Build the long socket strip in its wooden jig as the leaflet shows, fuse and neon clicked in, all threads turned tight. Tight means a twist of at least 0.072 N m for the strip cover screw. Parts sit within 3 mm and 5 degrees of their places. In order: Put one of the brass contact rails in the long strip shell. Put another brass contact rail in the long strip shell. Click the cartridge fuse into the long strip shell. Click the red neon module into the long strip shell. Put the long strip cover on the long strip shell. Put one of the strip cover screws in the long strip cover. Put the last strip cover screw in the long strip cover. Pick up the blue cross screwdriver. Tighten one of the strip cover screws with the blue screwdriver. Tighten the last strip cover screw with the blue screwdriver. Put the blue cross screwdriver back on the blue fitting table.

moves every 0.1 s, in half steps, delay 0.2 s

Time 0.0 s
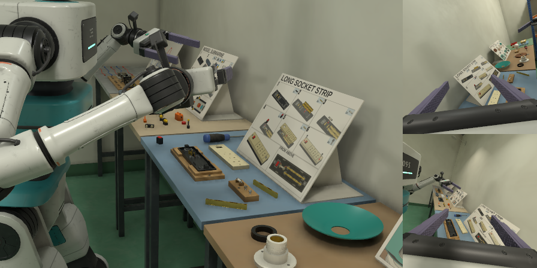C517 R501543502521507598596479481128e422567411 L491546632588515456453530417128e379586644

hold
B500500504
B500500515
B500500530
R500500502 L499500502 B500500544
B500500556
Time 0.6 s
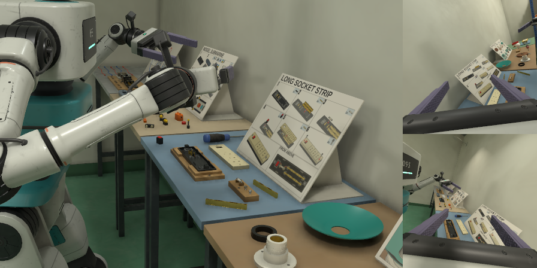C517 R502543505517507598597479484128e425567411 L488545635590515458456530415128e377586644

R500500502 B500500564
L498500500 B500500568
B500500569
B500500568
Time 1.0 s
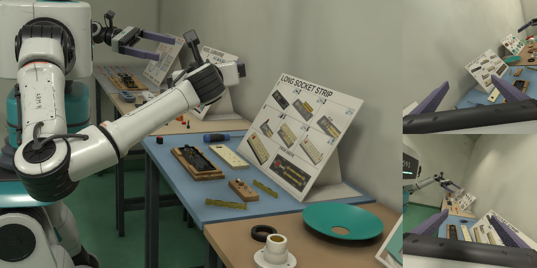C517 R506543525500507600598479502128e445567418 L469545650596515475472530409128e360586639

B500500562
B500500553
L502500500 B500500542
B500500529
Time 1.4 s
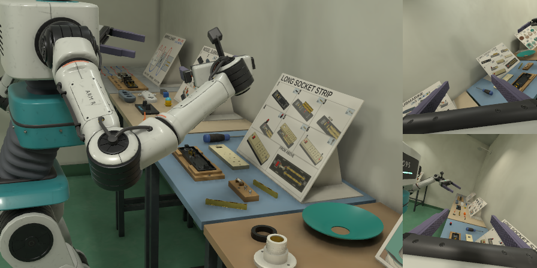C517 R507543547480507598595479521128e469566430 L445545662599515495490530405128e340586629

L502500500 B500500514
R501500498 L504500499
hold
R500500498
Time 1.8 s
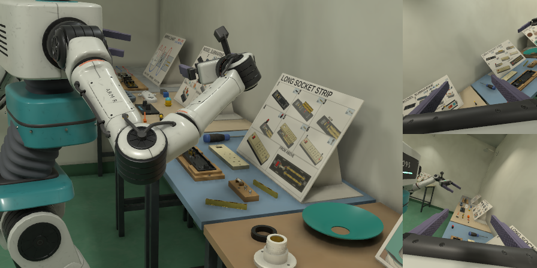C517 R506543555472507596594479528128e479566438 L435546665599515502498530405128e331586623

hold
hold
hold
R523538494485498497460
R545574489470496493460
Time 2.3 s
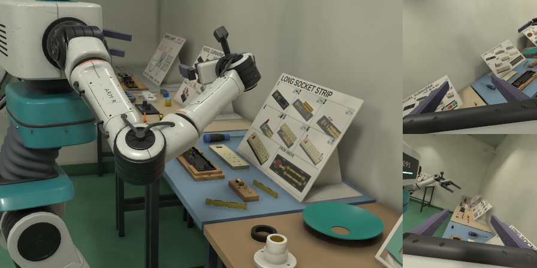C517 R506543554473507596594479528128e478567437 L436546665599515502497530405128e332586624

R554586487463496492460
R554588485463496492500
R554586485463496492460
R554586485463496492460
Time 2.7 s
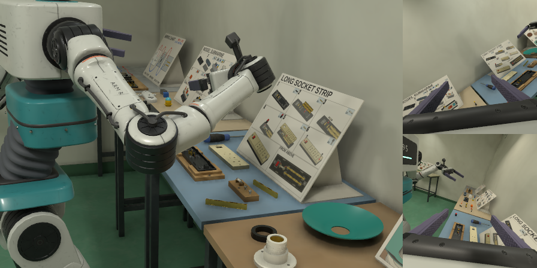C517 R514556553471525592592481534120e484560438 L436546665599515502497530405128e332586624

R554586483463498492460
R554586483463498492470
R554584483463498492500
R554584483463498490500
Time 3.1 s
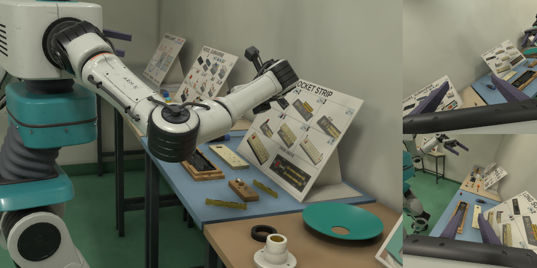C517 R525575549470551581590487542041e493558445 L436546665599515502497530405128e332586624

R554584483463498490500
R555582481463498490500
R551580482463496490500
R543578484467498491500
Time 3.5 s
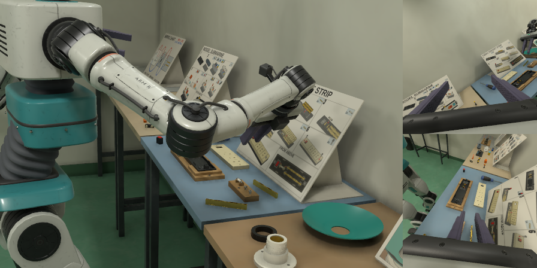C517 R537594545472573563588494547030e500559456 L436546665599515502497530405128e332586624

R529568491480500494500
R516554496
R506530499498500499500
hold
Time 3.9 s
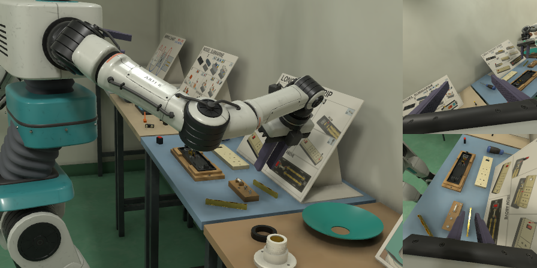C517 R547611542474586544587501550030e505560466 L436546665599515502497530405128e332586624

hold
R500500500
hold
hold
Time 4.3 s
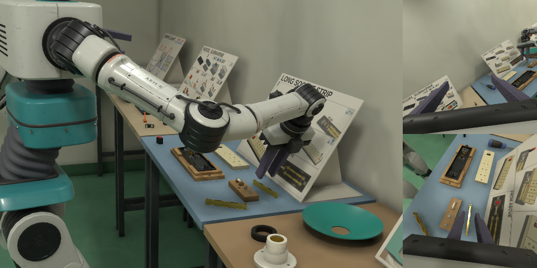C517 R547615542475587543587501550030e505561467 L436546665599515502497530405128e332586624

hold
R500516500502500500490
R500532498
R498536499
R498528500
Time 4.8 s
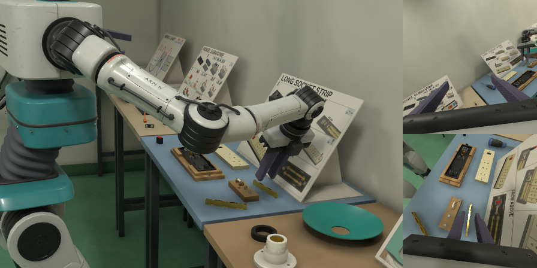C517 R547617542475586544587500550030e505562467 L436546665599515502497530405128e332586624

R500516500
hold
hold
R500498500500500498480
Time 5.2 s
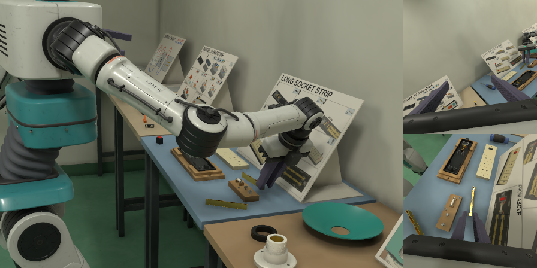C517 R547622542475586544587500550020e504564467 L436546665599515502497530405128e332586624

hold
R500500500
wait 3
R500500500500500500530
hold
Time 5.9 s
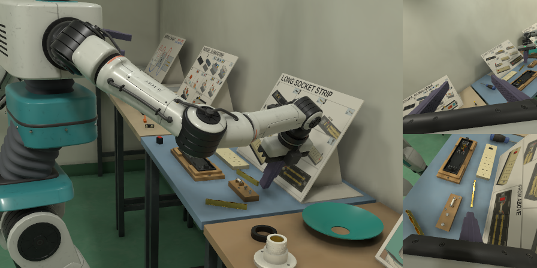C517 R547622542476587544587499550000e504564467 L436546665599515502497530405128e332586624

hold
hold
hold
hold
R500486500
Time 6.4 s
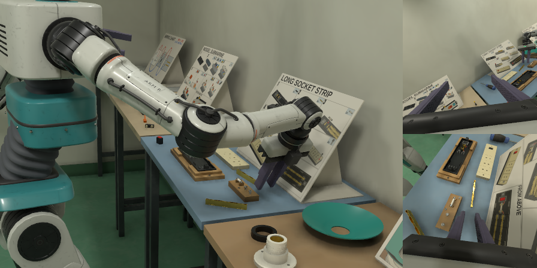C517 R547622542476587544587499550030e504564467 L436546665599515502497530405128e332586624

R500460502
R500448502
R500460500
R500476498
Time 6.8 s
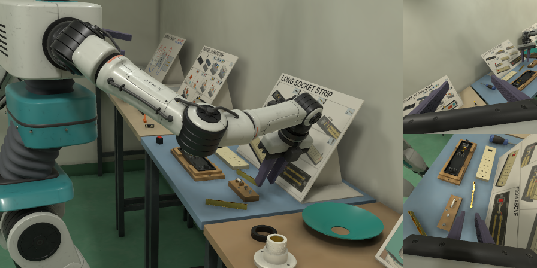C517 R547618542476587544587499550030e504562466 L436546665599515502497530405128e332586624

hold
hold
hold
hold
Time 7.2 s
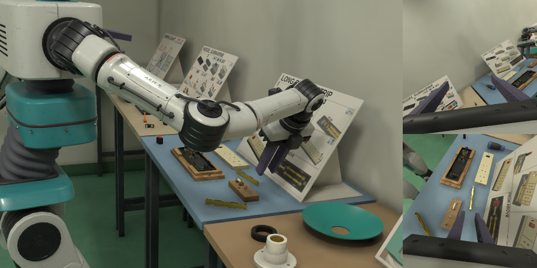C517 R547612542476587544587499549030e505560466 L436546665599515502497530405128e332586624

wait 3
R485484530
R469472561
R459488578
R459512578500502502500
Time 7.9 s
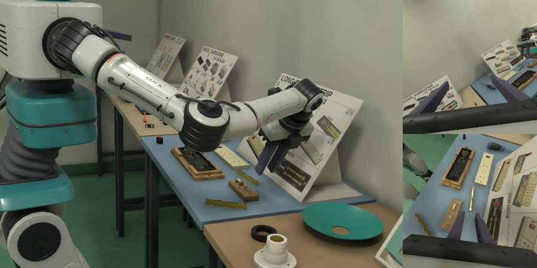C517 R547612542476587544587499549030e505560466 L436546665599515502497530405128e332586624

R468528557
R483532531500500500500
R493522514
hold
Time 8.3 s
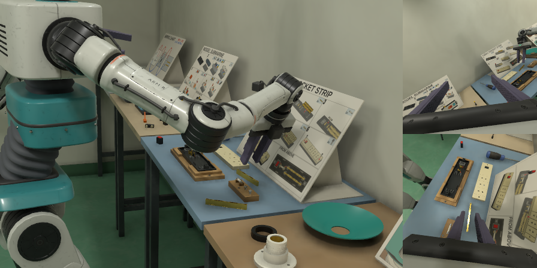C517 R538611558475587544587500549030e506563473 L436546665599515502497530405128e332586624

hold
hold
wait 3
R502518500500500500490
R501534498
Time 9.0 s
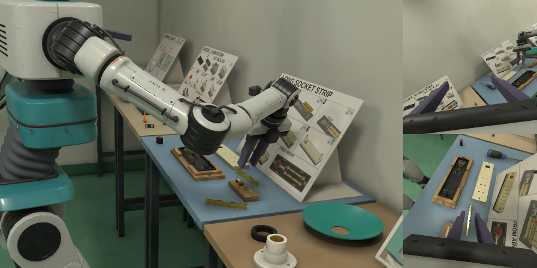C517 R537615561476587544587500549030e506565474 L436546665599515502497530405128e332586624

R500534498
R500526500500498500500
R500516502
R500506500
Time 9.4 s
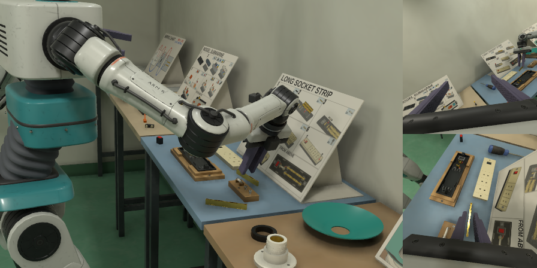C517 R537620561475587544587500549020e505566474 L436546665599515502497530405128e332586624

hold
R500500498500502500480
R500500500
R502500500500500500500
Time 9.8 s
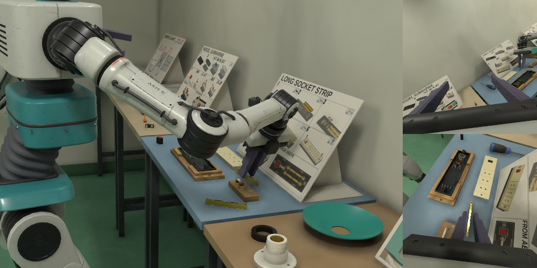C517 R537622561475587543587500550020e505567475 L436546665599515502497530405128e332586624

hold
hold
hold
hold
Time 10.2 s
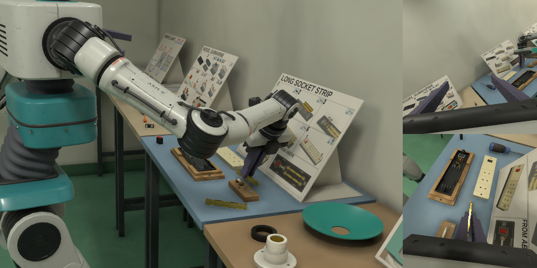C517 R537622561475587544587500549005e504567475 L436546665599515502497530405128e332586624

hold
R500472500
R497446503
R482438512500502500500e505488497
R462444523500506502500e501498498
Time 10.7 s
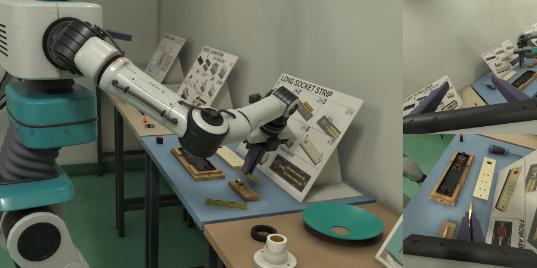C517 R537618561476587544587500549005e505566474 L436546665599515502497530405128e332586624

R440466535500508500500
R426488544500510500500
R421500550500512502500
R421500550500512502500
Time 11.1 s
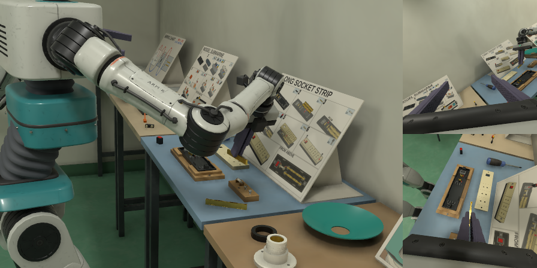C517 R527609567478587544589500545005e505565473 L436546665599515502497530405128e332587624

R421506550500512502500
R429512546500512500500
R452522530502508500500
R477530514
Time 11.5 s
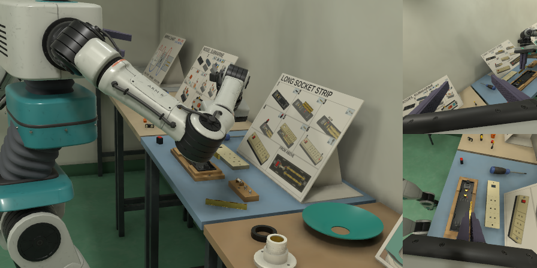C517 R512609576482587546593500537005e503569476 L436546665599515502497530405128e332586624

R493520504
R498508500
hold
hold
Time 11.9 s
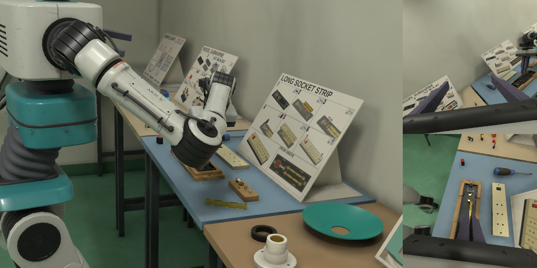C517 R505614581483586547594500534005e501573477 L436546665599515502497530405128e332586624

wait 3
R502508500
R502516500498500500500
R500520500
R500518500
hold
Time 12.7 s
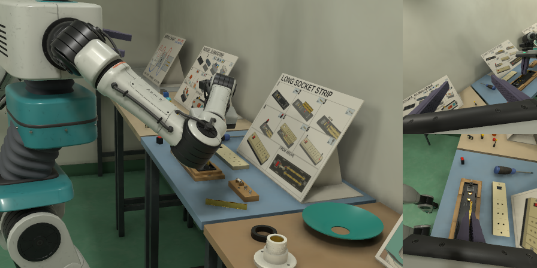C517 R505616581483587547594500534005e501573477 L436546665599515502497530405128e332587624

hold
hold
R500500500500500500510
R500500500500500500505
hold
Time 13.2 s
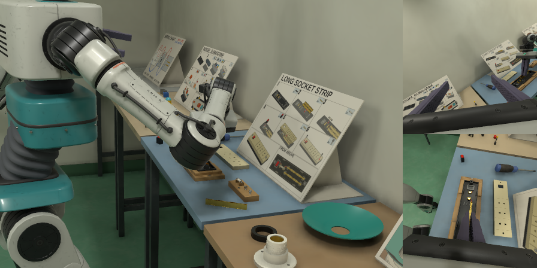C517 R505618581483587547594500534005e501574477 L436546665599515502497530405128e332587624

hold
hold
hold
hold
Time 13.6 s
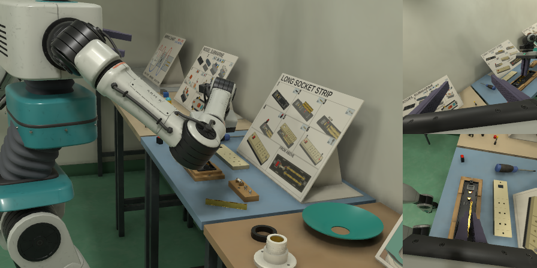C517 R505618581483587547594500534009e501574477 L436546665599515502497530405128e332587624

hold
R500474500
R501450498500502500521
R506444484500514500500
R509454469500528500500
R514474456500544500500
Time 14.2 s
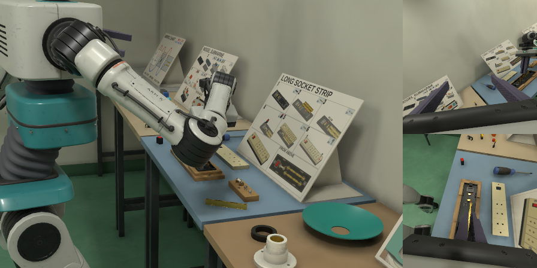C517 R505613581484587547594500533009e502572477 L436546665599515502497530405128e332586624

R520494444498558500500e477498440
R522502437498564500500e471500439
R523504433498566500500
R523504431498566500500
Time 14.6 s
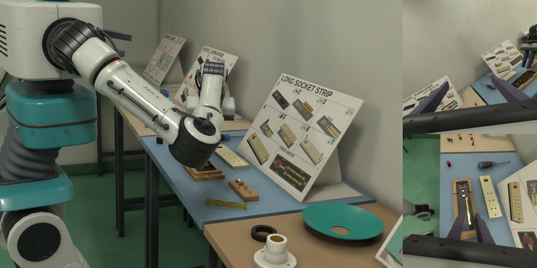C517 R508606571500587549600500501030e500570467 L436545665599515502497530405128e332586624

R520504429499566502500
R520504429499564502500
R522504429498564500500
R520504427498566500500
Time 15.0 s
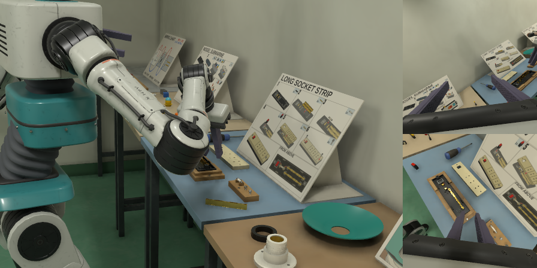C517 R513607556523588543588500452030e494568455 L436546665599515502497530405128e332586623

R519504426498566500500
R517504424499566502500
R515504425499566502500
R515506425497566503500e501498498
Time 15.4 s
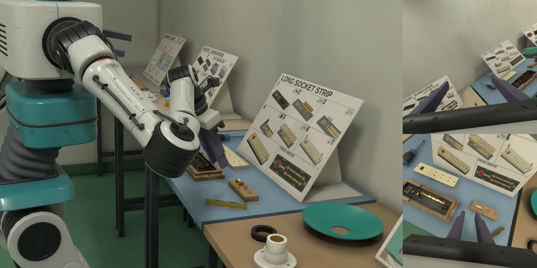C517 R518608539540588526554500416030e490568449 L436546665599515502497530405128e332586623

R513506427499566502500e513478495
R512508431499564502500e518470498
R510514440499560502500e519472502
R507524459498538500500e511474493
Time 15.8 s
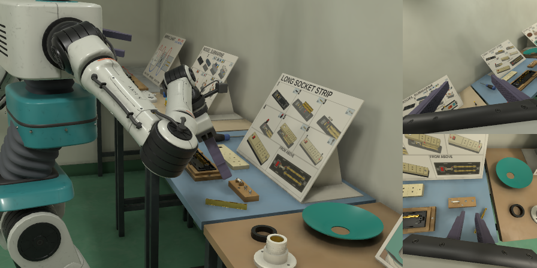C517 R521609523546589504507501400030e490566447 L436546665599515502497530405128e332586624

R503532477498514500500e499484486
R502522489
R501508496500500500500
hold
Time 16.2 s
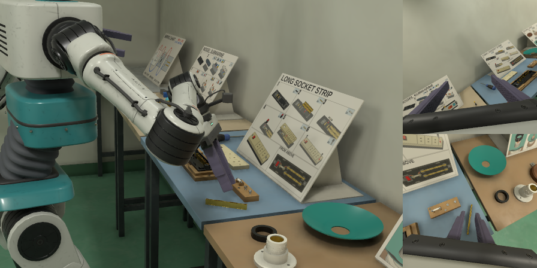C517 R523614513544589490477500403030e492560446 L436545665599515502497530405128e332586623

hold
hold
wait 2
R499518502500500500490
R499534502
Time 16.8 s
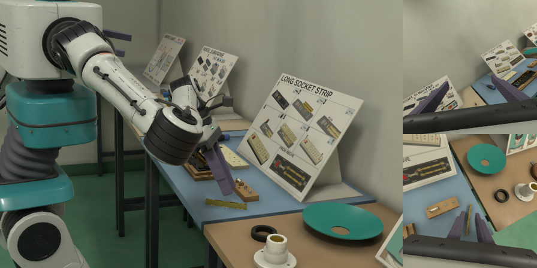C517 R523615513544589490477500403030e492560445 L436546665599515502497530405128e332586623

R500536500
R500528500
R498514500
R500504500
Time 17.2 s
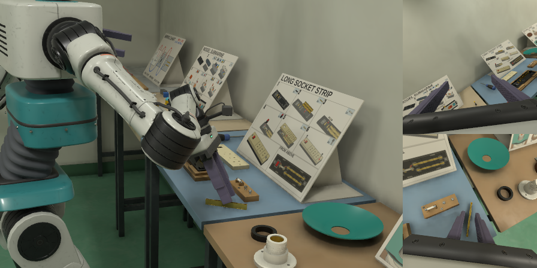C517 R523621513544589489477500403023e491562445 L436546665599515502497530405128e332586624

R500500500
R500500500500500500480
hold
hold
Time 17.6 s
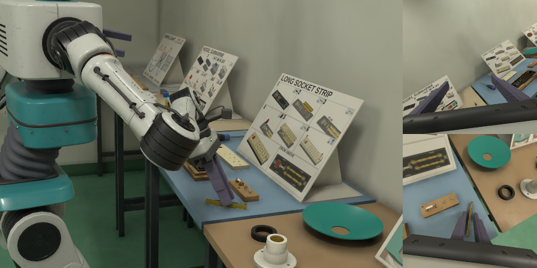C517 R523622513544589490477500403010e490563445 L436546665599515502497530405128e332586624

hold
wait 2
R500486500
R500470502
R498446511500494500500
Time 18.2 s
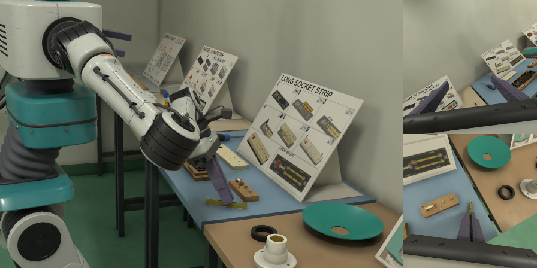C517 R522622513544589490477500403005e490563445 L436546665599515502497530405128e332586623

R495432522500486500500
R489452542500464500500
R485480559500444500500
R484496570500434500500
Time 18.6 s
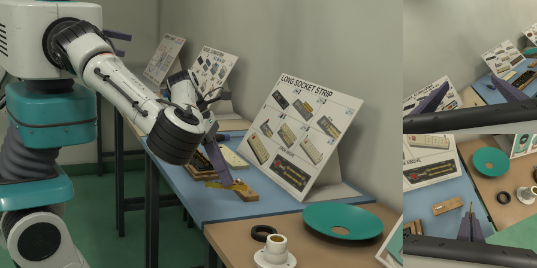C517 R522610517545589494486500401005e493561446 L436546665599515502497530405128e332586623

R481500574500432502500
R479500577502432501500
R477500575502432500500
R477500575502434500500
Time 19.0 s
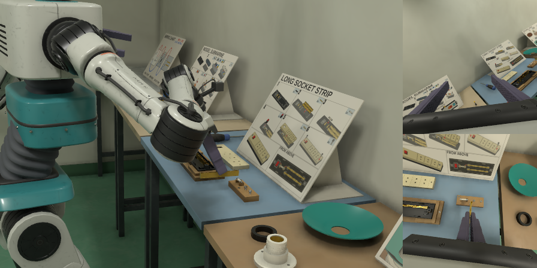C517 R518609532542589515535499406005e494560448 L436546665599515502497530405128e332586623

R477500575502434500500
R474500574500432500500
R474498572500432500500
R473498570502432501500
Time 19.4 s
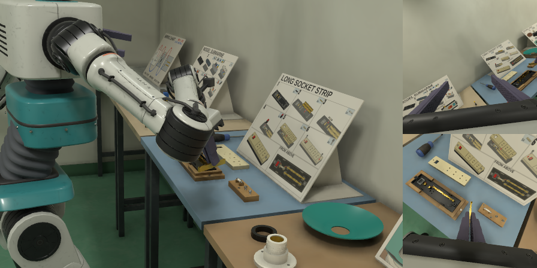C517 R512609549529589535577500436005e496561451 L436546665599515502497530405128e332586623

R473500568502432501500
R473500568500434500500
R473500568500434500500
R474504562502432500500
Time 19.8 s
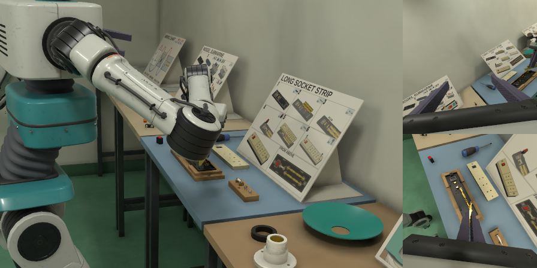C517 R506609565507589545599500483005e500563459 L436545665599515502497530405128e332586624

R477510551502436500500
R486520534501460498500
R491530523500484498500
R496522511
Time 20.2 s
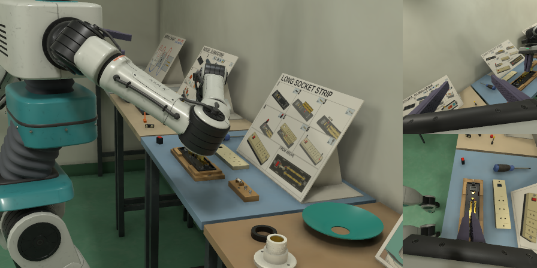C517 R501610576487589544596501527005e505565473 L436546665599515502497530405128e332586624

hold
hold
hold
hold
hold
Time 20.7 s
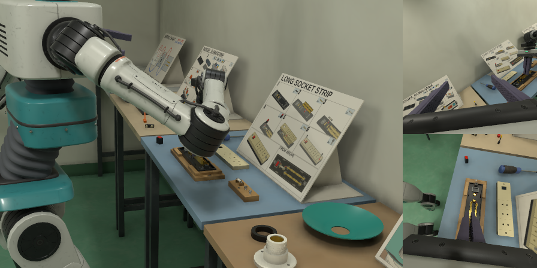C517 R500614579485589543594500533005e505567477 L436546665599515502497530405128e332586624

hold
R500508500500500502500
R500516500
R500520500
R500516500
R500508500
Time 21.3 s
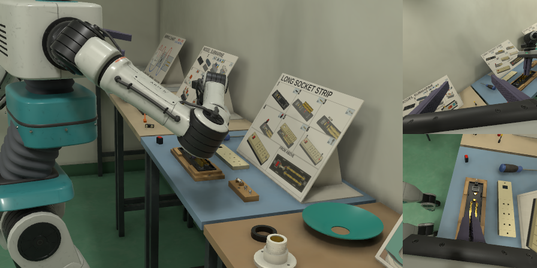C517 R500617579484589543594501533005e505567476 L436546665599515502497530405128e332586623

hold
hold
R500500500500500500510
R500500500500500500505
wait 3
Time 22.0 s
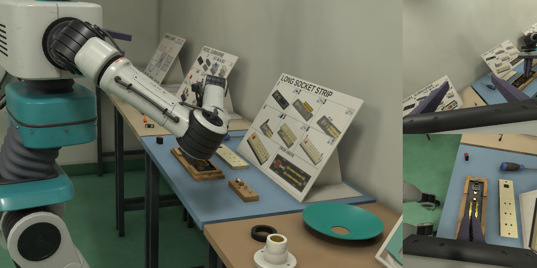C517 R500618579484589543594501534005e504568476 L436546665599515502497530405128e332586623

hold
hold
hold
R500474500 L541516500526502506460
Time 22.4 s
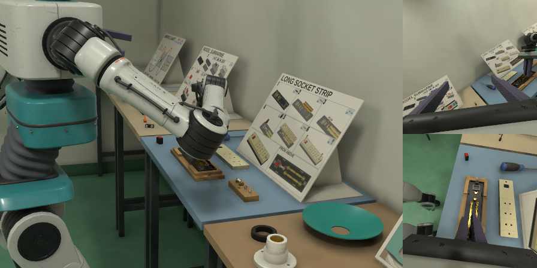C517 R500618579484589543594501534009e504568476 L436546665599515502497530405128e332586623

R503450497502500500521 L584532499552506510460
R521444476 L597536493566508511460
R538452452502500501500 L595534486573508512500
R554470434505500503500 L589532477578510508460
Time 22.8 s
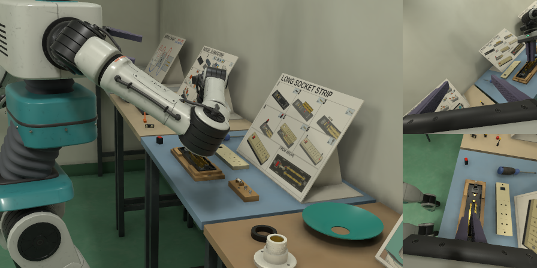C517 R501611578484589544594500534009e505566476 L448550665598519503492553415122e333585628

R564492423507500503500 L580532473579514506460
R569502418507500503500 L571528471581516503473
R569504418507500503500 L563526471582516501500
R567504420507500503500 L554524469582516499500e516488525
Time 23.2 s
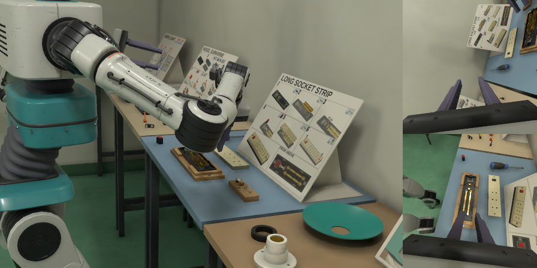C517 R514606563484587547594500533030e504560462 L467557660597522507482590460044e338582638

R564508423505500503500 L548522470579516496500
R546522444502500501500 L541520472579518494500
R526532469 L535518475578518492500
R511524487 L530518479578518490500
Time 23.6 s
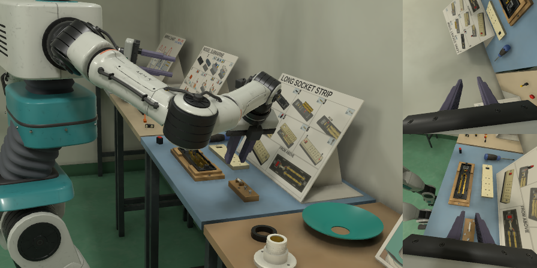C517 R528608546482584551594500533030e499554450 L479562654599516506483596521044e342580644

L526518481577518488500
L523520482575518488500
L519520485573518487500
L516520488572520485500
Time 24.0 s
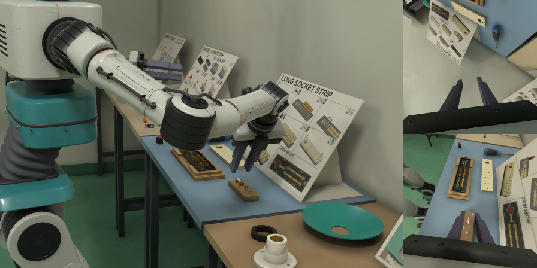C517 R530612543482584551594500533030e498555449 L485566649600506499497567574044e344574650

L514520489572520485500
L512522491572522485500
L513522493571524485500
L511522493569524488500
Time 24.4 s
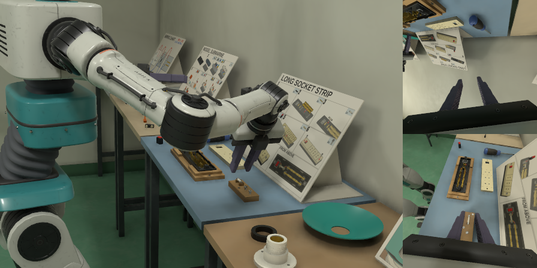C517 R530612543482584551594500533030e498555449 L489571646599498485515516598044e347565658

L508524492569524488500
L506524492568526490500
L506524492566528493500
L503522493565528495500
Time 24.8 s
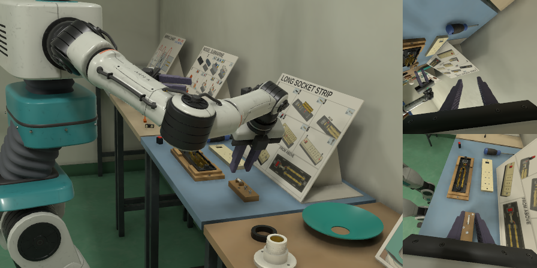C517 R530612543482584551594500533030e498555449 L491576644594502466532462587044e354557664

L500520490563530495500
L498518490561530498500
L494518491562528502500
L490516492563526504500
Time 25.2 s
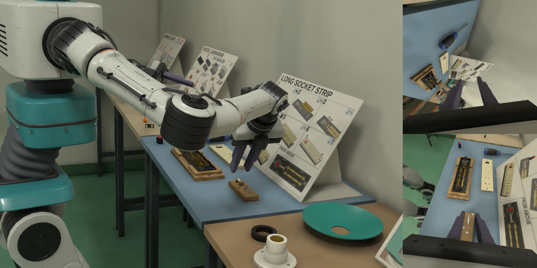C517 R530612543482584551594500533030e498555449 L492580643585518451545425549044e361551668

L486516493561526506500
L483516496560524508500
L481514498560522508500
L478514501560520510500
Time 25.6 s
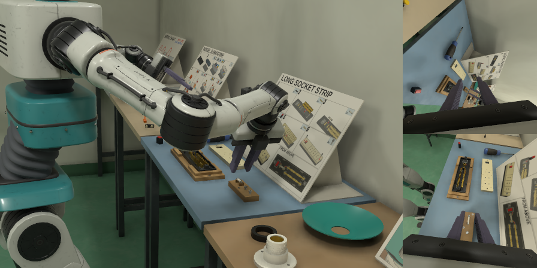C517 R530612543482584551594500533030e498555449 L489584641573545449553415500044e365544671

L476514502560518510500
L476514502560516510500
L473516500559512513500
L470522497557510513500
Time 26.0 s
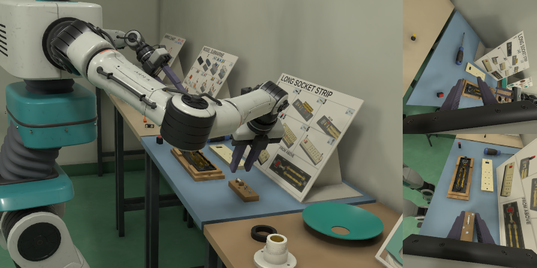C517 R530612543482584551594500533030e498555449 L484587641562570466556430456044e367536672

L470530493557508515500
L468546485554504520500
L464562478551500523500
L461576483547496524500
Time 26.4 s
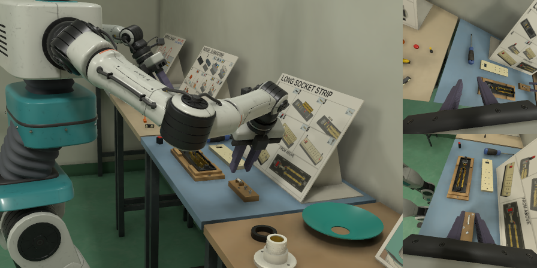C517 R530612543482584551594500533030e498555449 L477593640552586497558462427044e373533673

L463580490542494523500
L477568497526494514500
L492548500510498506500
L496526501
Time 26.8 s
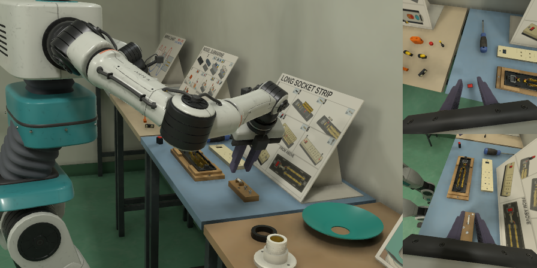C517 R530612543482584551594500533030e498555449 L470609636536589527563498422044e391538671

hold
R500500500
hold
R500502500502500500488
R500516500
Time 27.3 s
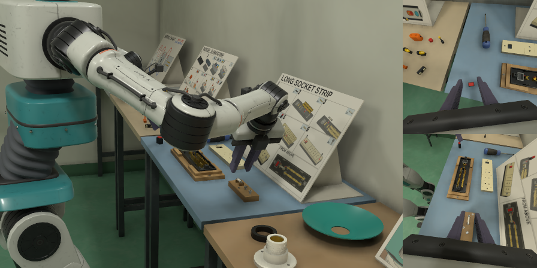C517 R530612543482584551594500533030e498555449 L469614636535589529564500423044e394541670

R500530498
R500532498500498500500
R500526498
R500514500
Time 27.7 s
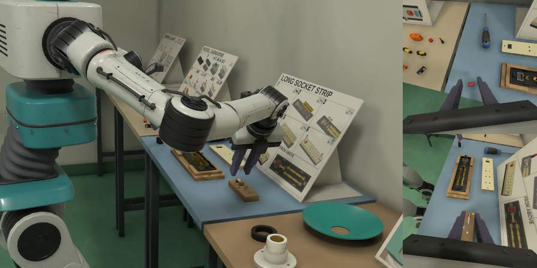C517 R530615543482584552594500533019e497556449 L469614636535589529564500423044e394541670

R500504500
hold
R500500500500500500482
hold
hold
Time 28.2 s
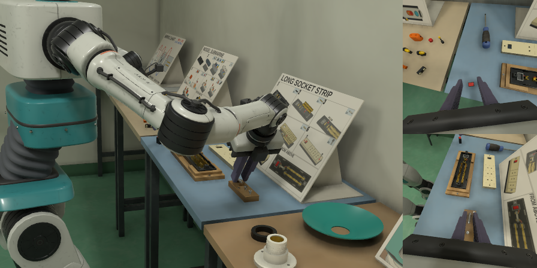C517 R530618543481584551594500534018e497557449 L469614636535589529564500423044e394541670

hold
hold
hold
R500474500
R497448505
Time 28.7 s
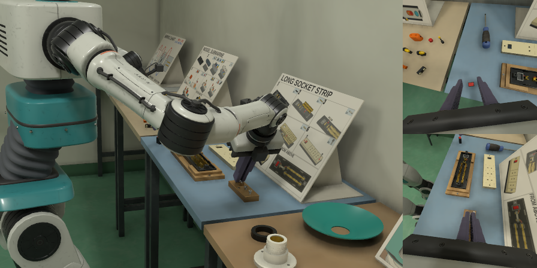C517 R530618543481584551594500534005e497557449 L469614636535589529564500423044e394541670

R485446524
R470458548
R458478567
R451496579
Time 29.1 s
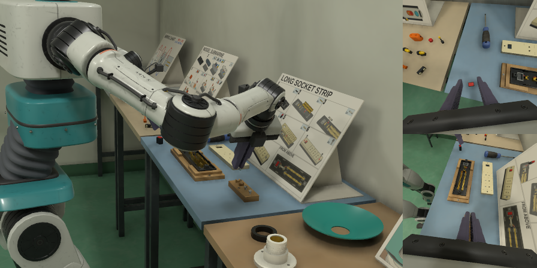C517 R528609547482584551594500534005e498555449 L469614636535589529564500423044e394541670

R449504586e520522549
R449504586
R448504584
R448506584
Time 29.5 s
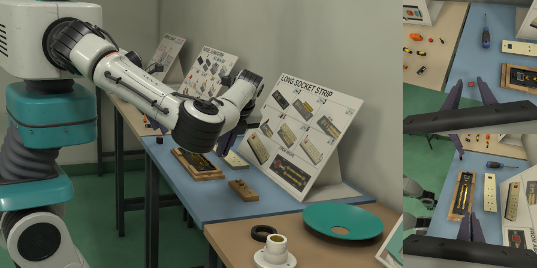C517 R517608565481584551594500534005e502559459 L469614636535589529564500423044e394541670

R448504584
R448504584
R450508582502502500500
R453514577
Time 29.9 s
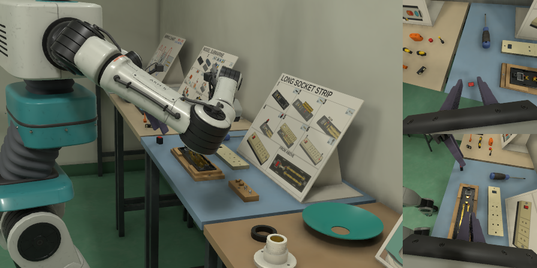C517 R505609583481584551594500534005e506565474 L469614636535589529564500423044e394541670

R468522555
R482530529500500500500
R492522510
hold
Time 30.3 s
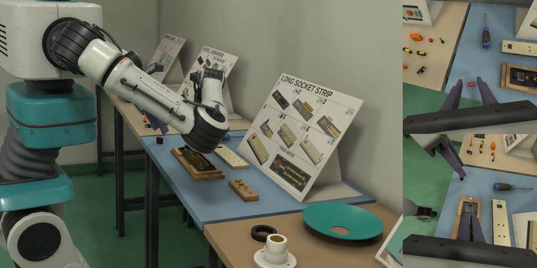C517 R497613598482584551594500533005e506569488 L469614636535589529564500423044e394541670

hold
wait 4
R501508498
R503516497
R501518498
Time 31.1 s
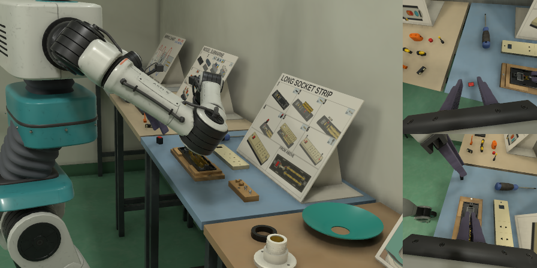C517 R496615598482584552594500533005e505570490 L469614636535589529564500423044e394541670

R502514500
R500514500
R502518500
R501516498
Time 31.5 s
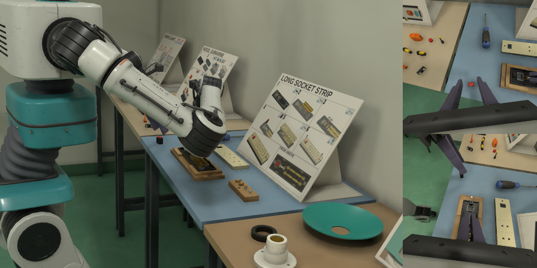C517 R496618598481584552594500534005e504571489 L469614636535589529564500423044e394541670

hold
R501504498
R501496498
R501494498
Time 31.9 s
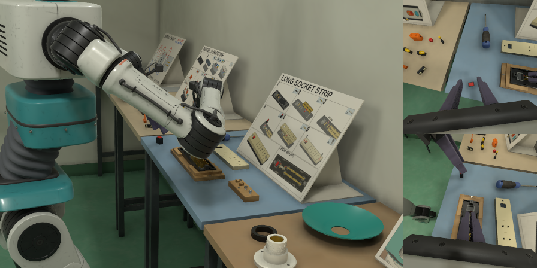C517 R496618598481583552594500534005e504572488 L469614636535589529564500423044e394541670

hold
hold
hold
hold
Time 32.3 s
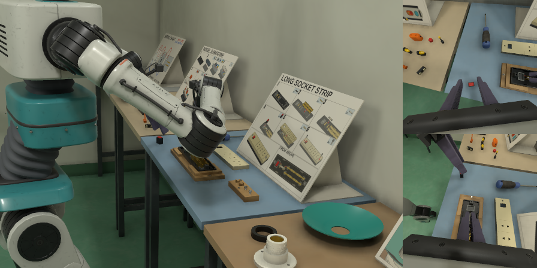C517 R496618598481584552594500534005e504571489 L469614636535589529564500423044e394541670

hold
hold
R500502500
R500504500500500498510
R500504500500500500507
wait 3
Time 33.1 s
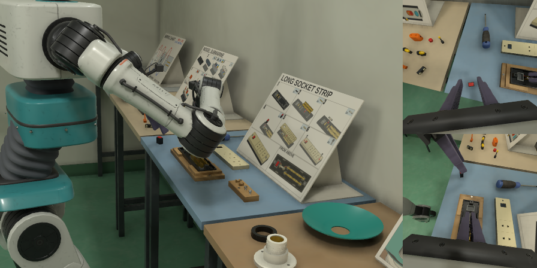C517 R496618598482584552594500534009e504572489 L469614636535589529564500423044e394541670

hold
R500474500
R504448501500500500540
R528444506500500500540
R554456512500498500540
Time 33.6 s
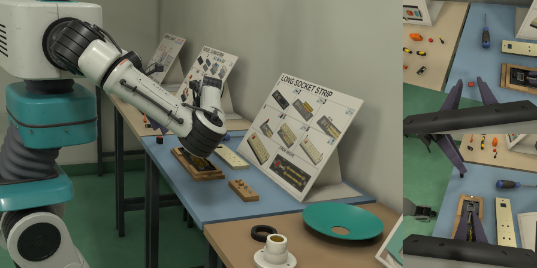C517 R496616598481584552594500534012e505571489 L469614636535589529564500423044e394541670

R578478516498498500540
R591500521500498500540 L502504500500500500490
R593518521500498500522 L501518498
R587528519 L501534498
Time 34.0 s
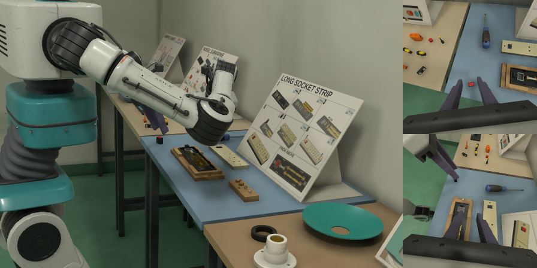C517 R507607600481584551594500534050e508565493 L469614636535589529564500423044e394541670

R556536511 L501536498
R526538504 L502528500
R506528501 L500516500500500498500
hold
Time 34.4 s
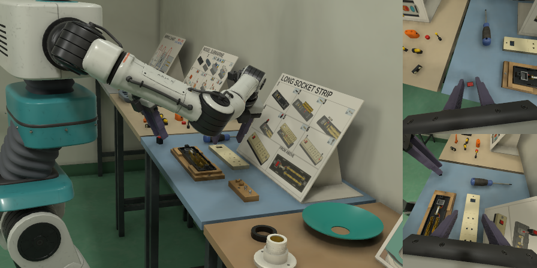C517 R524611604480584551593501536072e508563501 L469619636535589529564500423034e395544669

hold
R502500500 L500498500500500500466
hold
L500500500
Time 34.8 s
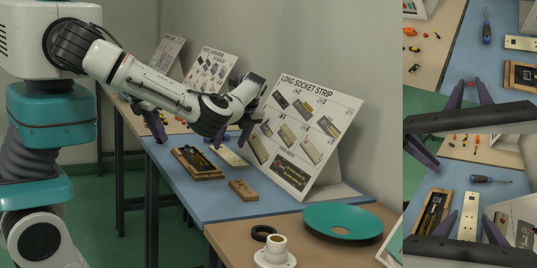C517 R525616604480584551594500535072e508564502 L469622636535589529564500423034e394545669

hold
hold
hold
hold
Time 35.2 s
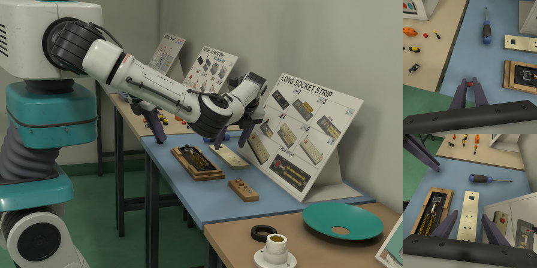C517 R526616604481584551594500535072e508564502 L469622636535589529564500423019e394545669

hold
L500486500
L501470498
L506446492500504500500
L513432487500514500500e505460505
L521450476500536502500
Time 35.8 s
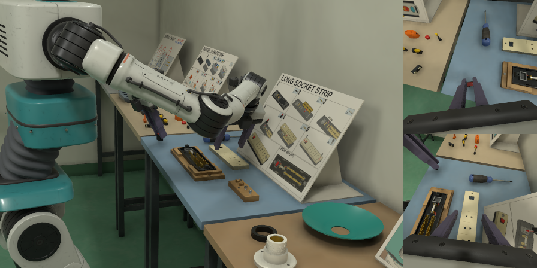C517 R526616604481584551594500535072e508564502 L469619636536589529564500423019e394544669

L528478469500558502500
L532494464498566500500
L535496459498568499500
L535498455500570498500e500486500
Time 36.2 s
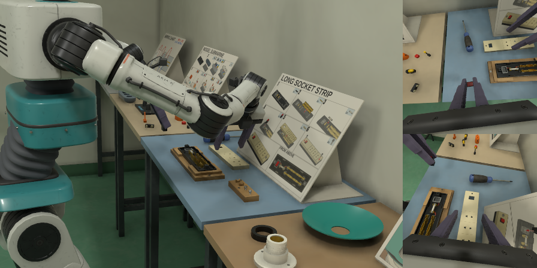C517 R526616604481584551594500535072e508564502 L475608630542589516535501406019e394537671

L533498457500568498500
L533498457500568500500
L531500456500570500500
L529500456500570500500
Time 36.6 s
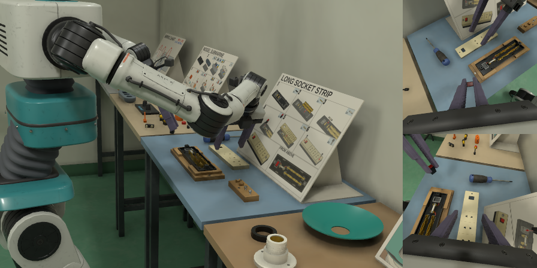C517 R526616604481584551594500535072e508564502 L482608620545589493484500401019e393535671

L529498458500568498500
L527498459500568498500
L525500459500568500500
L520502464500568500500
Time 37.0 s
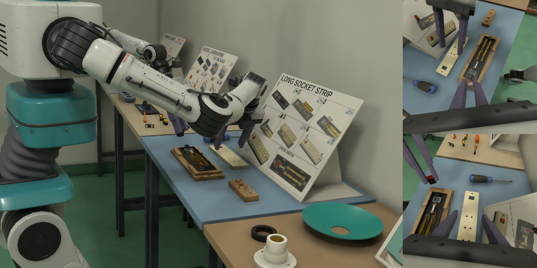C517 R526616604481584551594500535072e508564502 L489608611535589471436500423019e401534669

L515508470500566498500
L513520476500544498500
L512528483502518500500
L506520492502506500500
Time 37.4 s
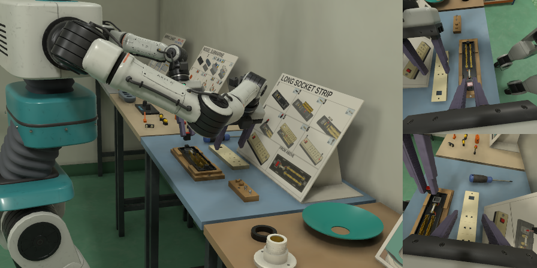C517 R526616604481584551594500535072e508564502 L494609603517589457407500462019e413538663

hold
hold
hold
hold
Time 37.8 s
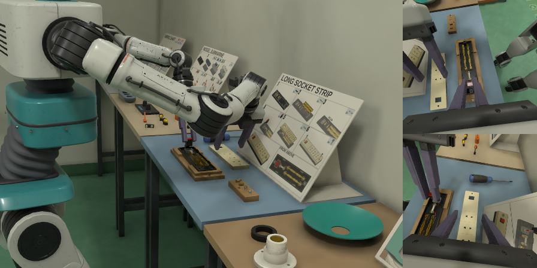C517 R526616604481584551594500535072e508564502 L495612602515589457406500467019e417540661

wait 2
L502508501
L502516501
L500518500
L500516500
L500516500
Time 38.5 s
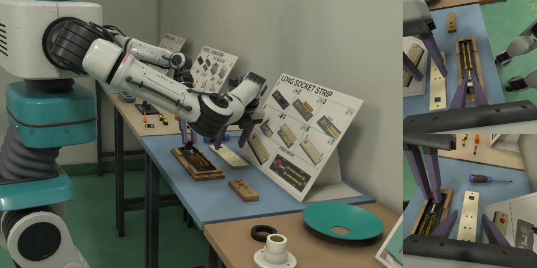C517 R526616604481584551594500535072e508564502 L495614602515589457406500466019e417541660

L500518502
L500520502
L500524502
hold
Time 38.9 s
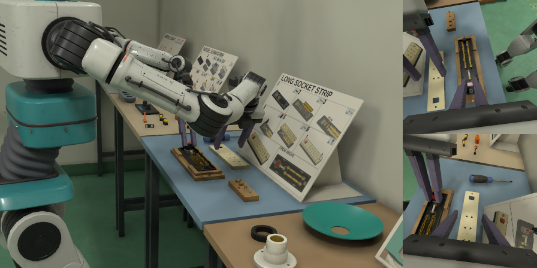C517 R526616604481584551594500535072e508564502 L495617602515589457406500467019e417543660

hold
L500510502
L502504501
L502500501
L502496501
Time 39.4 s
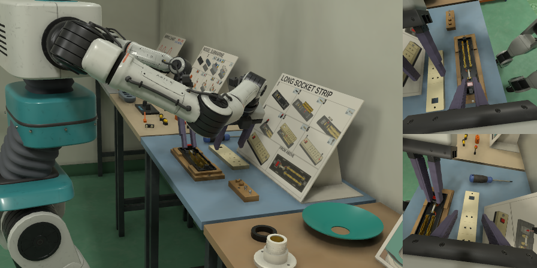C517 R526616604481584551594500535072e508564502 L495618602515589456406500467019e417543660

L502494501
hold
hold
L502498500
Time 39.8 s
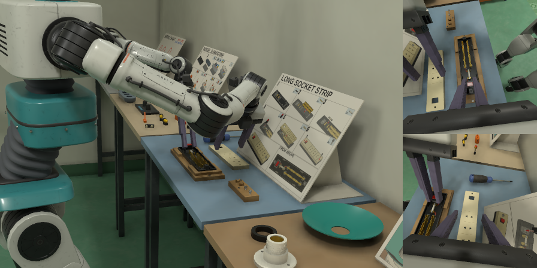C517 R526616604481584551594500535072e508564502 L495617602515589457406499467019e417543660

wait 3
L500502502
L500504502500500498510
L500504502500500498507
hold
L502502500
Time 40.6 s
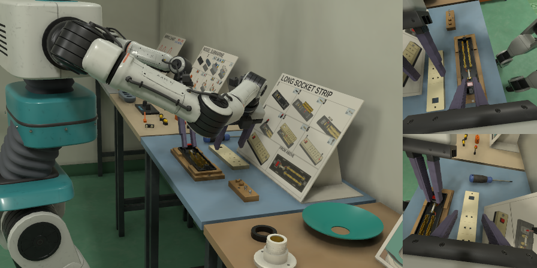C517 R526616604481584551594500535072e508564502 L495617602515589457406500467019e417543660

hold
hold
hold
hold
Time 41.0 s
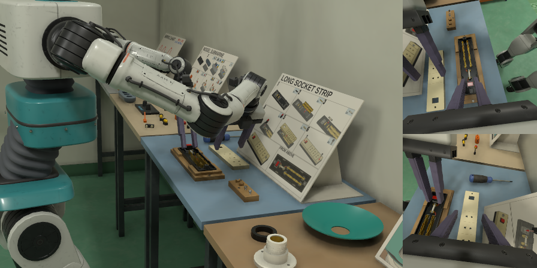C517 R526616604481584551594500535072e508564502 L495618602516589457406500466026e417543660

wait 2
L498474500e501480504
L497448503500498500526
L484440520500494500500
L468446540498490500500
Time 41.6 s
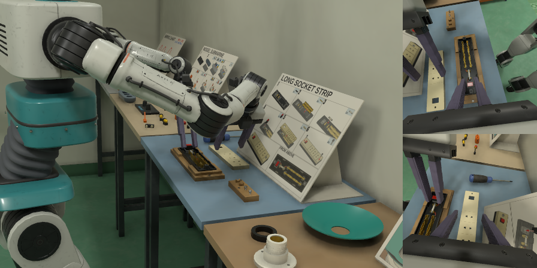C517 R526616604481584551594500535072e508564502 L495616602516589457406500467026e416542660

L454462558498484500500
L440482570498480500500
L437490574496480499500
L440492576496480499500
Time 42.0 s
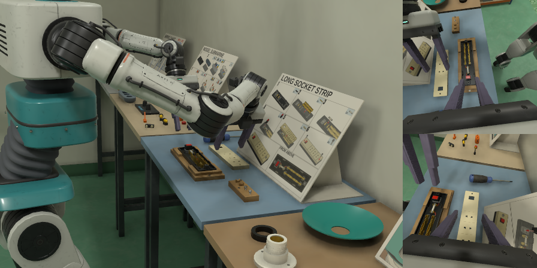C517 R526616604481584551594500535072e508564502 L489604610519589458409500459043e406536667

L440492576498480500500
R500502500500500500496 L439492574498480500500
R500518498 L442494569498480500500
R498532499 L451494561498482500500
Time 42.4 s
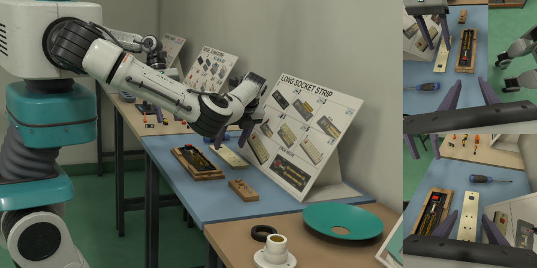C517 R526616604481584551594500535072e508564502 L475602627527587460417501445052e384535672

R500534500 L467494543498488500500
R500528500 L481498523500494500500
R500516500 L490500511
hold
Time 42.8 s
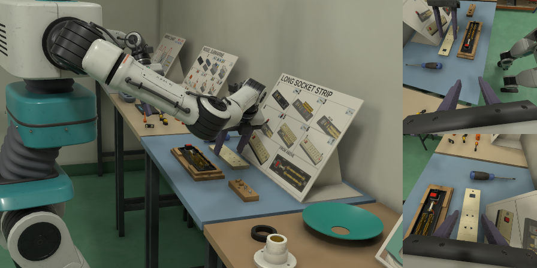C517 R525621604480584551594500535068e507566502 L464600640533586462425500434052e367534672

R500500500
R500500500500500498460
R500500500500500500460
R500500500500500500460
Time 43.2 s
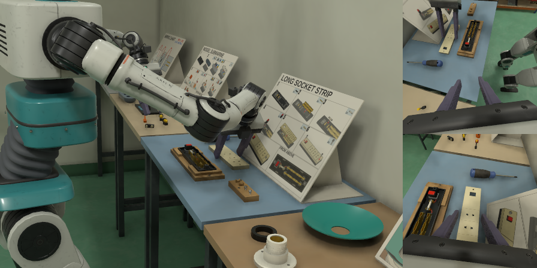C517 R525623604481584551594500535068e506567502 L463600641533587463425500433052e366533672

hold
R500500500500500500490
R502500500500500500490
R500500500500500500490
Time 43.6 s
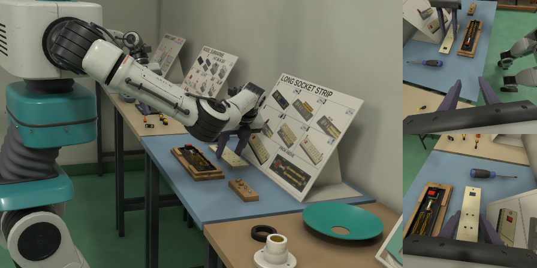C517 R525623604481584551594500535055e506567502 L463600641533587463425500433052e366533672

R500500500
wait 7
R500486500
R498470499
R487442491
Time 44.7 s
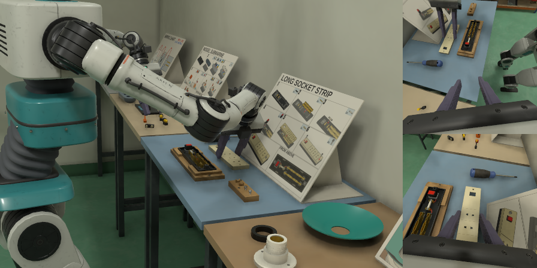C517 R525623604481584551594500535055e506567502 L463600641533587463425500433052e366533672

R471426480
R444448462
R422480447500502502500e494516430
R412498441 Le504492501
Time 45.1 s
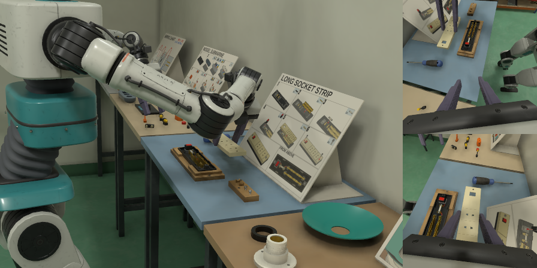C517 R521610601482584551594499535055e508564498 L463600641533587463425500433052e366533672

R417504444
R439518459
R464532478
R484524492
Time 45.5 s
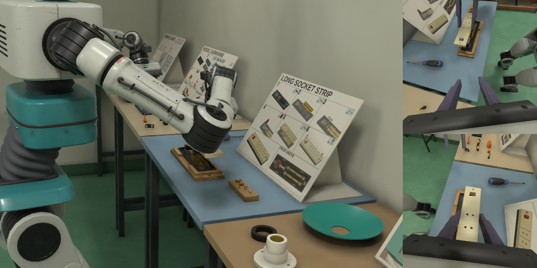C517 R503610589482584552594499534055e506566482 L463600641533587463425500434052e366532672

hold
R500502498498500500500
hold
hold
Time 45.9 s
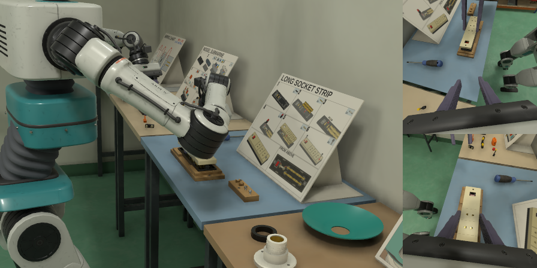C517 R500614587481584552594500534055e505568478 L463600641533587463425500433052e366532672

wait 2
R500508500
R502516500502500500500
R502518500
R500514500
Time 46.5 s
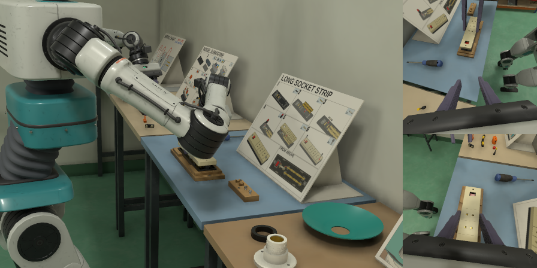C517 R500615587481584551594500534055e505568478 L463600641533587463425500433052e366532672

R500508500
hold
hold
R500502500500500500513
hold
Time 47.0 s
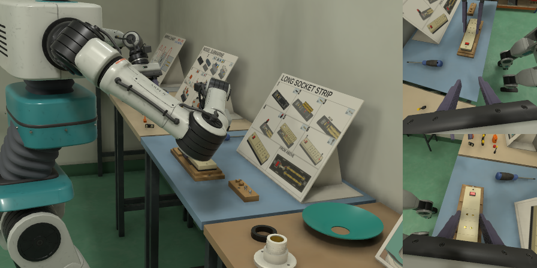C517 R500617587481584551594500534055e504569478 L463600641533587463425500433052e366532672

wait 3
R500500500
hold
hold
R500474500
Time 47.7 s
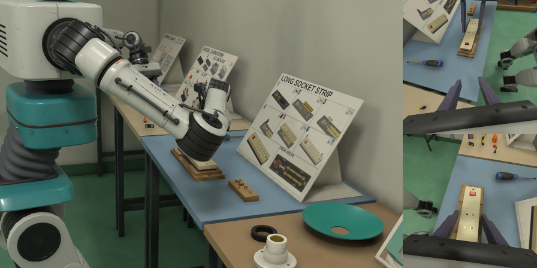C517 R500618587481584551594500534068e504570478 L463600641533587463425500433052e366532672

R503448495498500499460
R516444474493500497460
R533456447485500495460
R547476423478500493500
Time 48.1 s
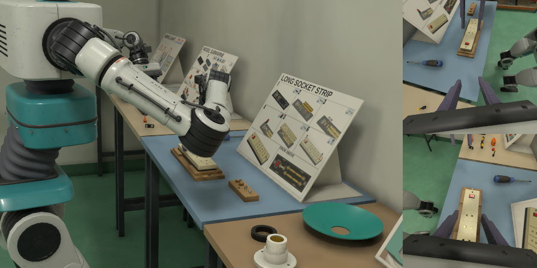C517 R501610585482584550594500534068e505567478 L463600641533587463425500433052e366532672

R558496406473500490477
R563506401471500490500
R562508399469500491500
R562508399469500491500
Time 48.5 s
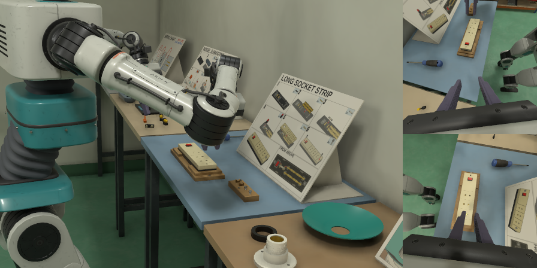C517 R512606567488593535594499534026e508559472 L463600641533587463425500433052e366532672

R562506399469500489500
R562508399469500489500
R557510404471500490500
R541522431480500492500
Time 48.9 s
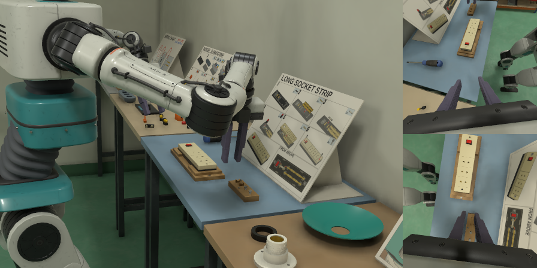C517 R526608545495599513594500534026e508553466 L463600641533587463425500433052e366532672

R524532461488500495500
R511524485
hold
hold
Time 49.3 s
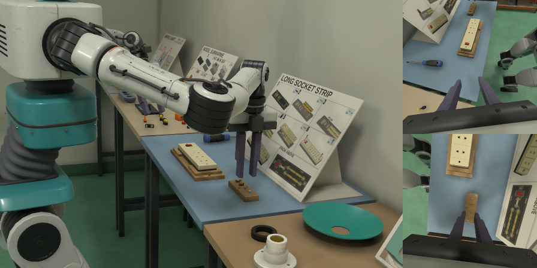C517 R534613532500600500594500534026e507551462 L463600641533587463425500433052e366532672

R498500500
hold
hold
hold
R500516500498500500494
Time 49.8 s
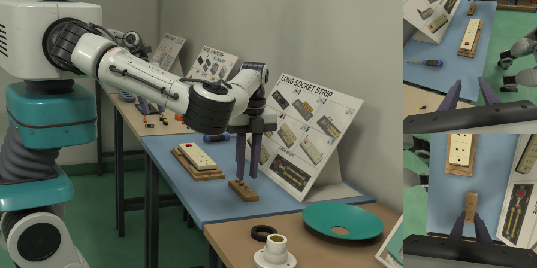C517 R534613532500600500594500534026e507551462 L463600641533587463425500433052e366532672

R500530500
R499532502500500502500
R500524502
R500514500
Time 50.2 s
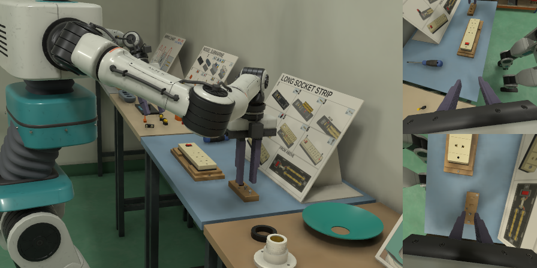C517 R534617532500600499594501534020e507552462 L463600641533587463425500433052e366532672

hold
hold
R500500500500500500480
hold
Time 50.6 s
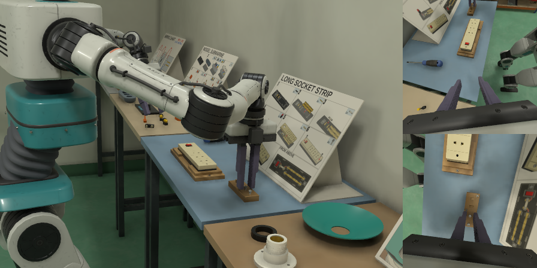C517 R534620532499600500594501534020e506554463 L463600641533587463425500433052e366532672

hold
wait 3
R500474500
R499448502
R491444513500490498500
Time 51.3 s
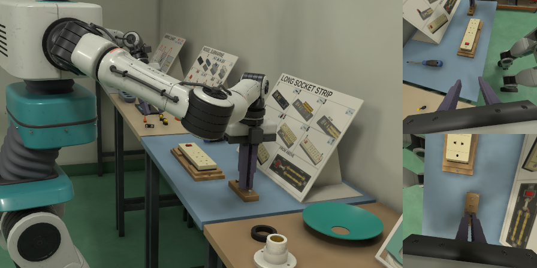C517 R534620532499600500594501534008e506554463 L463600641533587463425500433052e366532672

R479454524500478500500
R471472536500466500500
R465486545500456500500
R460496549498452500500
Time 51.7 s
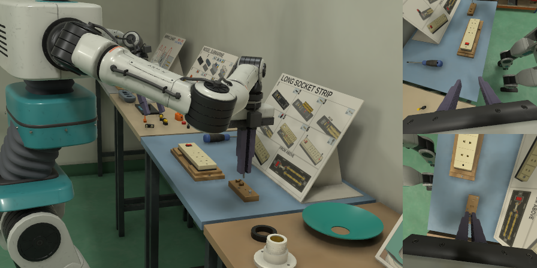C517 R532609535500600500591500541008e508551464 L463600641533587463425500433052e366532672

R459496551500452500500
R459496553500452502500
R459496551500452502500
R459496551502452500500
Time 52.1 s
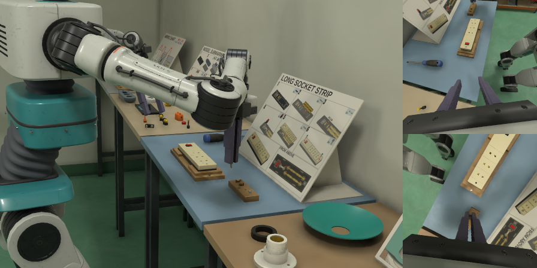C517 R525607544500600499574500567008e511551472 L463600641533587463425500433052e366532672

R459498551502452500500
R464500548500452500500
R468506540500454500500
R476518528502470501500
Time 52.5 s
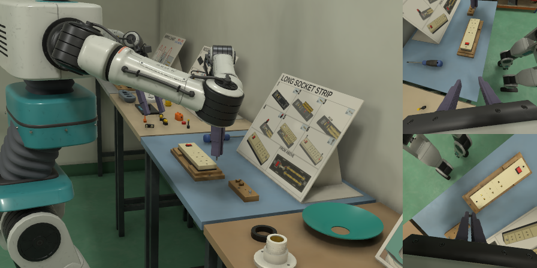C517 R514606557500600500540500591008e513552483 L463600641533587463425500433052e366532672

R486528518
R494520508500498500500
hold
hold
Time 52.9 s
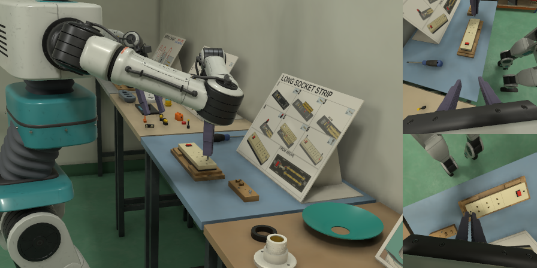C517 R509610563500600500518500598008e513554489 L463600641533587463425500433052e366532672

R500500500
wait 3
R500506500
R500514502
R500518502
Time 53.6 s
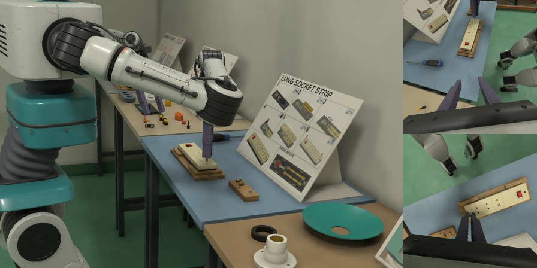C517 R509611564500600500518500598008e513555489 L463600641533587463425500433052e366532672

R500516500
R500516500
R500522500500508500500
R500522500498544500500
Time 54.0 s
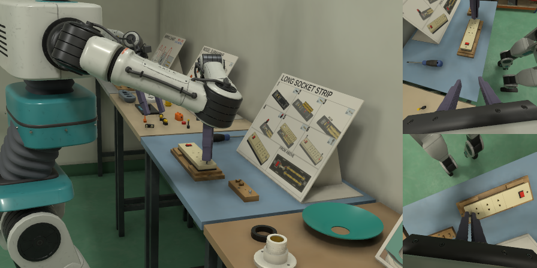C517 R509613564500600500518500598008e512555489 L463600641533587463425500433052e366532672

R500522500499582502500
R502522500500600502500
R501522498500604500500
R500522498500604500500
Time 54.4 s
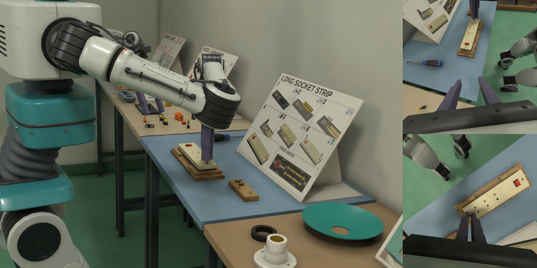C517 R508613564500600500548500588008e512557490 L463600641533587463425500433052e366532672

R501522498498604500500
R501522498498604500500e496510499
R501522498498604500500e495508497
R501522498500604500500e493514496
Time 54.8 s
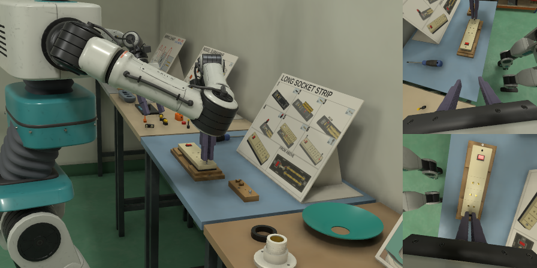C517 R509613564500600500596500528008e510560491 L463600641533587463425500433052e366532672

R501522496500606500500e499504494
R501522496498606500500e497506497
R501522496498604500500e498506499
R501522496498604500500e499502496
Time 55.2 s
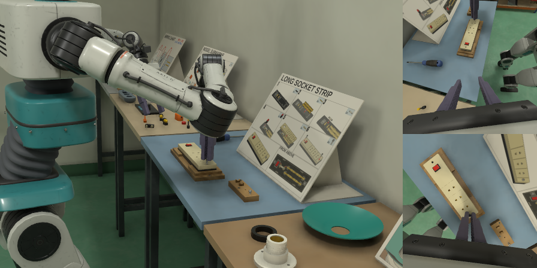C517 R509613564500600501592500461008e510560490 L463600641533587463425500433052e366532672

R501522496498604500500
R501522496498604500500e496508499
R499522496498598500500e499502496
R499522496498562500500e499502496
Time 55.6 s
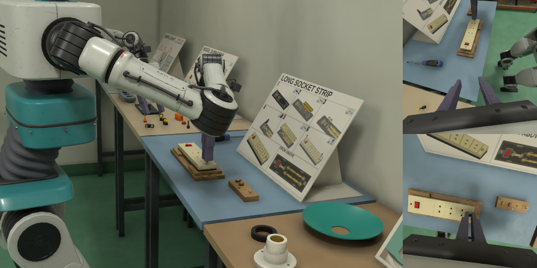C517 R509613564500600501528501404008e510560490 L463600641533587463425500433052e366532672

hold
R501520496499504502500
hold
R499514496
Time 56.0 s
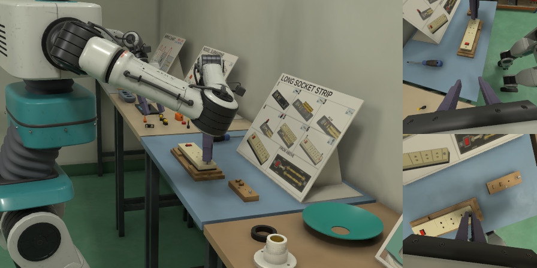C517 R509614564501600500482501402008e510560490 L463600641533587463425500433052e366532672

R499504496
R497494497
R500482500
R500476500500494500500e511474502
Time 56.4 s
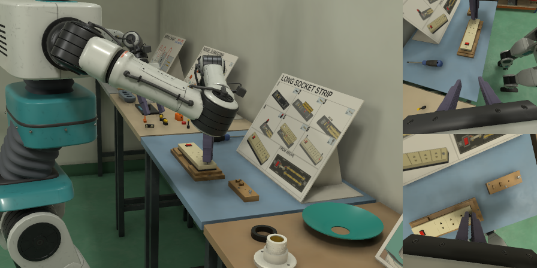C517 R509614564500600500482500402008e510560490 L463600641533587463425500433052e366532672

R500486500500456500500e512466499
R500496500500418500500e508476498
R500500500500402500500
R500500500500398500500
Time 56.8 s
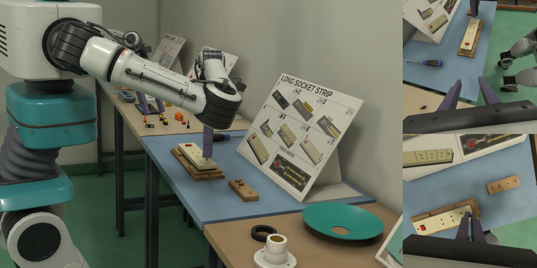C517 R509611564500600500497500400008e512555490 L463600641533587463425500433052e366532672

R500500502500398500500
R500500502500398502500
R500500500500398502500
R500502500500398500500
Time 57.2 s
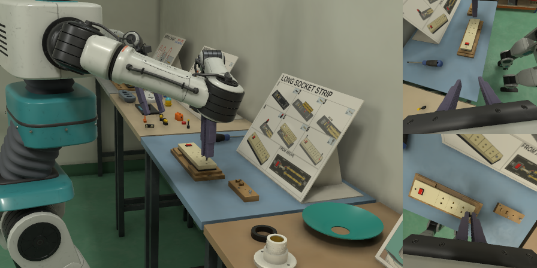C517 R509610564500600500559500420008e513552490 L463600641533587463425500433052e366532672

R500502500500398500500
R498500500500398500500
R500500500500398502500
R500500500500398502500
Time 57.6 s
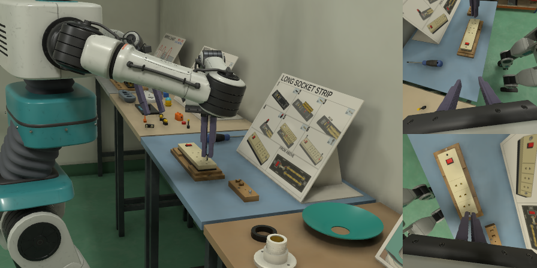C517 R509611564500600499600500495008e514550490 L463600641533587463425500433052e366532672

R500500500500398500500
R498500500500398500500
R500500500500398500500
R500500498500406502500
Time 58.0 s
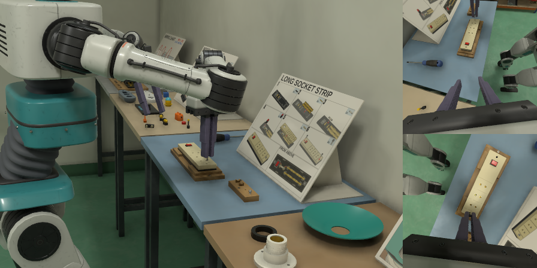C517 R509611564500600499574500567008e515547489 L463600641533587463425500433052e366532672

R500500498500442502500
R500500500500480500500
hold
hold
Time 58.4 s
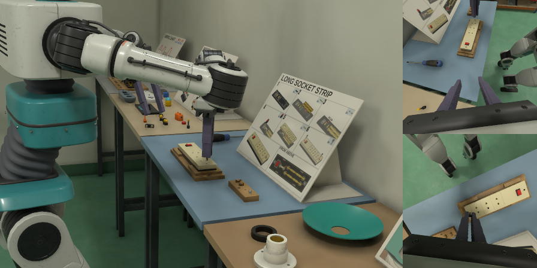C517 R508611564499600500520500598008e515545489 L463600641533587463425500433052e366532672

hold
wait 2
R502508500
R502516500
R502518500502498500500
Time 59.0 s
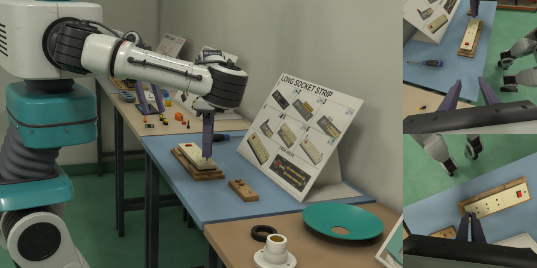C517 R508611564500600500518500598008e515545489 L463600641533587463425500433052e366532672

R500516500
R500516498
R500520498498508500500
R500520498498544500500
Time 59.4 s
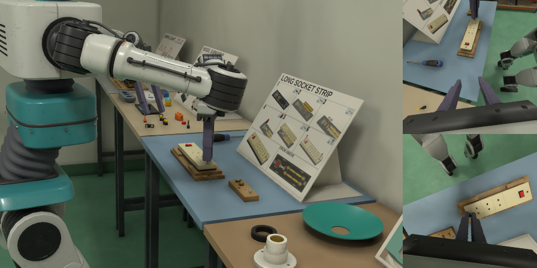C517 R509613564500600501518499598008e515547489 L463600641533587463425500433052e366532672

R501518498500584500500
R503516497500600500500
R503514495498604500500
R505514495496604501500
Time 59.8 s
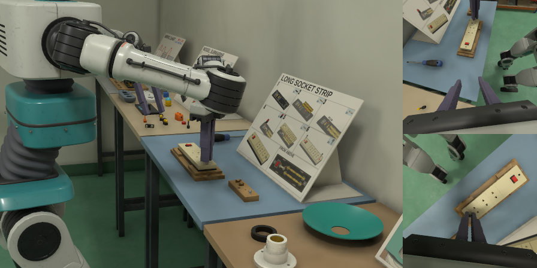C517 R508614564500600501548499588008e514548489 L463600641533587463425500433052e366532672

R503512497498604500500
R503508495498604499500
R503506495498604499500
R501506496498604500500
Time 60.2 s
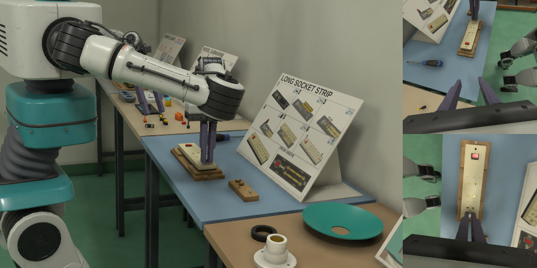C517 R508615565500600501598500518008e513552489 L463600641533587463425500433052e366532672

R499506496498604500500
R497504497498604500500
R499502496500604500500
R500502498500602500500
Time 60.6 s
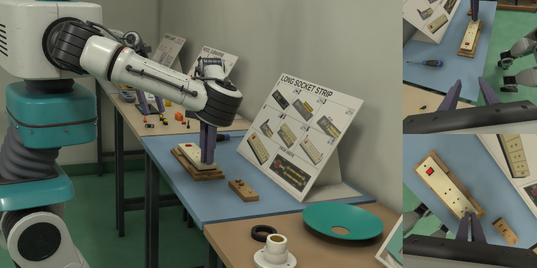C517 R509616564500600500582500443008e512555489 L463600641533587463425500433052e366532672

R498502499500602500500
R498502500499602502500e497510503
R498502500500594502500
R498502500500558500500
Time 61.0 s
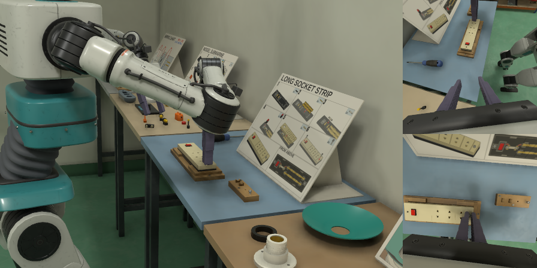C517 R509616564501600500527500404008e511558489 L463600641533587463425500433052e366532672

R498502500500520500500
hold
hold
R498500500500498502510
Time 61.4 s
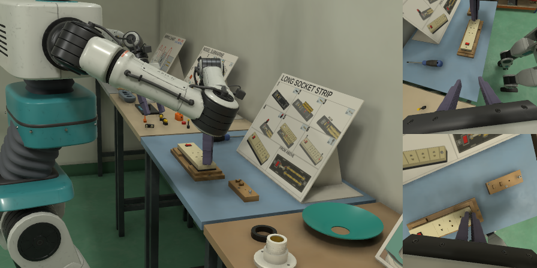C517 R509616564501600500481500402008e510560490 L463600641533587463425500433052e366532672

R499500502500498502507
hold
hold
R500500500
hold
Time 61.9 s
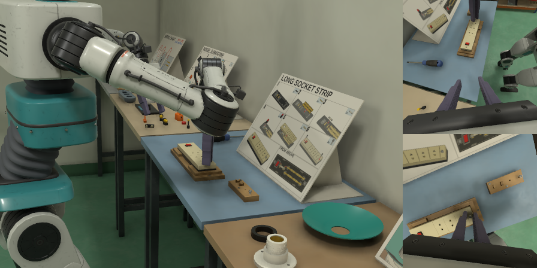C517 R509616564500600500482500402017e510560490 L463600641533587463425500433052e366532672

hold
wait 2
R500474500
R501450498500500500505e513470501
R512446483500494500500e515456486
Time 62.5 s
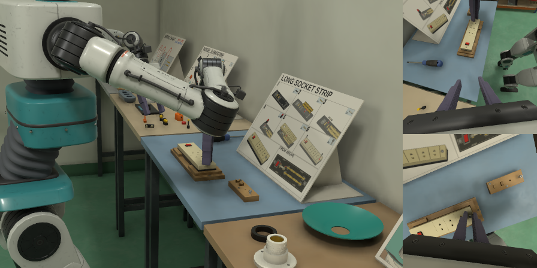C517 R509615564500600500482500402015e510560490 L463600641533587463425500433052e366532672

R527456465500486500500e514448464
R541476447500480500500
R552498432500474500500
R556508425498470500500
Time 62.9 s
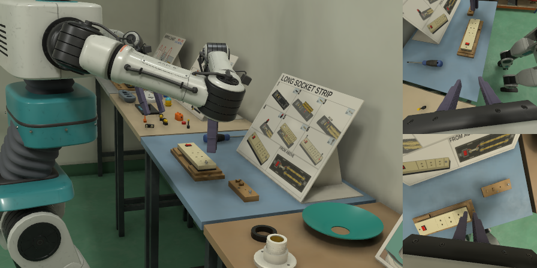C517 R513605559501600501489501401020e513551486 L463600641533587463425500433052e366532672

R558510425498470500500
R558510425500470500500
R556510425500470500500
R553512430500470500500
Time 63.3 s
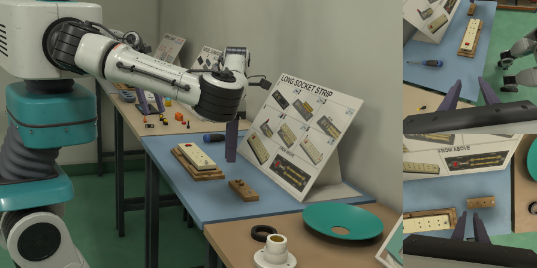C517 R525606542500600500512500401020e511547471 L463600641533587463425500433052e366532672

R549518437500472500500
R535526455500482500500
R517530477
R506522492
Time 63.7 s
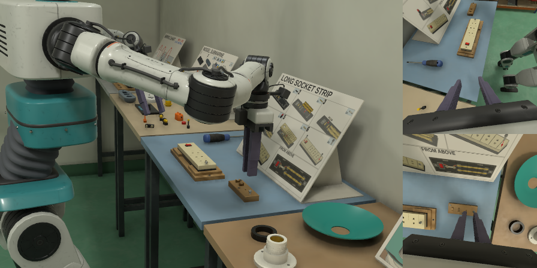C517 R537610528500600500532501405020e507545459 L463600641533587463425500433052e366532672

hold
hold
hold
hold
hold
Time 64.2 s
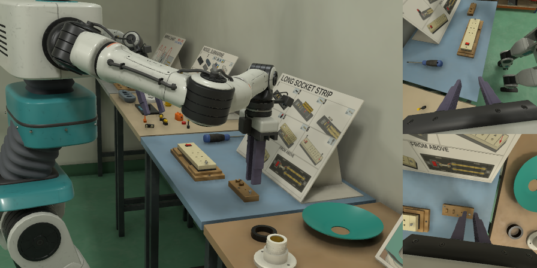C517 R538613526500600500534500406020e506546458 L463600641533587463425500433052e366532672

hold
R500514500500500500497
R500530502498500499497
R500534500
R500526500500500500500
R500514500
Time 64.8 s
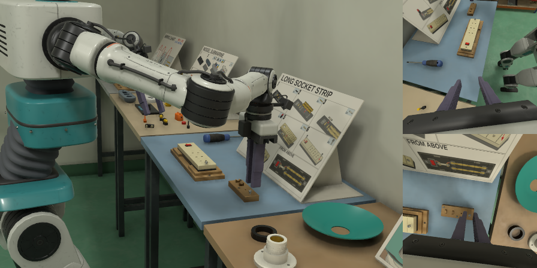C517 R538616526500600500533500406017e506547458 L463600641533587463425500433052e366532672

hold
hold
R500500500500500500483
hold
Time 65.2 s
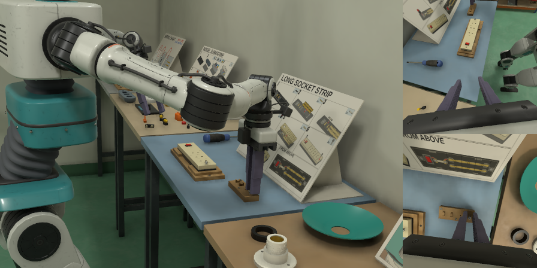C517 R538620526500600500533500406017e506548458 L463600641533587463425500433052e366532672

hold
hold
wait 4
R500472500
R499448502500498500500
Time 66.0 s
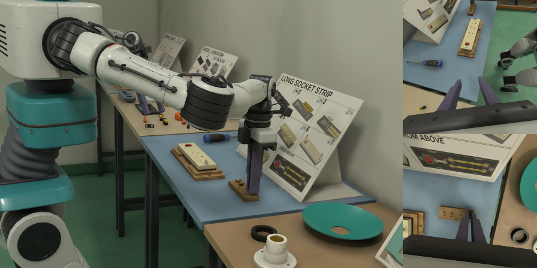C517 R538620526500600500533500406008e506548458 L463600641533587463425500433052e366532672

R490444519500488500500
R478454538500474500500
R469472559500460500500
R461488571500450500500
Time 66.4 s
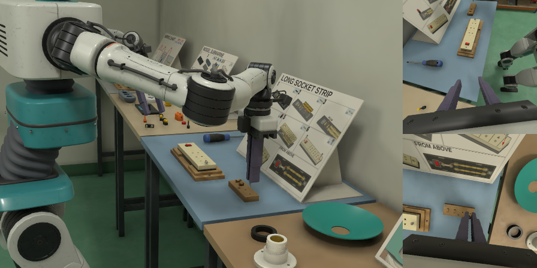C517 R537611528500600500537500407008e507546459 L463600641533587463425500433052e366532672

R458496576500448500500e522500558
R457498578500446500500e519504563
R457498578500446502500e516508568
R457500578500448502500
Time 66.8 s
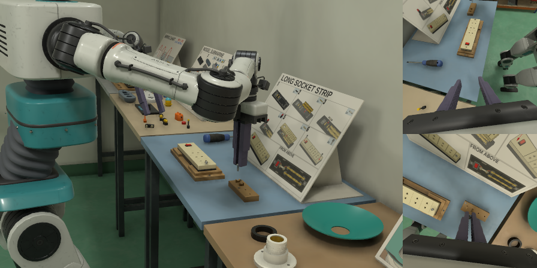C517 R529607542501600500567499426008e511546470 L463601641533587463425500433052e366532672

R457498578500448500500
R456498576502446500500
R459498578502446500500
R459498578500446500500
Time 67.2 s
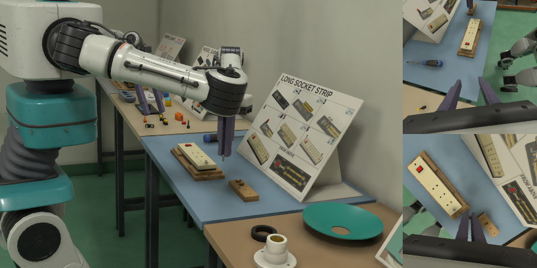C517 R521607557500600499589500455008e514548486 L463601641533587463425500433052e366532672

R457498578500446500500
R457498578502446500500
R457498578502448501500
R457496578502448501500
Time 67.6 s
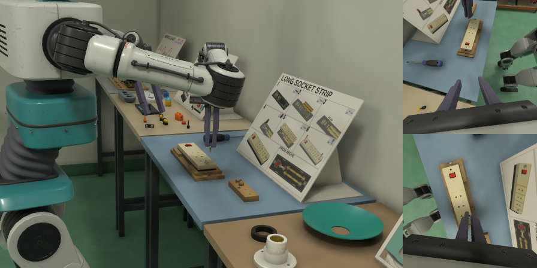C517 R510607577500600499600500500008e514547503 L463600641533587463425500433052e366532672

R457498578502446500500
R458498576502446500500
R460500573502446500500
R464506566502450500500
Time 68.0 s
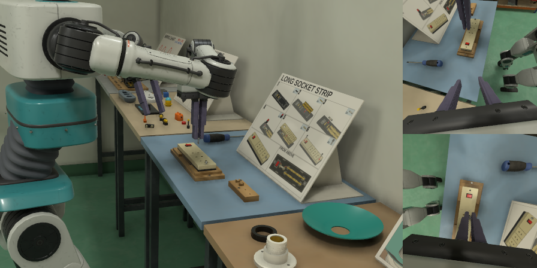C517 R500606594500600500591500541008e510546520 L463600641533587463425500433052e366532672

R474518547500466500500
R484528528500484500500
R493522514502494500500
hold
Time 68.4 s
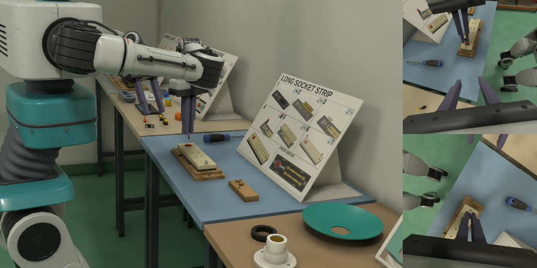C517 R492608608500600499572501570008e503544534 L463600641533587463425500433052e366532672

hold
hold
hold
hold
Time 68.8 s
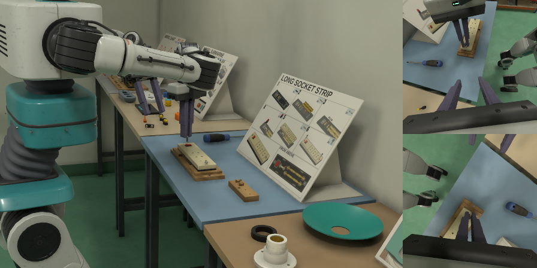C517 R491611610500600500570500572008e502545535 L463600641533587463425500433052e366532672

hold
R498508499
R496514499
R498516499
R500516500
R500516500
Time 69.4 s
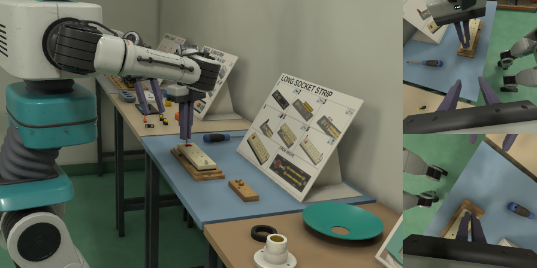C517 R491613610500600500570500572008e502546535 L463600641533587463425500433052e366532672

R500522500500506500500
R502522500500534500500
R504520499498564500500
R504516501498576500500
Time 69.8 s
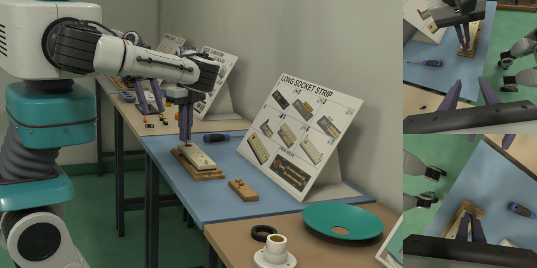C517 R491614610500600500573500568009e502547535 L463600641533587463425500433052e366532672

R502514500500580500500
R504512499500580500500
R504512499500574502500
R504512499500548502500
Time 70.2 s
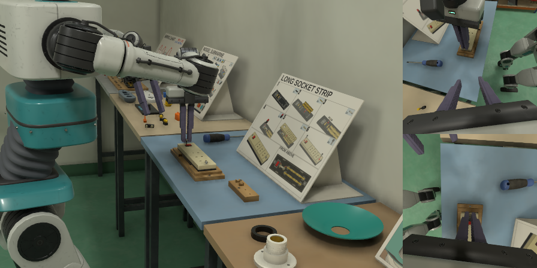C517 R492615610501600500598499517008e501549536 L463600641533587463425500433052e366532672

R501512498500518500500
hold
hold
R500500498
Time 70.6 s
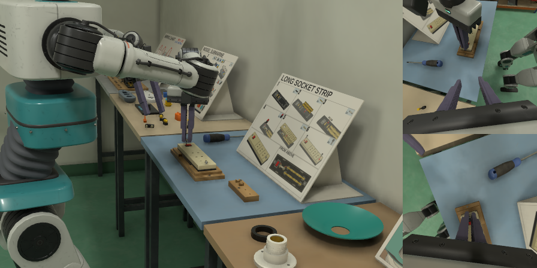C517 R492615610500600500599500489008e501550536 L463600641533587463425500433052e366532672

R500490498
R500480498
R500476498500494500500
R500486500500466500500
R496496501500438500500
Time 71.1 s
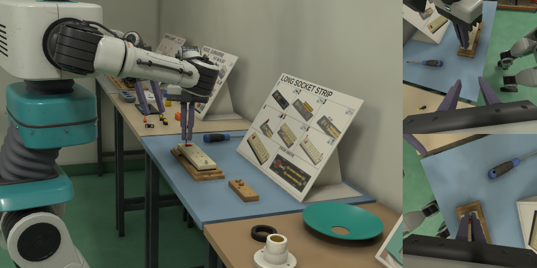C517 R492613610500600500599500489008e501549536 L463600641533587463425500433052e366532672

R494500499500424500500e499498504
R496500499500422500500
R496500499500422502500
R497500497500428500500
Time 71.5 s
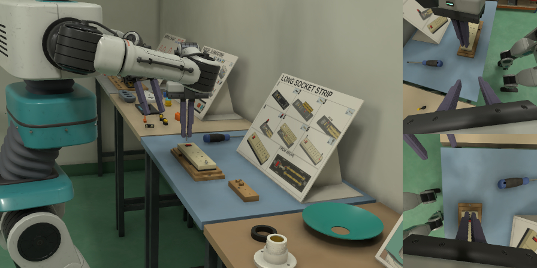C517 R492611610500600500596500529008e501547536 L463600641533587463425500433052e366532672

R500500498500456500500
hold
R500500500498498500500
hold
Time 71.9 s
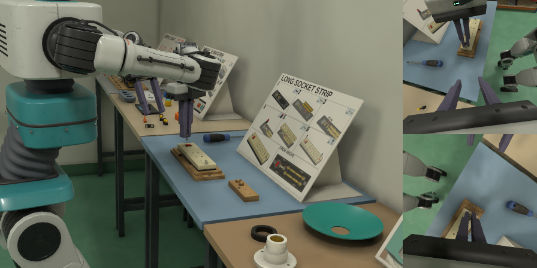C517 R491611609500600500571500571008e502546535 L463600641533587463425500433052e366532672

hold
hold
hold
R498508500502498500500
R497514503
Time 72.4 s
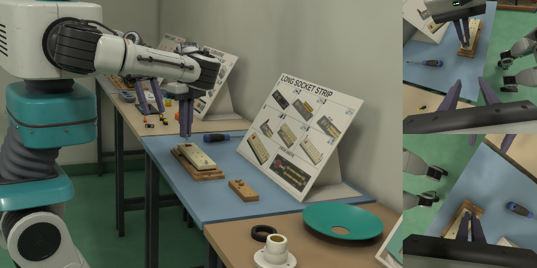C517 R491611610500600499570501571008e502545536 L463600641533587463425500433052e366532672

R499518502
R500516500
R500516500
R500514500500506500500
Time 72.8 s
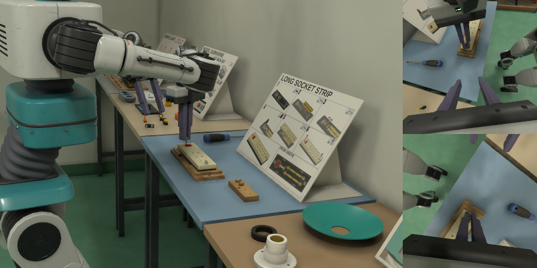C517 R491614610500600500569500572008e502547536 L463600641533587463425500433052e366532672

R500512502500534500500
R503512503500564502500
R505510503500576502500
R506510501500580500500
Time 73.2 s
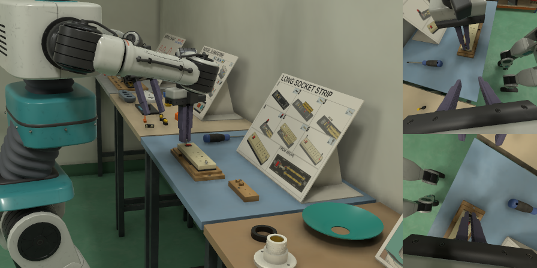C517 R491615610500600500581500559008e501548536 L463600641533587463425500433052e366532672

R506510499500582500500
R506510499500576500500
R504508499500546500500
R502508500500516500500
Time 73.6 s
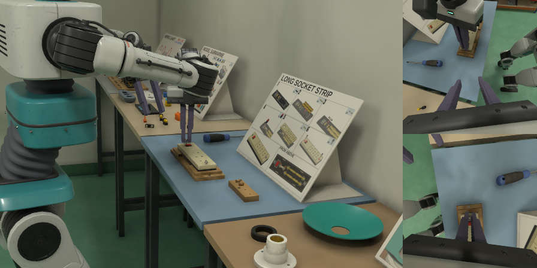C517 R492615611500600501600500503008e501549536 L463600641533587463425500433052e366532672

hold
R500508498
hold
R500506498
R500498498
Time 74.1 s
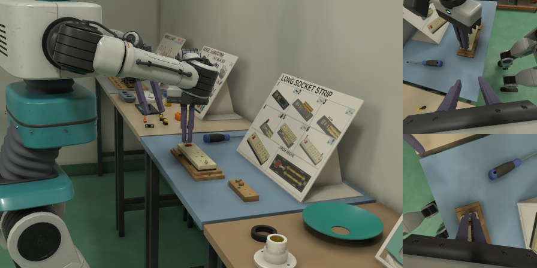C517 R492615611500600501599500490008e501550536 L463600641533587463425500433052e366532672

R500486498e500500500
R500478500
R498478500500496500500
R496486501500468500500
R496494499500436500500
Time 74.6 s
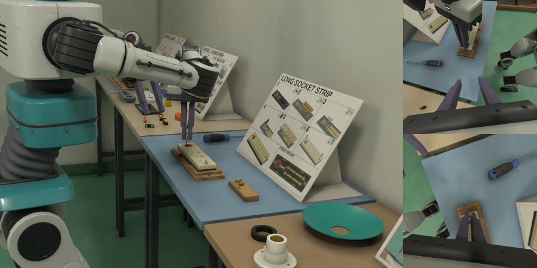C517 R492612610500600501599500490008e501549535 L463600641533587463425500433052e366532672

R496498499500424500500
R496500499500422500500
R495500497500422500500
R495500497500428500500
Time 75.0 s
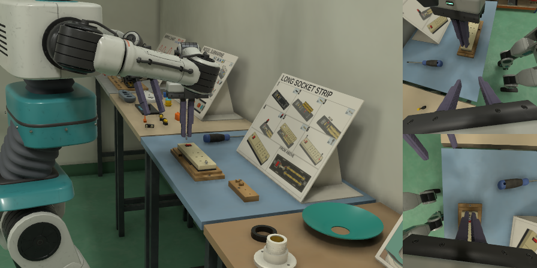C517 R491610610500600501596500529008e501547535 L463600641533587463425500433052e366532672

R498500499500456500500
R498500500500484500500
hold
R500500500
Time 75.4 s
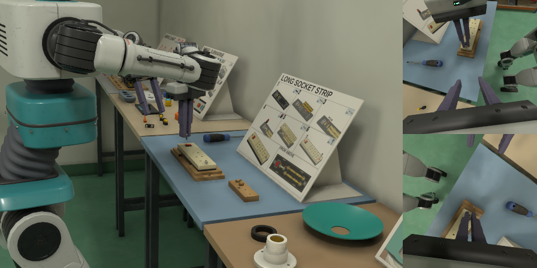C517 R491610610500600501572500570008e502545535 L463600641533587463425500433052e366532672

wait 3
R503508495498500500500
R506514492
R504516493
R501516498
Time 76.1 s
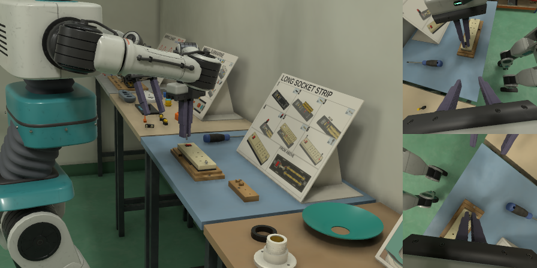C517 R491611609500600500570500572008e502546535 L463600641533587463425500433052e366532672

R500518500
R500516500500506500500
R500516502500534500500
R502516501500564500500
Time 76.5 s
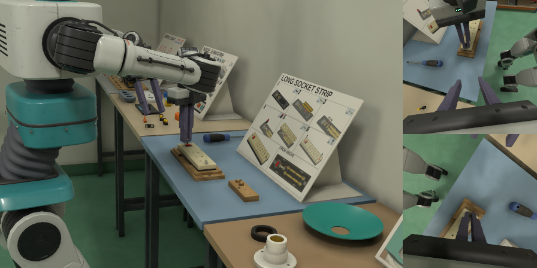C517 R491614609500600500570500572008e502547534 L463600641533587463425500433052e366532672

R502514500498576500500e494522499
R501514498498578500500
R501514498500580500500
R501514496500576500500
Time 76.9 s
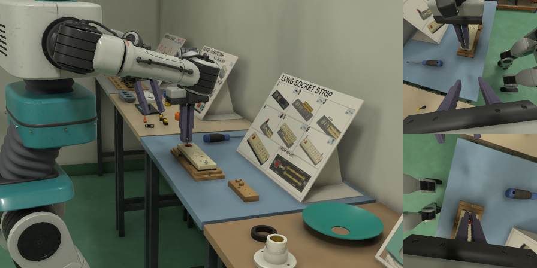C517 R492614609500600500592500539008e501549535 L463601641533587463425500433052e366532672

R499512496499546502500
R497512495499516502500
hold
hold
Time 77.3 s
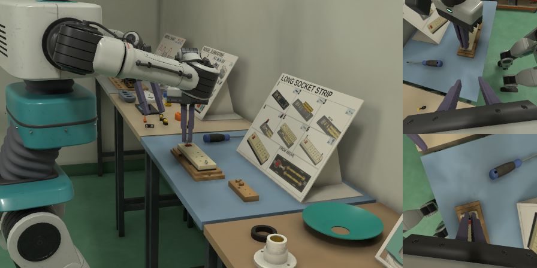C517 R493614610501600500600499491008e501551535 L463600641533587463425500433052e366532672

R497504495
R497494497
R498492500508500500500
R499492504518500498500
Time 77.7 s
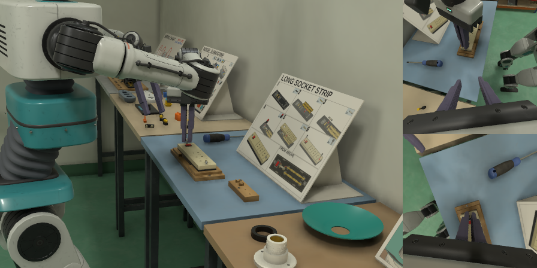C517 R492614609500600500599500490008e501551535 L463600641533587463425500433052e366532672

R499498504522500497500
R499498506522500499500
R499498506522500499500
R501498506520500499500
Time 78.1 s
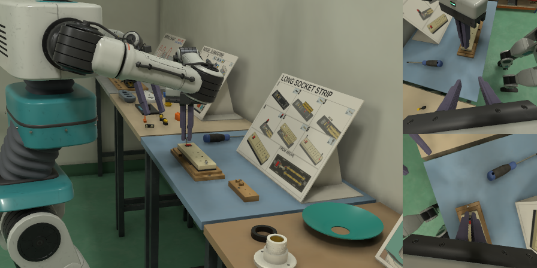C517 R492613610502599511599499490008e504552529 L463600641533587463425500433052e366532672

R499500504512500499500
R499500502
R500500500500500500500
hold
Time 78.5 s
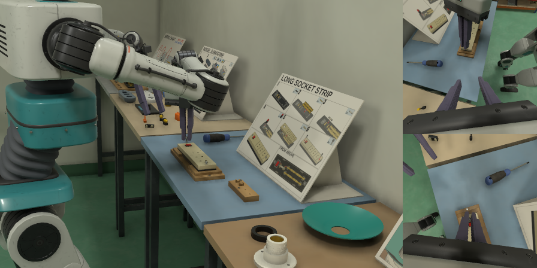C517 R492613611502597525599500490008e507555521 L463600641533587463425500433052e366532672

hold
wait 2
R501502498
R501504498
R500508498
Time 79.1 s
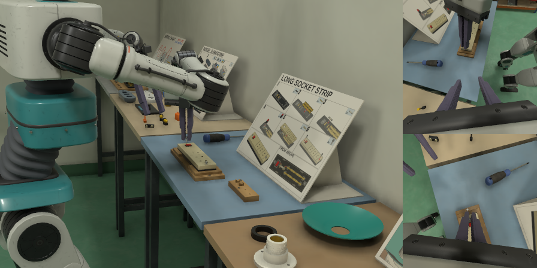C517 R492613611502597525599500490008e507555521 L463600641533587463425500433052e366532672

R500510500
hold
hold
hold
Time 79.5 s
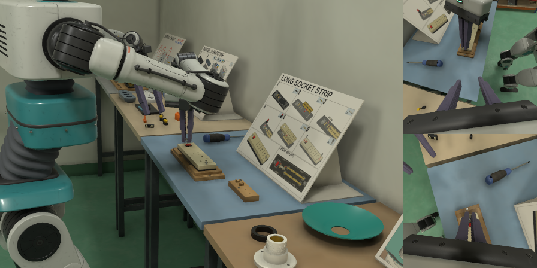C517 R492614611502597525599500490008e507556521 L463600641533587463425500433052e366532672

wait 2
R498500500
R498502500
R500504500
R500506500
R500506500
hold
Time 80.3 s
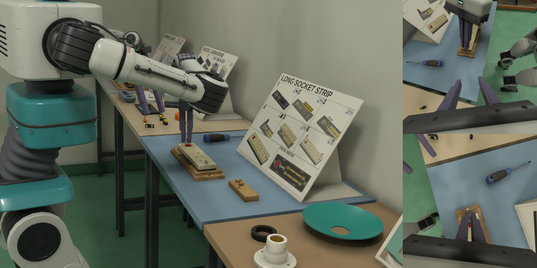C517 R492615611502597525599500490008e506556521 L463600641533587463425500433052e366532672

R500502498
hold
R500500498500500500510
R500500500500500500507
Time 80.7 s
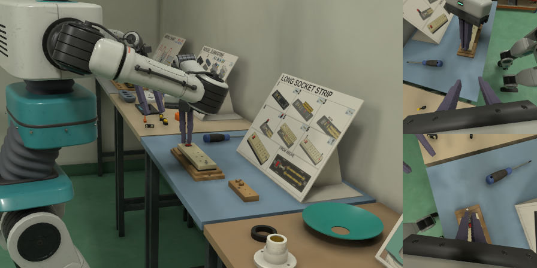C517 R492615611503597525599500490008e506556521 L463600641533587463425500433052e366532672

hold
hold
hold
R500500500
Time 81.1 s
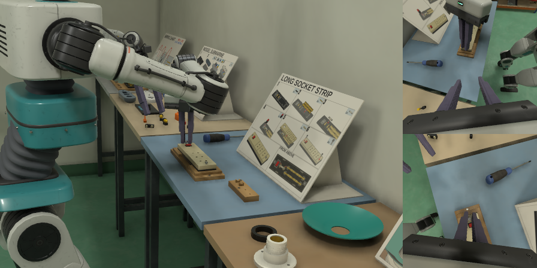C517 R492615611503597525599500490017e506556521 L463600641533587463425500433052e366532672

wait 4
R500474500 L536504504498478500500
R501448496500500500540 L574508509498458499500
R512442474504502499540 L585510511500452498500
R524450447508504500540 L585510511500450498500
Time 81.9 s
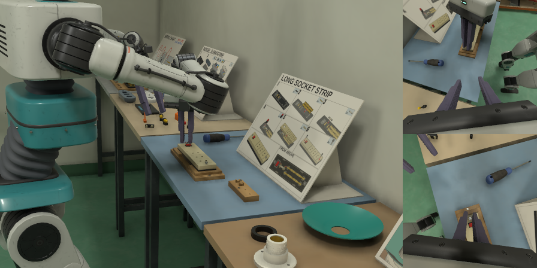C517 R492613611503597525599500490015e507555521 L466601642536587465430500428052e368533673

R536466426512506499537 L585508511500450498500
R541486412512506499500 L583508513499450496500
R542498408512506499500 L584508515501450496500
R541498406514506499500 L581508514501450498500
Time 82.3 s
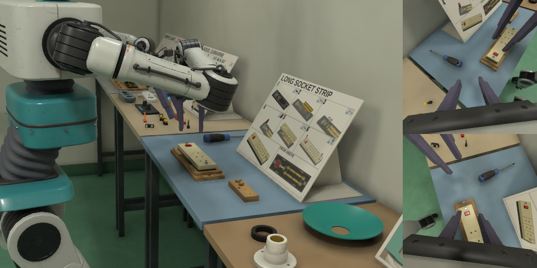C517 R497602600504595531599500487055e512552508 L485603644547586479461499408052e380534673

R543498405514508499500 L581508514501450498500e582502481
R544496407514508497500 L581508514501450498500e586504473
R541496414512506497500 L581508514501450496500e587508467
R535498422510504498500 L577510515501448496500e585510461
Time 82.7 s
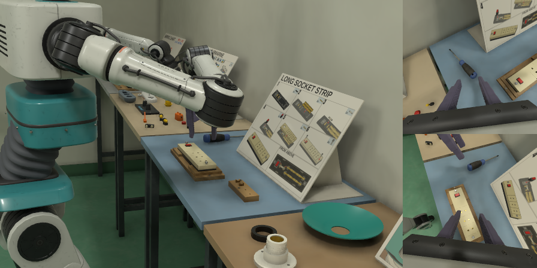C517 R507602579508591541598500481056e512553478 L503605647552585498497500400052e397535670

R524498445508504498500 L572512516501448498500e585512453
R515498470 L565514513501454498500e579510450
R507500488 L545524510501470498500e556516460
R501500498500500500500 L528532506502486500500
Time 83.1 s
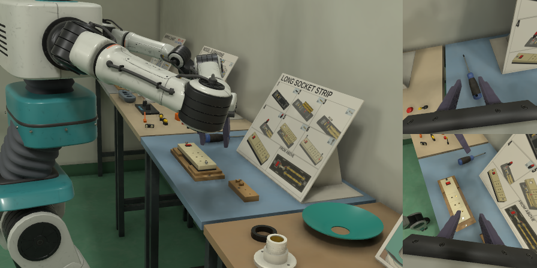C517 R514601563511587548597500477056e505548456 L520608650550585518535500406052e416537662

L513520503501494498500
hold
hold
hold
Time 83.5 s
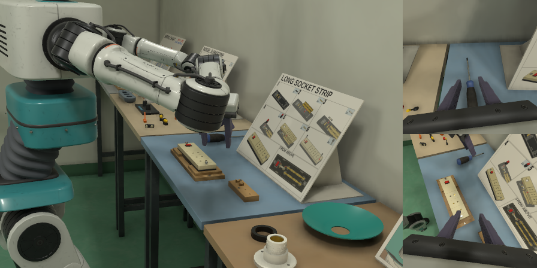C517 R515601561512587549597500477056e504548454 L527613651547584526548500412052e424540655

hold
L500500500
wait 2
L500526502500502502494
L501552504
L501554504
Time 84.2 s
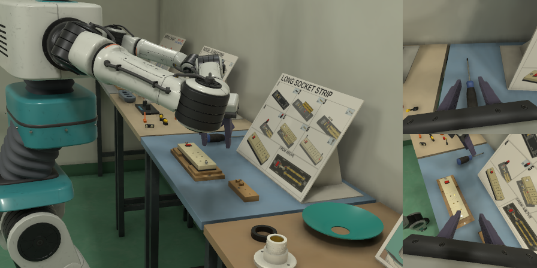C517 R515601561512587548597500477056e504548454 L527613651548584526548500412052e424540655

L500538502
L498520500
hold
hold
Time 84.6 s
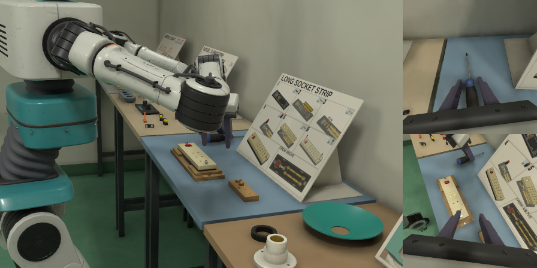C517 R515601561512587548597500477056e504548454 L527623652547584526548500412046e425545653

L500500500500500500460
L500500500500500500460
L500500500500500500473
hold
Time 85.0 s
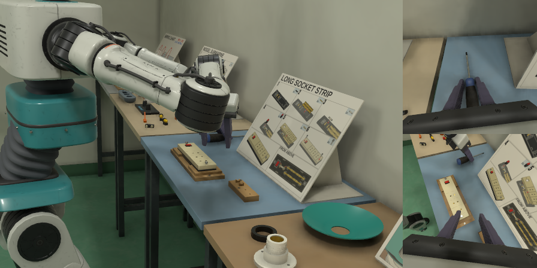C517 R515601561512587548597500477056e504548454 L527624652548584526548500412027e425546653

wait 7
R493470514494466483500 L500488500
R486440528490434465500 L500470498
R483428533486422460500 L496438493
R483430531486420460500 L494414483499496502500
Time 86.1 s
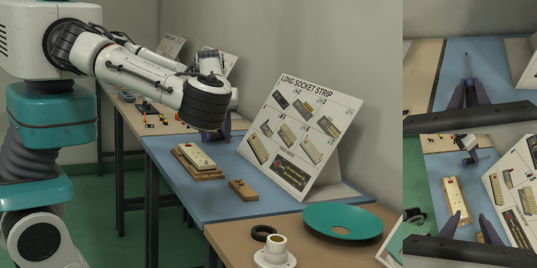C517 R514598563511587548599494488056e505547455 L527623652548584526547500412026e425545653

R483430533489420462500 L485424471489480513500
R483430533489420462500 L475450457477464524500
R483430533489420462500 L470464441470456528500
R483430533489420462500 L465466432467454526500
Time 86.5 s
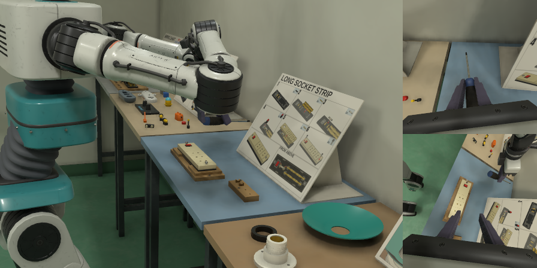C517 R510580571509588546577464553056e511542466 L524607647540588525556498417026e425538654

R483430531489420463500 L465464430466454522500
R483430531489420463500 L468464427463454519500
R485430532491420463500 L470464425460454514500
R485434530492426467500 L472462426459454510500
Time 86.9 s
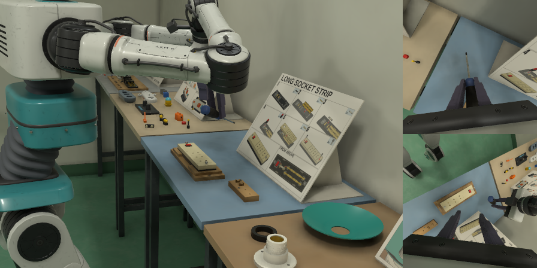C517 R506565578507590544519456588056e515534479 L517599632516598510582492443026e433533647

R487452524494444475500 L475462428461454507500e487500513
R493472514496464484500 L474462426460454503500e479506524
R497488505498484492500 L478460425458454498500e465514535
R500496502500496498500 L481458427458454496500
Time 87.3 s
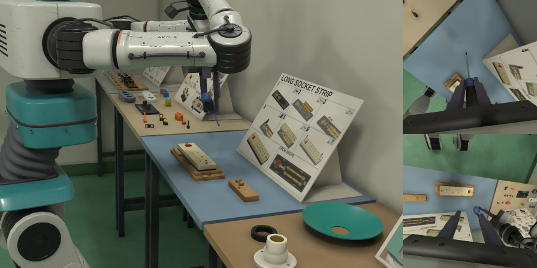C517 R503552583506591542466462586056e517526490 L511590616511598484597486480026e433533648

L481456430459456491500
R500500500 L485460436464460488500
L489470453473470490500
L494482473482482494500
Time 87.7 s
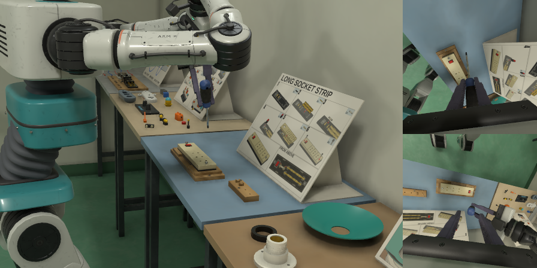C517 R503551584506591542461464585056e517525492 L507581600526589462596480519026e424537656

L499492488
L501498496498498499500
hold
hold
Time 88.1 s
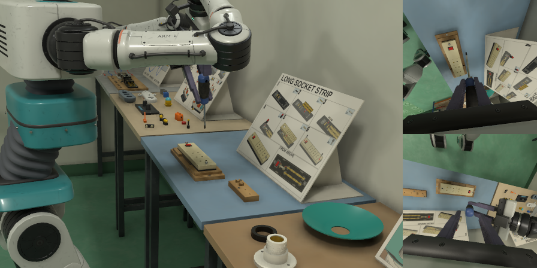C517 R503551584506591542462464585056e517525492 L506578595534583456592479532026e418540659

R501532514500500500490
R505560528
R505562528 L500500502
R505550521500500500500
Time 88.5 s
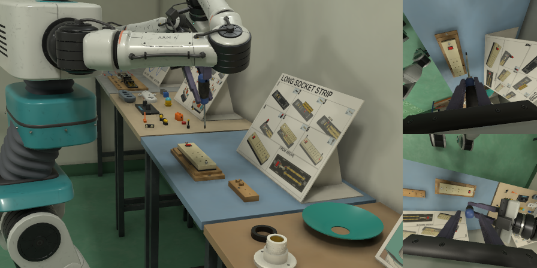C517 R503556586506591541462464585056e517526492 L505578594535583456592479533026e418540660

R502538518
R501530514
R502516508
hold
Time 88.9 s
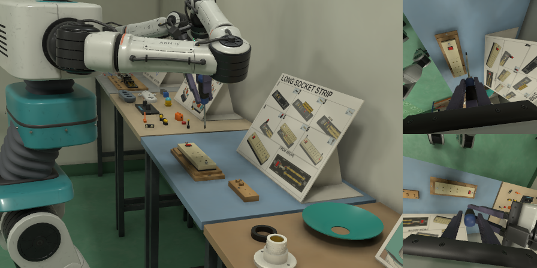C517 R504566590506591541462464585046e517532495 L505578595535583456592479533026e418540660

hold
R500500500500500500460
R500500500500500500460
R500500500500500500460
R500500500500500500467
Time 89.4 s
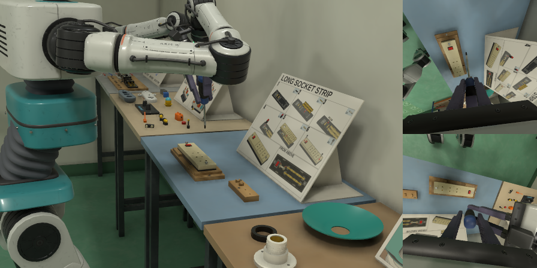C517 R504568591506591541462464585044e517533495 L505578595535583456592479533026e418540660

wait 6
L500500500500500500526
hold
hold
hold
hold
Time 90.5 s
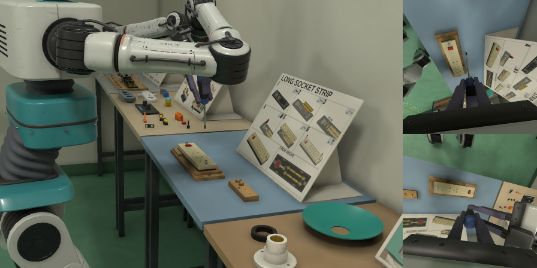C517 R505568591506591541462464585029e517533495 L506578595535583456592479533032e418540660

hold
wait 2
L487470515
L475442533502502500500
L466448537507516503500
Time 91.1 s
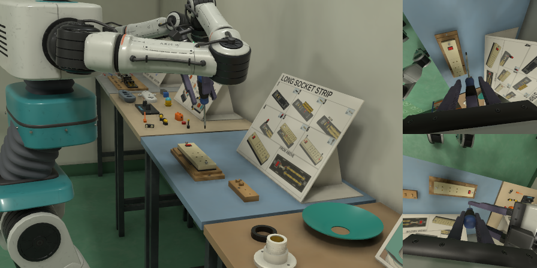C517 R505568591506591541462464585029e517533495 L505577595534583456592479533052e418540660

L463476534512530505500
L466502531518546506500
R501500496498496499500 L468520528522556507500
R502500475488476493500 L467530526526560506500
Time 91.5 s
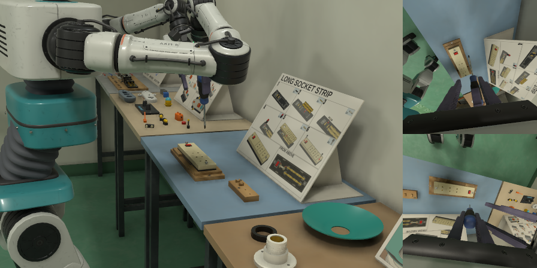C517 R504568591506591541462464585029e517533495 L498568603526586457596479516052e415534662

R505500453476454487500 L469532526527562502500
R507500443472444484500 L470530528526562498500
R507502443472442486500 L472530529525560494500
R507500443472440488500 L472532531524560490500
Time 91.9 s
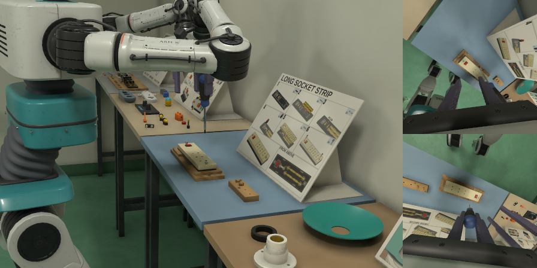C517 R505568584503595531440477577029e517531495 L491575609505594467593483467052e420532659

R507500443473440492500e500470490 L474530531522562489500
R507500445474440494500e498458492 L476530530522562487500
R508502449475442498500e496454493 L478530528521560483500
R505510460482458500500e498476490 L480530527518560481500
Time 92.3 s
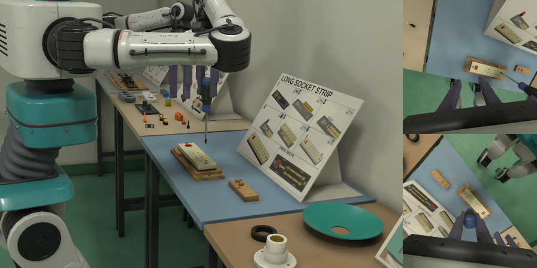C517 R507568572501599512410496544029e517526493 L485581616501599484566487426052e419532660

R504512472490476500500e499496496 L480526527514560480500
R501510487494488499500e500500500 L481526525511560477500
R500504498 L481528523509560477500
L480526521505562476500
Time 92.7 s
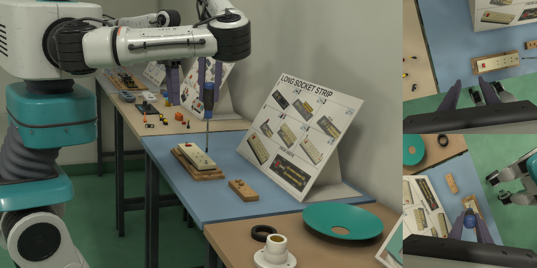C517 R508570564500600501402500519029e516521491 L481587621509599493529491405052e411534664

L482526519502562475500
L482526519500560473500
L479526517496560476500
L477526516493562477500
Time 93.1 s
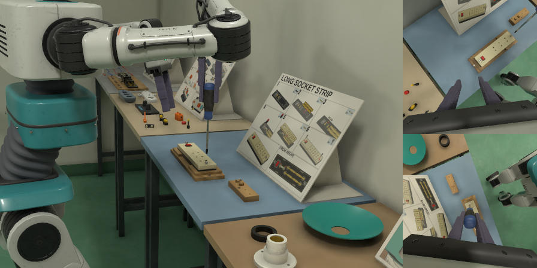C517 R508571564500600500402500517029e516521492 L476594626526596489475495403052e396539670

L478524513491560478500
L482520512491550480500
L486516510492538485500
L491508504496522493500
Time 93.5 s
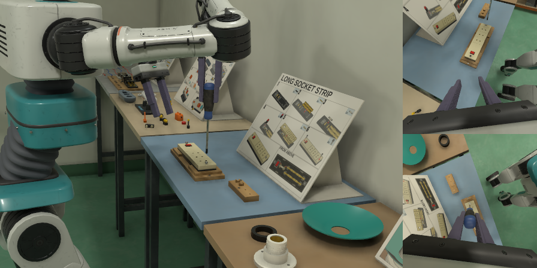C517 R508571564500600500402500517029e516521491 L472599629533590472439498421052e378543672

hold
L500500500
hold
R500500500500504500500
R500504500500534500500
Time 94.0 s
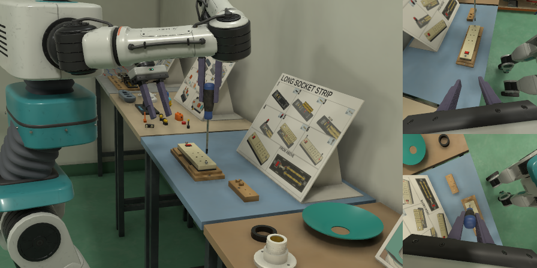C517 R508571564500600500402500517029e516521492 L470601630534587463425501434052e374544672

R502510500500566500500
R502514500500578500500
R500514500500580500500
R500514500500574500500
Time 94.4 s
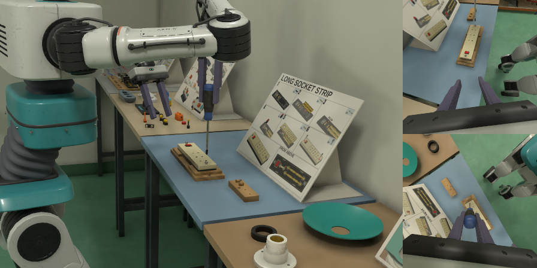C517 R508572564500600500409500542029e516521491 L470601631534587463425501433052e374544672

R500516500500564500500
R500518500500538500500
R500520500500520500500
R500514500500546500500
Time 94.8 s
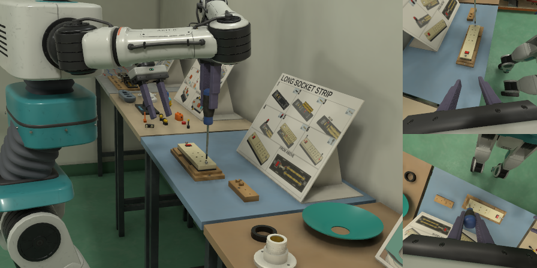C517 R508575564500600500445500584029e516522491 L470601631534587463425501433052e374544672

R500506500500584500500e500494498
R500506500500600500500
R500506500500604500500
R500506500500604500500
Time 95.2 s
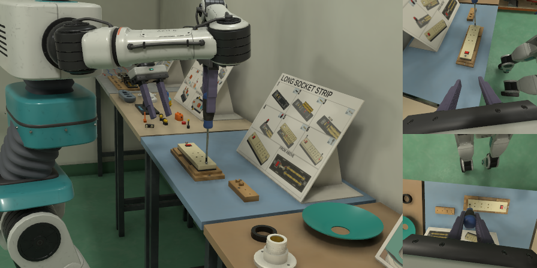C517 R508577564500600499482501598029e516522491 L470600631534587463425501433052e374544672

R500506500500604500500
R500506498502606500500e499492494
R500506498502606500500
R500506502500604500500
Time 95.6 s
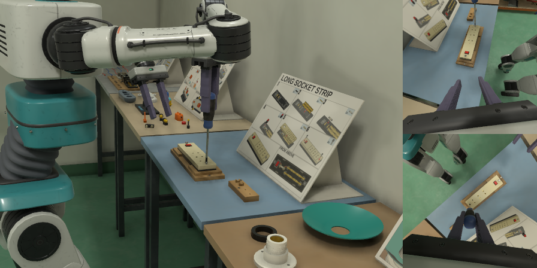C517 R508577564500600499557501582029e516521491 L470601631534587463425501433052e374544672

R498506500500604500500
R500506502500604500500
R500506498502604500500e498490492
R500506498502606500500
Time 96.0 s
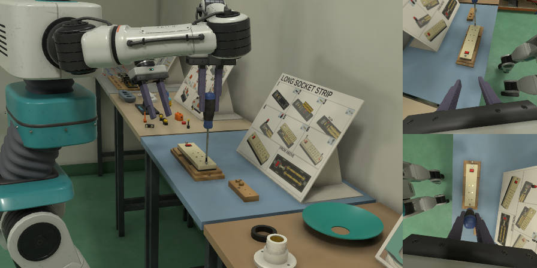C517 R508577564500600499599500515029e516519490 L470601631534587463425500433052e374544672

R500506502500606500500
R499504502500604500500
R500504502500604500500
R500504498502604500500
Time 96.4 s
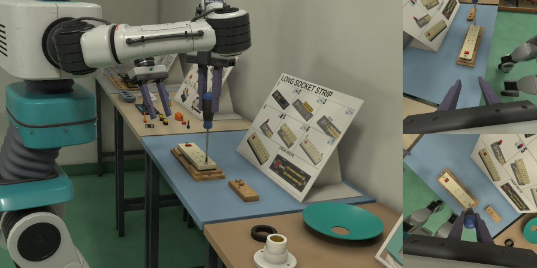C517 R508577564500600500579500439029e516517490 L470601630534587463425501433052e374544672

R500504498502606500500e498490492
R500504502500606500500
R500504502500604500500
R500504502500604500500
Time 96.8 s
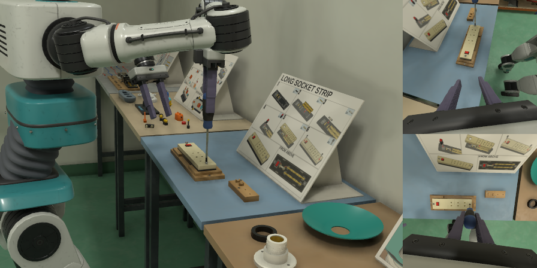C517 R508577563500600500511500401029e516516489 L470600631534587463425501433052e374544672

R500504502500606500500
R500504502500604500500e498488499
R502504500500596500500
R500504500500560500500
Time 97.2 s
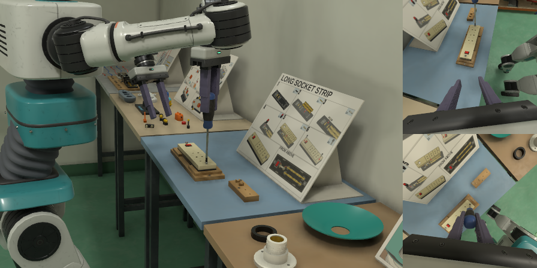C517 R508577564500600500436500423029e515514489 L470601631534587463425501433052e374544672

R500504500500522500500
hold
hold
R500494500
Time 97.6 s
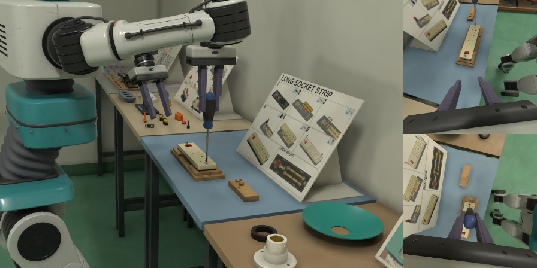C517 R508577564500600500408500460029e515512489 L470601631534587463425501433052e374544672

R500486500500492500500
R501486498502456500500
R500494498502416500500
R500500500500400500500
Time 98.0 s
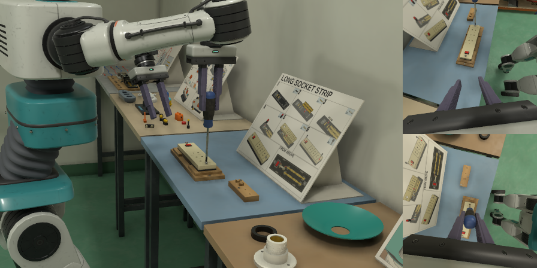C517 R508576564500600500409499459029e515512489 L470601631534587463425500433052e374544672

R500500502500398500500e501506506
R500500502500398500500
R500498502500398500500
R500498502500398500500
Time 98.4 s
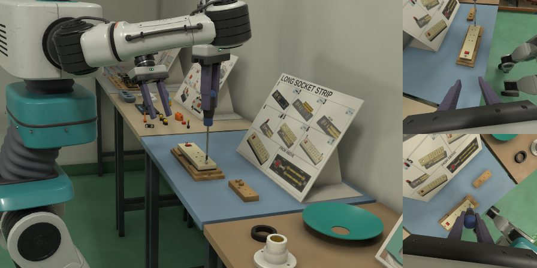C517 R508575564499600500458500409029e515514489 L470601631534587463425500433052e374544672

R500500500500398500500
R500500498502398500500
R498500499502398500500e501504494
R498500500500398500500
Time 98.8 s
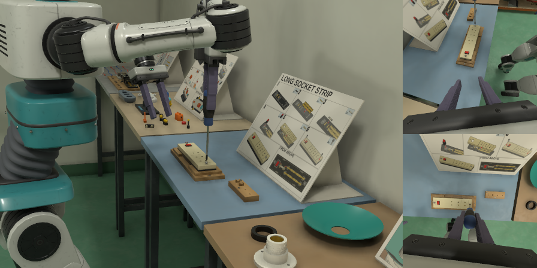C517 R508575564500600499534499406029e516516490 L470601631534587463425500433052e374544672

R500500500500398500500
R500500500500398500500
R500500500500398500500
R500500500500398500500
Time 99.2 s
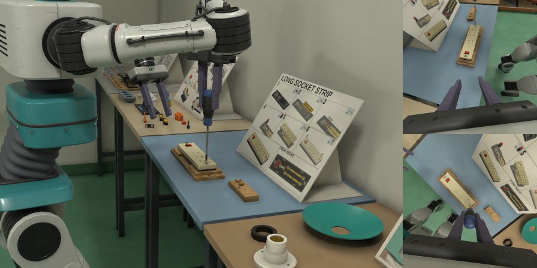C517 R508575564500600500586500449029e516518490 L470601631534587463425501433052e374544672

R500500500500398500500e500502500
R500500498500398500500
R500498500500398500500
R500498500500398500500
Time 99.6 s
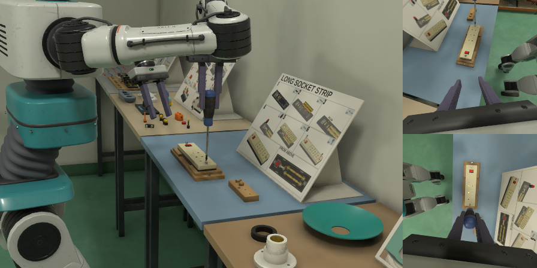C517 R508575564500600500594500534029e516519490 L470601631534587463425500433052e374544672

R500500500500398500500
R500502500500398500500
R500500500500398500500
R500498502498398500500e500498502
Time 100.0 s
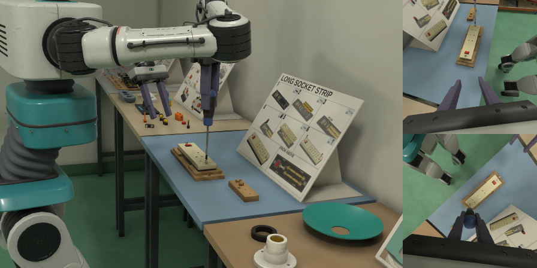C517 R508575564500600500543500590029e516521490 L470601631534587463425500433052e374544672

R500502502498406500500
R500510500500442500500
R500520500500486500500
R502514500500540500500
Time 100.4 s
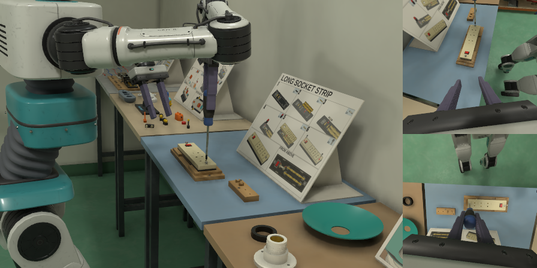C517 R508575564500600500468500595029e516522491 L470601631534587463425501433052e374544672

R500506500500584500500
R500506500500602500500
R500506500500604500500
R500506500500604500500
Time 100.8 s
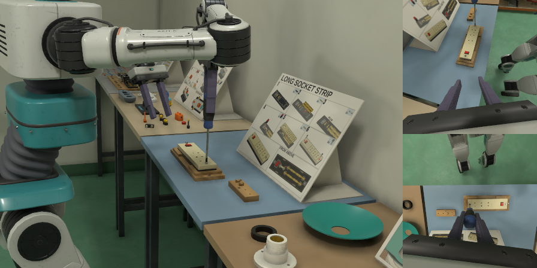C517 R508577564500600500491500600029e517523491 L470601631534587463425501433052e374544672

R500506500500604500500
R500506500500606500500e499490496
R500506500500606500500
R498506499502604500500
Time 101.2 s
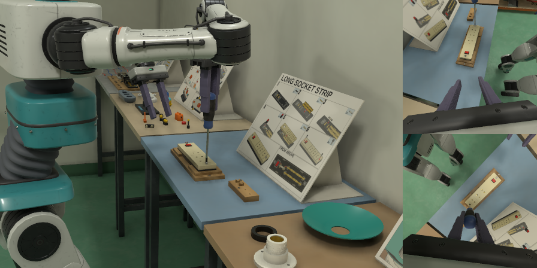C517 R508577564500600499564500577029e516522491 L470601631534587463425501433052e374544672

R498506499502604500500
R499506502500606500500
R502506501500606502500
R502506501500604502500
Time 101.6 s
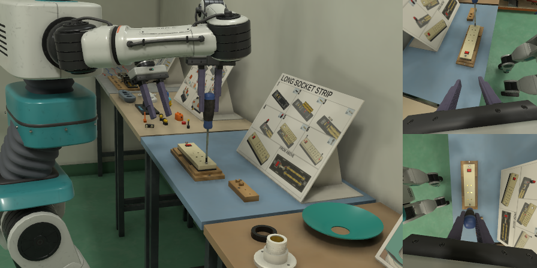C517 R508577564501600500600499508029e516520490 L470601630534587463425501433052e374543672

R500506498502604500500e498490492
R496506499501604498500
R500506502500606500500
R502506501500606502500
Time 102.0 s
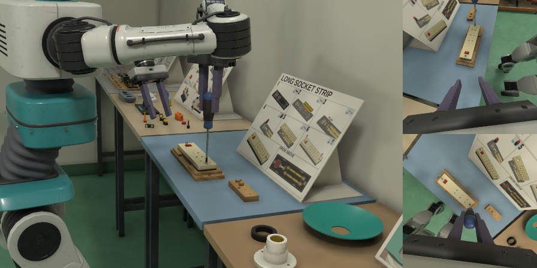C517 R508577564500600499582500443029e516519490 L470601630534587463425501433052e374544672

R500506502500604500500
R500506500500604500500
R500506502500604500500e498486499
R502506500500606500500
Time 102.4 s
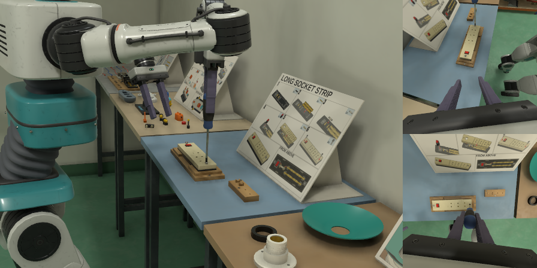C517 R508577564500600500507500400029e516518490 L470601630534587463425501433052e374544672

R502506500500606500500
R498506500500604498500
R498506500500598498500
R500506500500562500500
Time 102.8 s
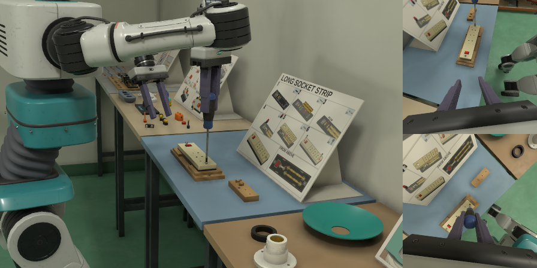C517 R508577564499600500434499425029e515515489 L470601631534587463425501433052e374544672

hold
hold
hold
R500494500
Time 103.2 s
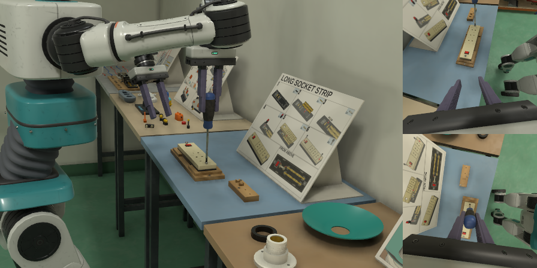C517 R508577564500600500407500462029e515514489 L470601631534587463425501433052e374544672

R500486500500494500500
R500486502500458500500
R500494500500418500500
R500500500500402500500
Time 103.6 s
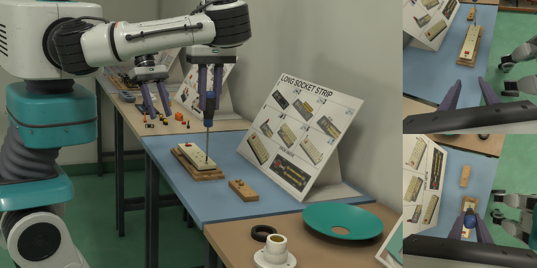C517 R508576564500600500410500456029e515514489 L470601631534587463425500433052e374544672

R500500498502398500500
R500500500500398500500
R500500500500398500500e500502502
R500500500500398500500
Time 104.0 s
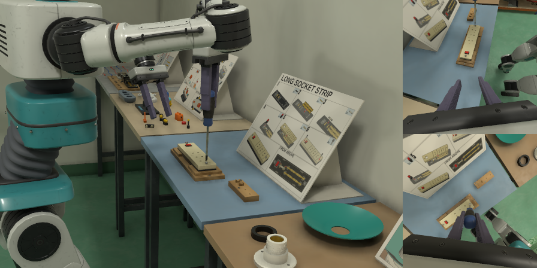C517 R508576564500600500464500407029e516516489 L470601631534587463425500433052e374544672

R500500500500398500500
R500500500500398500500
R499500502500398500500
R500498500500398500500
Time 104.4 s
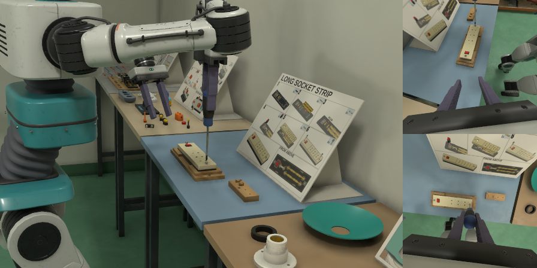C517 R508576564500600500531500405029e516517490 L470601631534587463425501433052e374544672

R500500500500398500500
R502500500500398502500
R502500500500398502500e500502500
R500500500500398500500
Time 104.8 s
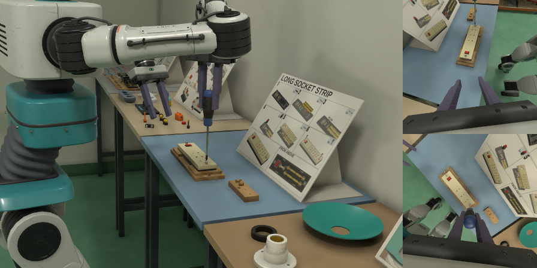C517 R508575564500600500589500455029e516519490 L470601631534587463425500433052e374544672

R500500500500398500500
R498500500500398500500
R498500500500398500500
R500498500500398500500
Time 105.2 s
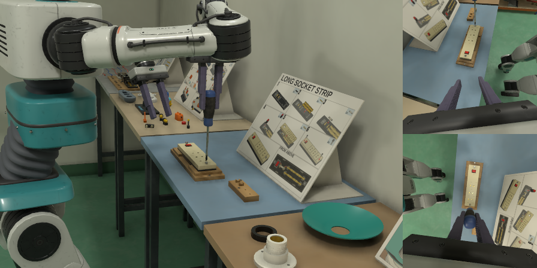C517 R508576564500600500592500540029e516521490 L470601631534587463425500433052e374544672

R500498500500398500500
R500500498500398500500
R500500498500398500500e500502500
R500500500500398500500
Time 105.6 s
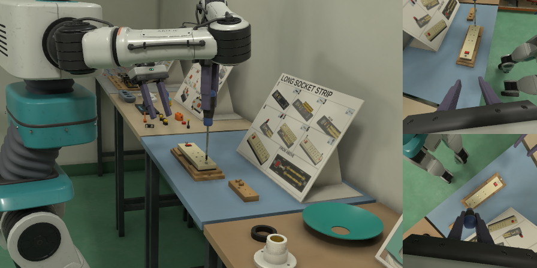C517 R508575564500600500536500593029e516522491 L470601631534587463425500433052e374544672

R500502500500406500500
R500510500500442500500
R500518500500486500500
R500514500500540500500
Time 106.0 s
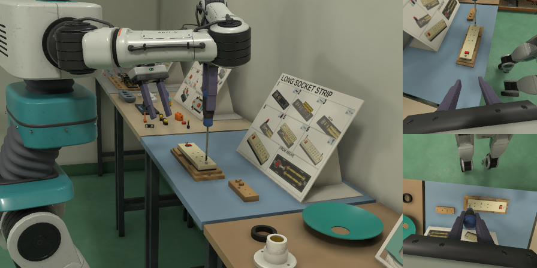C517 R508576564500600500466500594029e517524491 L470601631534587463425500433052e374544672

R500506500500582500500
R500506500500600500500e500494498
R500506500500604500500
R500506502500604500500
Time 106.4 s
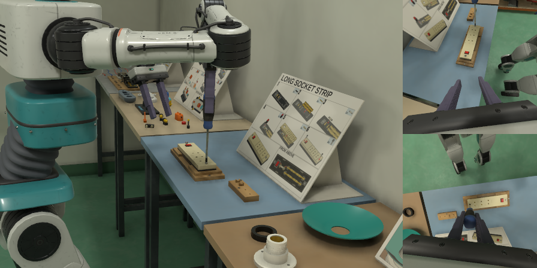C517 R508577564500600500503500600029e517525491 L470601631534587463425501433052e374544672

R500506502500604500500
R500506502500606500500
R500506498502606500500e499490494
R500506498502604500500
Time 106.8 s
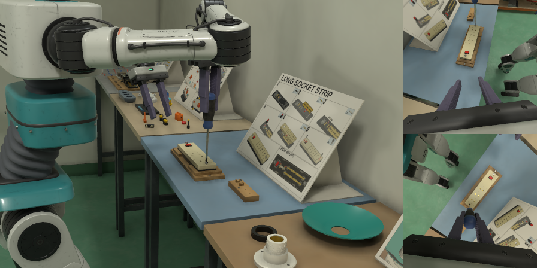C517 R508578564500600499573500568029e517523491 L470601631534587463425501433052e374544672

R500506500502604500500
R500506502500604500500
R500506502500604500500
R500506500502604500500
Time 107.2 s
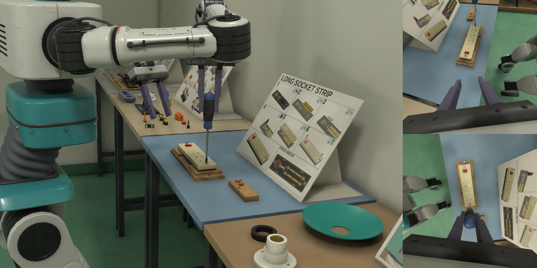C517 R508578564500600499600500496029e516521490 L470601630534587463425501433052e374544672

R500506500502604500500
R500506500502604500500
R500506502500604500500e499488494
R500506502500604500500
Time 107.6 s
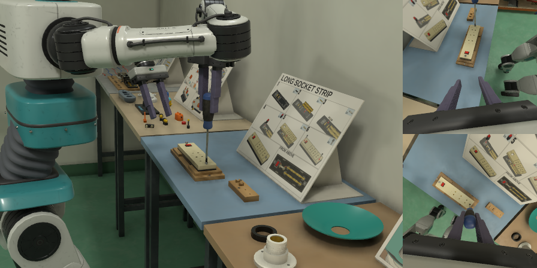C517 R508578564500600499568500427029e516521490 L470601630534587463425501433052e374544672

R500506498502604500500
R500506498502604500500
R500506502500606500500
R500506502500606500500
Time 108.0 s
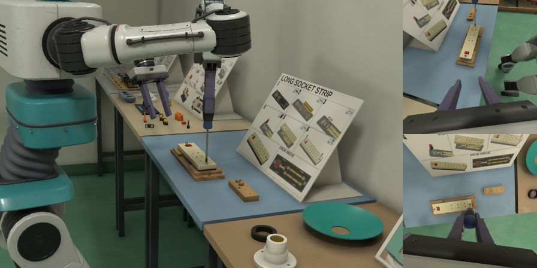C517 R508578564500600500497500400029e516518490 L470601631534587463425501433052e374544672

R500506502500604500500
R502506501500604500500
R502506501500596500500
R502506501500560500500
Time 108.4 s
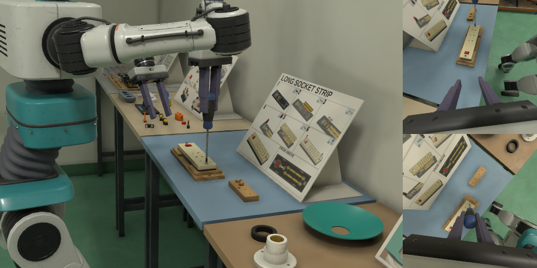C517 R508578564500600500427500432029e516517490 L470601630534587463425501433052e374544672

R500506498502522500500
hold
hold
R502494500
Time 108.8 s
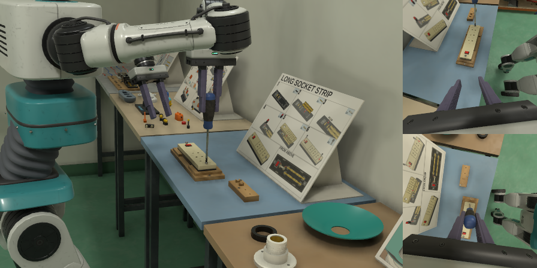C517 R508578564500600500407500463029e516517489 L470601631534587463425501433052e374544672

R500486500500494500500
R500486500500458500500e499490502
R500494502500418500500e499496506
R499500502500402498500
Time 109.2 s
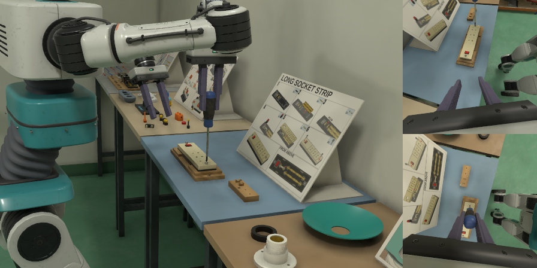C517 R508576564500600500410500457029e516516489 L470601631534587463425500433052e374544672

R498500500500398498500
R500498500500398500500
R502500500500398502500
R500500500500398500500
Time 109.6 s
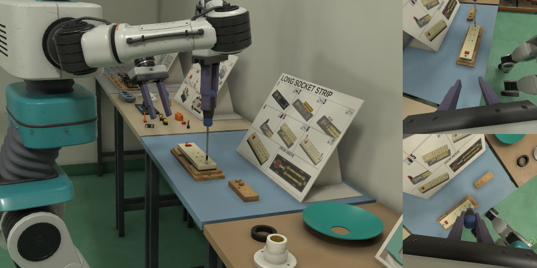C517 R508576564500600500464500407029e516517490 L470601631534587463425500433052e374544672

R500500500500398500500
R499500502500398500500
R500500502500398500500e500500500
R500500500500398500500
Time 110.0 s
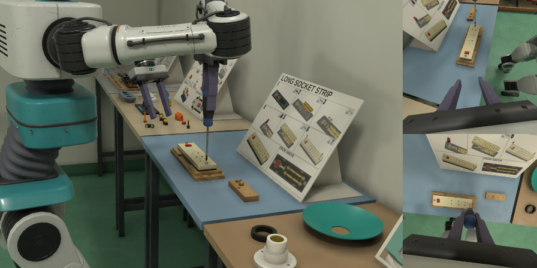C517 R508576564500600500540500408029e516519490 L470601631534587463425501433052e374544672

R502500500500398502500
R502500500500398502500
R500500500500398500500
R499500496502398500500
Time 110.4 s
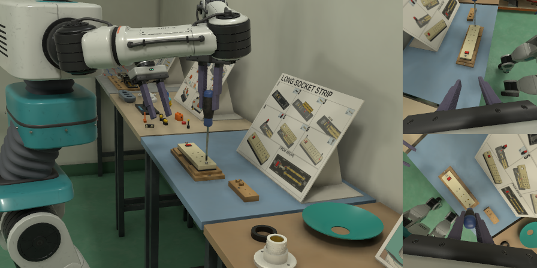C517 R508576564500600500593500464029e516520491 L470601631534587463425500433052e374544672

R498500500500398500500
R500498500500398500500
R500500500500398500500
R500500500500398500500e500500500
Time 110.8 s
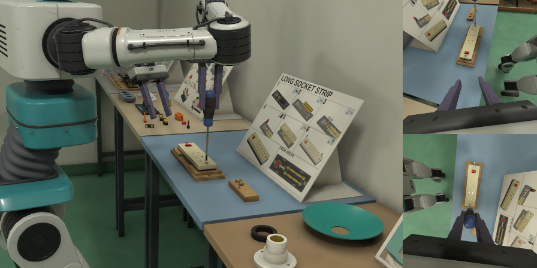C517 R508576564500600500592500540029e516522490 L470601630534587463425501433052e374544672

R500500500500398500500
R500498500500398500500
R500500498500398500500
R500500500500398500500
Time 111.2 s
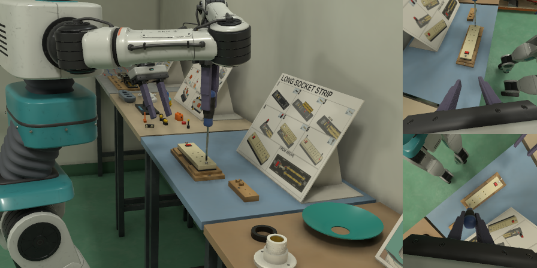C517 R508576564500600500537500593029e517523491 L470601631534587463425501433052e374543672

R500502500500406500500
R500510500500442500500
R500518500500486500500
R500514498500540500500
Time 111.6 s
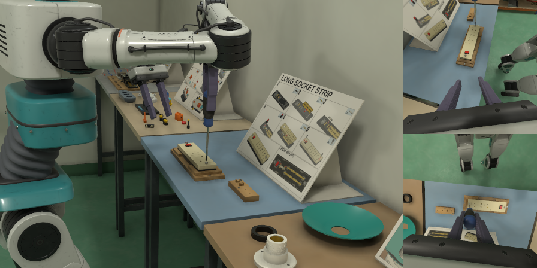C517 R508576564500600500467500594029e517525491 L470601631534587463425500433052e374544672

R498506500500582500500e500492498
R499506504498600500500
R500506500500604502500
R501506498502604501500
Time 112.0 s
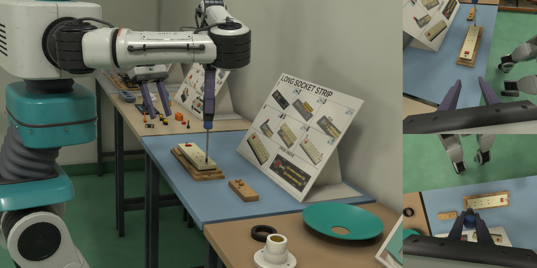C517 R508578564501600500504500600029e517525490 L470600630534587463425501433052e374543672

R499506502500604500500
R498506500500604500500
R499506502500604500500
R501506498502606501500
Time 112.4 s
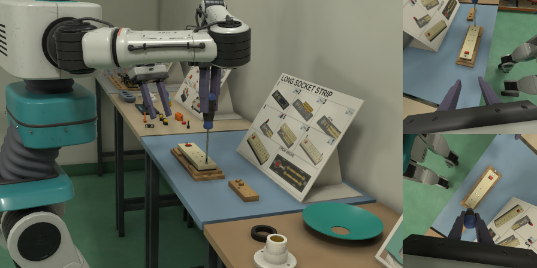C517 R508578564501600499573500568029e517524491 L470601630534587463425501433052e374544672

R501506498502604501500e499492494
R499506502500604500500
R499506502500604500500
R498506499502604500500
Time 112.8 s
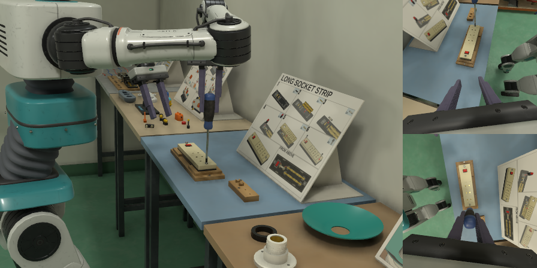C517 R508578564500600500600500506029e517523490 L470601630534587463425501433052e374544672

R500506500502604500500
R500506502500604500500
R500506502500604500500
R500506500502604500500
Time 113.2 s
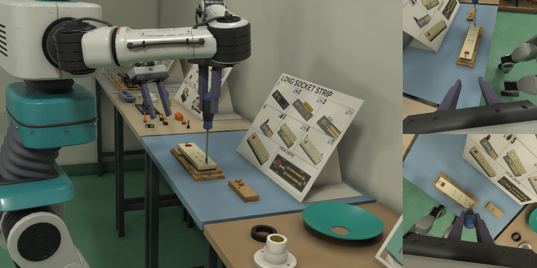C517 R508578564500600500568500427029e516522490 L470600630534587463425501433052e374544672

R500506500502604500500e499490494
R500506502500604500500
R500506502500604500500
R500506502500604500500
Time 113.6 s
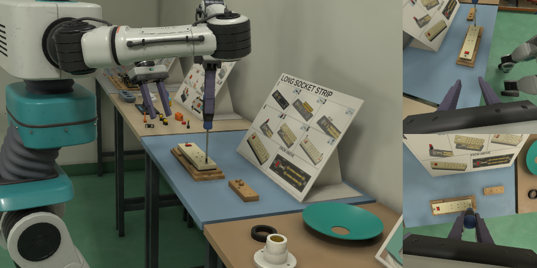C517 R508578564500600500497500400029e516520490 L470601630534587463425501433052e374544672

R500506498502606500500
R500506498502606500500
R500506502500596500500
R500506500500560500500
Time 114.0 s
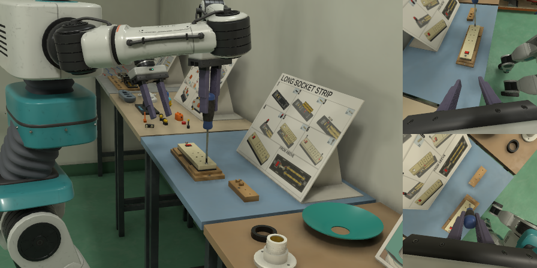C517 R508578564500600500427500432029e516519490 L470601631534587463425501433052e374544672

R500506500500522500500
hold
hold
R500494500
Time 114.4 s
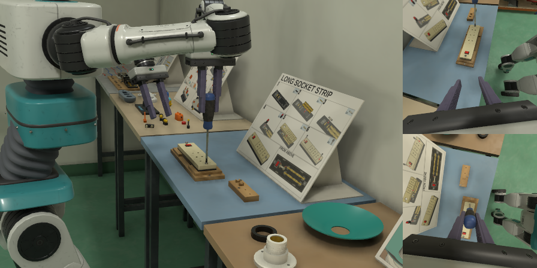C517 R508578564500600500407500462029e516518489 L470601631534587463425501433052e374544672

R500486500500494500500
R500486502500458500500
R500494502500418500500e500498500
R500500500500402500500
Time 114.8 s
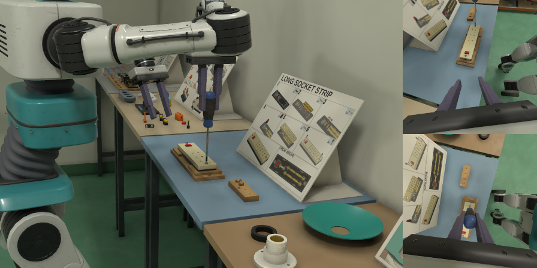C517 R508576564500600500410500456029e516518489 L470601631534587463425500433052e374544672

R500500500500398500500
R500500500500398500500
R500500500500398500500
R500500500500398500500
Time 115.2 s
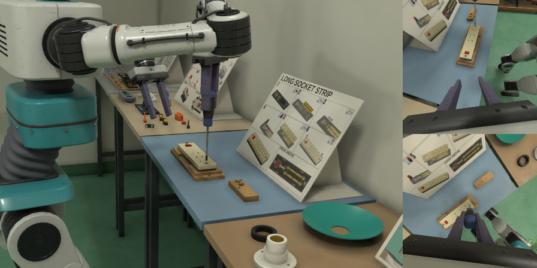C517 R508576564500600500464500407029e516519490 L470601631534587463425501433052e374544672

R500500500500398500500
R500500500500398500500
R500500500500398500500e500500500
R498500500500398500500
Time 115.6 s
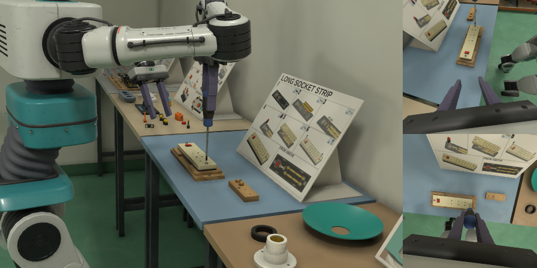C517 R508576564500600499540500408029e516521491 L470601631534587463425501433052e374544672

R502498501500398502500
R502500500500398502500
R498500500500398500500
R500500500500398500500
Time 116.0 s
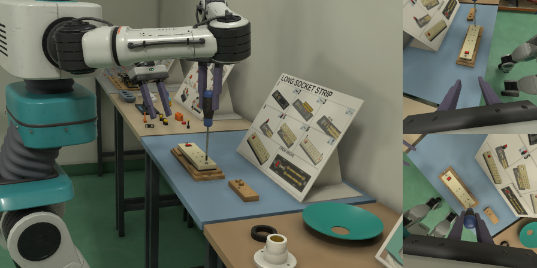C517 R508576564500600500593500464029e516522491 L470601631534587463425501433052e374544672

R500500500500398500500
R498500500500398500500
R500500498500398500500
R502500500500398502500
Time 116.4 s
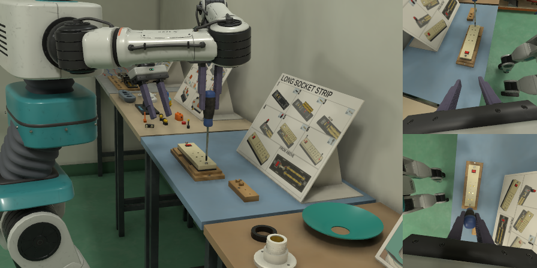C517 R508576564500600500592500540029e517523491 L470601631534587463425500433052e374544672

R502498500500398502500e500498498
R500498500500398500500
R498498500500398498500
R500500500500398500500
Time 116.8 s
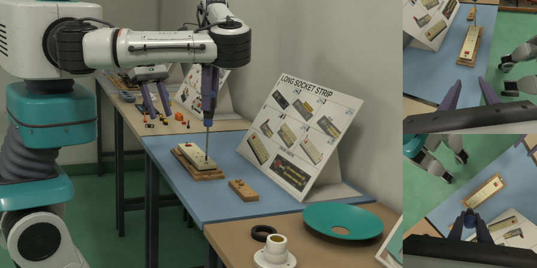C517 R508576564500600500536500593029e517524491 L470601631533587463425500433052e374544672

R500502500500404500500e500494498
R500512498500442500500
R500518498500488500500e499492496
R500514500500540500500e499490496
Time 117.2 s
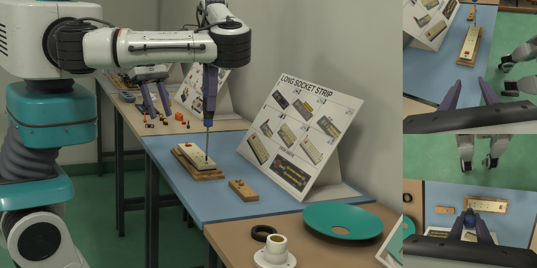C517 R508576564500600500466500594029e517524491 L470600631534587463425501433052e374543672

R500506500500582500500
R500506500500600500500
R500506502500604500500
R500506502500604500500
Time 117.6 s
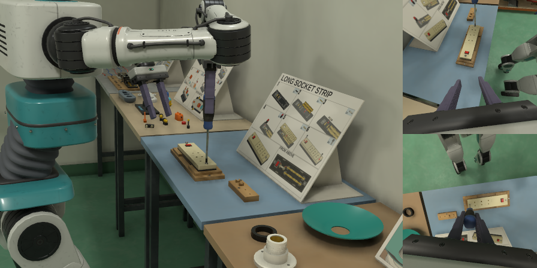C517 R508578564500600500503500600029e517523490 L470601631534587463425501433052e374543672

R500506502500604500500
R500506498502604500500e499492494
R500506498502604500500
R498506499502604500500
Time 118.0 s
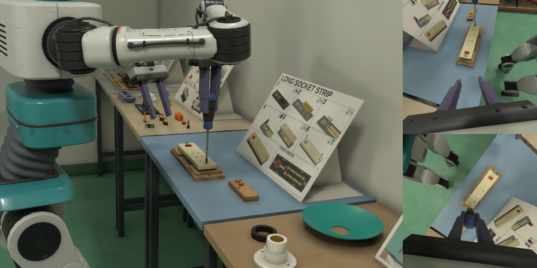C517 R508578564500600499573500568029e516522491 L470601631534587463425501433052e374543672

R499506502500602500500
R502506501500602502500
R502506501500604502500
R498506499502604500500
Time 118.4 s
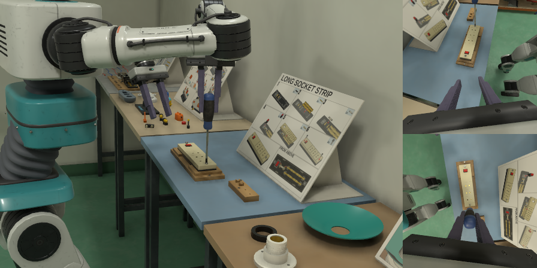C517 R508578564501600499600499498029e516520490 L470601630534587463425501433052e374544672

R498506499502604500500e499492494
R500506502500604500500
R502506501500604502500
R500506502500604500500
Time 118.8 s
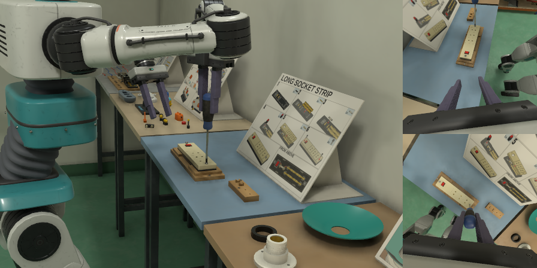C517 R508578564500600500569500428029e516519489 L470600630534587463425501433052e374544672

R500506502500604500500
R500506502500604500500e498486499
R500506498502596500500
R500506498502560500500
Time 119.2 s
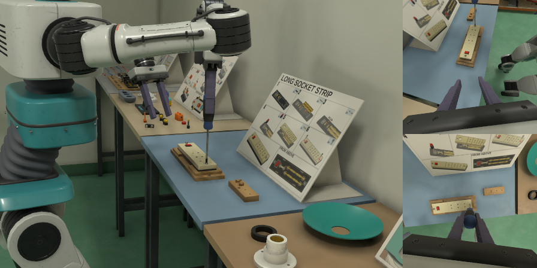C517 R508578564500600499498499400029e516518490 L470601631534587463425501433052e374544672

R500506502500522500500
hold
hold
R500496500
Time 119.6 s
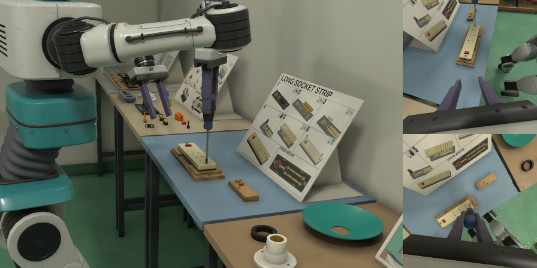C517 R508578564500600499463499407029e516516489 L470601630534587463425501433052e374544672

R498486499502494500500
R500486498502458500500
R500494500500418500500
R500500500500402500500
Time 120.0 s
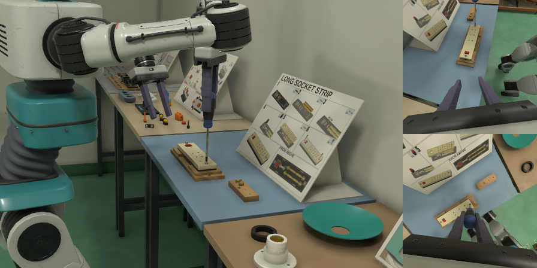C517 R508576564500600500469500405029e515515489 L470601631534587463425500433052e374544672

R500500502500398500500
R500500500500398500500
R500500500500398500500
R500500502500398500500
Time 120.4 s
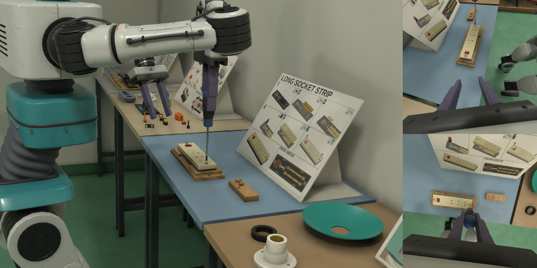C517 R508576564500600500542500409029e516517489 L470601631534587463425501433052e374544672

R500502500500404500500
R500510500500442500500
R500516500500486500500
R500512500500530500500e500496498
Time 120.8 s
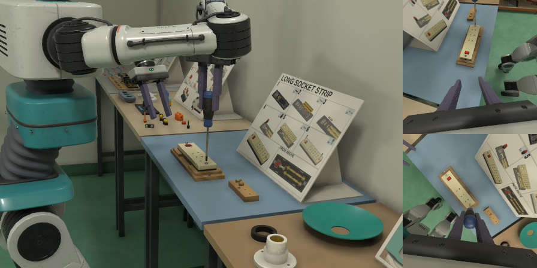C517 R508576564500600500591500459029e516520490 L470601631534587463425500433052e374544672

R500506500500560500500
R500506500500574500500
R500506500500578500500
R500506500500578500500
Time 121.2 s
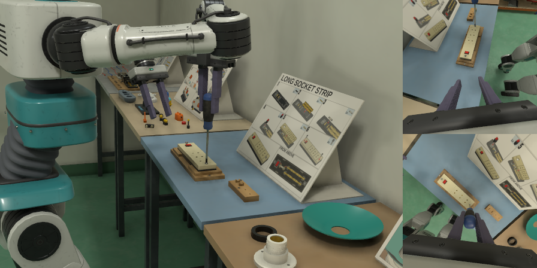C517 R508578564500600500577500436029e516519490 L470601631534587463425501433052e374543672

R500506500500572500500
R500506500500544500500
R498506500500516500500
hold
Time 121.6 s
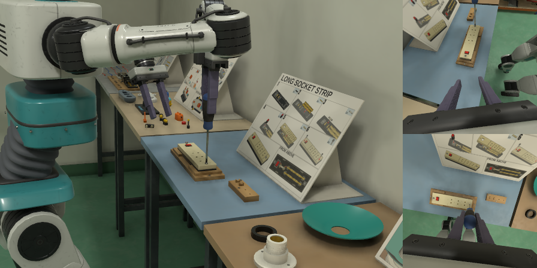C517 R508578564500600500534500406029e516519490 L470601631534587463425501433052e374544672

hold
R502506501500534502500
R502506501500566502500
R498506499502576500500e498490492
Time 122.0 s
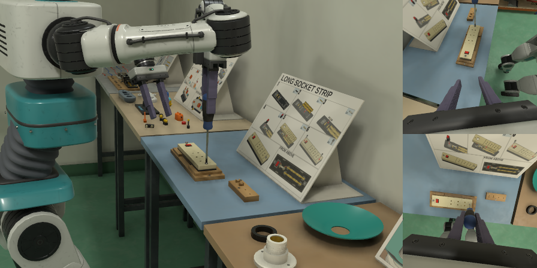C517 R508578564500600499528499404029e516519490 L470601631534587463425501433052e374544672

R500506498502576500500
R500506502500578500500
R498506500500572500500
R500504500500544500500
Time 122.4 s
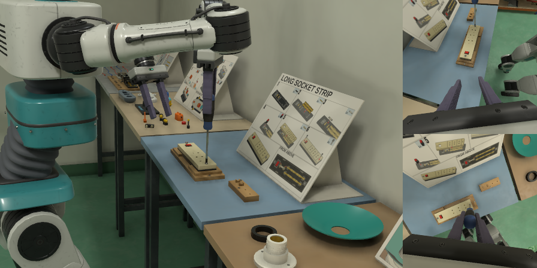C517 R508578564500600500472500404029e516517489 L470600630534587463425501433052e374543672

R502504501500516502500
hold
hold
R500494500
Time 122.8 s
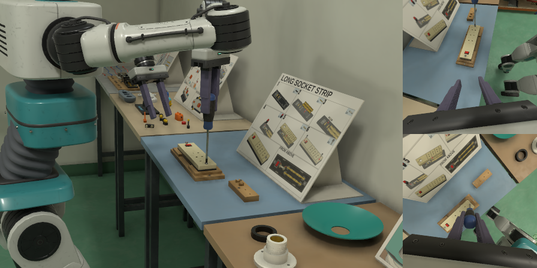C517 R508578564500600499448499415029e516516490 L470601630534587463425501433052e374544672

R500486498502494500500
R500486498502458500500
R498494500500418500500
R500500500500402500500
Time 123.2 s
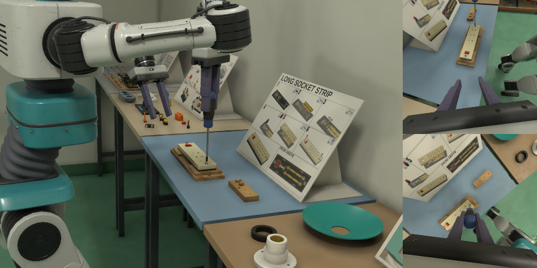C517 R508576564500600500453500412029e516516489 L470601631534587463425500433052e374544672

R500500500500400500500
R500500500500398500500
R500500502500398500500e500502502
R500500502500398500500
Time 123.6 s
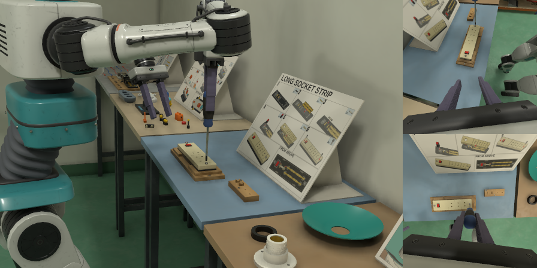C517 R508576564500600500525500403029e516518489 L470601631534587463425500433052e374543672

R500500502500404500500
R500510500500442500500
R500518500500486500500
R500514500500530500500
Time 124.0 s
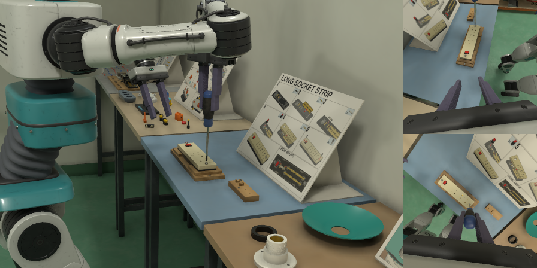C517 R508576564500600500580500440029e516519490 L470601631534587463425500433052e374544672

R500506498502562500500
R500504498502574500500
R500504500500576500500
R498504500500576500500
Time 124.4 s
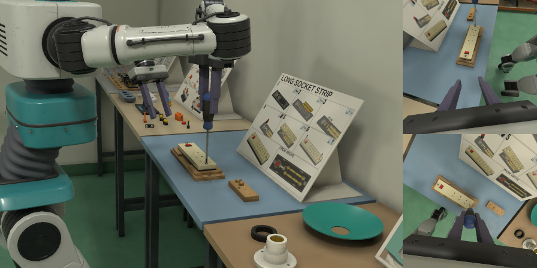C517 R508578564500600500564500424029e516520490 L470601631534587463425501433052e374543672

R500504500500572500500e499492496
R502504500500546502500
R502504500500518502500
hold
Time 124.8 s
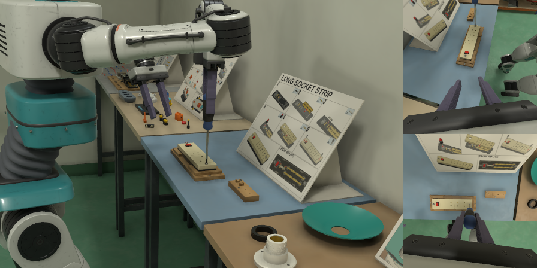C517 R508578564500600500518500402029e516519490 L470600631534587463425501433052e374543672

hold
R500504500500530500500
R500504500500560500500
R500504500500570500500
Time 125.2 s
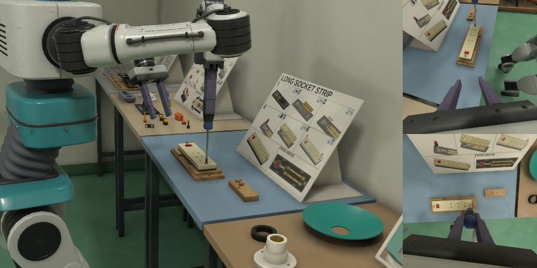C517 R508578564500600500514500401029e516518489 L470601631534587463425501433052e374543672

R500504500500566500500
R500504500500542500500
hold
R500504500500506500500
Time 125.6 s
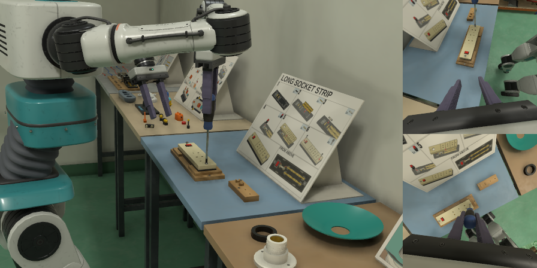C517 R508578564500600500466500406029e516518489 L470601631534587463425501433052e374543672

hold
hold
R500504500500488500500
R500502500500474500500
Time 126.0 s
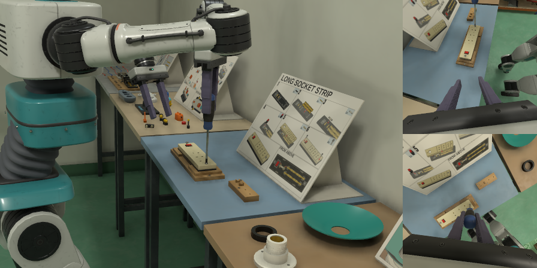C517 R508578564500600500464500407029e516518489 L470601631534587463425501433052e374543672

R500494500500480500500
R499480502500490500500
R496462509500476500500
R494456520500454500500
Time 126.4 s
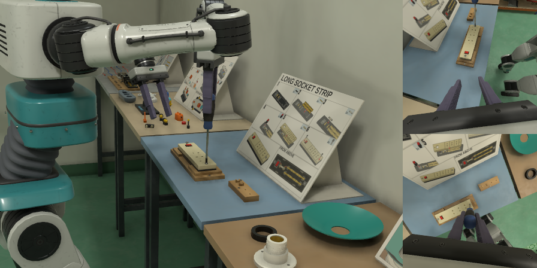C517 R508577564500600500476500403029e516518489 L470601631534587463425500433052e374543672

R492470527500432500500
R487490534500414500500e498494535
R488498536500406500500
R488498536502406500500
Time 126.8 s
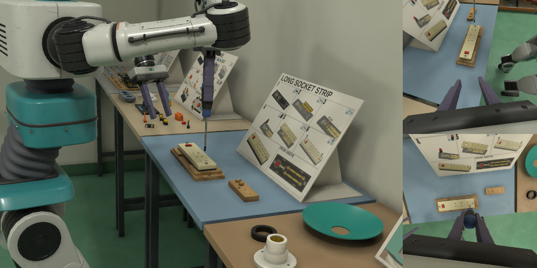C517 R507570568500600500517500402029e516515494 L470601631534587463425501433052e374543672

R486498536502406500500
R486500536500406500500
R486498536500406500500
R487498534502404500500
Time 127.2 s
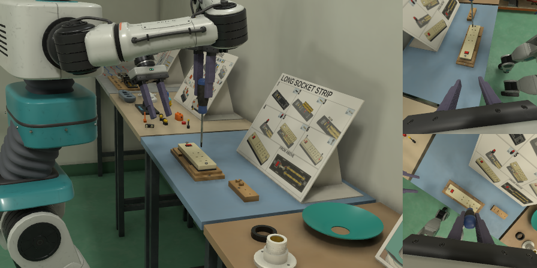C517 R504570576500600500578500438029e515516502 L470601630534587463425501433052e374544672

R487498534502404500500
R486498536500406500500
R486498536500406500500
R488500538500406500500
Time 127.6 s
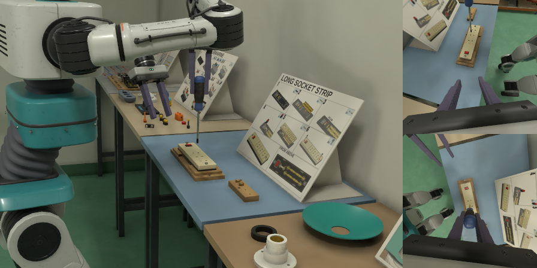C517 R501569584500600500600500506029e514517511 L470601630534587463425501433052e374544672

R488500538500406500500
R488498536500406500500
R488498536500404500500
R490498535500404502500
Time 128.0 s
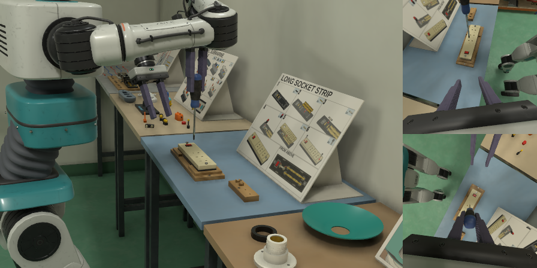C517 R498569593500600499571500571029e511518520 L470601631534587463425501433052e374544672

R489498533502406501500
R486498534502406500500
R484498539500406498500
R488498538500408500500
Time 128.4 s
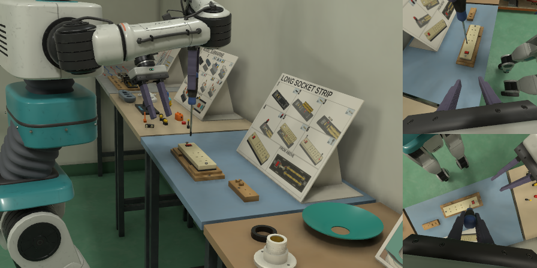C517 R495569600499600500505500600029e508518527 L470601631533587463425500433052e374544672

R490504527502420500500
R492506520502436500500
R495504514500464500500
hold
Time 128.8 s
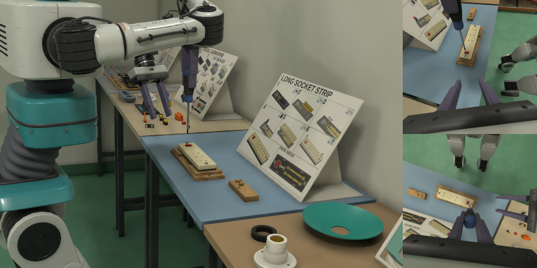C517 R493569607500600500449500586029e504518534 L470601631534587463425500433052e374544672

hold
hold
R502500500500500500500
hold
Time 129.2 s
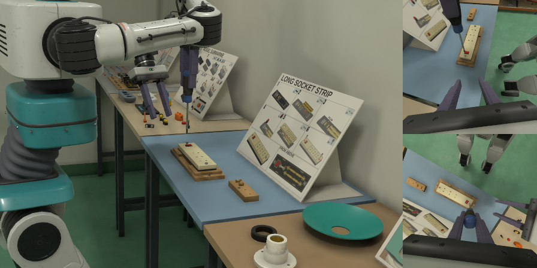C517 R492570608500600500436500577029e503518536 L470601631534587463425500433052e374544672

hold
hold
R500520500500488500500
R500540500500478500500
R500540500500484500500
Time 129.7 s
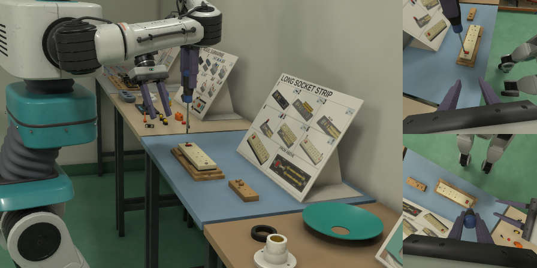C517 R492570608500600500436500577029e503519536 L470601631534587463425500433052e374544672

R500526502500502500500
R500512500500544500500
R500506500500582500500
R500504500500598500500
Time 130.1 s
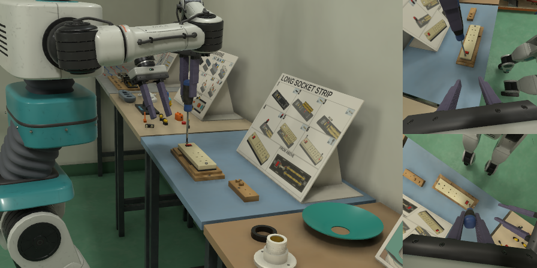C517 R492577609500600500430500571029e504522536 L470601631534587463425500433052e374544672

R500504500500602500500
R500504500500602500500
R500504500500602500500
R500504498500604500500
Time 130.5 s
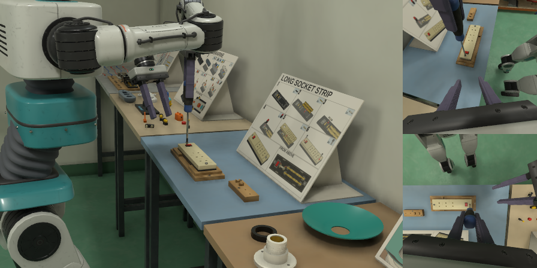C517 R492577609500600500491500600029e504522536 L470601631534587463425501433052e374544672

R500504498500604500500
R500504498500602500500
R498504499500602500500
R498504499500602500500
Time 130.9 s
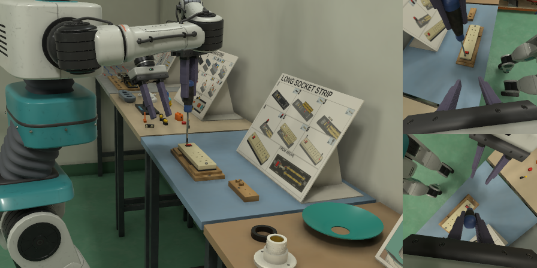C517 R492577608500600500564500577029e504522535 L470601631534587463425501433052e374544672

R500504498500602502500
R502504501499604502500
R502504501499604502500
R498504499500602500500
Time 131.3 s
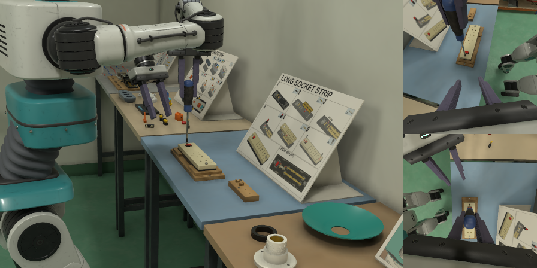C517 R492577608501600501599499510029e504521535 L470601631534587463425501433052e374544672

R498504499500602500500
R498504500500602500500
R500504498500604502500
R500504498500604502500
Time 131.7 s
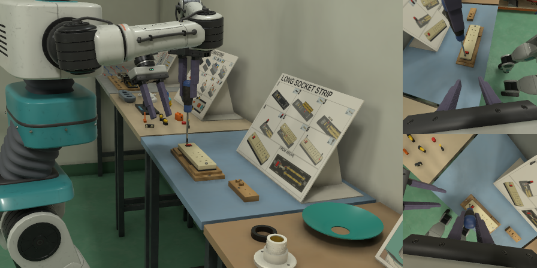C517 R492577608501600500578500437029e504521535 L470601630534587463425501433052e374544672

R500504498500602502500
R499504502498602500500
R499504502498602500500
R500504500500602502500
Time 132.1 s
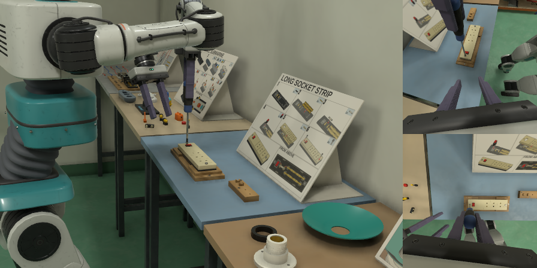C517 R492577608500600501511501401029e504520534 L470601630534587463425501433052e374544672

R502504500500604502500
R502504500500604502500
R498504500500596500500
R498504500500560500500
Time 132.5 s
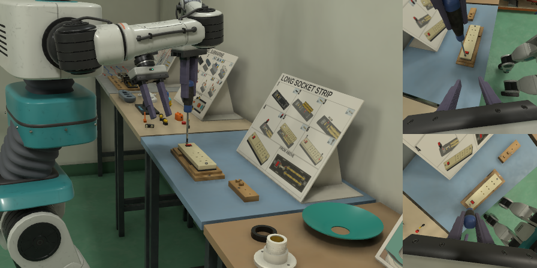C517 R492577608500600500446500416029e504519535 L470601630534587463425501433052e374544672

R500504500
hold
hold
R500494500
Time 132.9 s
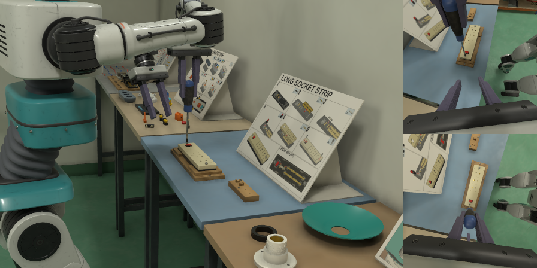C517 R492577608500600500410500457029e504519535 L470601631534587463425501433052e374544672

R498486500500494500500
R500486500500458500500
R500492500500418500500
R500498500500400500500
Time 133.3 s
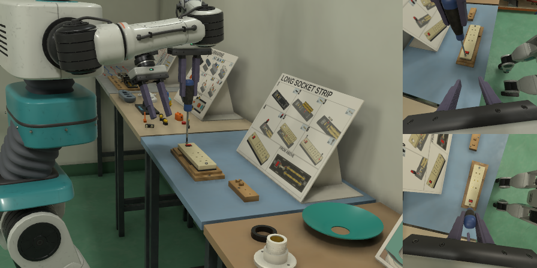C517 R492576608500600500410500456029e504518535 L470601631534587463425500433052e374544672

R500500500500398500500
R500500500500398500500
R500500502500398500500
R500500502500398500500
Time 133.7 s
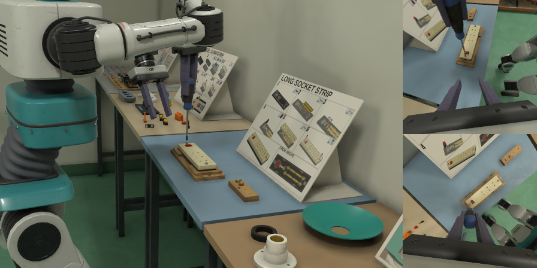C517 R492575608500600500460500408029e504518535 L470601631534587463425500433052e374544672

R500500500500398500500
R498498500500398500500
R498498500500398500500
R500500498502398500500
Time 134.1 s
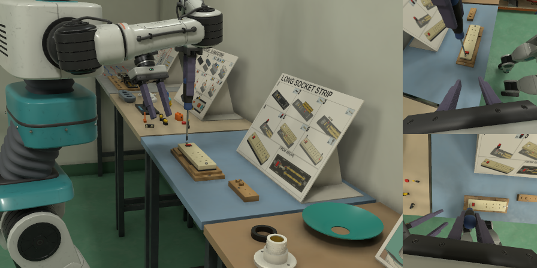C517 R492575608500600499536500407029e503519535 L470601631534587463425500433052e374544672

R500500500500398500500
R502500500500398500500
R502500500500398502500
R502500500500398502500
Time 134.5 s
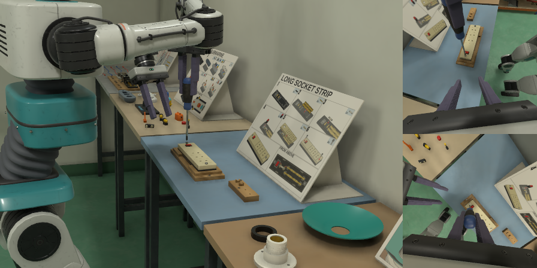C517 R492575608500600500592500460029e503520535 L470601630534587463425500433052e374544672

R500500500500398500500
R499500502500398500500
R498498500500398500500
R500498500500398500500
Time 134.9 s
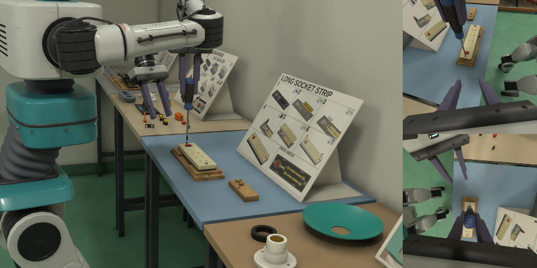C517 R493575608500600500593500536029e504520535 L470601631534587463425500433052e374544672

R500500500500398500500
R500500500500398500500
R500500500500398500500
R500500500500398500500
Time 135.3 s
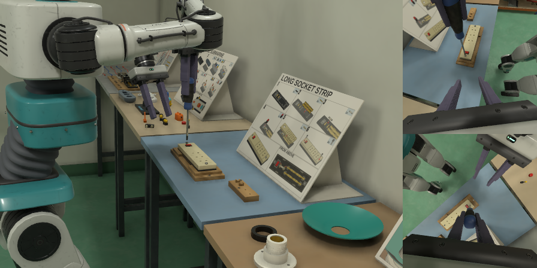C517 R492575608500600500540500591029e504521535 L470601631534587463425500433052e374544672

R500502500500404500500
R500510498500440500500
R500518498500488500500
R502514500500542500500
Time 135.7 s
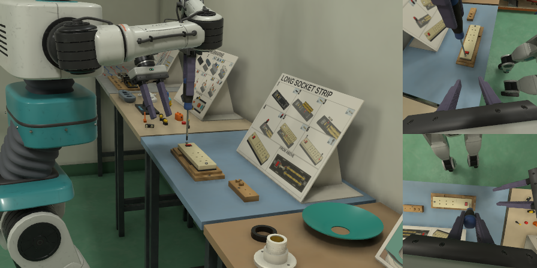C517 R492575609500600500466500594029e504521535 L470601631534587463425500433052e374544672

R500506500500582500500
R500506500500600500500
R500506500500604500500
R500506502498604500500
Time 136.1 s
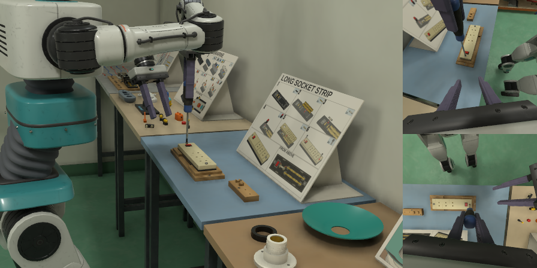C517 R492577608500600500488500599029e504522535 L470600630534587463425501433052e374544672

R500506502498604500500
R500506500500604500500
R500506500500604500500
R500506500500604500500
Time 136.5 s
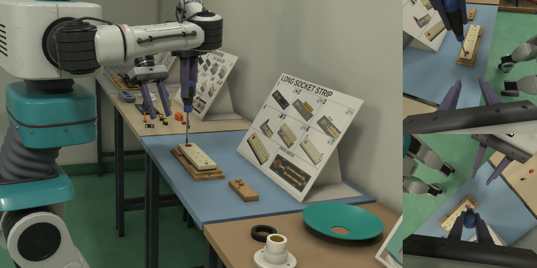C517 R492577609500600499562500579029e504522536 L470601631534587463425501433052e374544672

R500506500500604500500
R500506500500604500500
R500504500500604500500
R500504500500604500500e501508498
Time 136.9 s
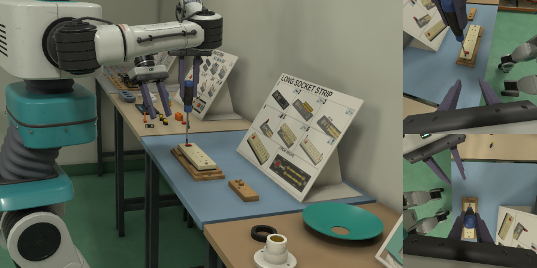C517 R492577609500600500599500512029e504521536 L470601631534587463425501433052e374544672

R500504500500604500500
R500504500500604500500
R500504500500604500500
R500504500500604500500
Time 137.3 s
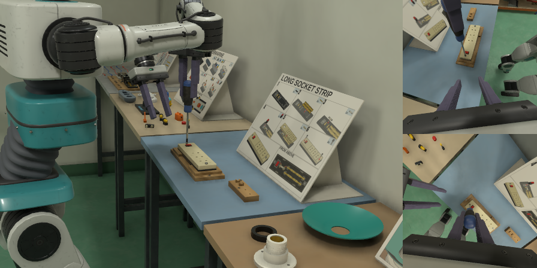C517 R492577609500600500579500438029e504521536 L470601630534587463425501433052e374544672

R500504500500604500500
R500504500500604500500
R500504500500604500500
R500504500500604500500
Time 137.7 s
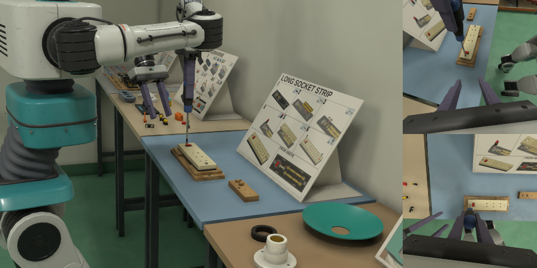C517 R492577609500600499522499402029e504521535 L470601630534587463425501433052e374544672

R500504500500604500500
R500504500500604500500
R500504500500596500500
R500504500500560500500
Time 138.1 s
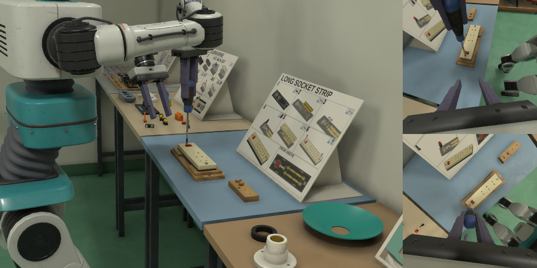C517 R492577608500600500439500421029e504520535 L470601631534587463425501433052e374544672

hold
R500504500500504500500
hold
R500502500
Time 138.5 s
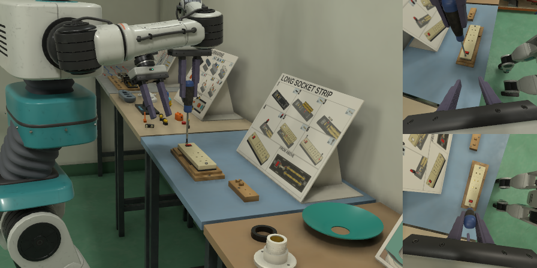C517 R492577608500600500410500456029e504520535 L470601631534587463425501433052e374544672

R500494500
R500486500500494500500
R500486500500458500500
R498494500500418500500
R498498500500402500500
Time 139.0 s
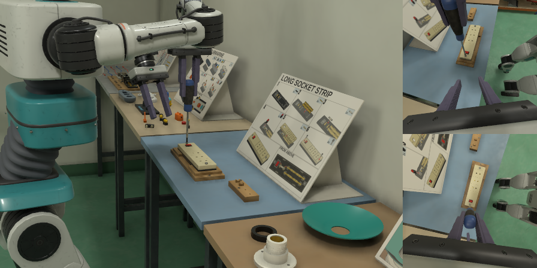C517 R492576608500600500411500455029e504519535 L470601631534587463425500433052e374544672

R500500500500398500500
R500500500500398500500
R500500500500398500500
R500500500500398500500
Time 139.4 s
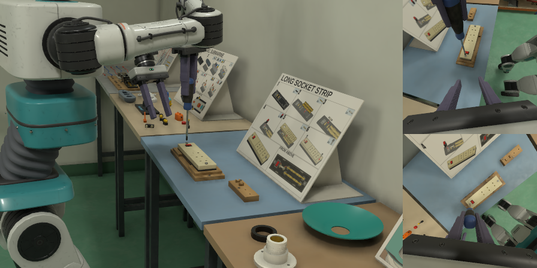C517 R492575608500600500461500408029e503519535 L470601631534587463425500433052e374544672

R500500500500398500500
R502500501500398502500
R502500501500398502500
R500498498502398500500
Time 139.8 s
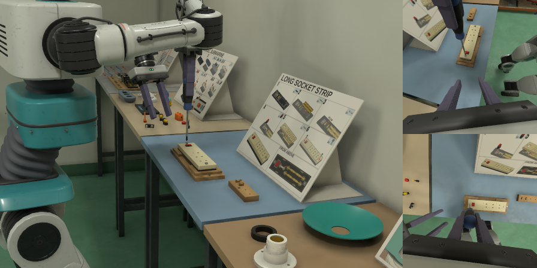C517 R492576608500600499537499407029e503520535 L470601631534587463425500433052e374544672

R500498498502398500500
R498500500500398500500
R500500500500398500500
R500500500500398500500
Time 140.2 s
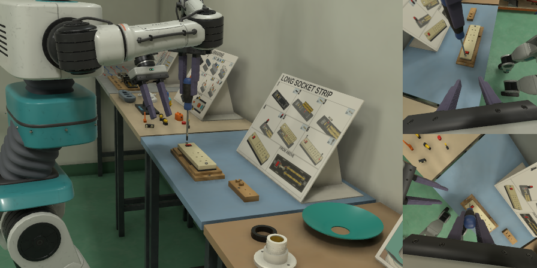C517 R492575608500600500592500461029e504520535 L470601631534587463425501433052e374544672

R500500500500398500500
R500500500500398500500
R500500500500398500500
R500500500500398500500
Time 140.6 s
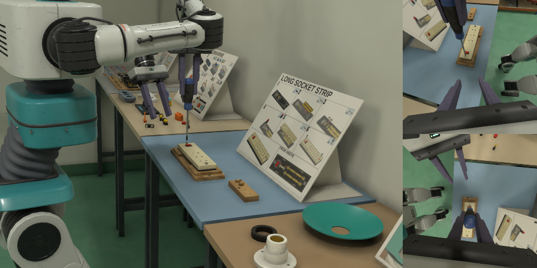C517 R492575608500600500593500537029e504521535 L470601631534587463425500433052e374544672

R500500500500398500500
R500500500500398500500
R501498498500398500500
R501498498500398500500
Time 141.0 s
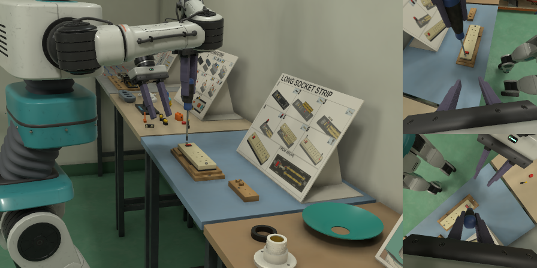C517 R492576608500600500539500592029e504521535 L470601631534587463425500433052e374544672

R500502500500404500500
R500510500500442500500
R500518500500488500500
R498514500500540498500
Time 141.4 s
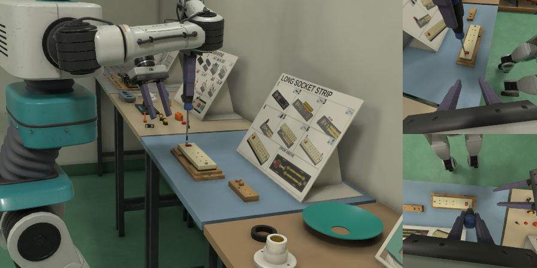C517 R492576608500600500465500594029e504522535 L470601631534587463425500433052e374544672

R500506502498582500500
R501506504498600500500
R500506500500604500500
R502506500500604500500
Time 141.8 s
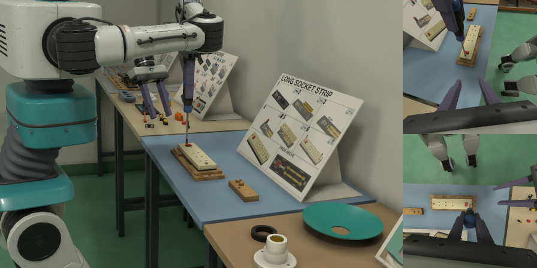C517 R492577608500600500487500599029e504522535 L470600630534587463425501433052e374544672

R502506500500604500500
R498506500500604498500
R498506500500604498500e500506500
R500506500500604500500
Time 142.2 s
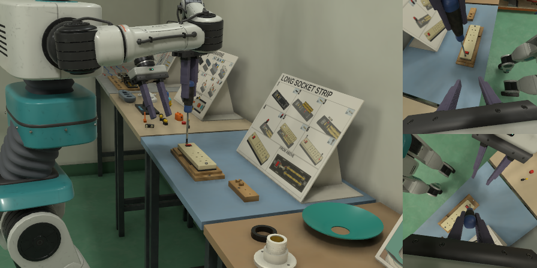C517 R493578608499600500561501579029e504522535 L470601630534587463425501433052e374544672

R500506500500604500500
R500506500500604500500
R500506498500604500500
R500504500500606500500
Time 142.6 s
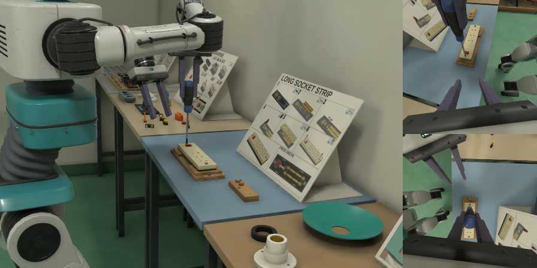C517 R492578609500600500599500513029e504522535 L470601630534587463425500433052e374544672

R500504498500604500500
R500504498500604500500
R500504500500604500500
R500504502498604500500
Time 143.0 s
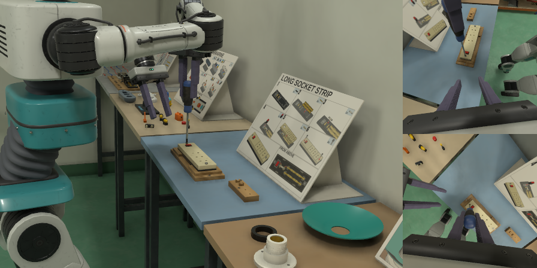C517 R492578608500600500584500446029e504522535 L470601630534587463425501433052e374544672

R500504502498604500500
R500504500500604500500
R500504500500604500500e501506498
R500504500500604500500
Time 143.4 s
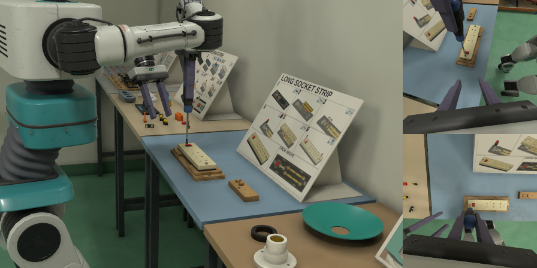C517 R492578609500600499512500401029e504521535 L470601631534587463425501433052e374544672

R500504500500606500500
R500504500500606500500
R500504500500596500500
R500504500500560500500
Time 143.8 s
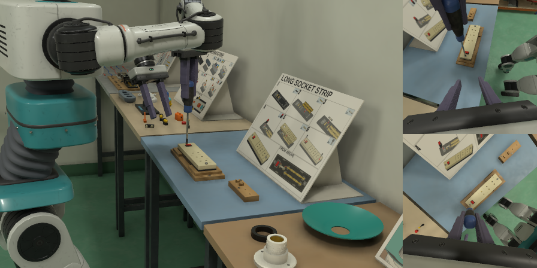C517 R492578608500600500438500421029e504521535 L470601631534587463425501433052e374544672

R500504500500522500500
hold
hold
R500494500
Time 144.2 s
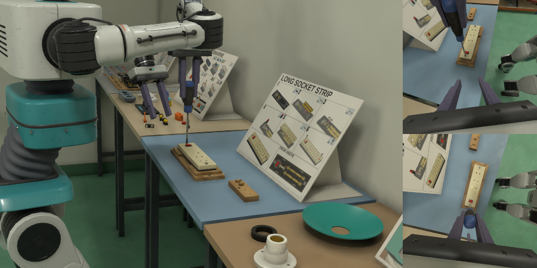C517 R492578608500600500410500457029e504521535 L470601631534587463425501433052e374544672

R500486500500494500500
R498486500500458500500
R498494500500418500500
R500498502500400500500
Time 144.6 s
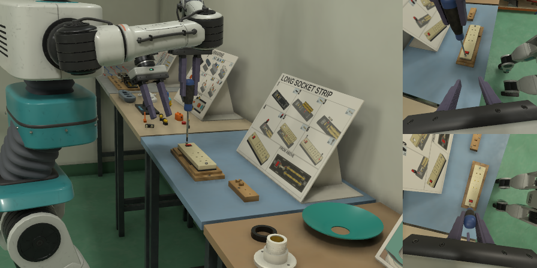C517 R493576608500600500410500456029e504520535 L470601631534587463425500433052e374544672

R500500500500398500500
R500500498502398500500
R500500498502398500500
R500500500500398500500
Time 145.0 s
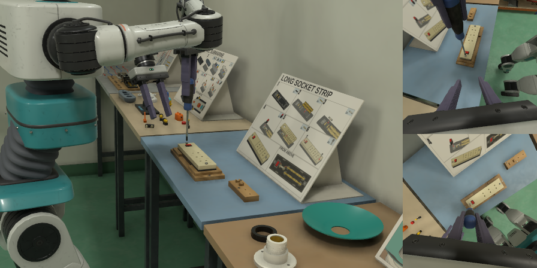C517 R492576608500600499469499405029e503520536 L470601631534587463425500433052e374544672

R500500500500398500500
R498500500500398500500
R500498500500398500500
R500498500500398500500
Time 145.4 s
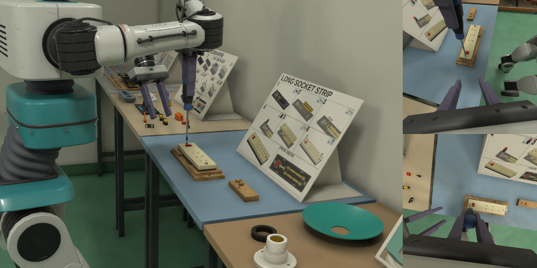C517 R492576608500600500545500411029e504521535 L470601631534587463425500433052e374544672

R500500500500398500500
R500500500500398500500
R500500500500398500500
R500500500500398500500
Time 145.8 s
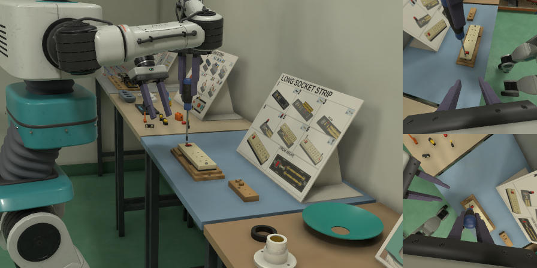C517 R492576608500600500595500469029e504521535 L470601631534587463425500433052e374544672

R500500500500398500500
R500500500500398500500
R500500498500398500500
R500500498500398500500
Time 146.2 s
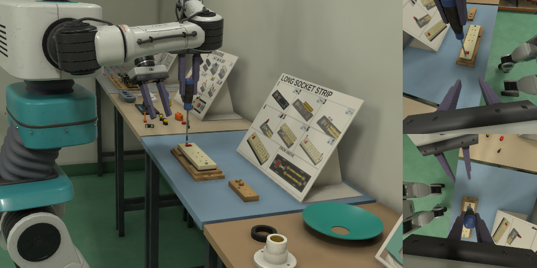C517 R492576608500600500589500545029e504521535 L470601631534587463425500433052e374544672

R500500502498398500500
R501498504498398500500
R500498500500398500500
R500500500500398500500
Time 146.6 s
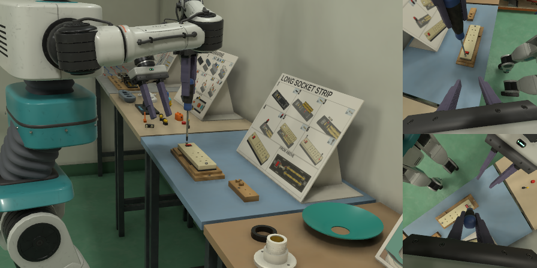C517 R492576608500600500531500595029e504522535 L470601631534587463425500433052e374544672

R500502498500406500500
R500510498500442500500
R500518500500486500500
R500514500500540500500
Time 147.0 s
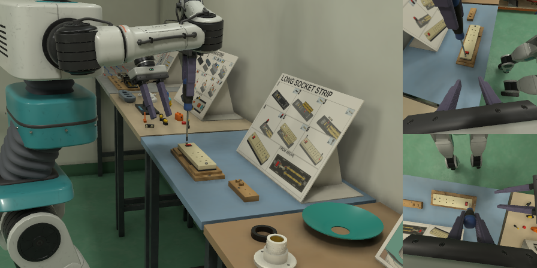C517 R492576608500600500461500592029e504522535 L470601631534587463425500433052e374544672

R500506500500584500500
R500506500500600500500
R500506500500604500500
R500506500500604500500
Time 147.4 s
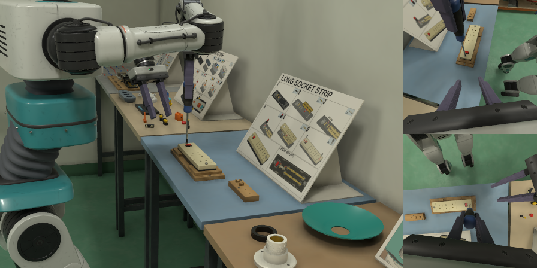C517 R492578608500600500498500600029e504523535 L470601631534587463425501433052e374544672

R500506500500604500500
R504506499500604502500e501508504
R504506499500604502500
R500506500500604500500
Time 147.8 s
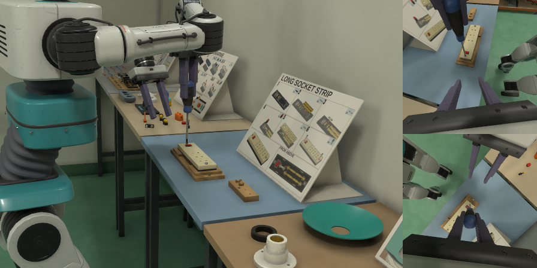C517 R492578608500600500569500572029e504522535 L470601630534587463425501433052e374544672

R500506498500604500500
R500506502498604500500
R500506502498604500500
R500504498500604500500
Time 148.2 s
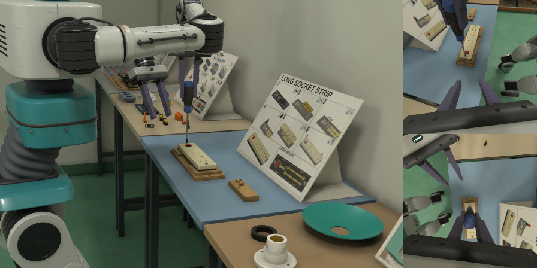C517 R492578608500600500600500503029e504523535 L470601631534587463425501433052e374544672

R500504498500604500500
R500504500500606500500
R500504502498606500500
R498504499500604500500
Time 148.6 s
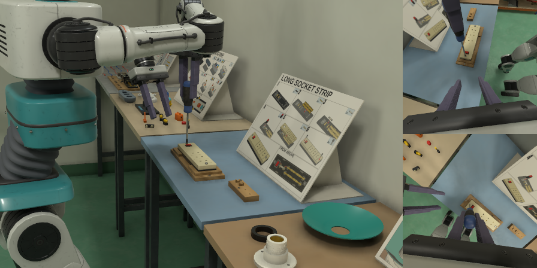C517 R492578608500600500579500439029e504523535 L470601630534587463425501433052e374544672

R500504500500604500500
R498504500500604500500
R498504500500604500500
R498504500500604500500e500506500
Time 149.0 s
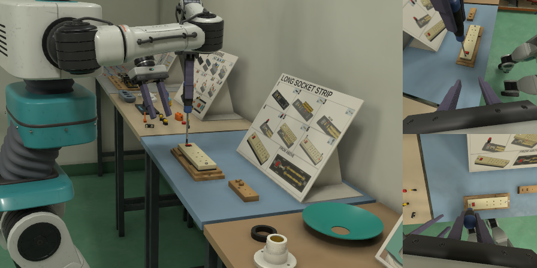C517 R492578608500600500502500400029e504522535 L470601630534587463425501433052e374544672

R502504500500604502500
R502504500500604502500
R502504500500598502500
R498504500500560500500
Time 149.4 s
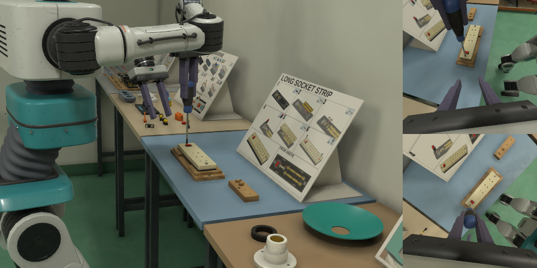C517 R492578608500600500431500428029e504523535 L470601631534587463425500433052e374544672

R498504500500522500500
R500504500
hold
R500502500
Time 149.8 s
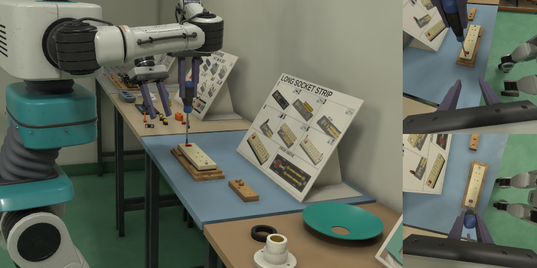C517 R492578608500600500410500457029e504522535 L470601631534587463425501433052e374544672

R500494500
R498486500500494500500
R500486500500456500500
R500494500500418500500
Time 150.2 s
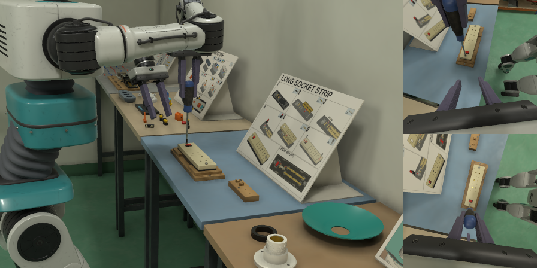C517 R492577608500600500410500457029e504522535 L470601631534587463425500433052e374544672

R500500500500402500500
R500500502500398500500
R500500502500398500500
R500500500500398500500
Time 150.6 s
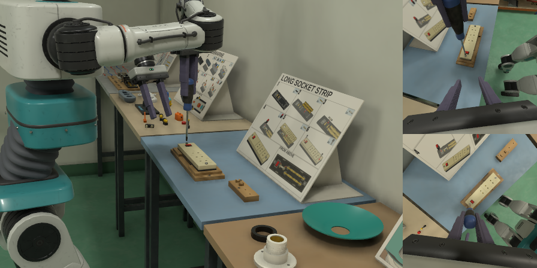C517 R492576608500600500451500413029e504522535 L470601631534587463425500433052e374544672

R500500500500398500500
R500498500500398500500
R500498500500398500500
R500500498502398500500
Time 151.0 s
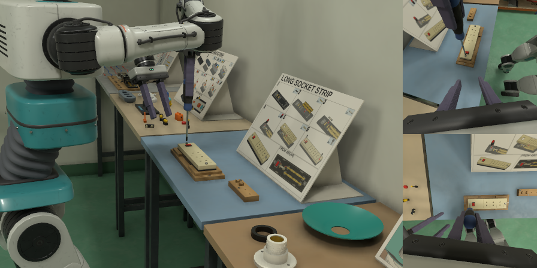C517 R492576608500600500527500404029e504522536 L470601631534587463425500433052e374544672

R500500500500398500500
R500500500500398500500
R498500500500398500500
R500500500500398500500
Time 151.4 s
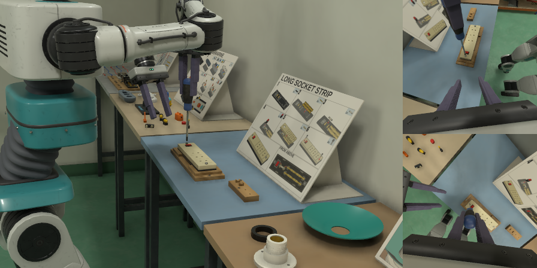C517 R492576608500600500587500451029e504522536 L470601630534587463425500433052e374544672

R504498499500398502500
R502498500500398502500
R500500500500398500500
R500500500500398500500
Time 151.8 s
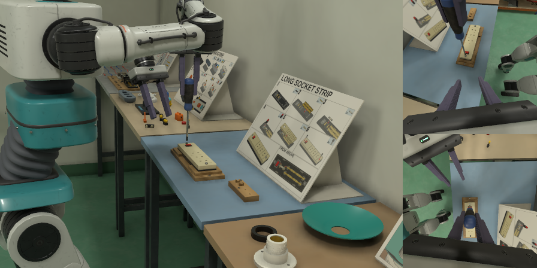C517 R493576608500600500596500527029e504522535 L470601631534587463425500433052e374544672

R500500500500398500500
R498500500500398500500
R500500500500398500500
R500498500500398500500
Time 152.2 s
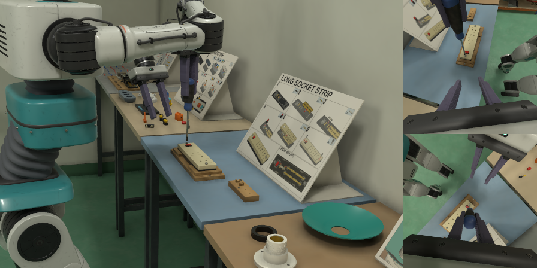C517 R493576608500600500549500587029e504522535 L470601631534587463425500433052e374544672

R500498500500398500500
R500502500500404500500
R500510500500440500500
R500518500500488500500
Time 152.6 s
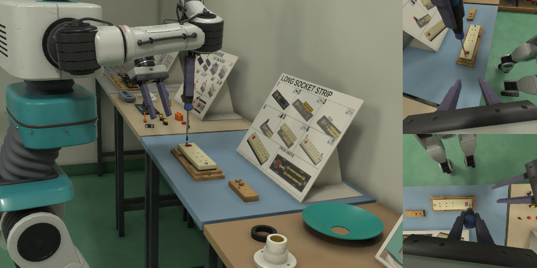C517 R492576608500600500474500597029e504522535 L470601631534587463425500433052e374544672

R500514500500542500500
R500506500500582500500
R500506500500600500500
R500506500500604500500
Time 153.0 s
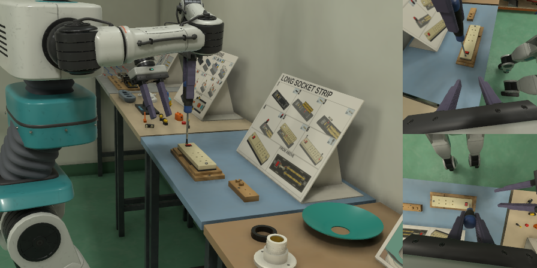C517 R492578608500600500479500598029e504523535 L470600630534587463425501433052e374544672

R500506500500604500500e500508502
R500506500500604500500
R500506500500604500500
R500506500500604500500
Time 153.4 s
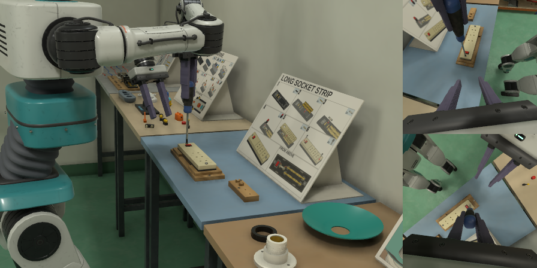C517 R492578608500600500554500584029e504524535 L470600631534587463425501433052e374543672

R500506500500604500500
R500506500500604500500
R500506500500604500500
R500506500500604500500
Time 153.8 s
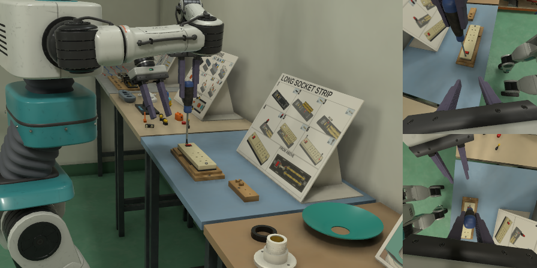C517 R492578608500600500598500522029e504524536 L470601630534587463425501433052e374543672

R500504500500602500500
R500504500500602500500
R500504500500604500500
R500504500500604500500
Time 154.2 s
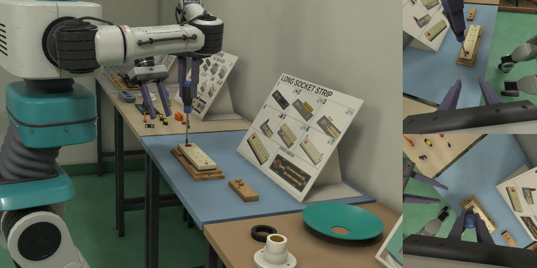C517 R492578608500600500585500447029e504524535 L470601630534587463425501433052e374543672

R500504500500604500500
R500504500500604500500
R500504500500604500500
R502504500500604502500
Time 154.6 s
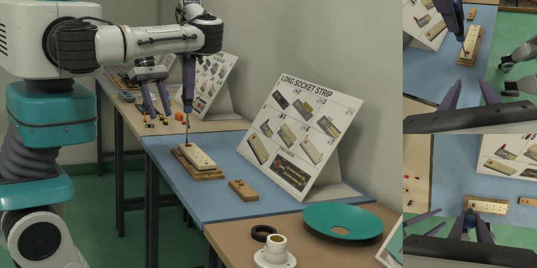C517 R492578608500600500523500403029e504523535 L470601631534587463425501433052e374543672

R502504500500604502500e500510502
R500504500500604500500
R500504500500604500500
R500504500500598500500
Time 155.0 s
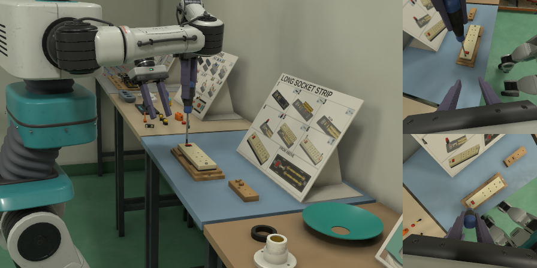C517 R492578608500600500448500415029e504524535 L470601630534587463425500433052e374544672

R500504500500562500500
hold
hold
hold
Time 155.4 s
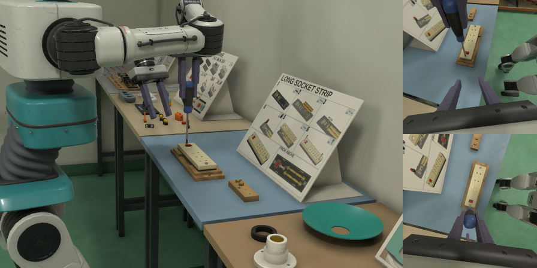C517 R492578608500600500410500456029e504524535 L470601631534587463425501433052e374544672

R500494500
R500486500500494500500
R500486500500458500500
R500494500500418500500
R500500500500402500500
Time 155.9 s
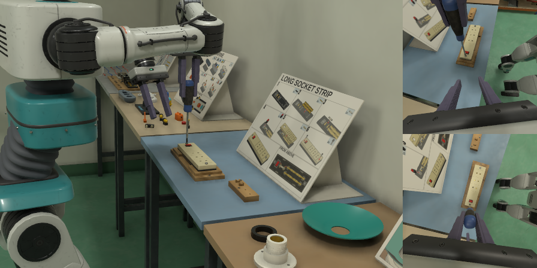C517 R492577608500600500411500455029e504523535 L470601631534587463425500433052e374544672

R500500502500398500500
R500500502500398500500
R500500500500398500500
R500500500500398500500
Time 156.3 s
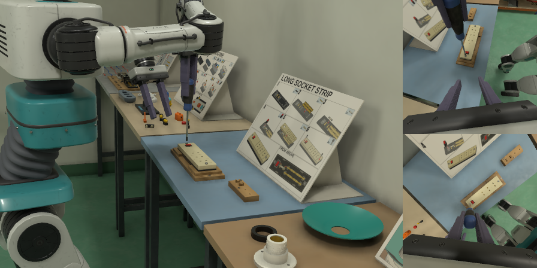C517 R492576608500600500461500408029e504523536 L470601631534587463425500433052e374544672

R500498500500398500500
R500498500500398500500
R498500500500398500500
R498500500500398500500
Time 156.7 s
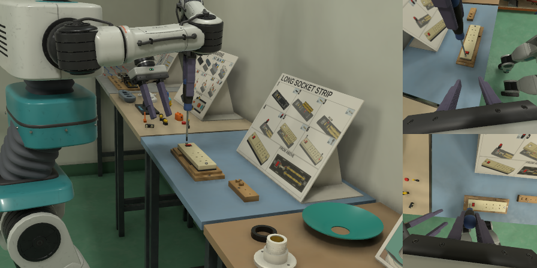C517 R492576608500600499538500407029e503523536 L470601631534587463425500433052e374544672

R502500501500398502500
R504500501500398502500
R500500500500398500500
R499500496502398500500
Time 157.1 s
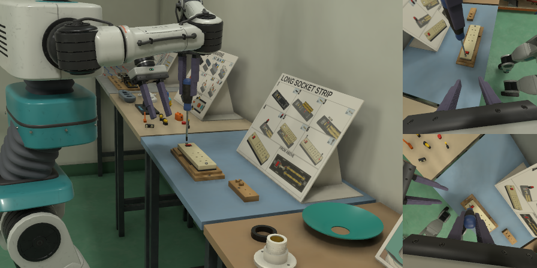C517 R492576609500600499592500461029e503523536 L470601631534587463425500433052e374544672

R498498500500398500500
R500498500500398500500
R500500500500398500500
R500500500500398500500
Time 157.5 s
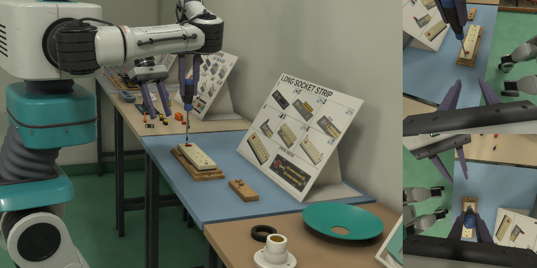C517 R492576608500600500593500538029e504523536 L470601630534587463425501433052e374544672

R500500498500398500500
R500500498500398500500
R500500502498398500500
R500500502498398500500
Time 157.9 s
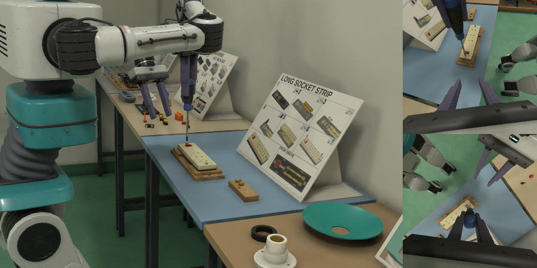C517 R492576608500600500539500592029e504523535 L470601631534587463425500433052e374544672

R500500500500404500500
R500510500500442500500
R500518500500488500500
R500514500500536500500
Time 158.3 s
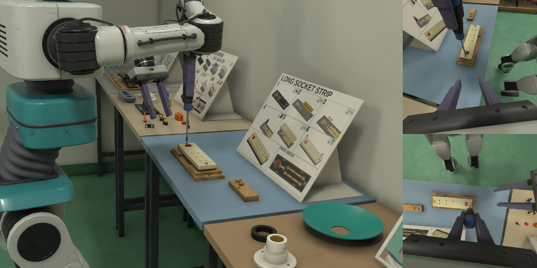C517 R492576608500600500464500593029e504523536 L470601631534587463425500433052e374544672

R502506500500572500500
R502506500500588500500
R502506500500592500500
R502506500500594500500e500510502
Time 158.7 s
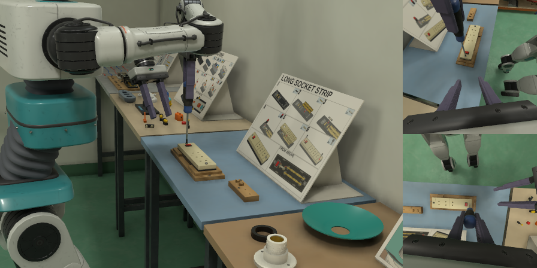C517 R492578608500600500483500599029e504524536 L470600630534587463425501433052e374544672

R502506500500594500500 Le498496500
R498506500500592498500
R498506500500592498500
R500506500500594500500
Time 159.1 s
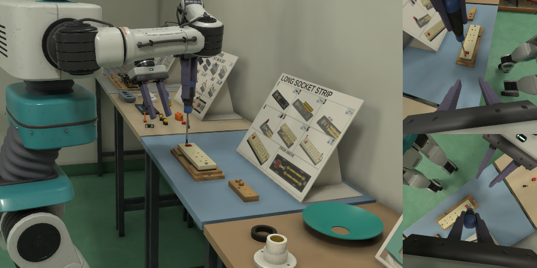C517 R493578608499600500551500586029e504525536 L470601630534587463425500433052e374544672

R500506500500594500500
R500506500500594500500
R500506500500586500500
R500504500500554500500
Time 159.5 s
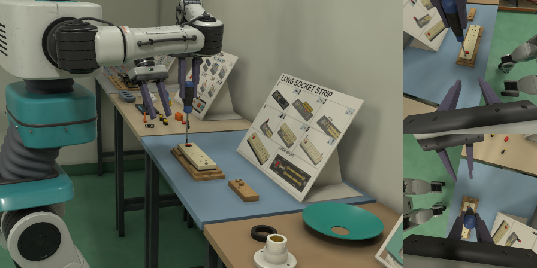C517 R492578608500600500591500542029e504524536 L470601631534587463425501433052e374543672

R500504500500522500500
hold
hold
R504504499500488502500
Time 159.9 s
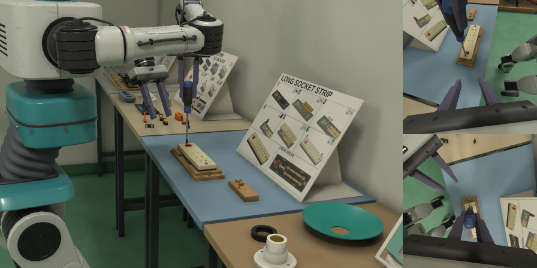C517 R492578608500600500600500494029e504524536 L470601631534587463425501433052e374543672

R502504500500474502500
R500494500500480500500
R498480499500492498500 L502498500500496502504
R505462488503484497500 L511478495505474511500
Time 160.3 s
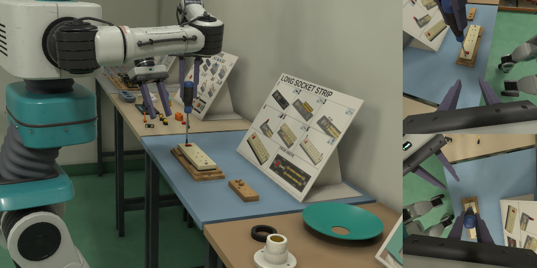C517 R492578608500600500600500504029e504524535 L470601630534587463425501433052e374543672

R516456480507468496500e518470463 L522456489511450520500
R521468475512450491500e525472449 L527446485512440526500
R519486475515434486500 L527446485509440529500
R519494475514426482500 L525448486505440530500
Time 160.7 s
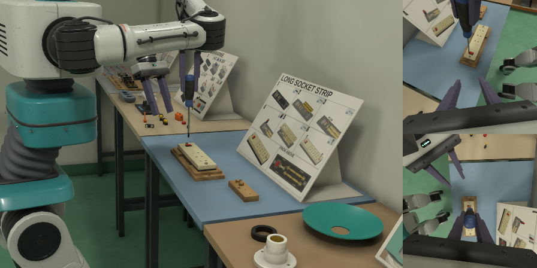C517 R494571606502600503598498519029e506520532 L472596629533591473440498420056e379541672

R521496475512424481500 L524448482503438530500
R520496473509426477500e513504468 L524450478501438529500e592456470
R522496470508426473500e518506438 L525452476496440528500e583456468
R521496468510426471500 L527456475492440527500
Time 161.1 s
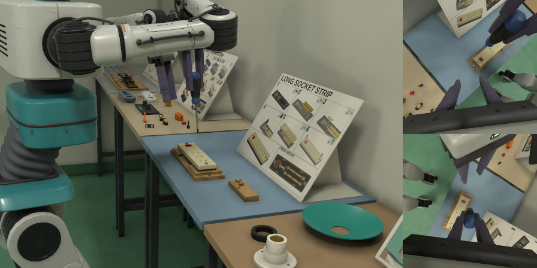C517 R498569601510598518573481566029e512519518 L478584626520598490483493402056e401534669

R524496470508430471500 L528462471488440528500
R523496474504438472500 L529466468486440526500
R515498478502448473500 L531472468483440523500
R507498488500470484500 L533476467480440519500
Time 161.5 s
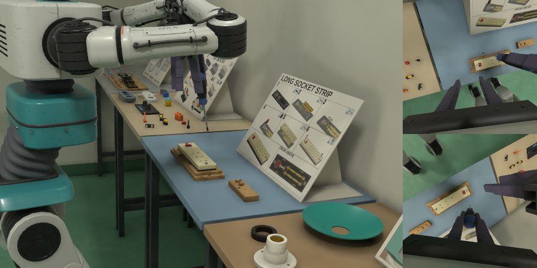C517 R503568594517593532521465591029e516521503 L484574620502599489531489406056e418526661

L533480467477440518500
R500500500500498500500 L535484467477440514500
R500500500 L537486466474440510500
L541488464473438506500
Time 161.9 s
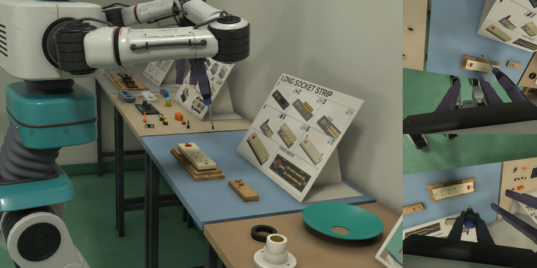C517 R505568591520591537493463593029e516522497 L491568613495596473572485432056e426524654

L543492465472440505500
L542492469473446500500
L535496475479454499500
L521496485487474499500
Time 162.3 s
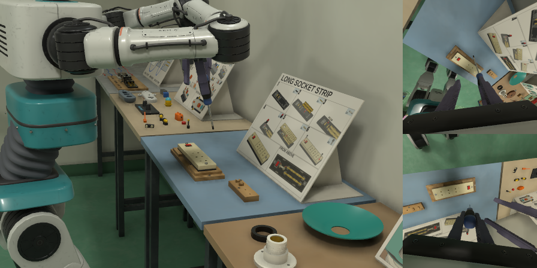C517 R506568591520590538493463593029e516522496 L500566605506588454595481476056e426527654

hold
hold
hold
hold
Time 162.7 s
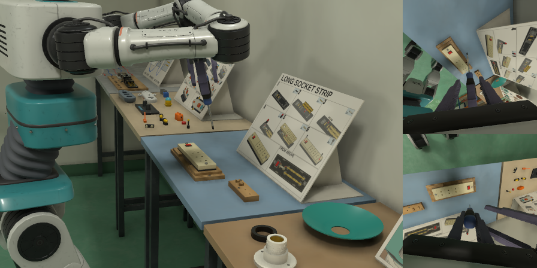C517 R505568591520590537493463593029e516522496 L505565602517583447598479499056e424530656

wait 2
L504526483500498498489
L509548469
L509548469
L509536475
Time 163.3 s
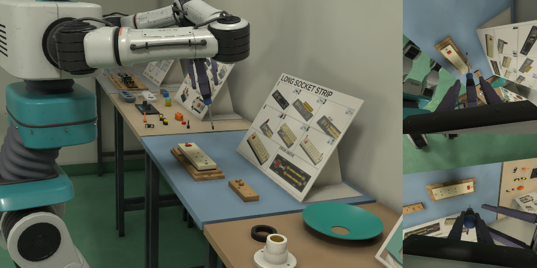C517 R505568591520590537493463593029e516522496 L505567600518583447598479499056e424532656

L506530482
L505524485
hold
L500504498
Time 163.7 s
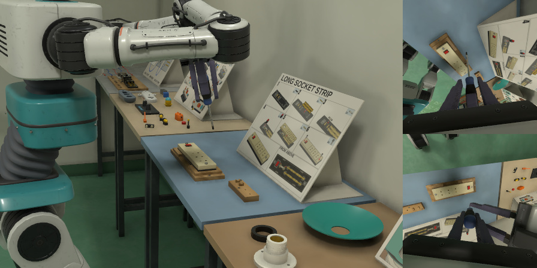C517 R505568591520590537493463593029e516522496 L507577594518583447598479499045e426536654

hold
L500500500500500500460
L500500500500500500460
L500500500500500500460
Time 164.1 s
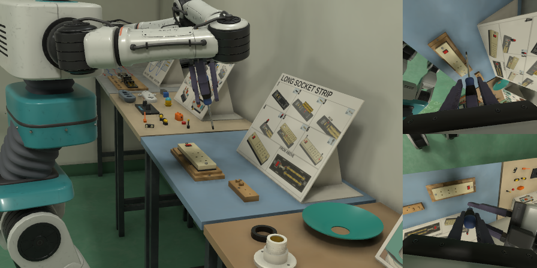C517 R505568591520590537493463593029e516522496 L508578594518583447598478499045e426537654

L500500502500500500461
hold
hold
hold
hold
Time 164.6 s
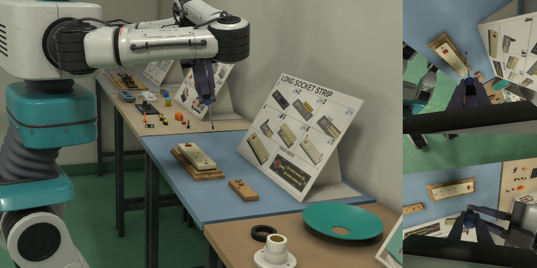C517 R506568591520590537493463593029e516522496 L508578594518583447598478499027e426537654

R500500500500500500523 L500500500
hold
hold
hold
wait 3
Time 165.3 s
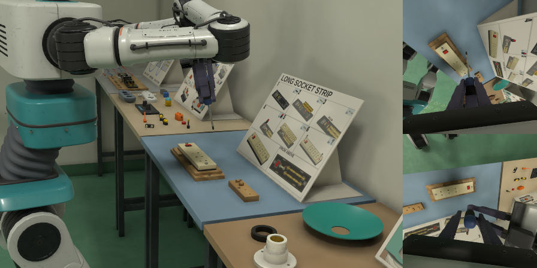C517 R506568591520590537493463593052e516522496 L508578594518583447598478499027e426537654

hold
R493470489
R486442477
R485438473
R486448477
R490462484
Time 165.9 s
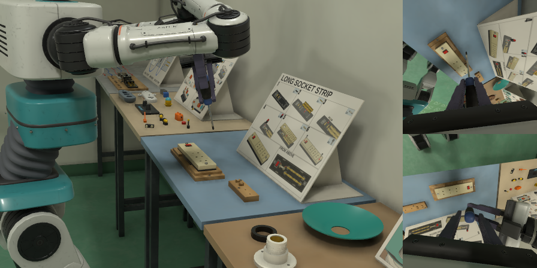C517 R504560588520590538493463593052e516519495 L508578593518583447598478499026e426537654

R494474491 L501502506504502499500
R497486497 L506520535519516502500
L514540567538530503500
R502502500 L521546579545536500500
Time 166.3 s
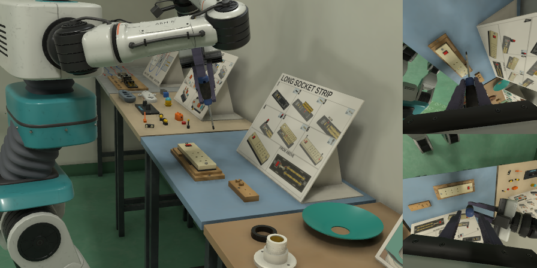C517 R502552585520590538493463593052e515515493 L508578595517585449598478496027e426536654

L522546583546538495500
L522544585548538493500
L525542587547536489500
L526540584543536484500
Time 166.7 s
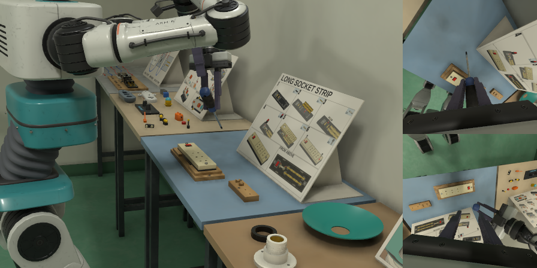C517 R502552585520590537493463593052e515515493 L511587610507596472593484468027e434531647

L528540584542538480500
L530540583542538478500
L533540580539536474500
L533540577536536471500
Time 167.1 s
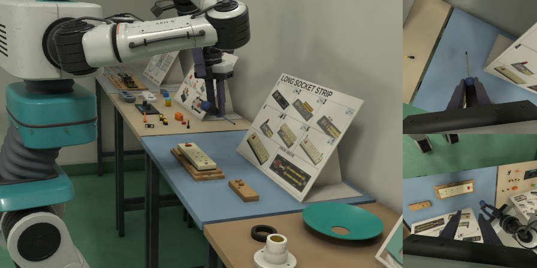C517 R502552585520590537493463593052e515515493 L518598631517598507575491435027e435530646

L531542569532536470500
L525554554525530476500
L517566539516520482500
L510564524508510490500
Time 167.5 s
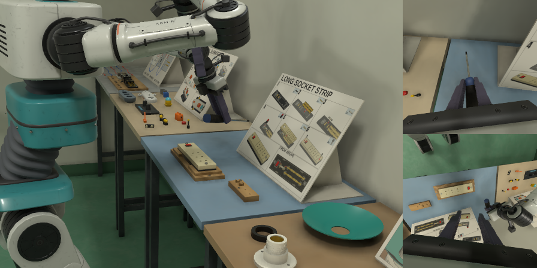C517 R502552585520590538493463593052e515515493 L525607648541588524554498416026e428535653

L504552509
L500534502
L500520500
L500514498
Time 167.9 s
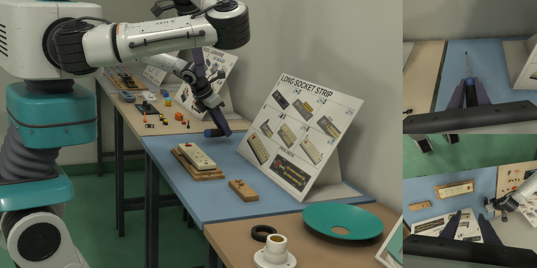C517 R502552585520590537493463593052e515515493 L527620652548584526547500412026e425542654

L500514498
L500508500
hold
hold
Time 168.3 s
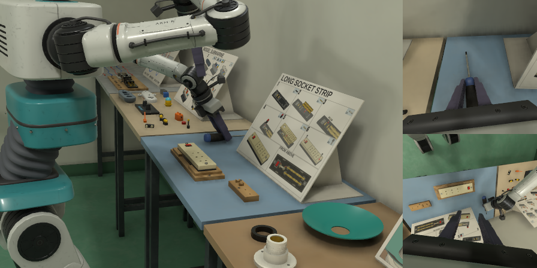C517 R502552585520590537493463593052e515515493 L527624652548584526548500412026e425544653

L500498500500500498521
hold
L500500500500500500500
hold
hold
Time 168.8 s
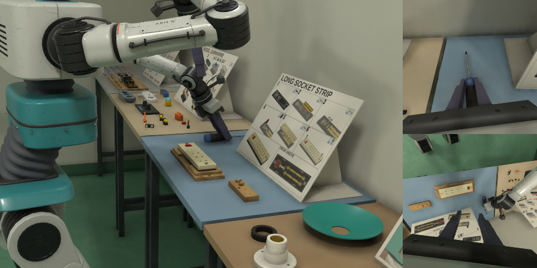C517 R502552585520590537493463593052e515515493 L527624652548584525548499412028e425545654

hold
L500494500
L498462500
L495428497
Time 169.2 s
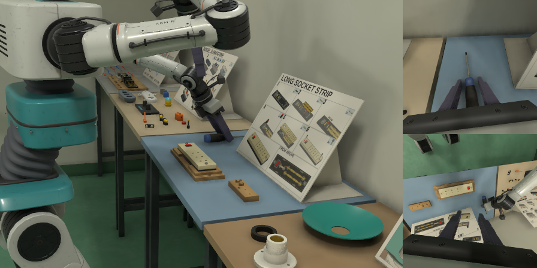C517 R502552585520590537493463593052e515515493 L527624652548584526548499412047e425545653

L478420487e483452523
L461432476
L447448469
L443464466
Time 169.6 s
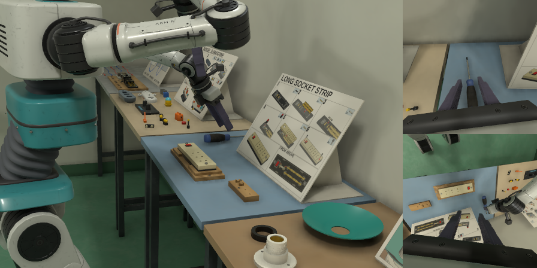C517 R502552585520590538493463593052e515515493 L525611651548584526548499412047e423538657

L455478474
L471488480
L485494489
hold
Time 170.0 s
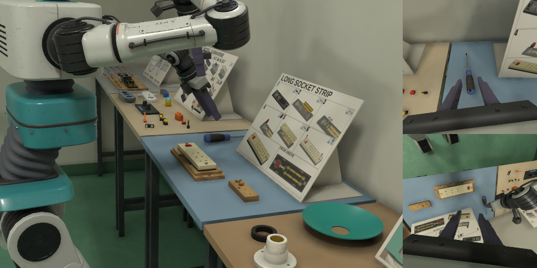C517 R502552585520590538493463593052e515515493 L514602644549584526548499412047e416533662

hold
hold
hold
hold
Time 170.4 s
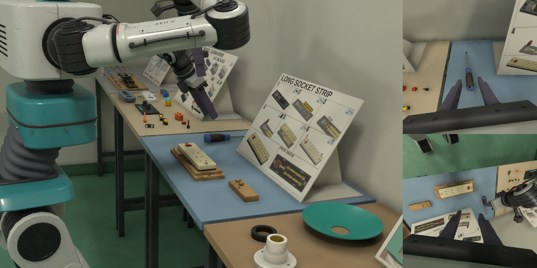C517 R502552585520590537493463593052e515515493 L512601643548584526548499412047e415532662

hold
hold
hold
hold
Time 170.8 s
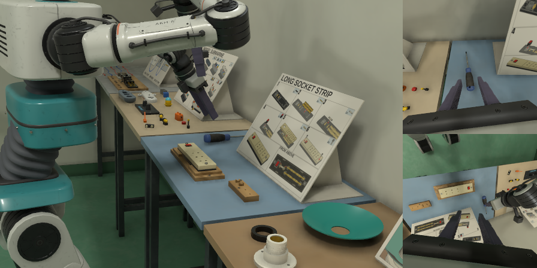C517 R502552585520590537493463593052e515515493 L512601643548584526548499412047e415532662

hold
hold
hold
hold
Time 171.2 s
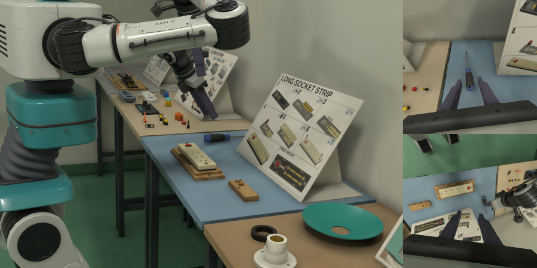C517 R502552585520590537493463593052e515515493 L512601643548584526548499412047e415532662

done
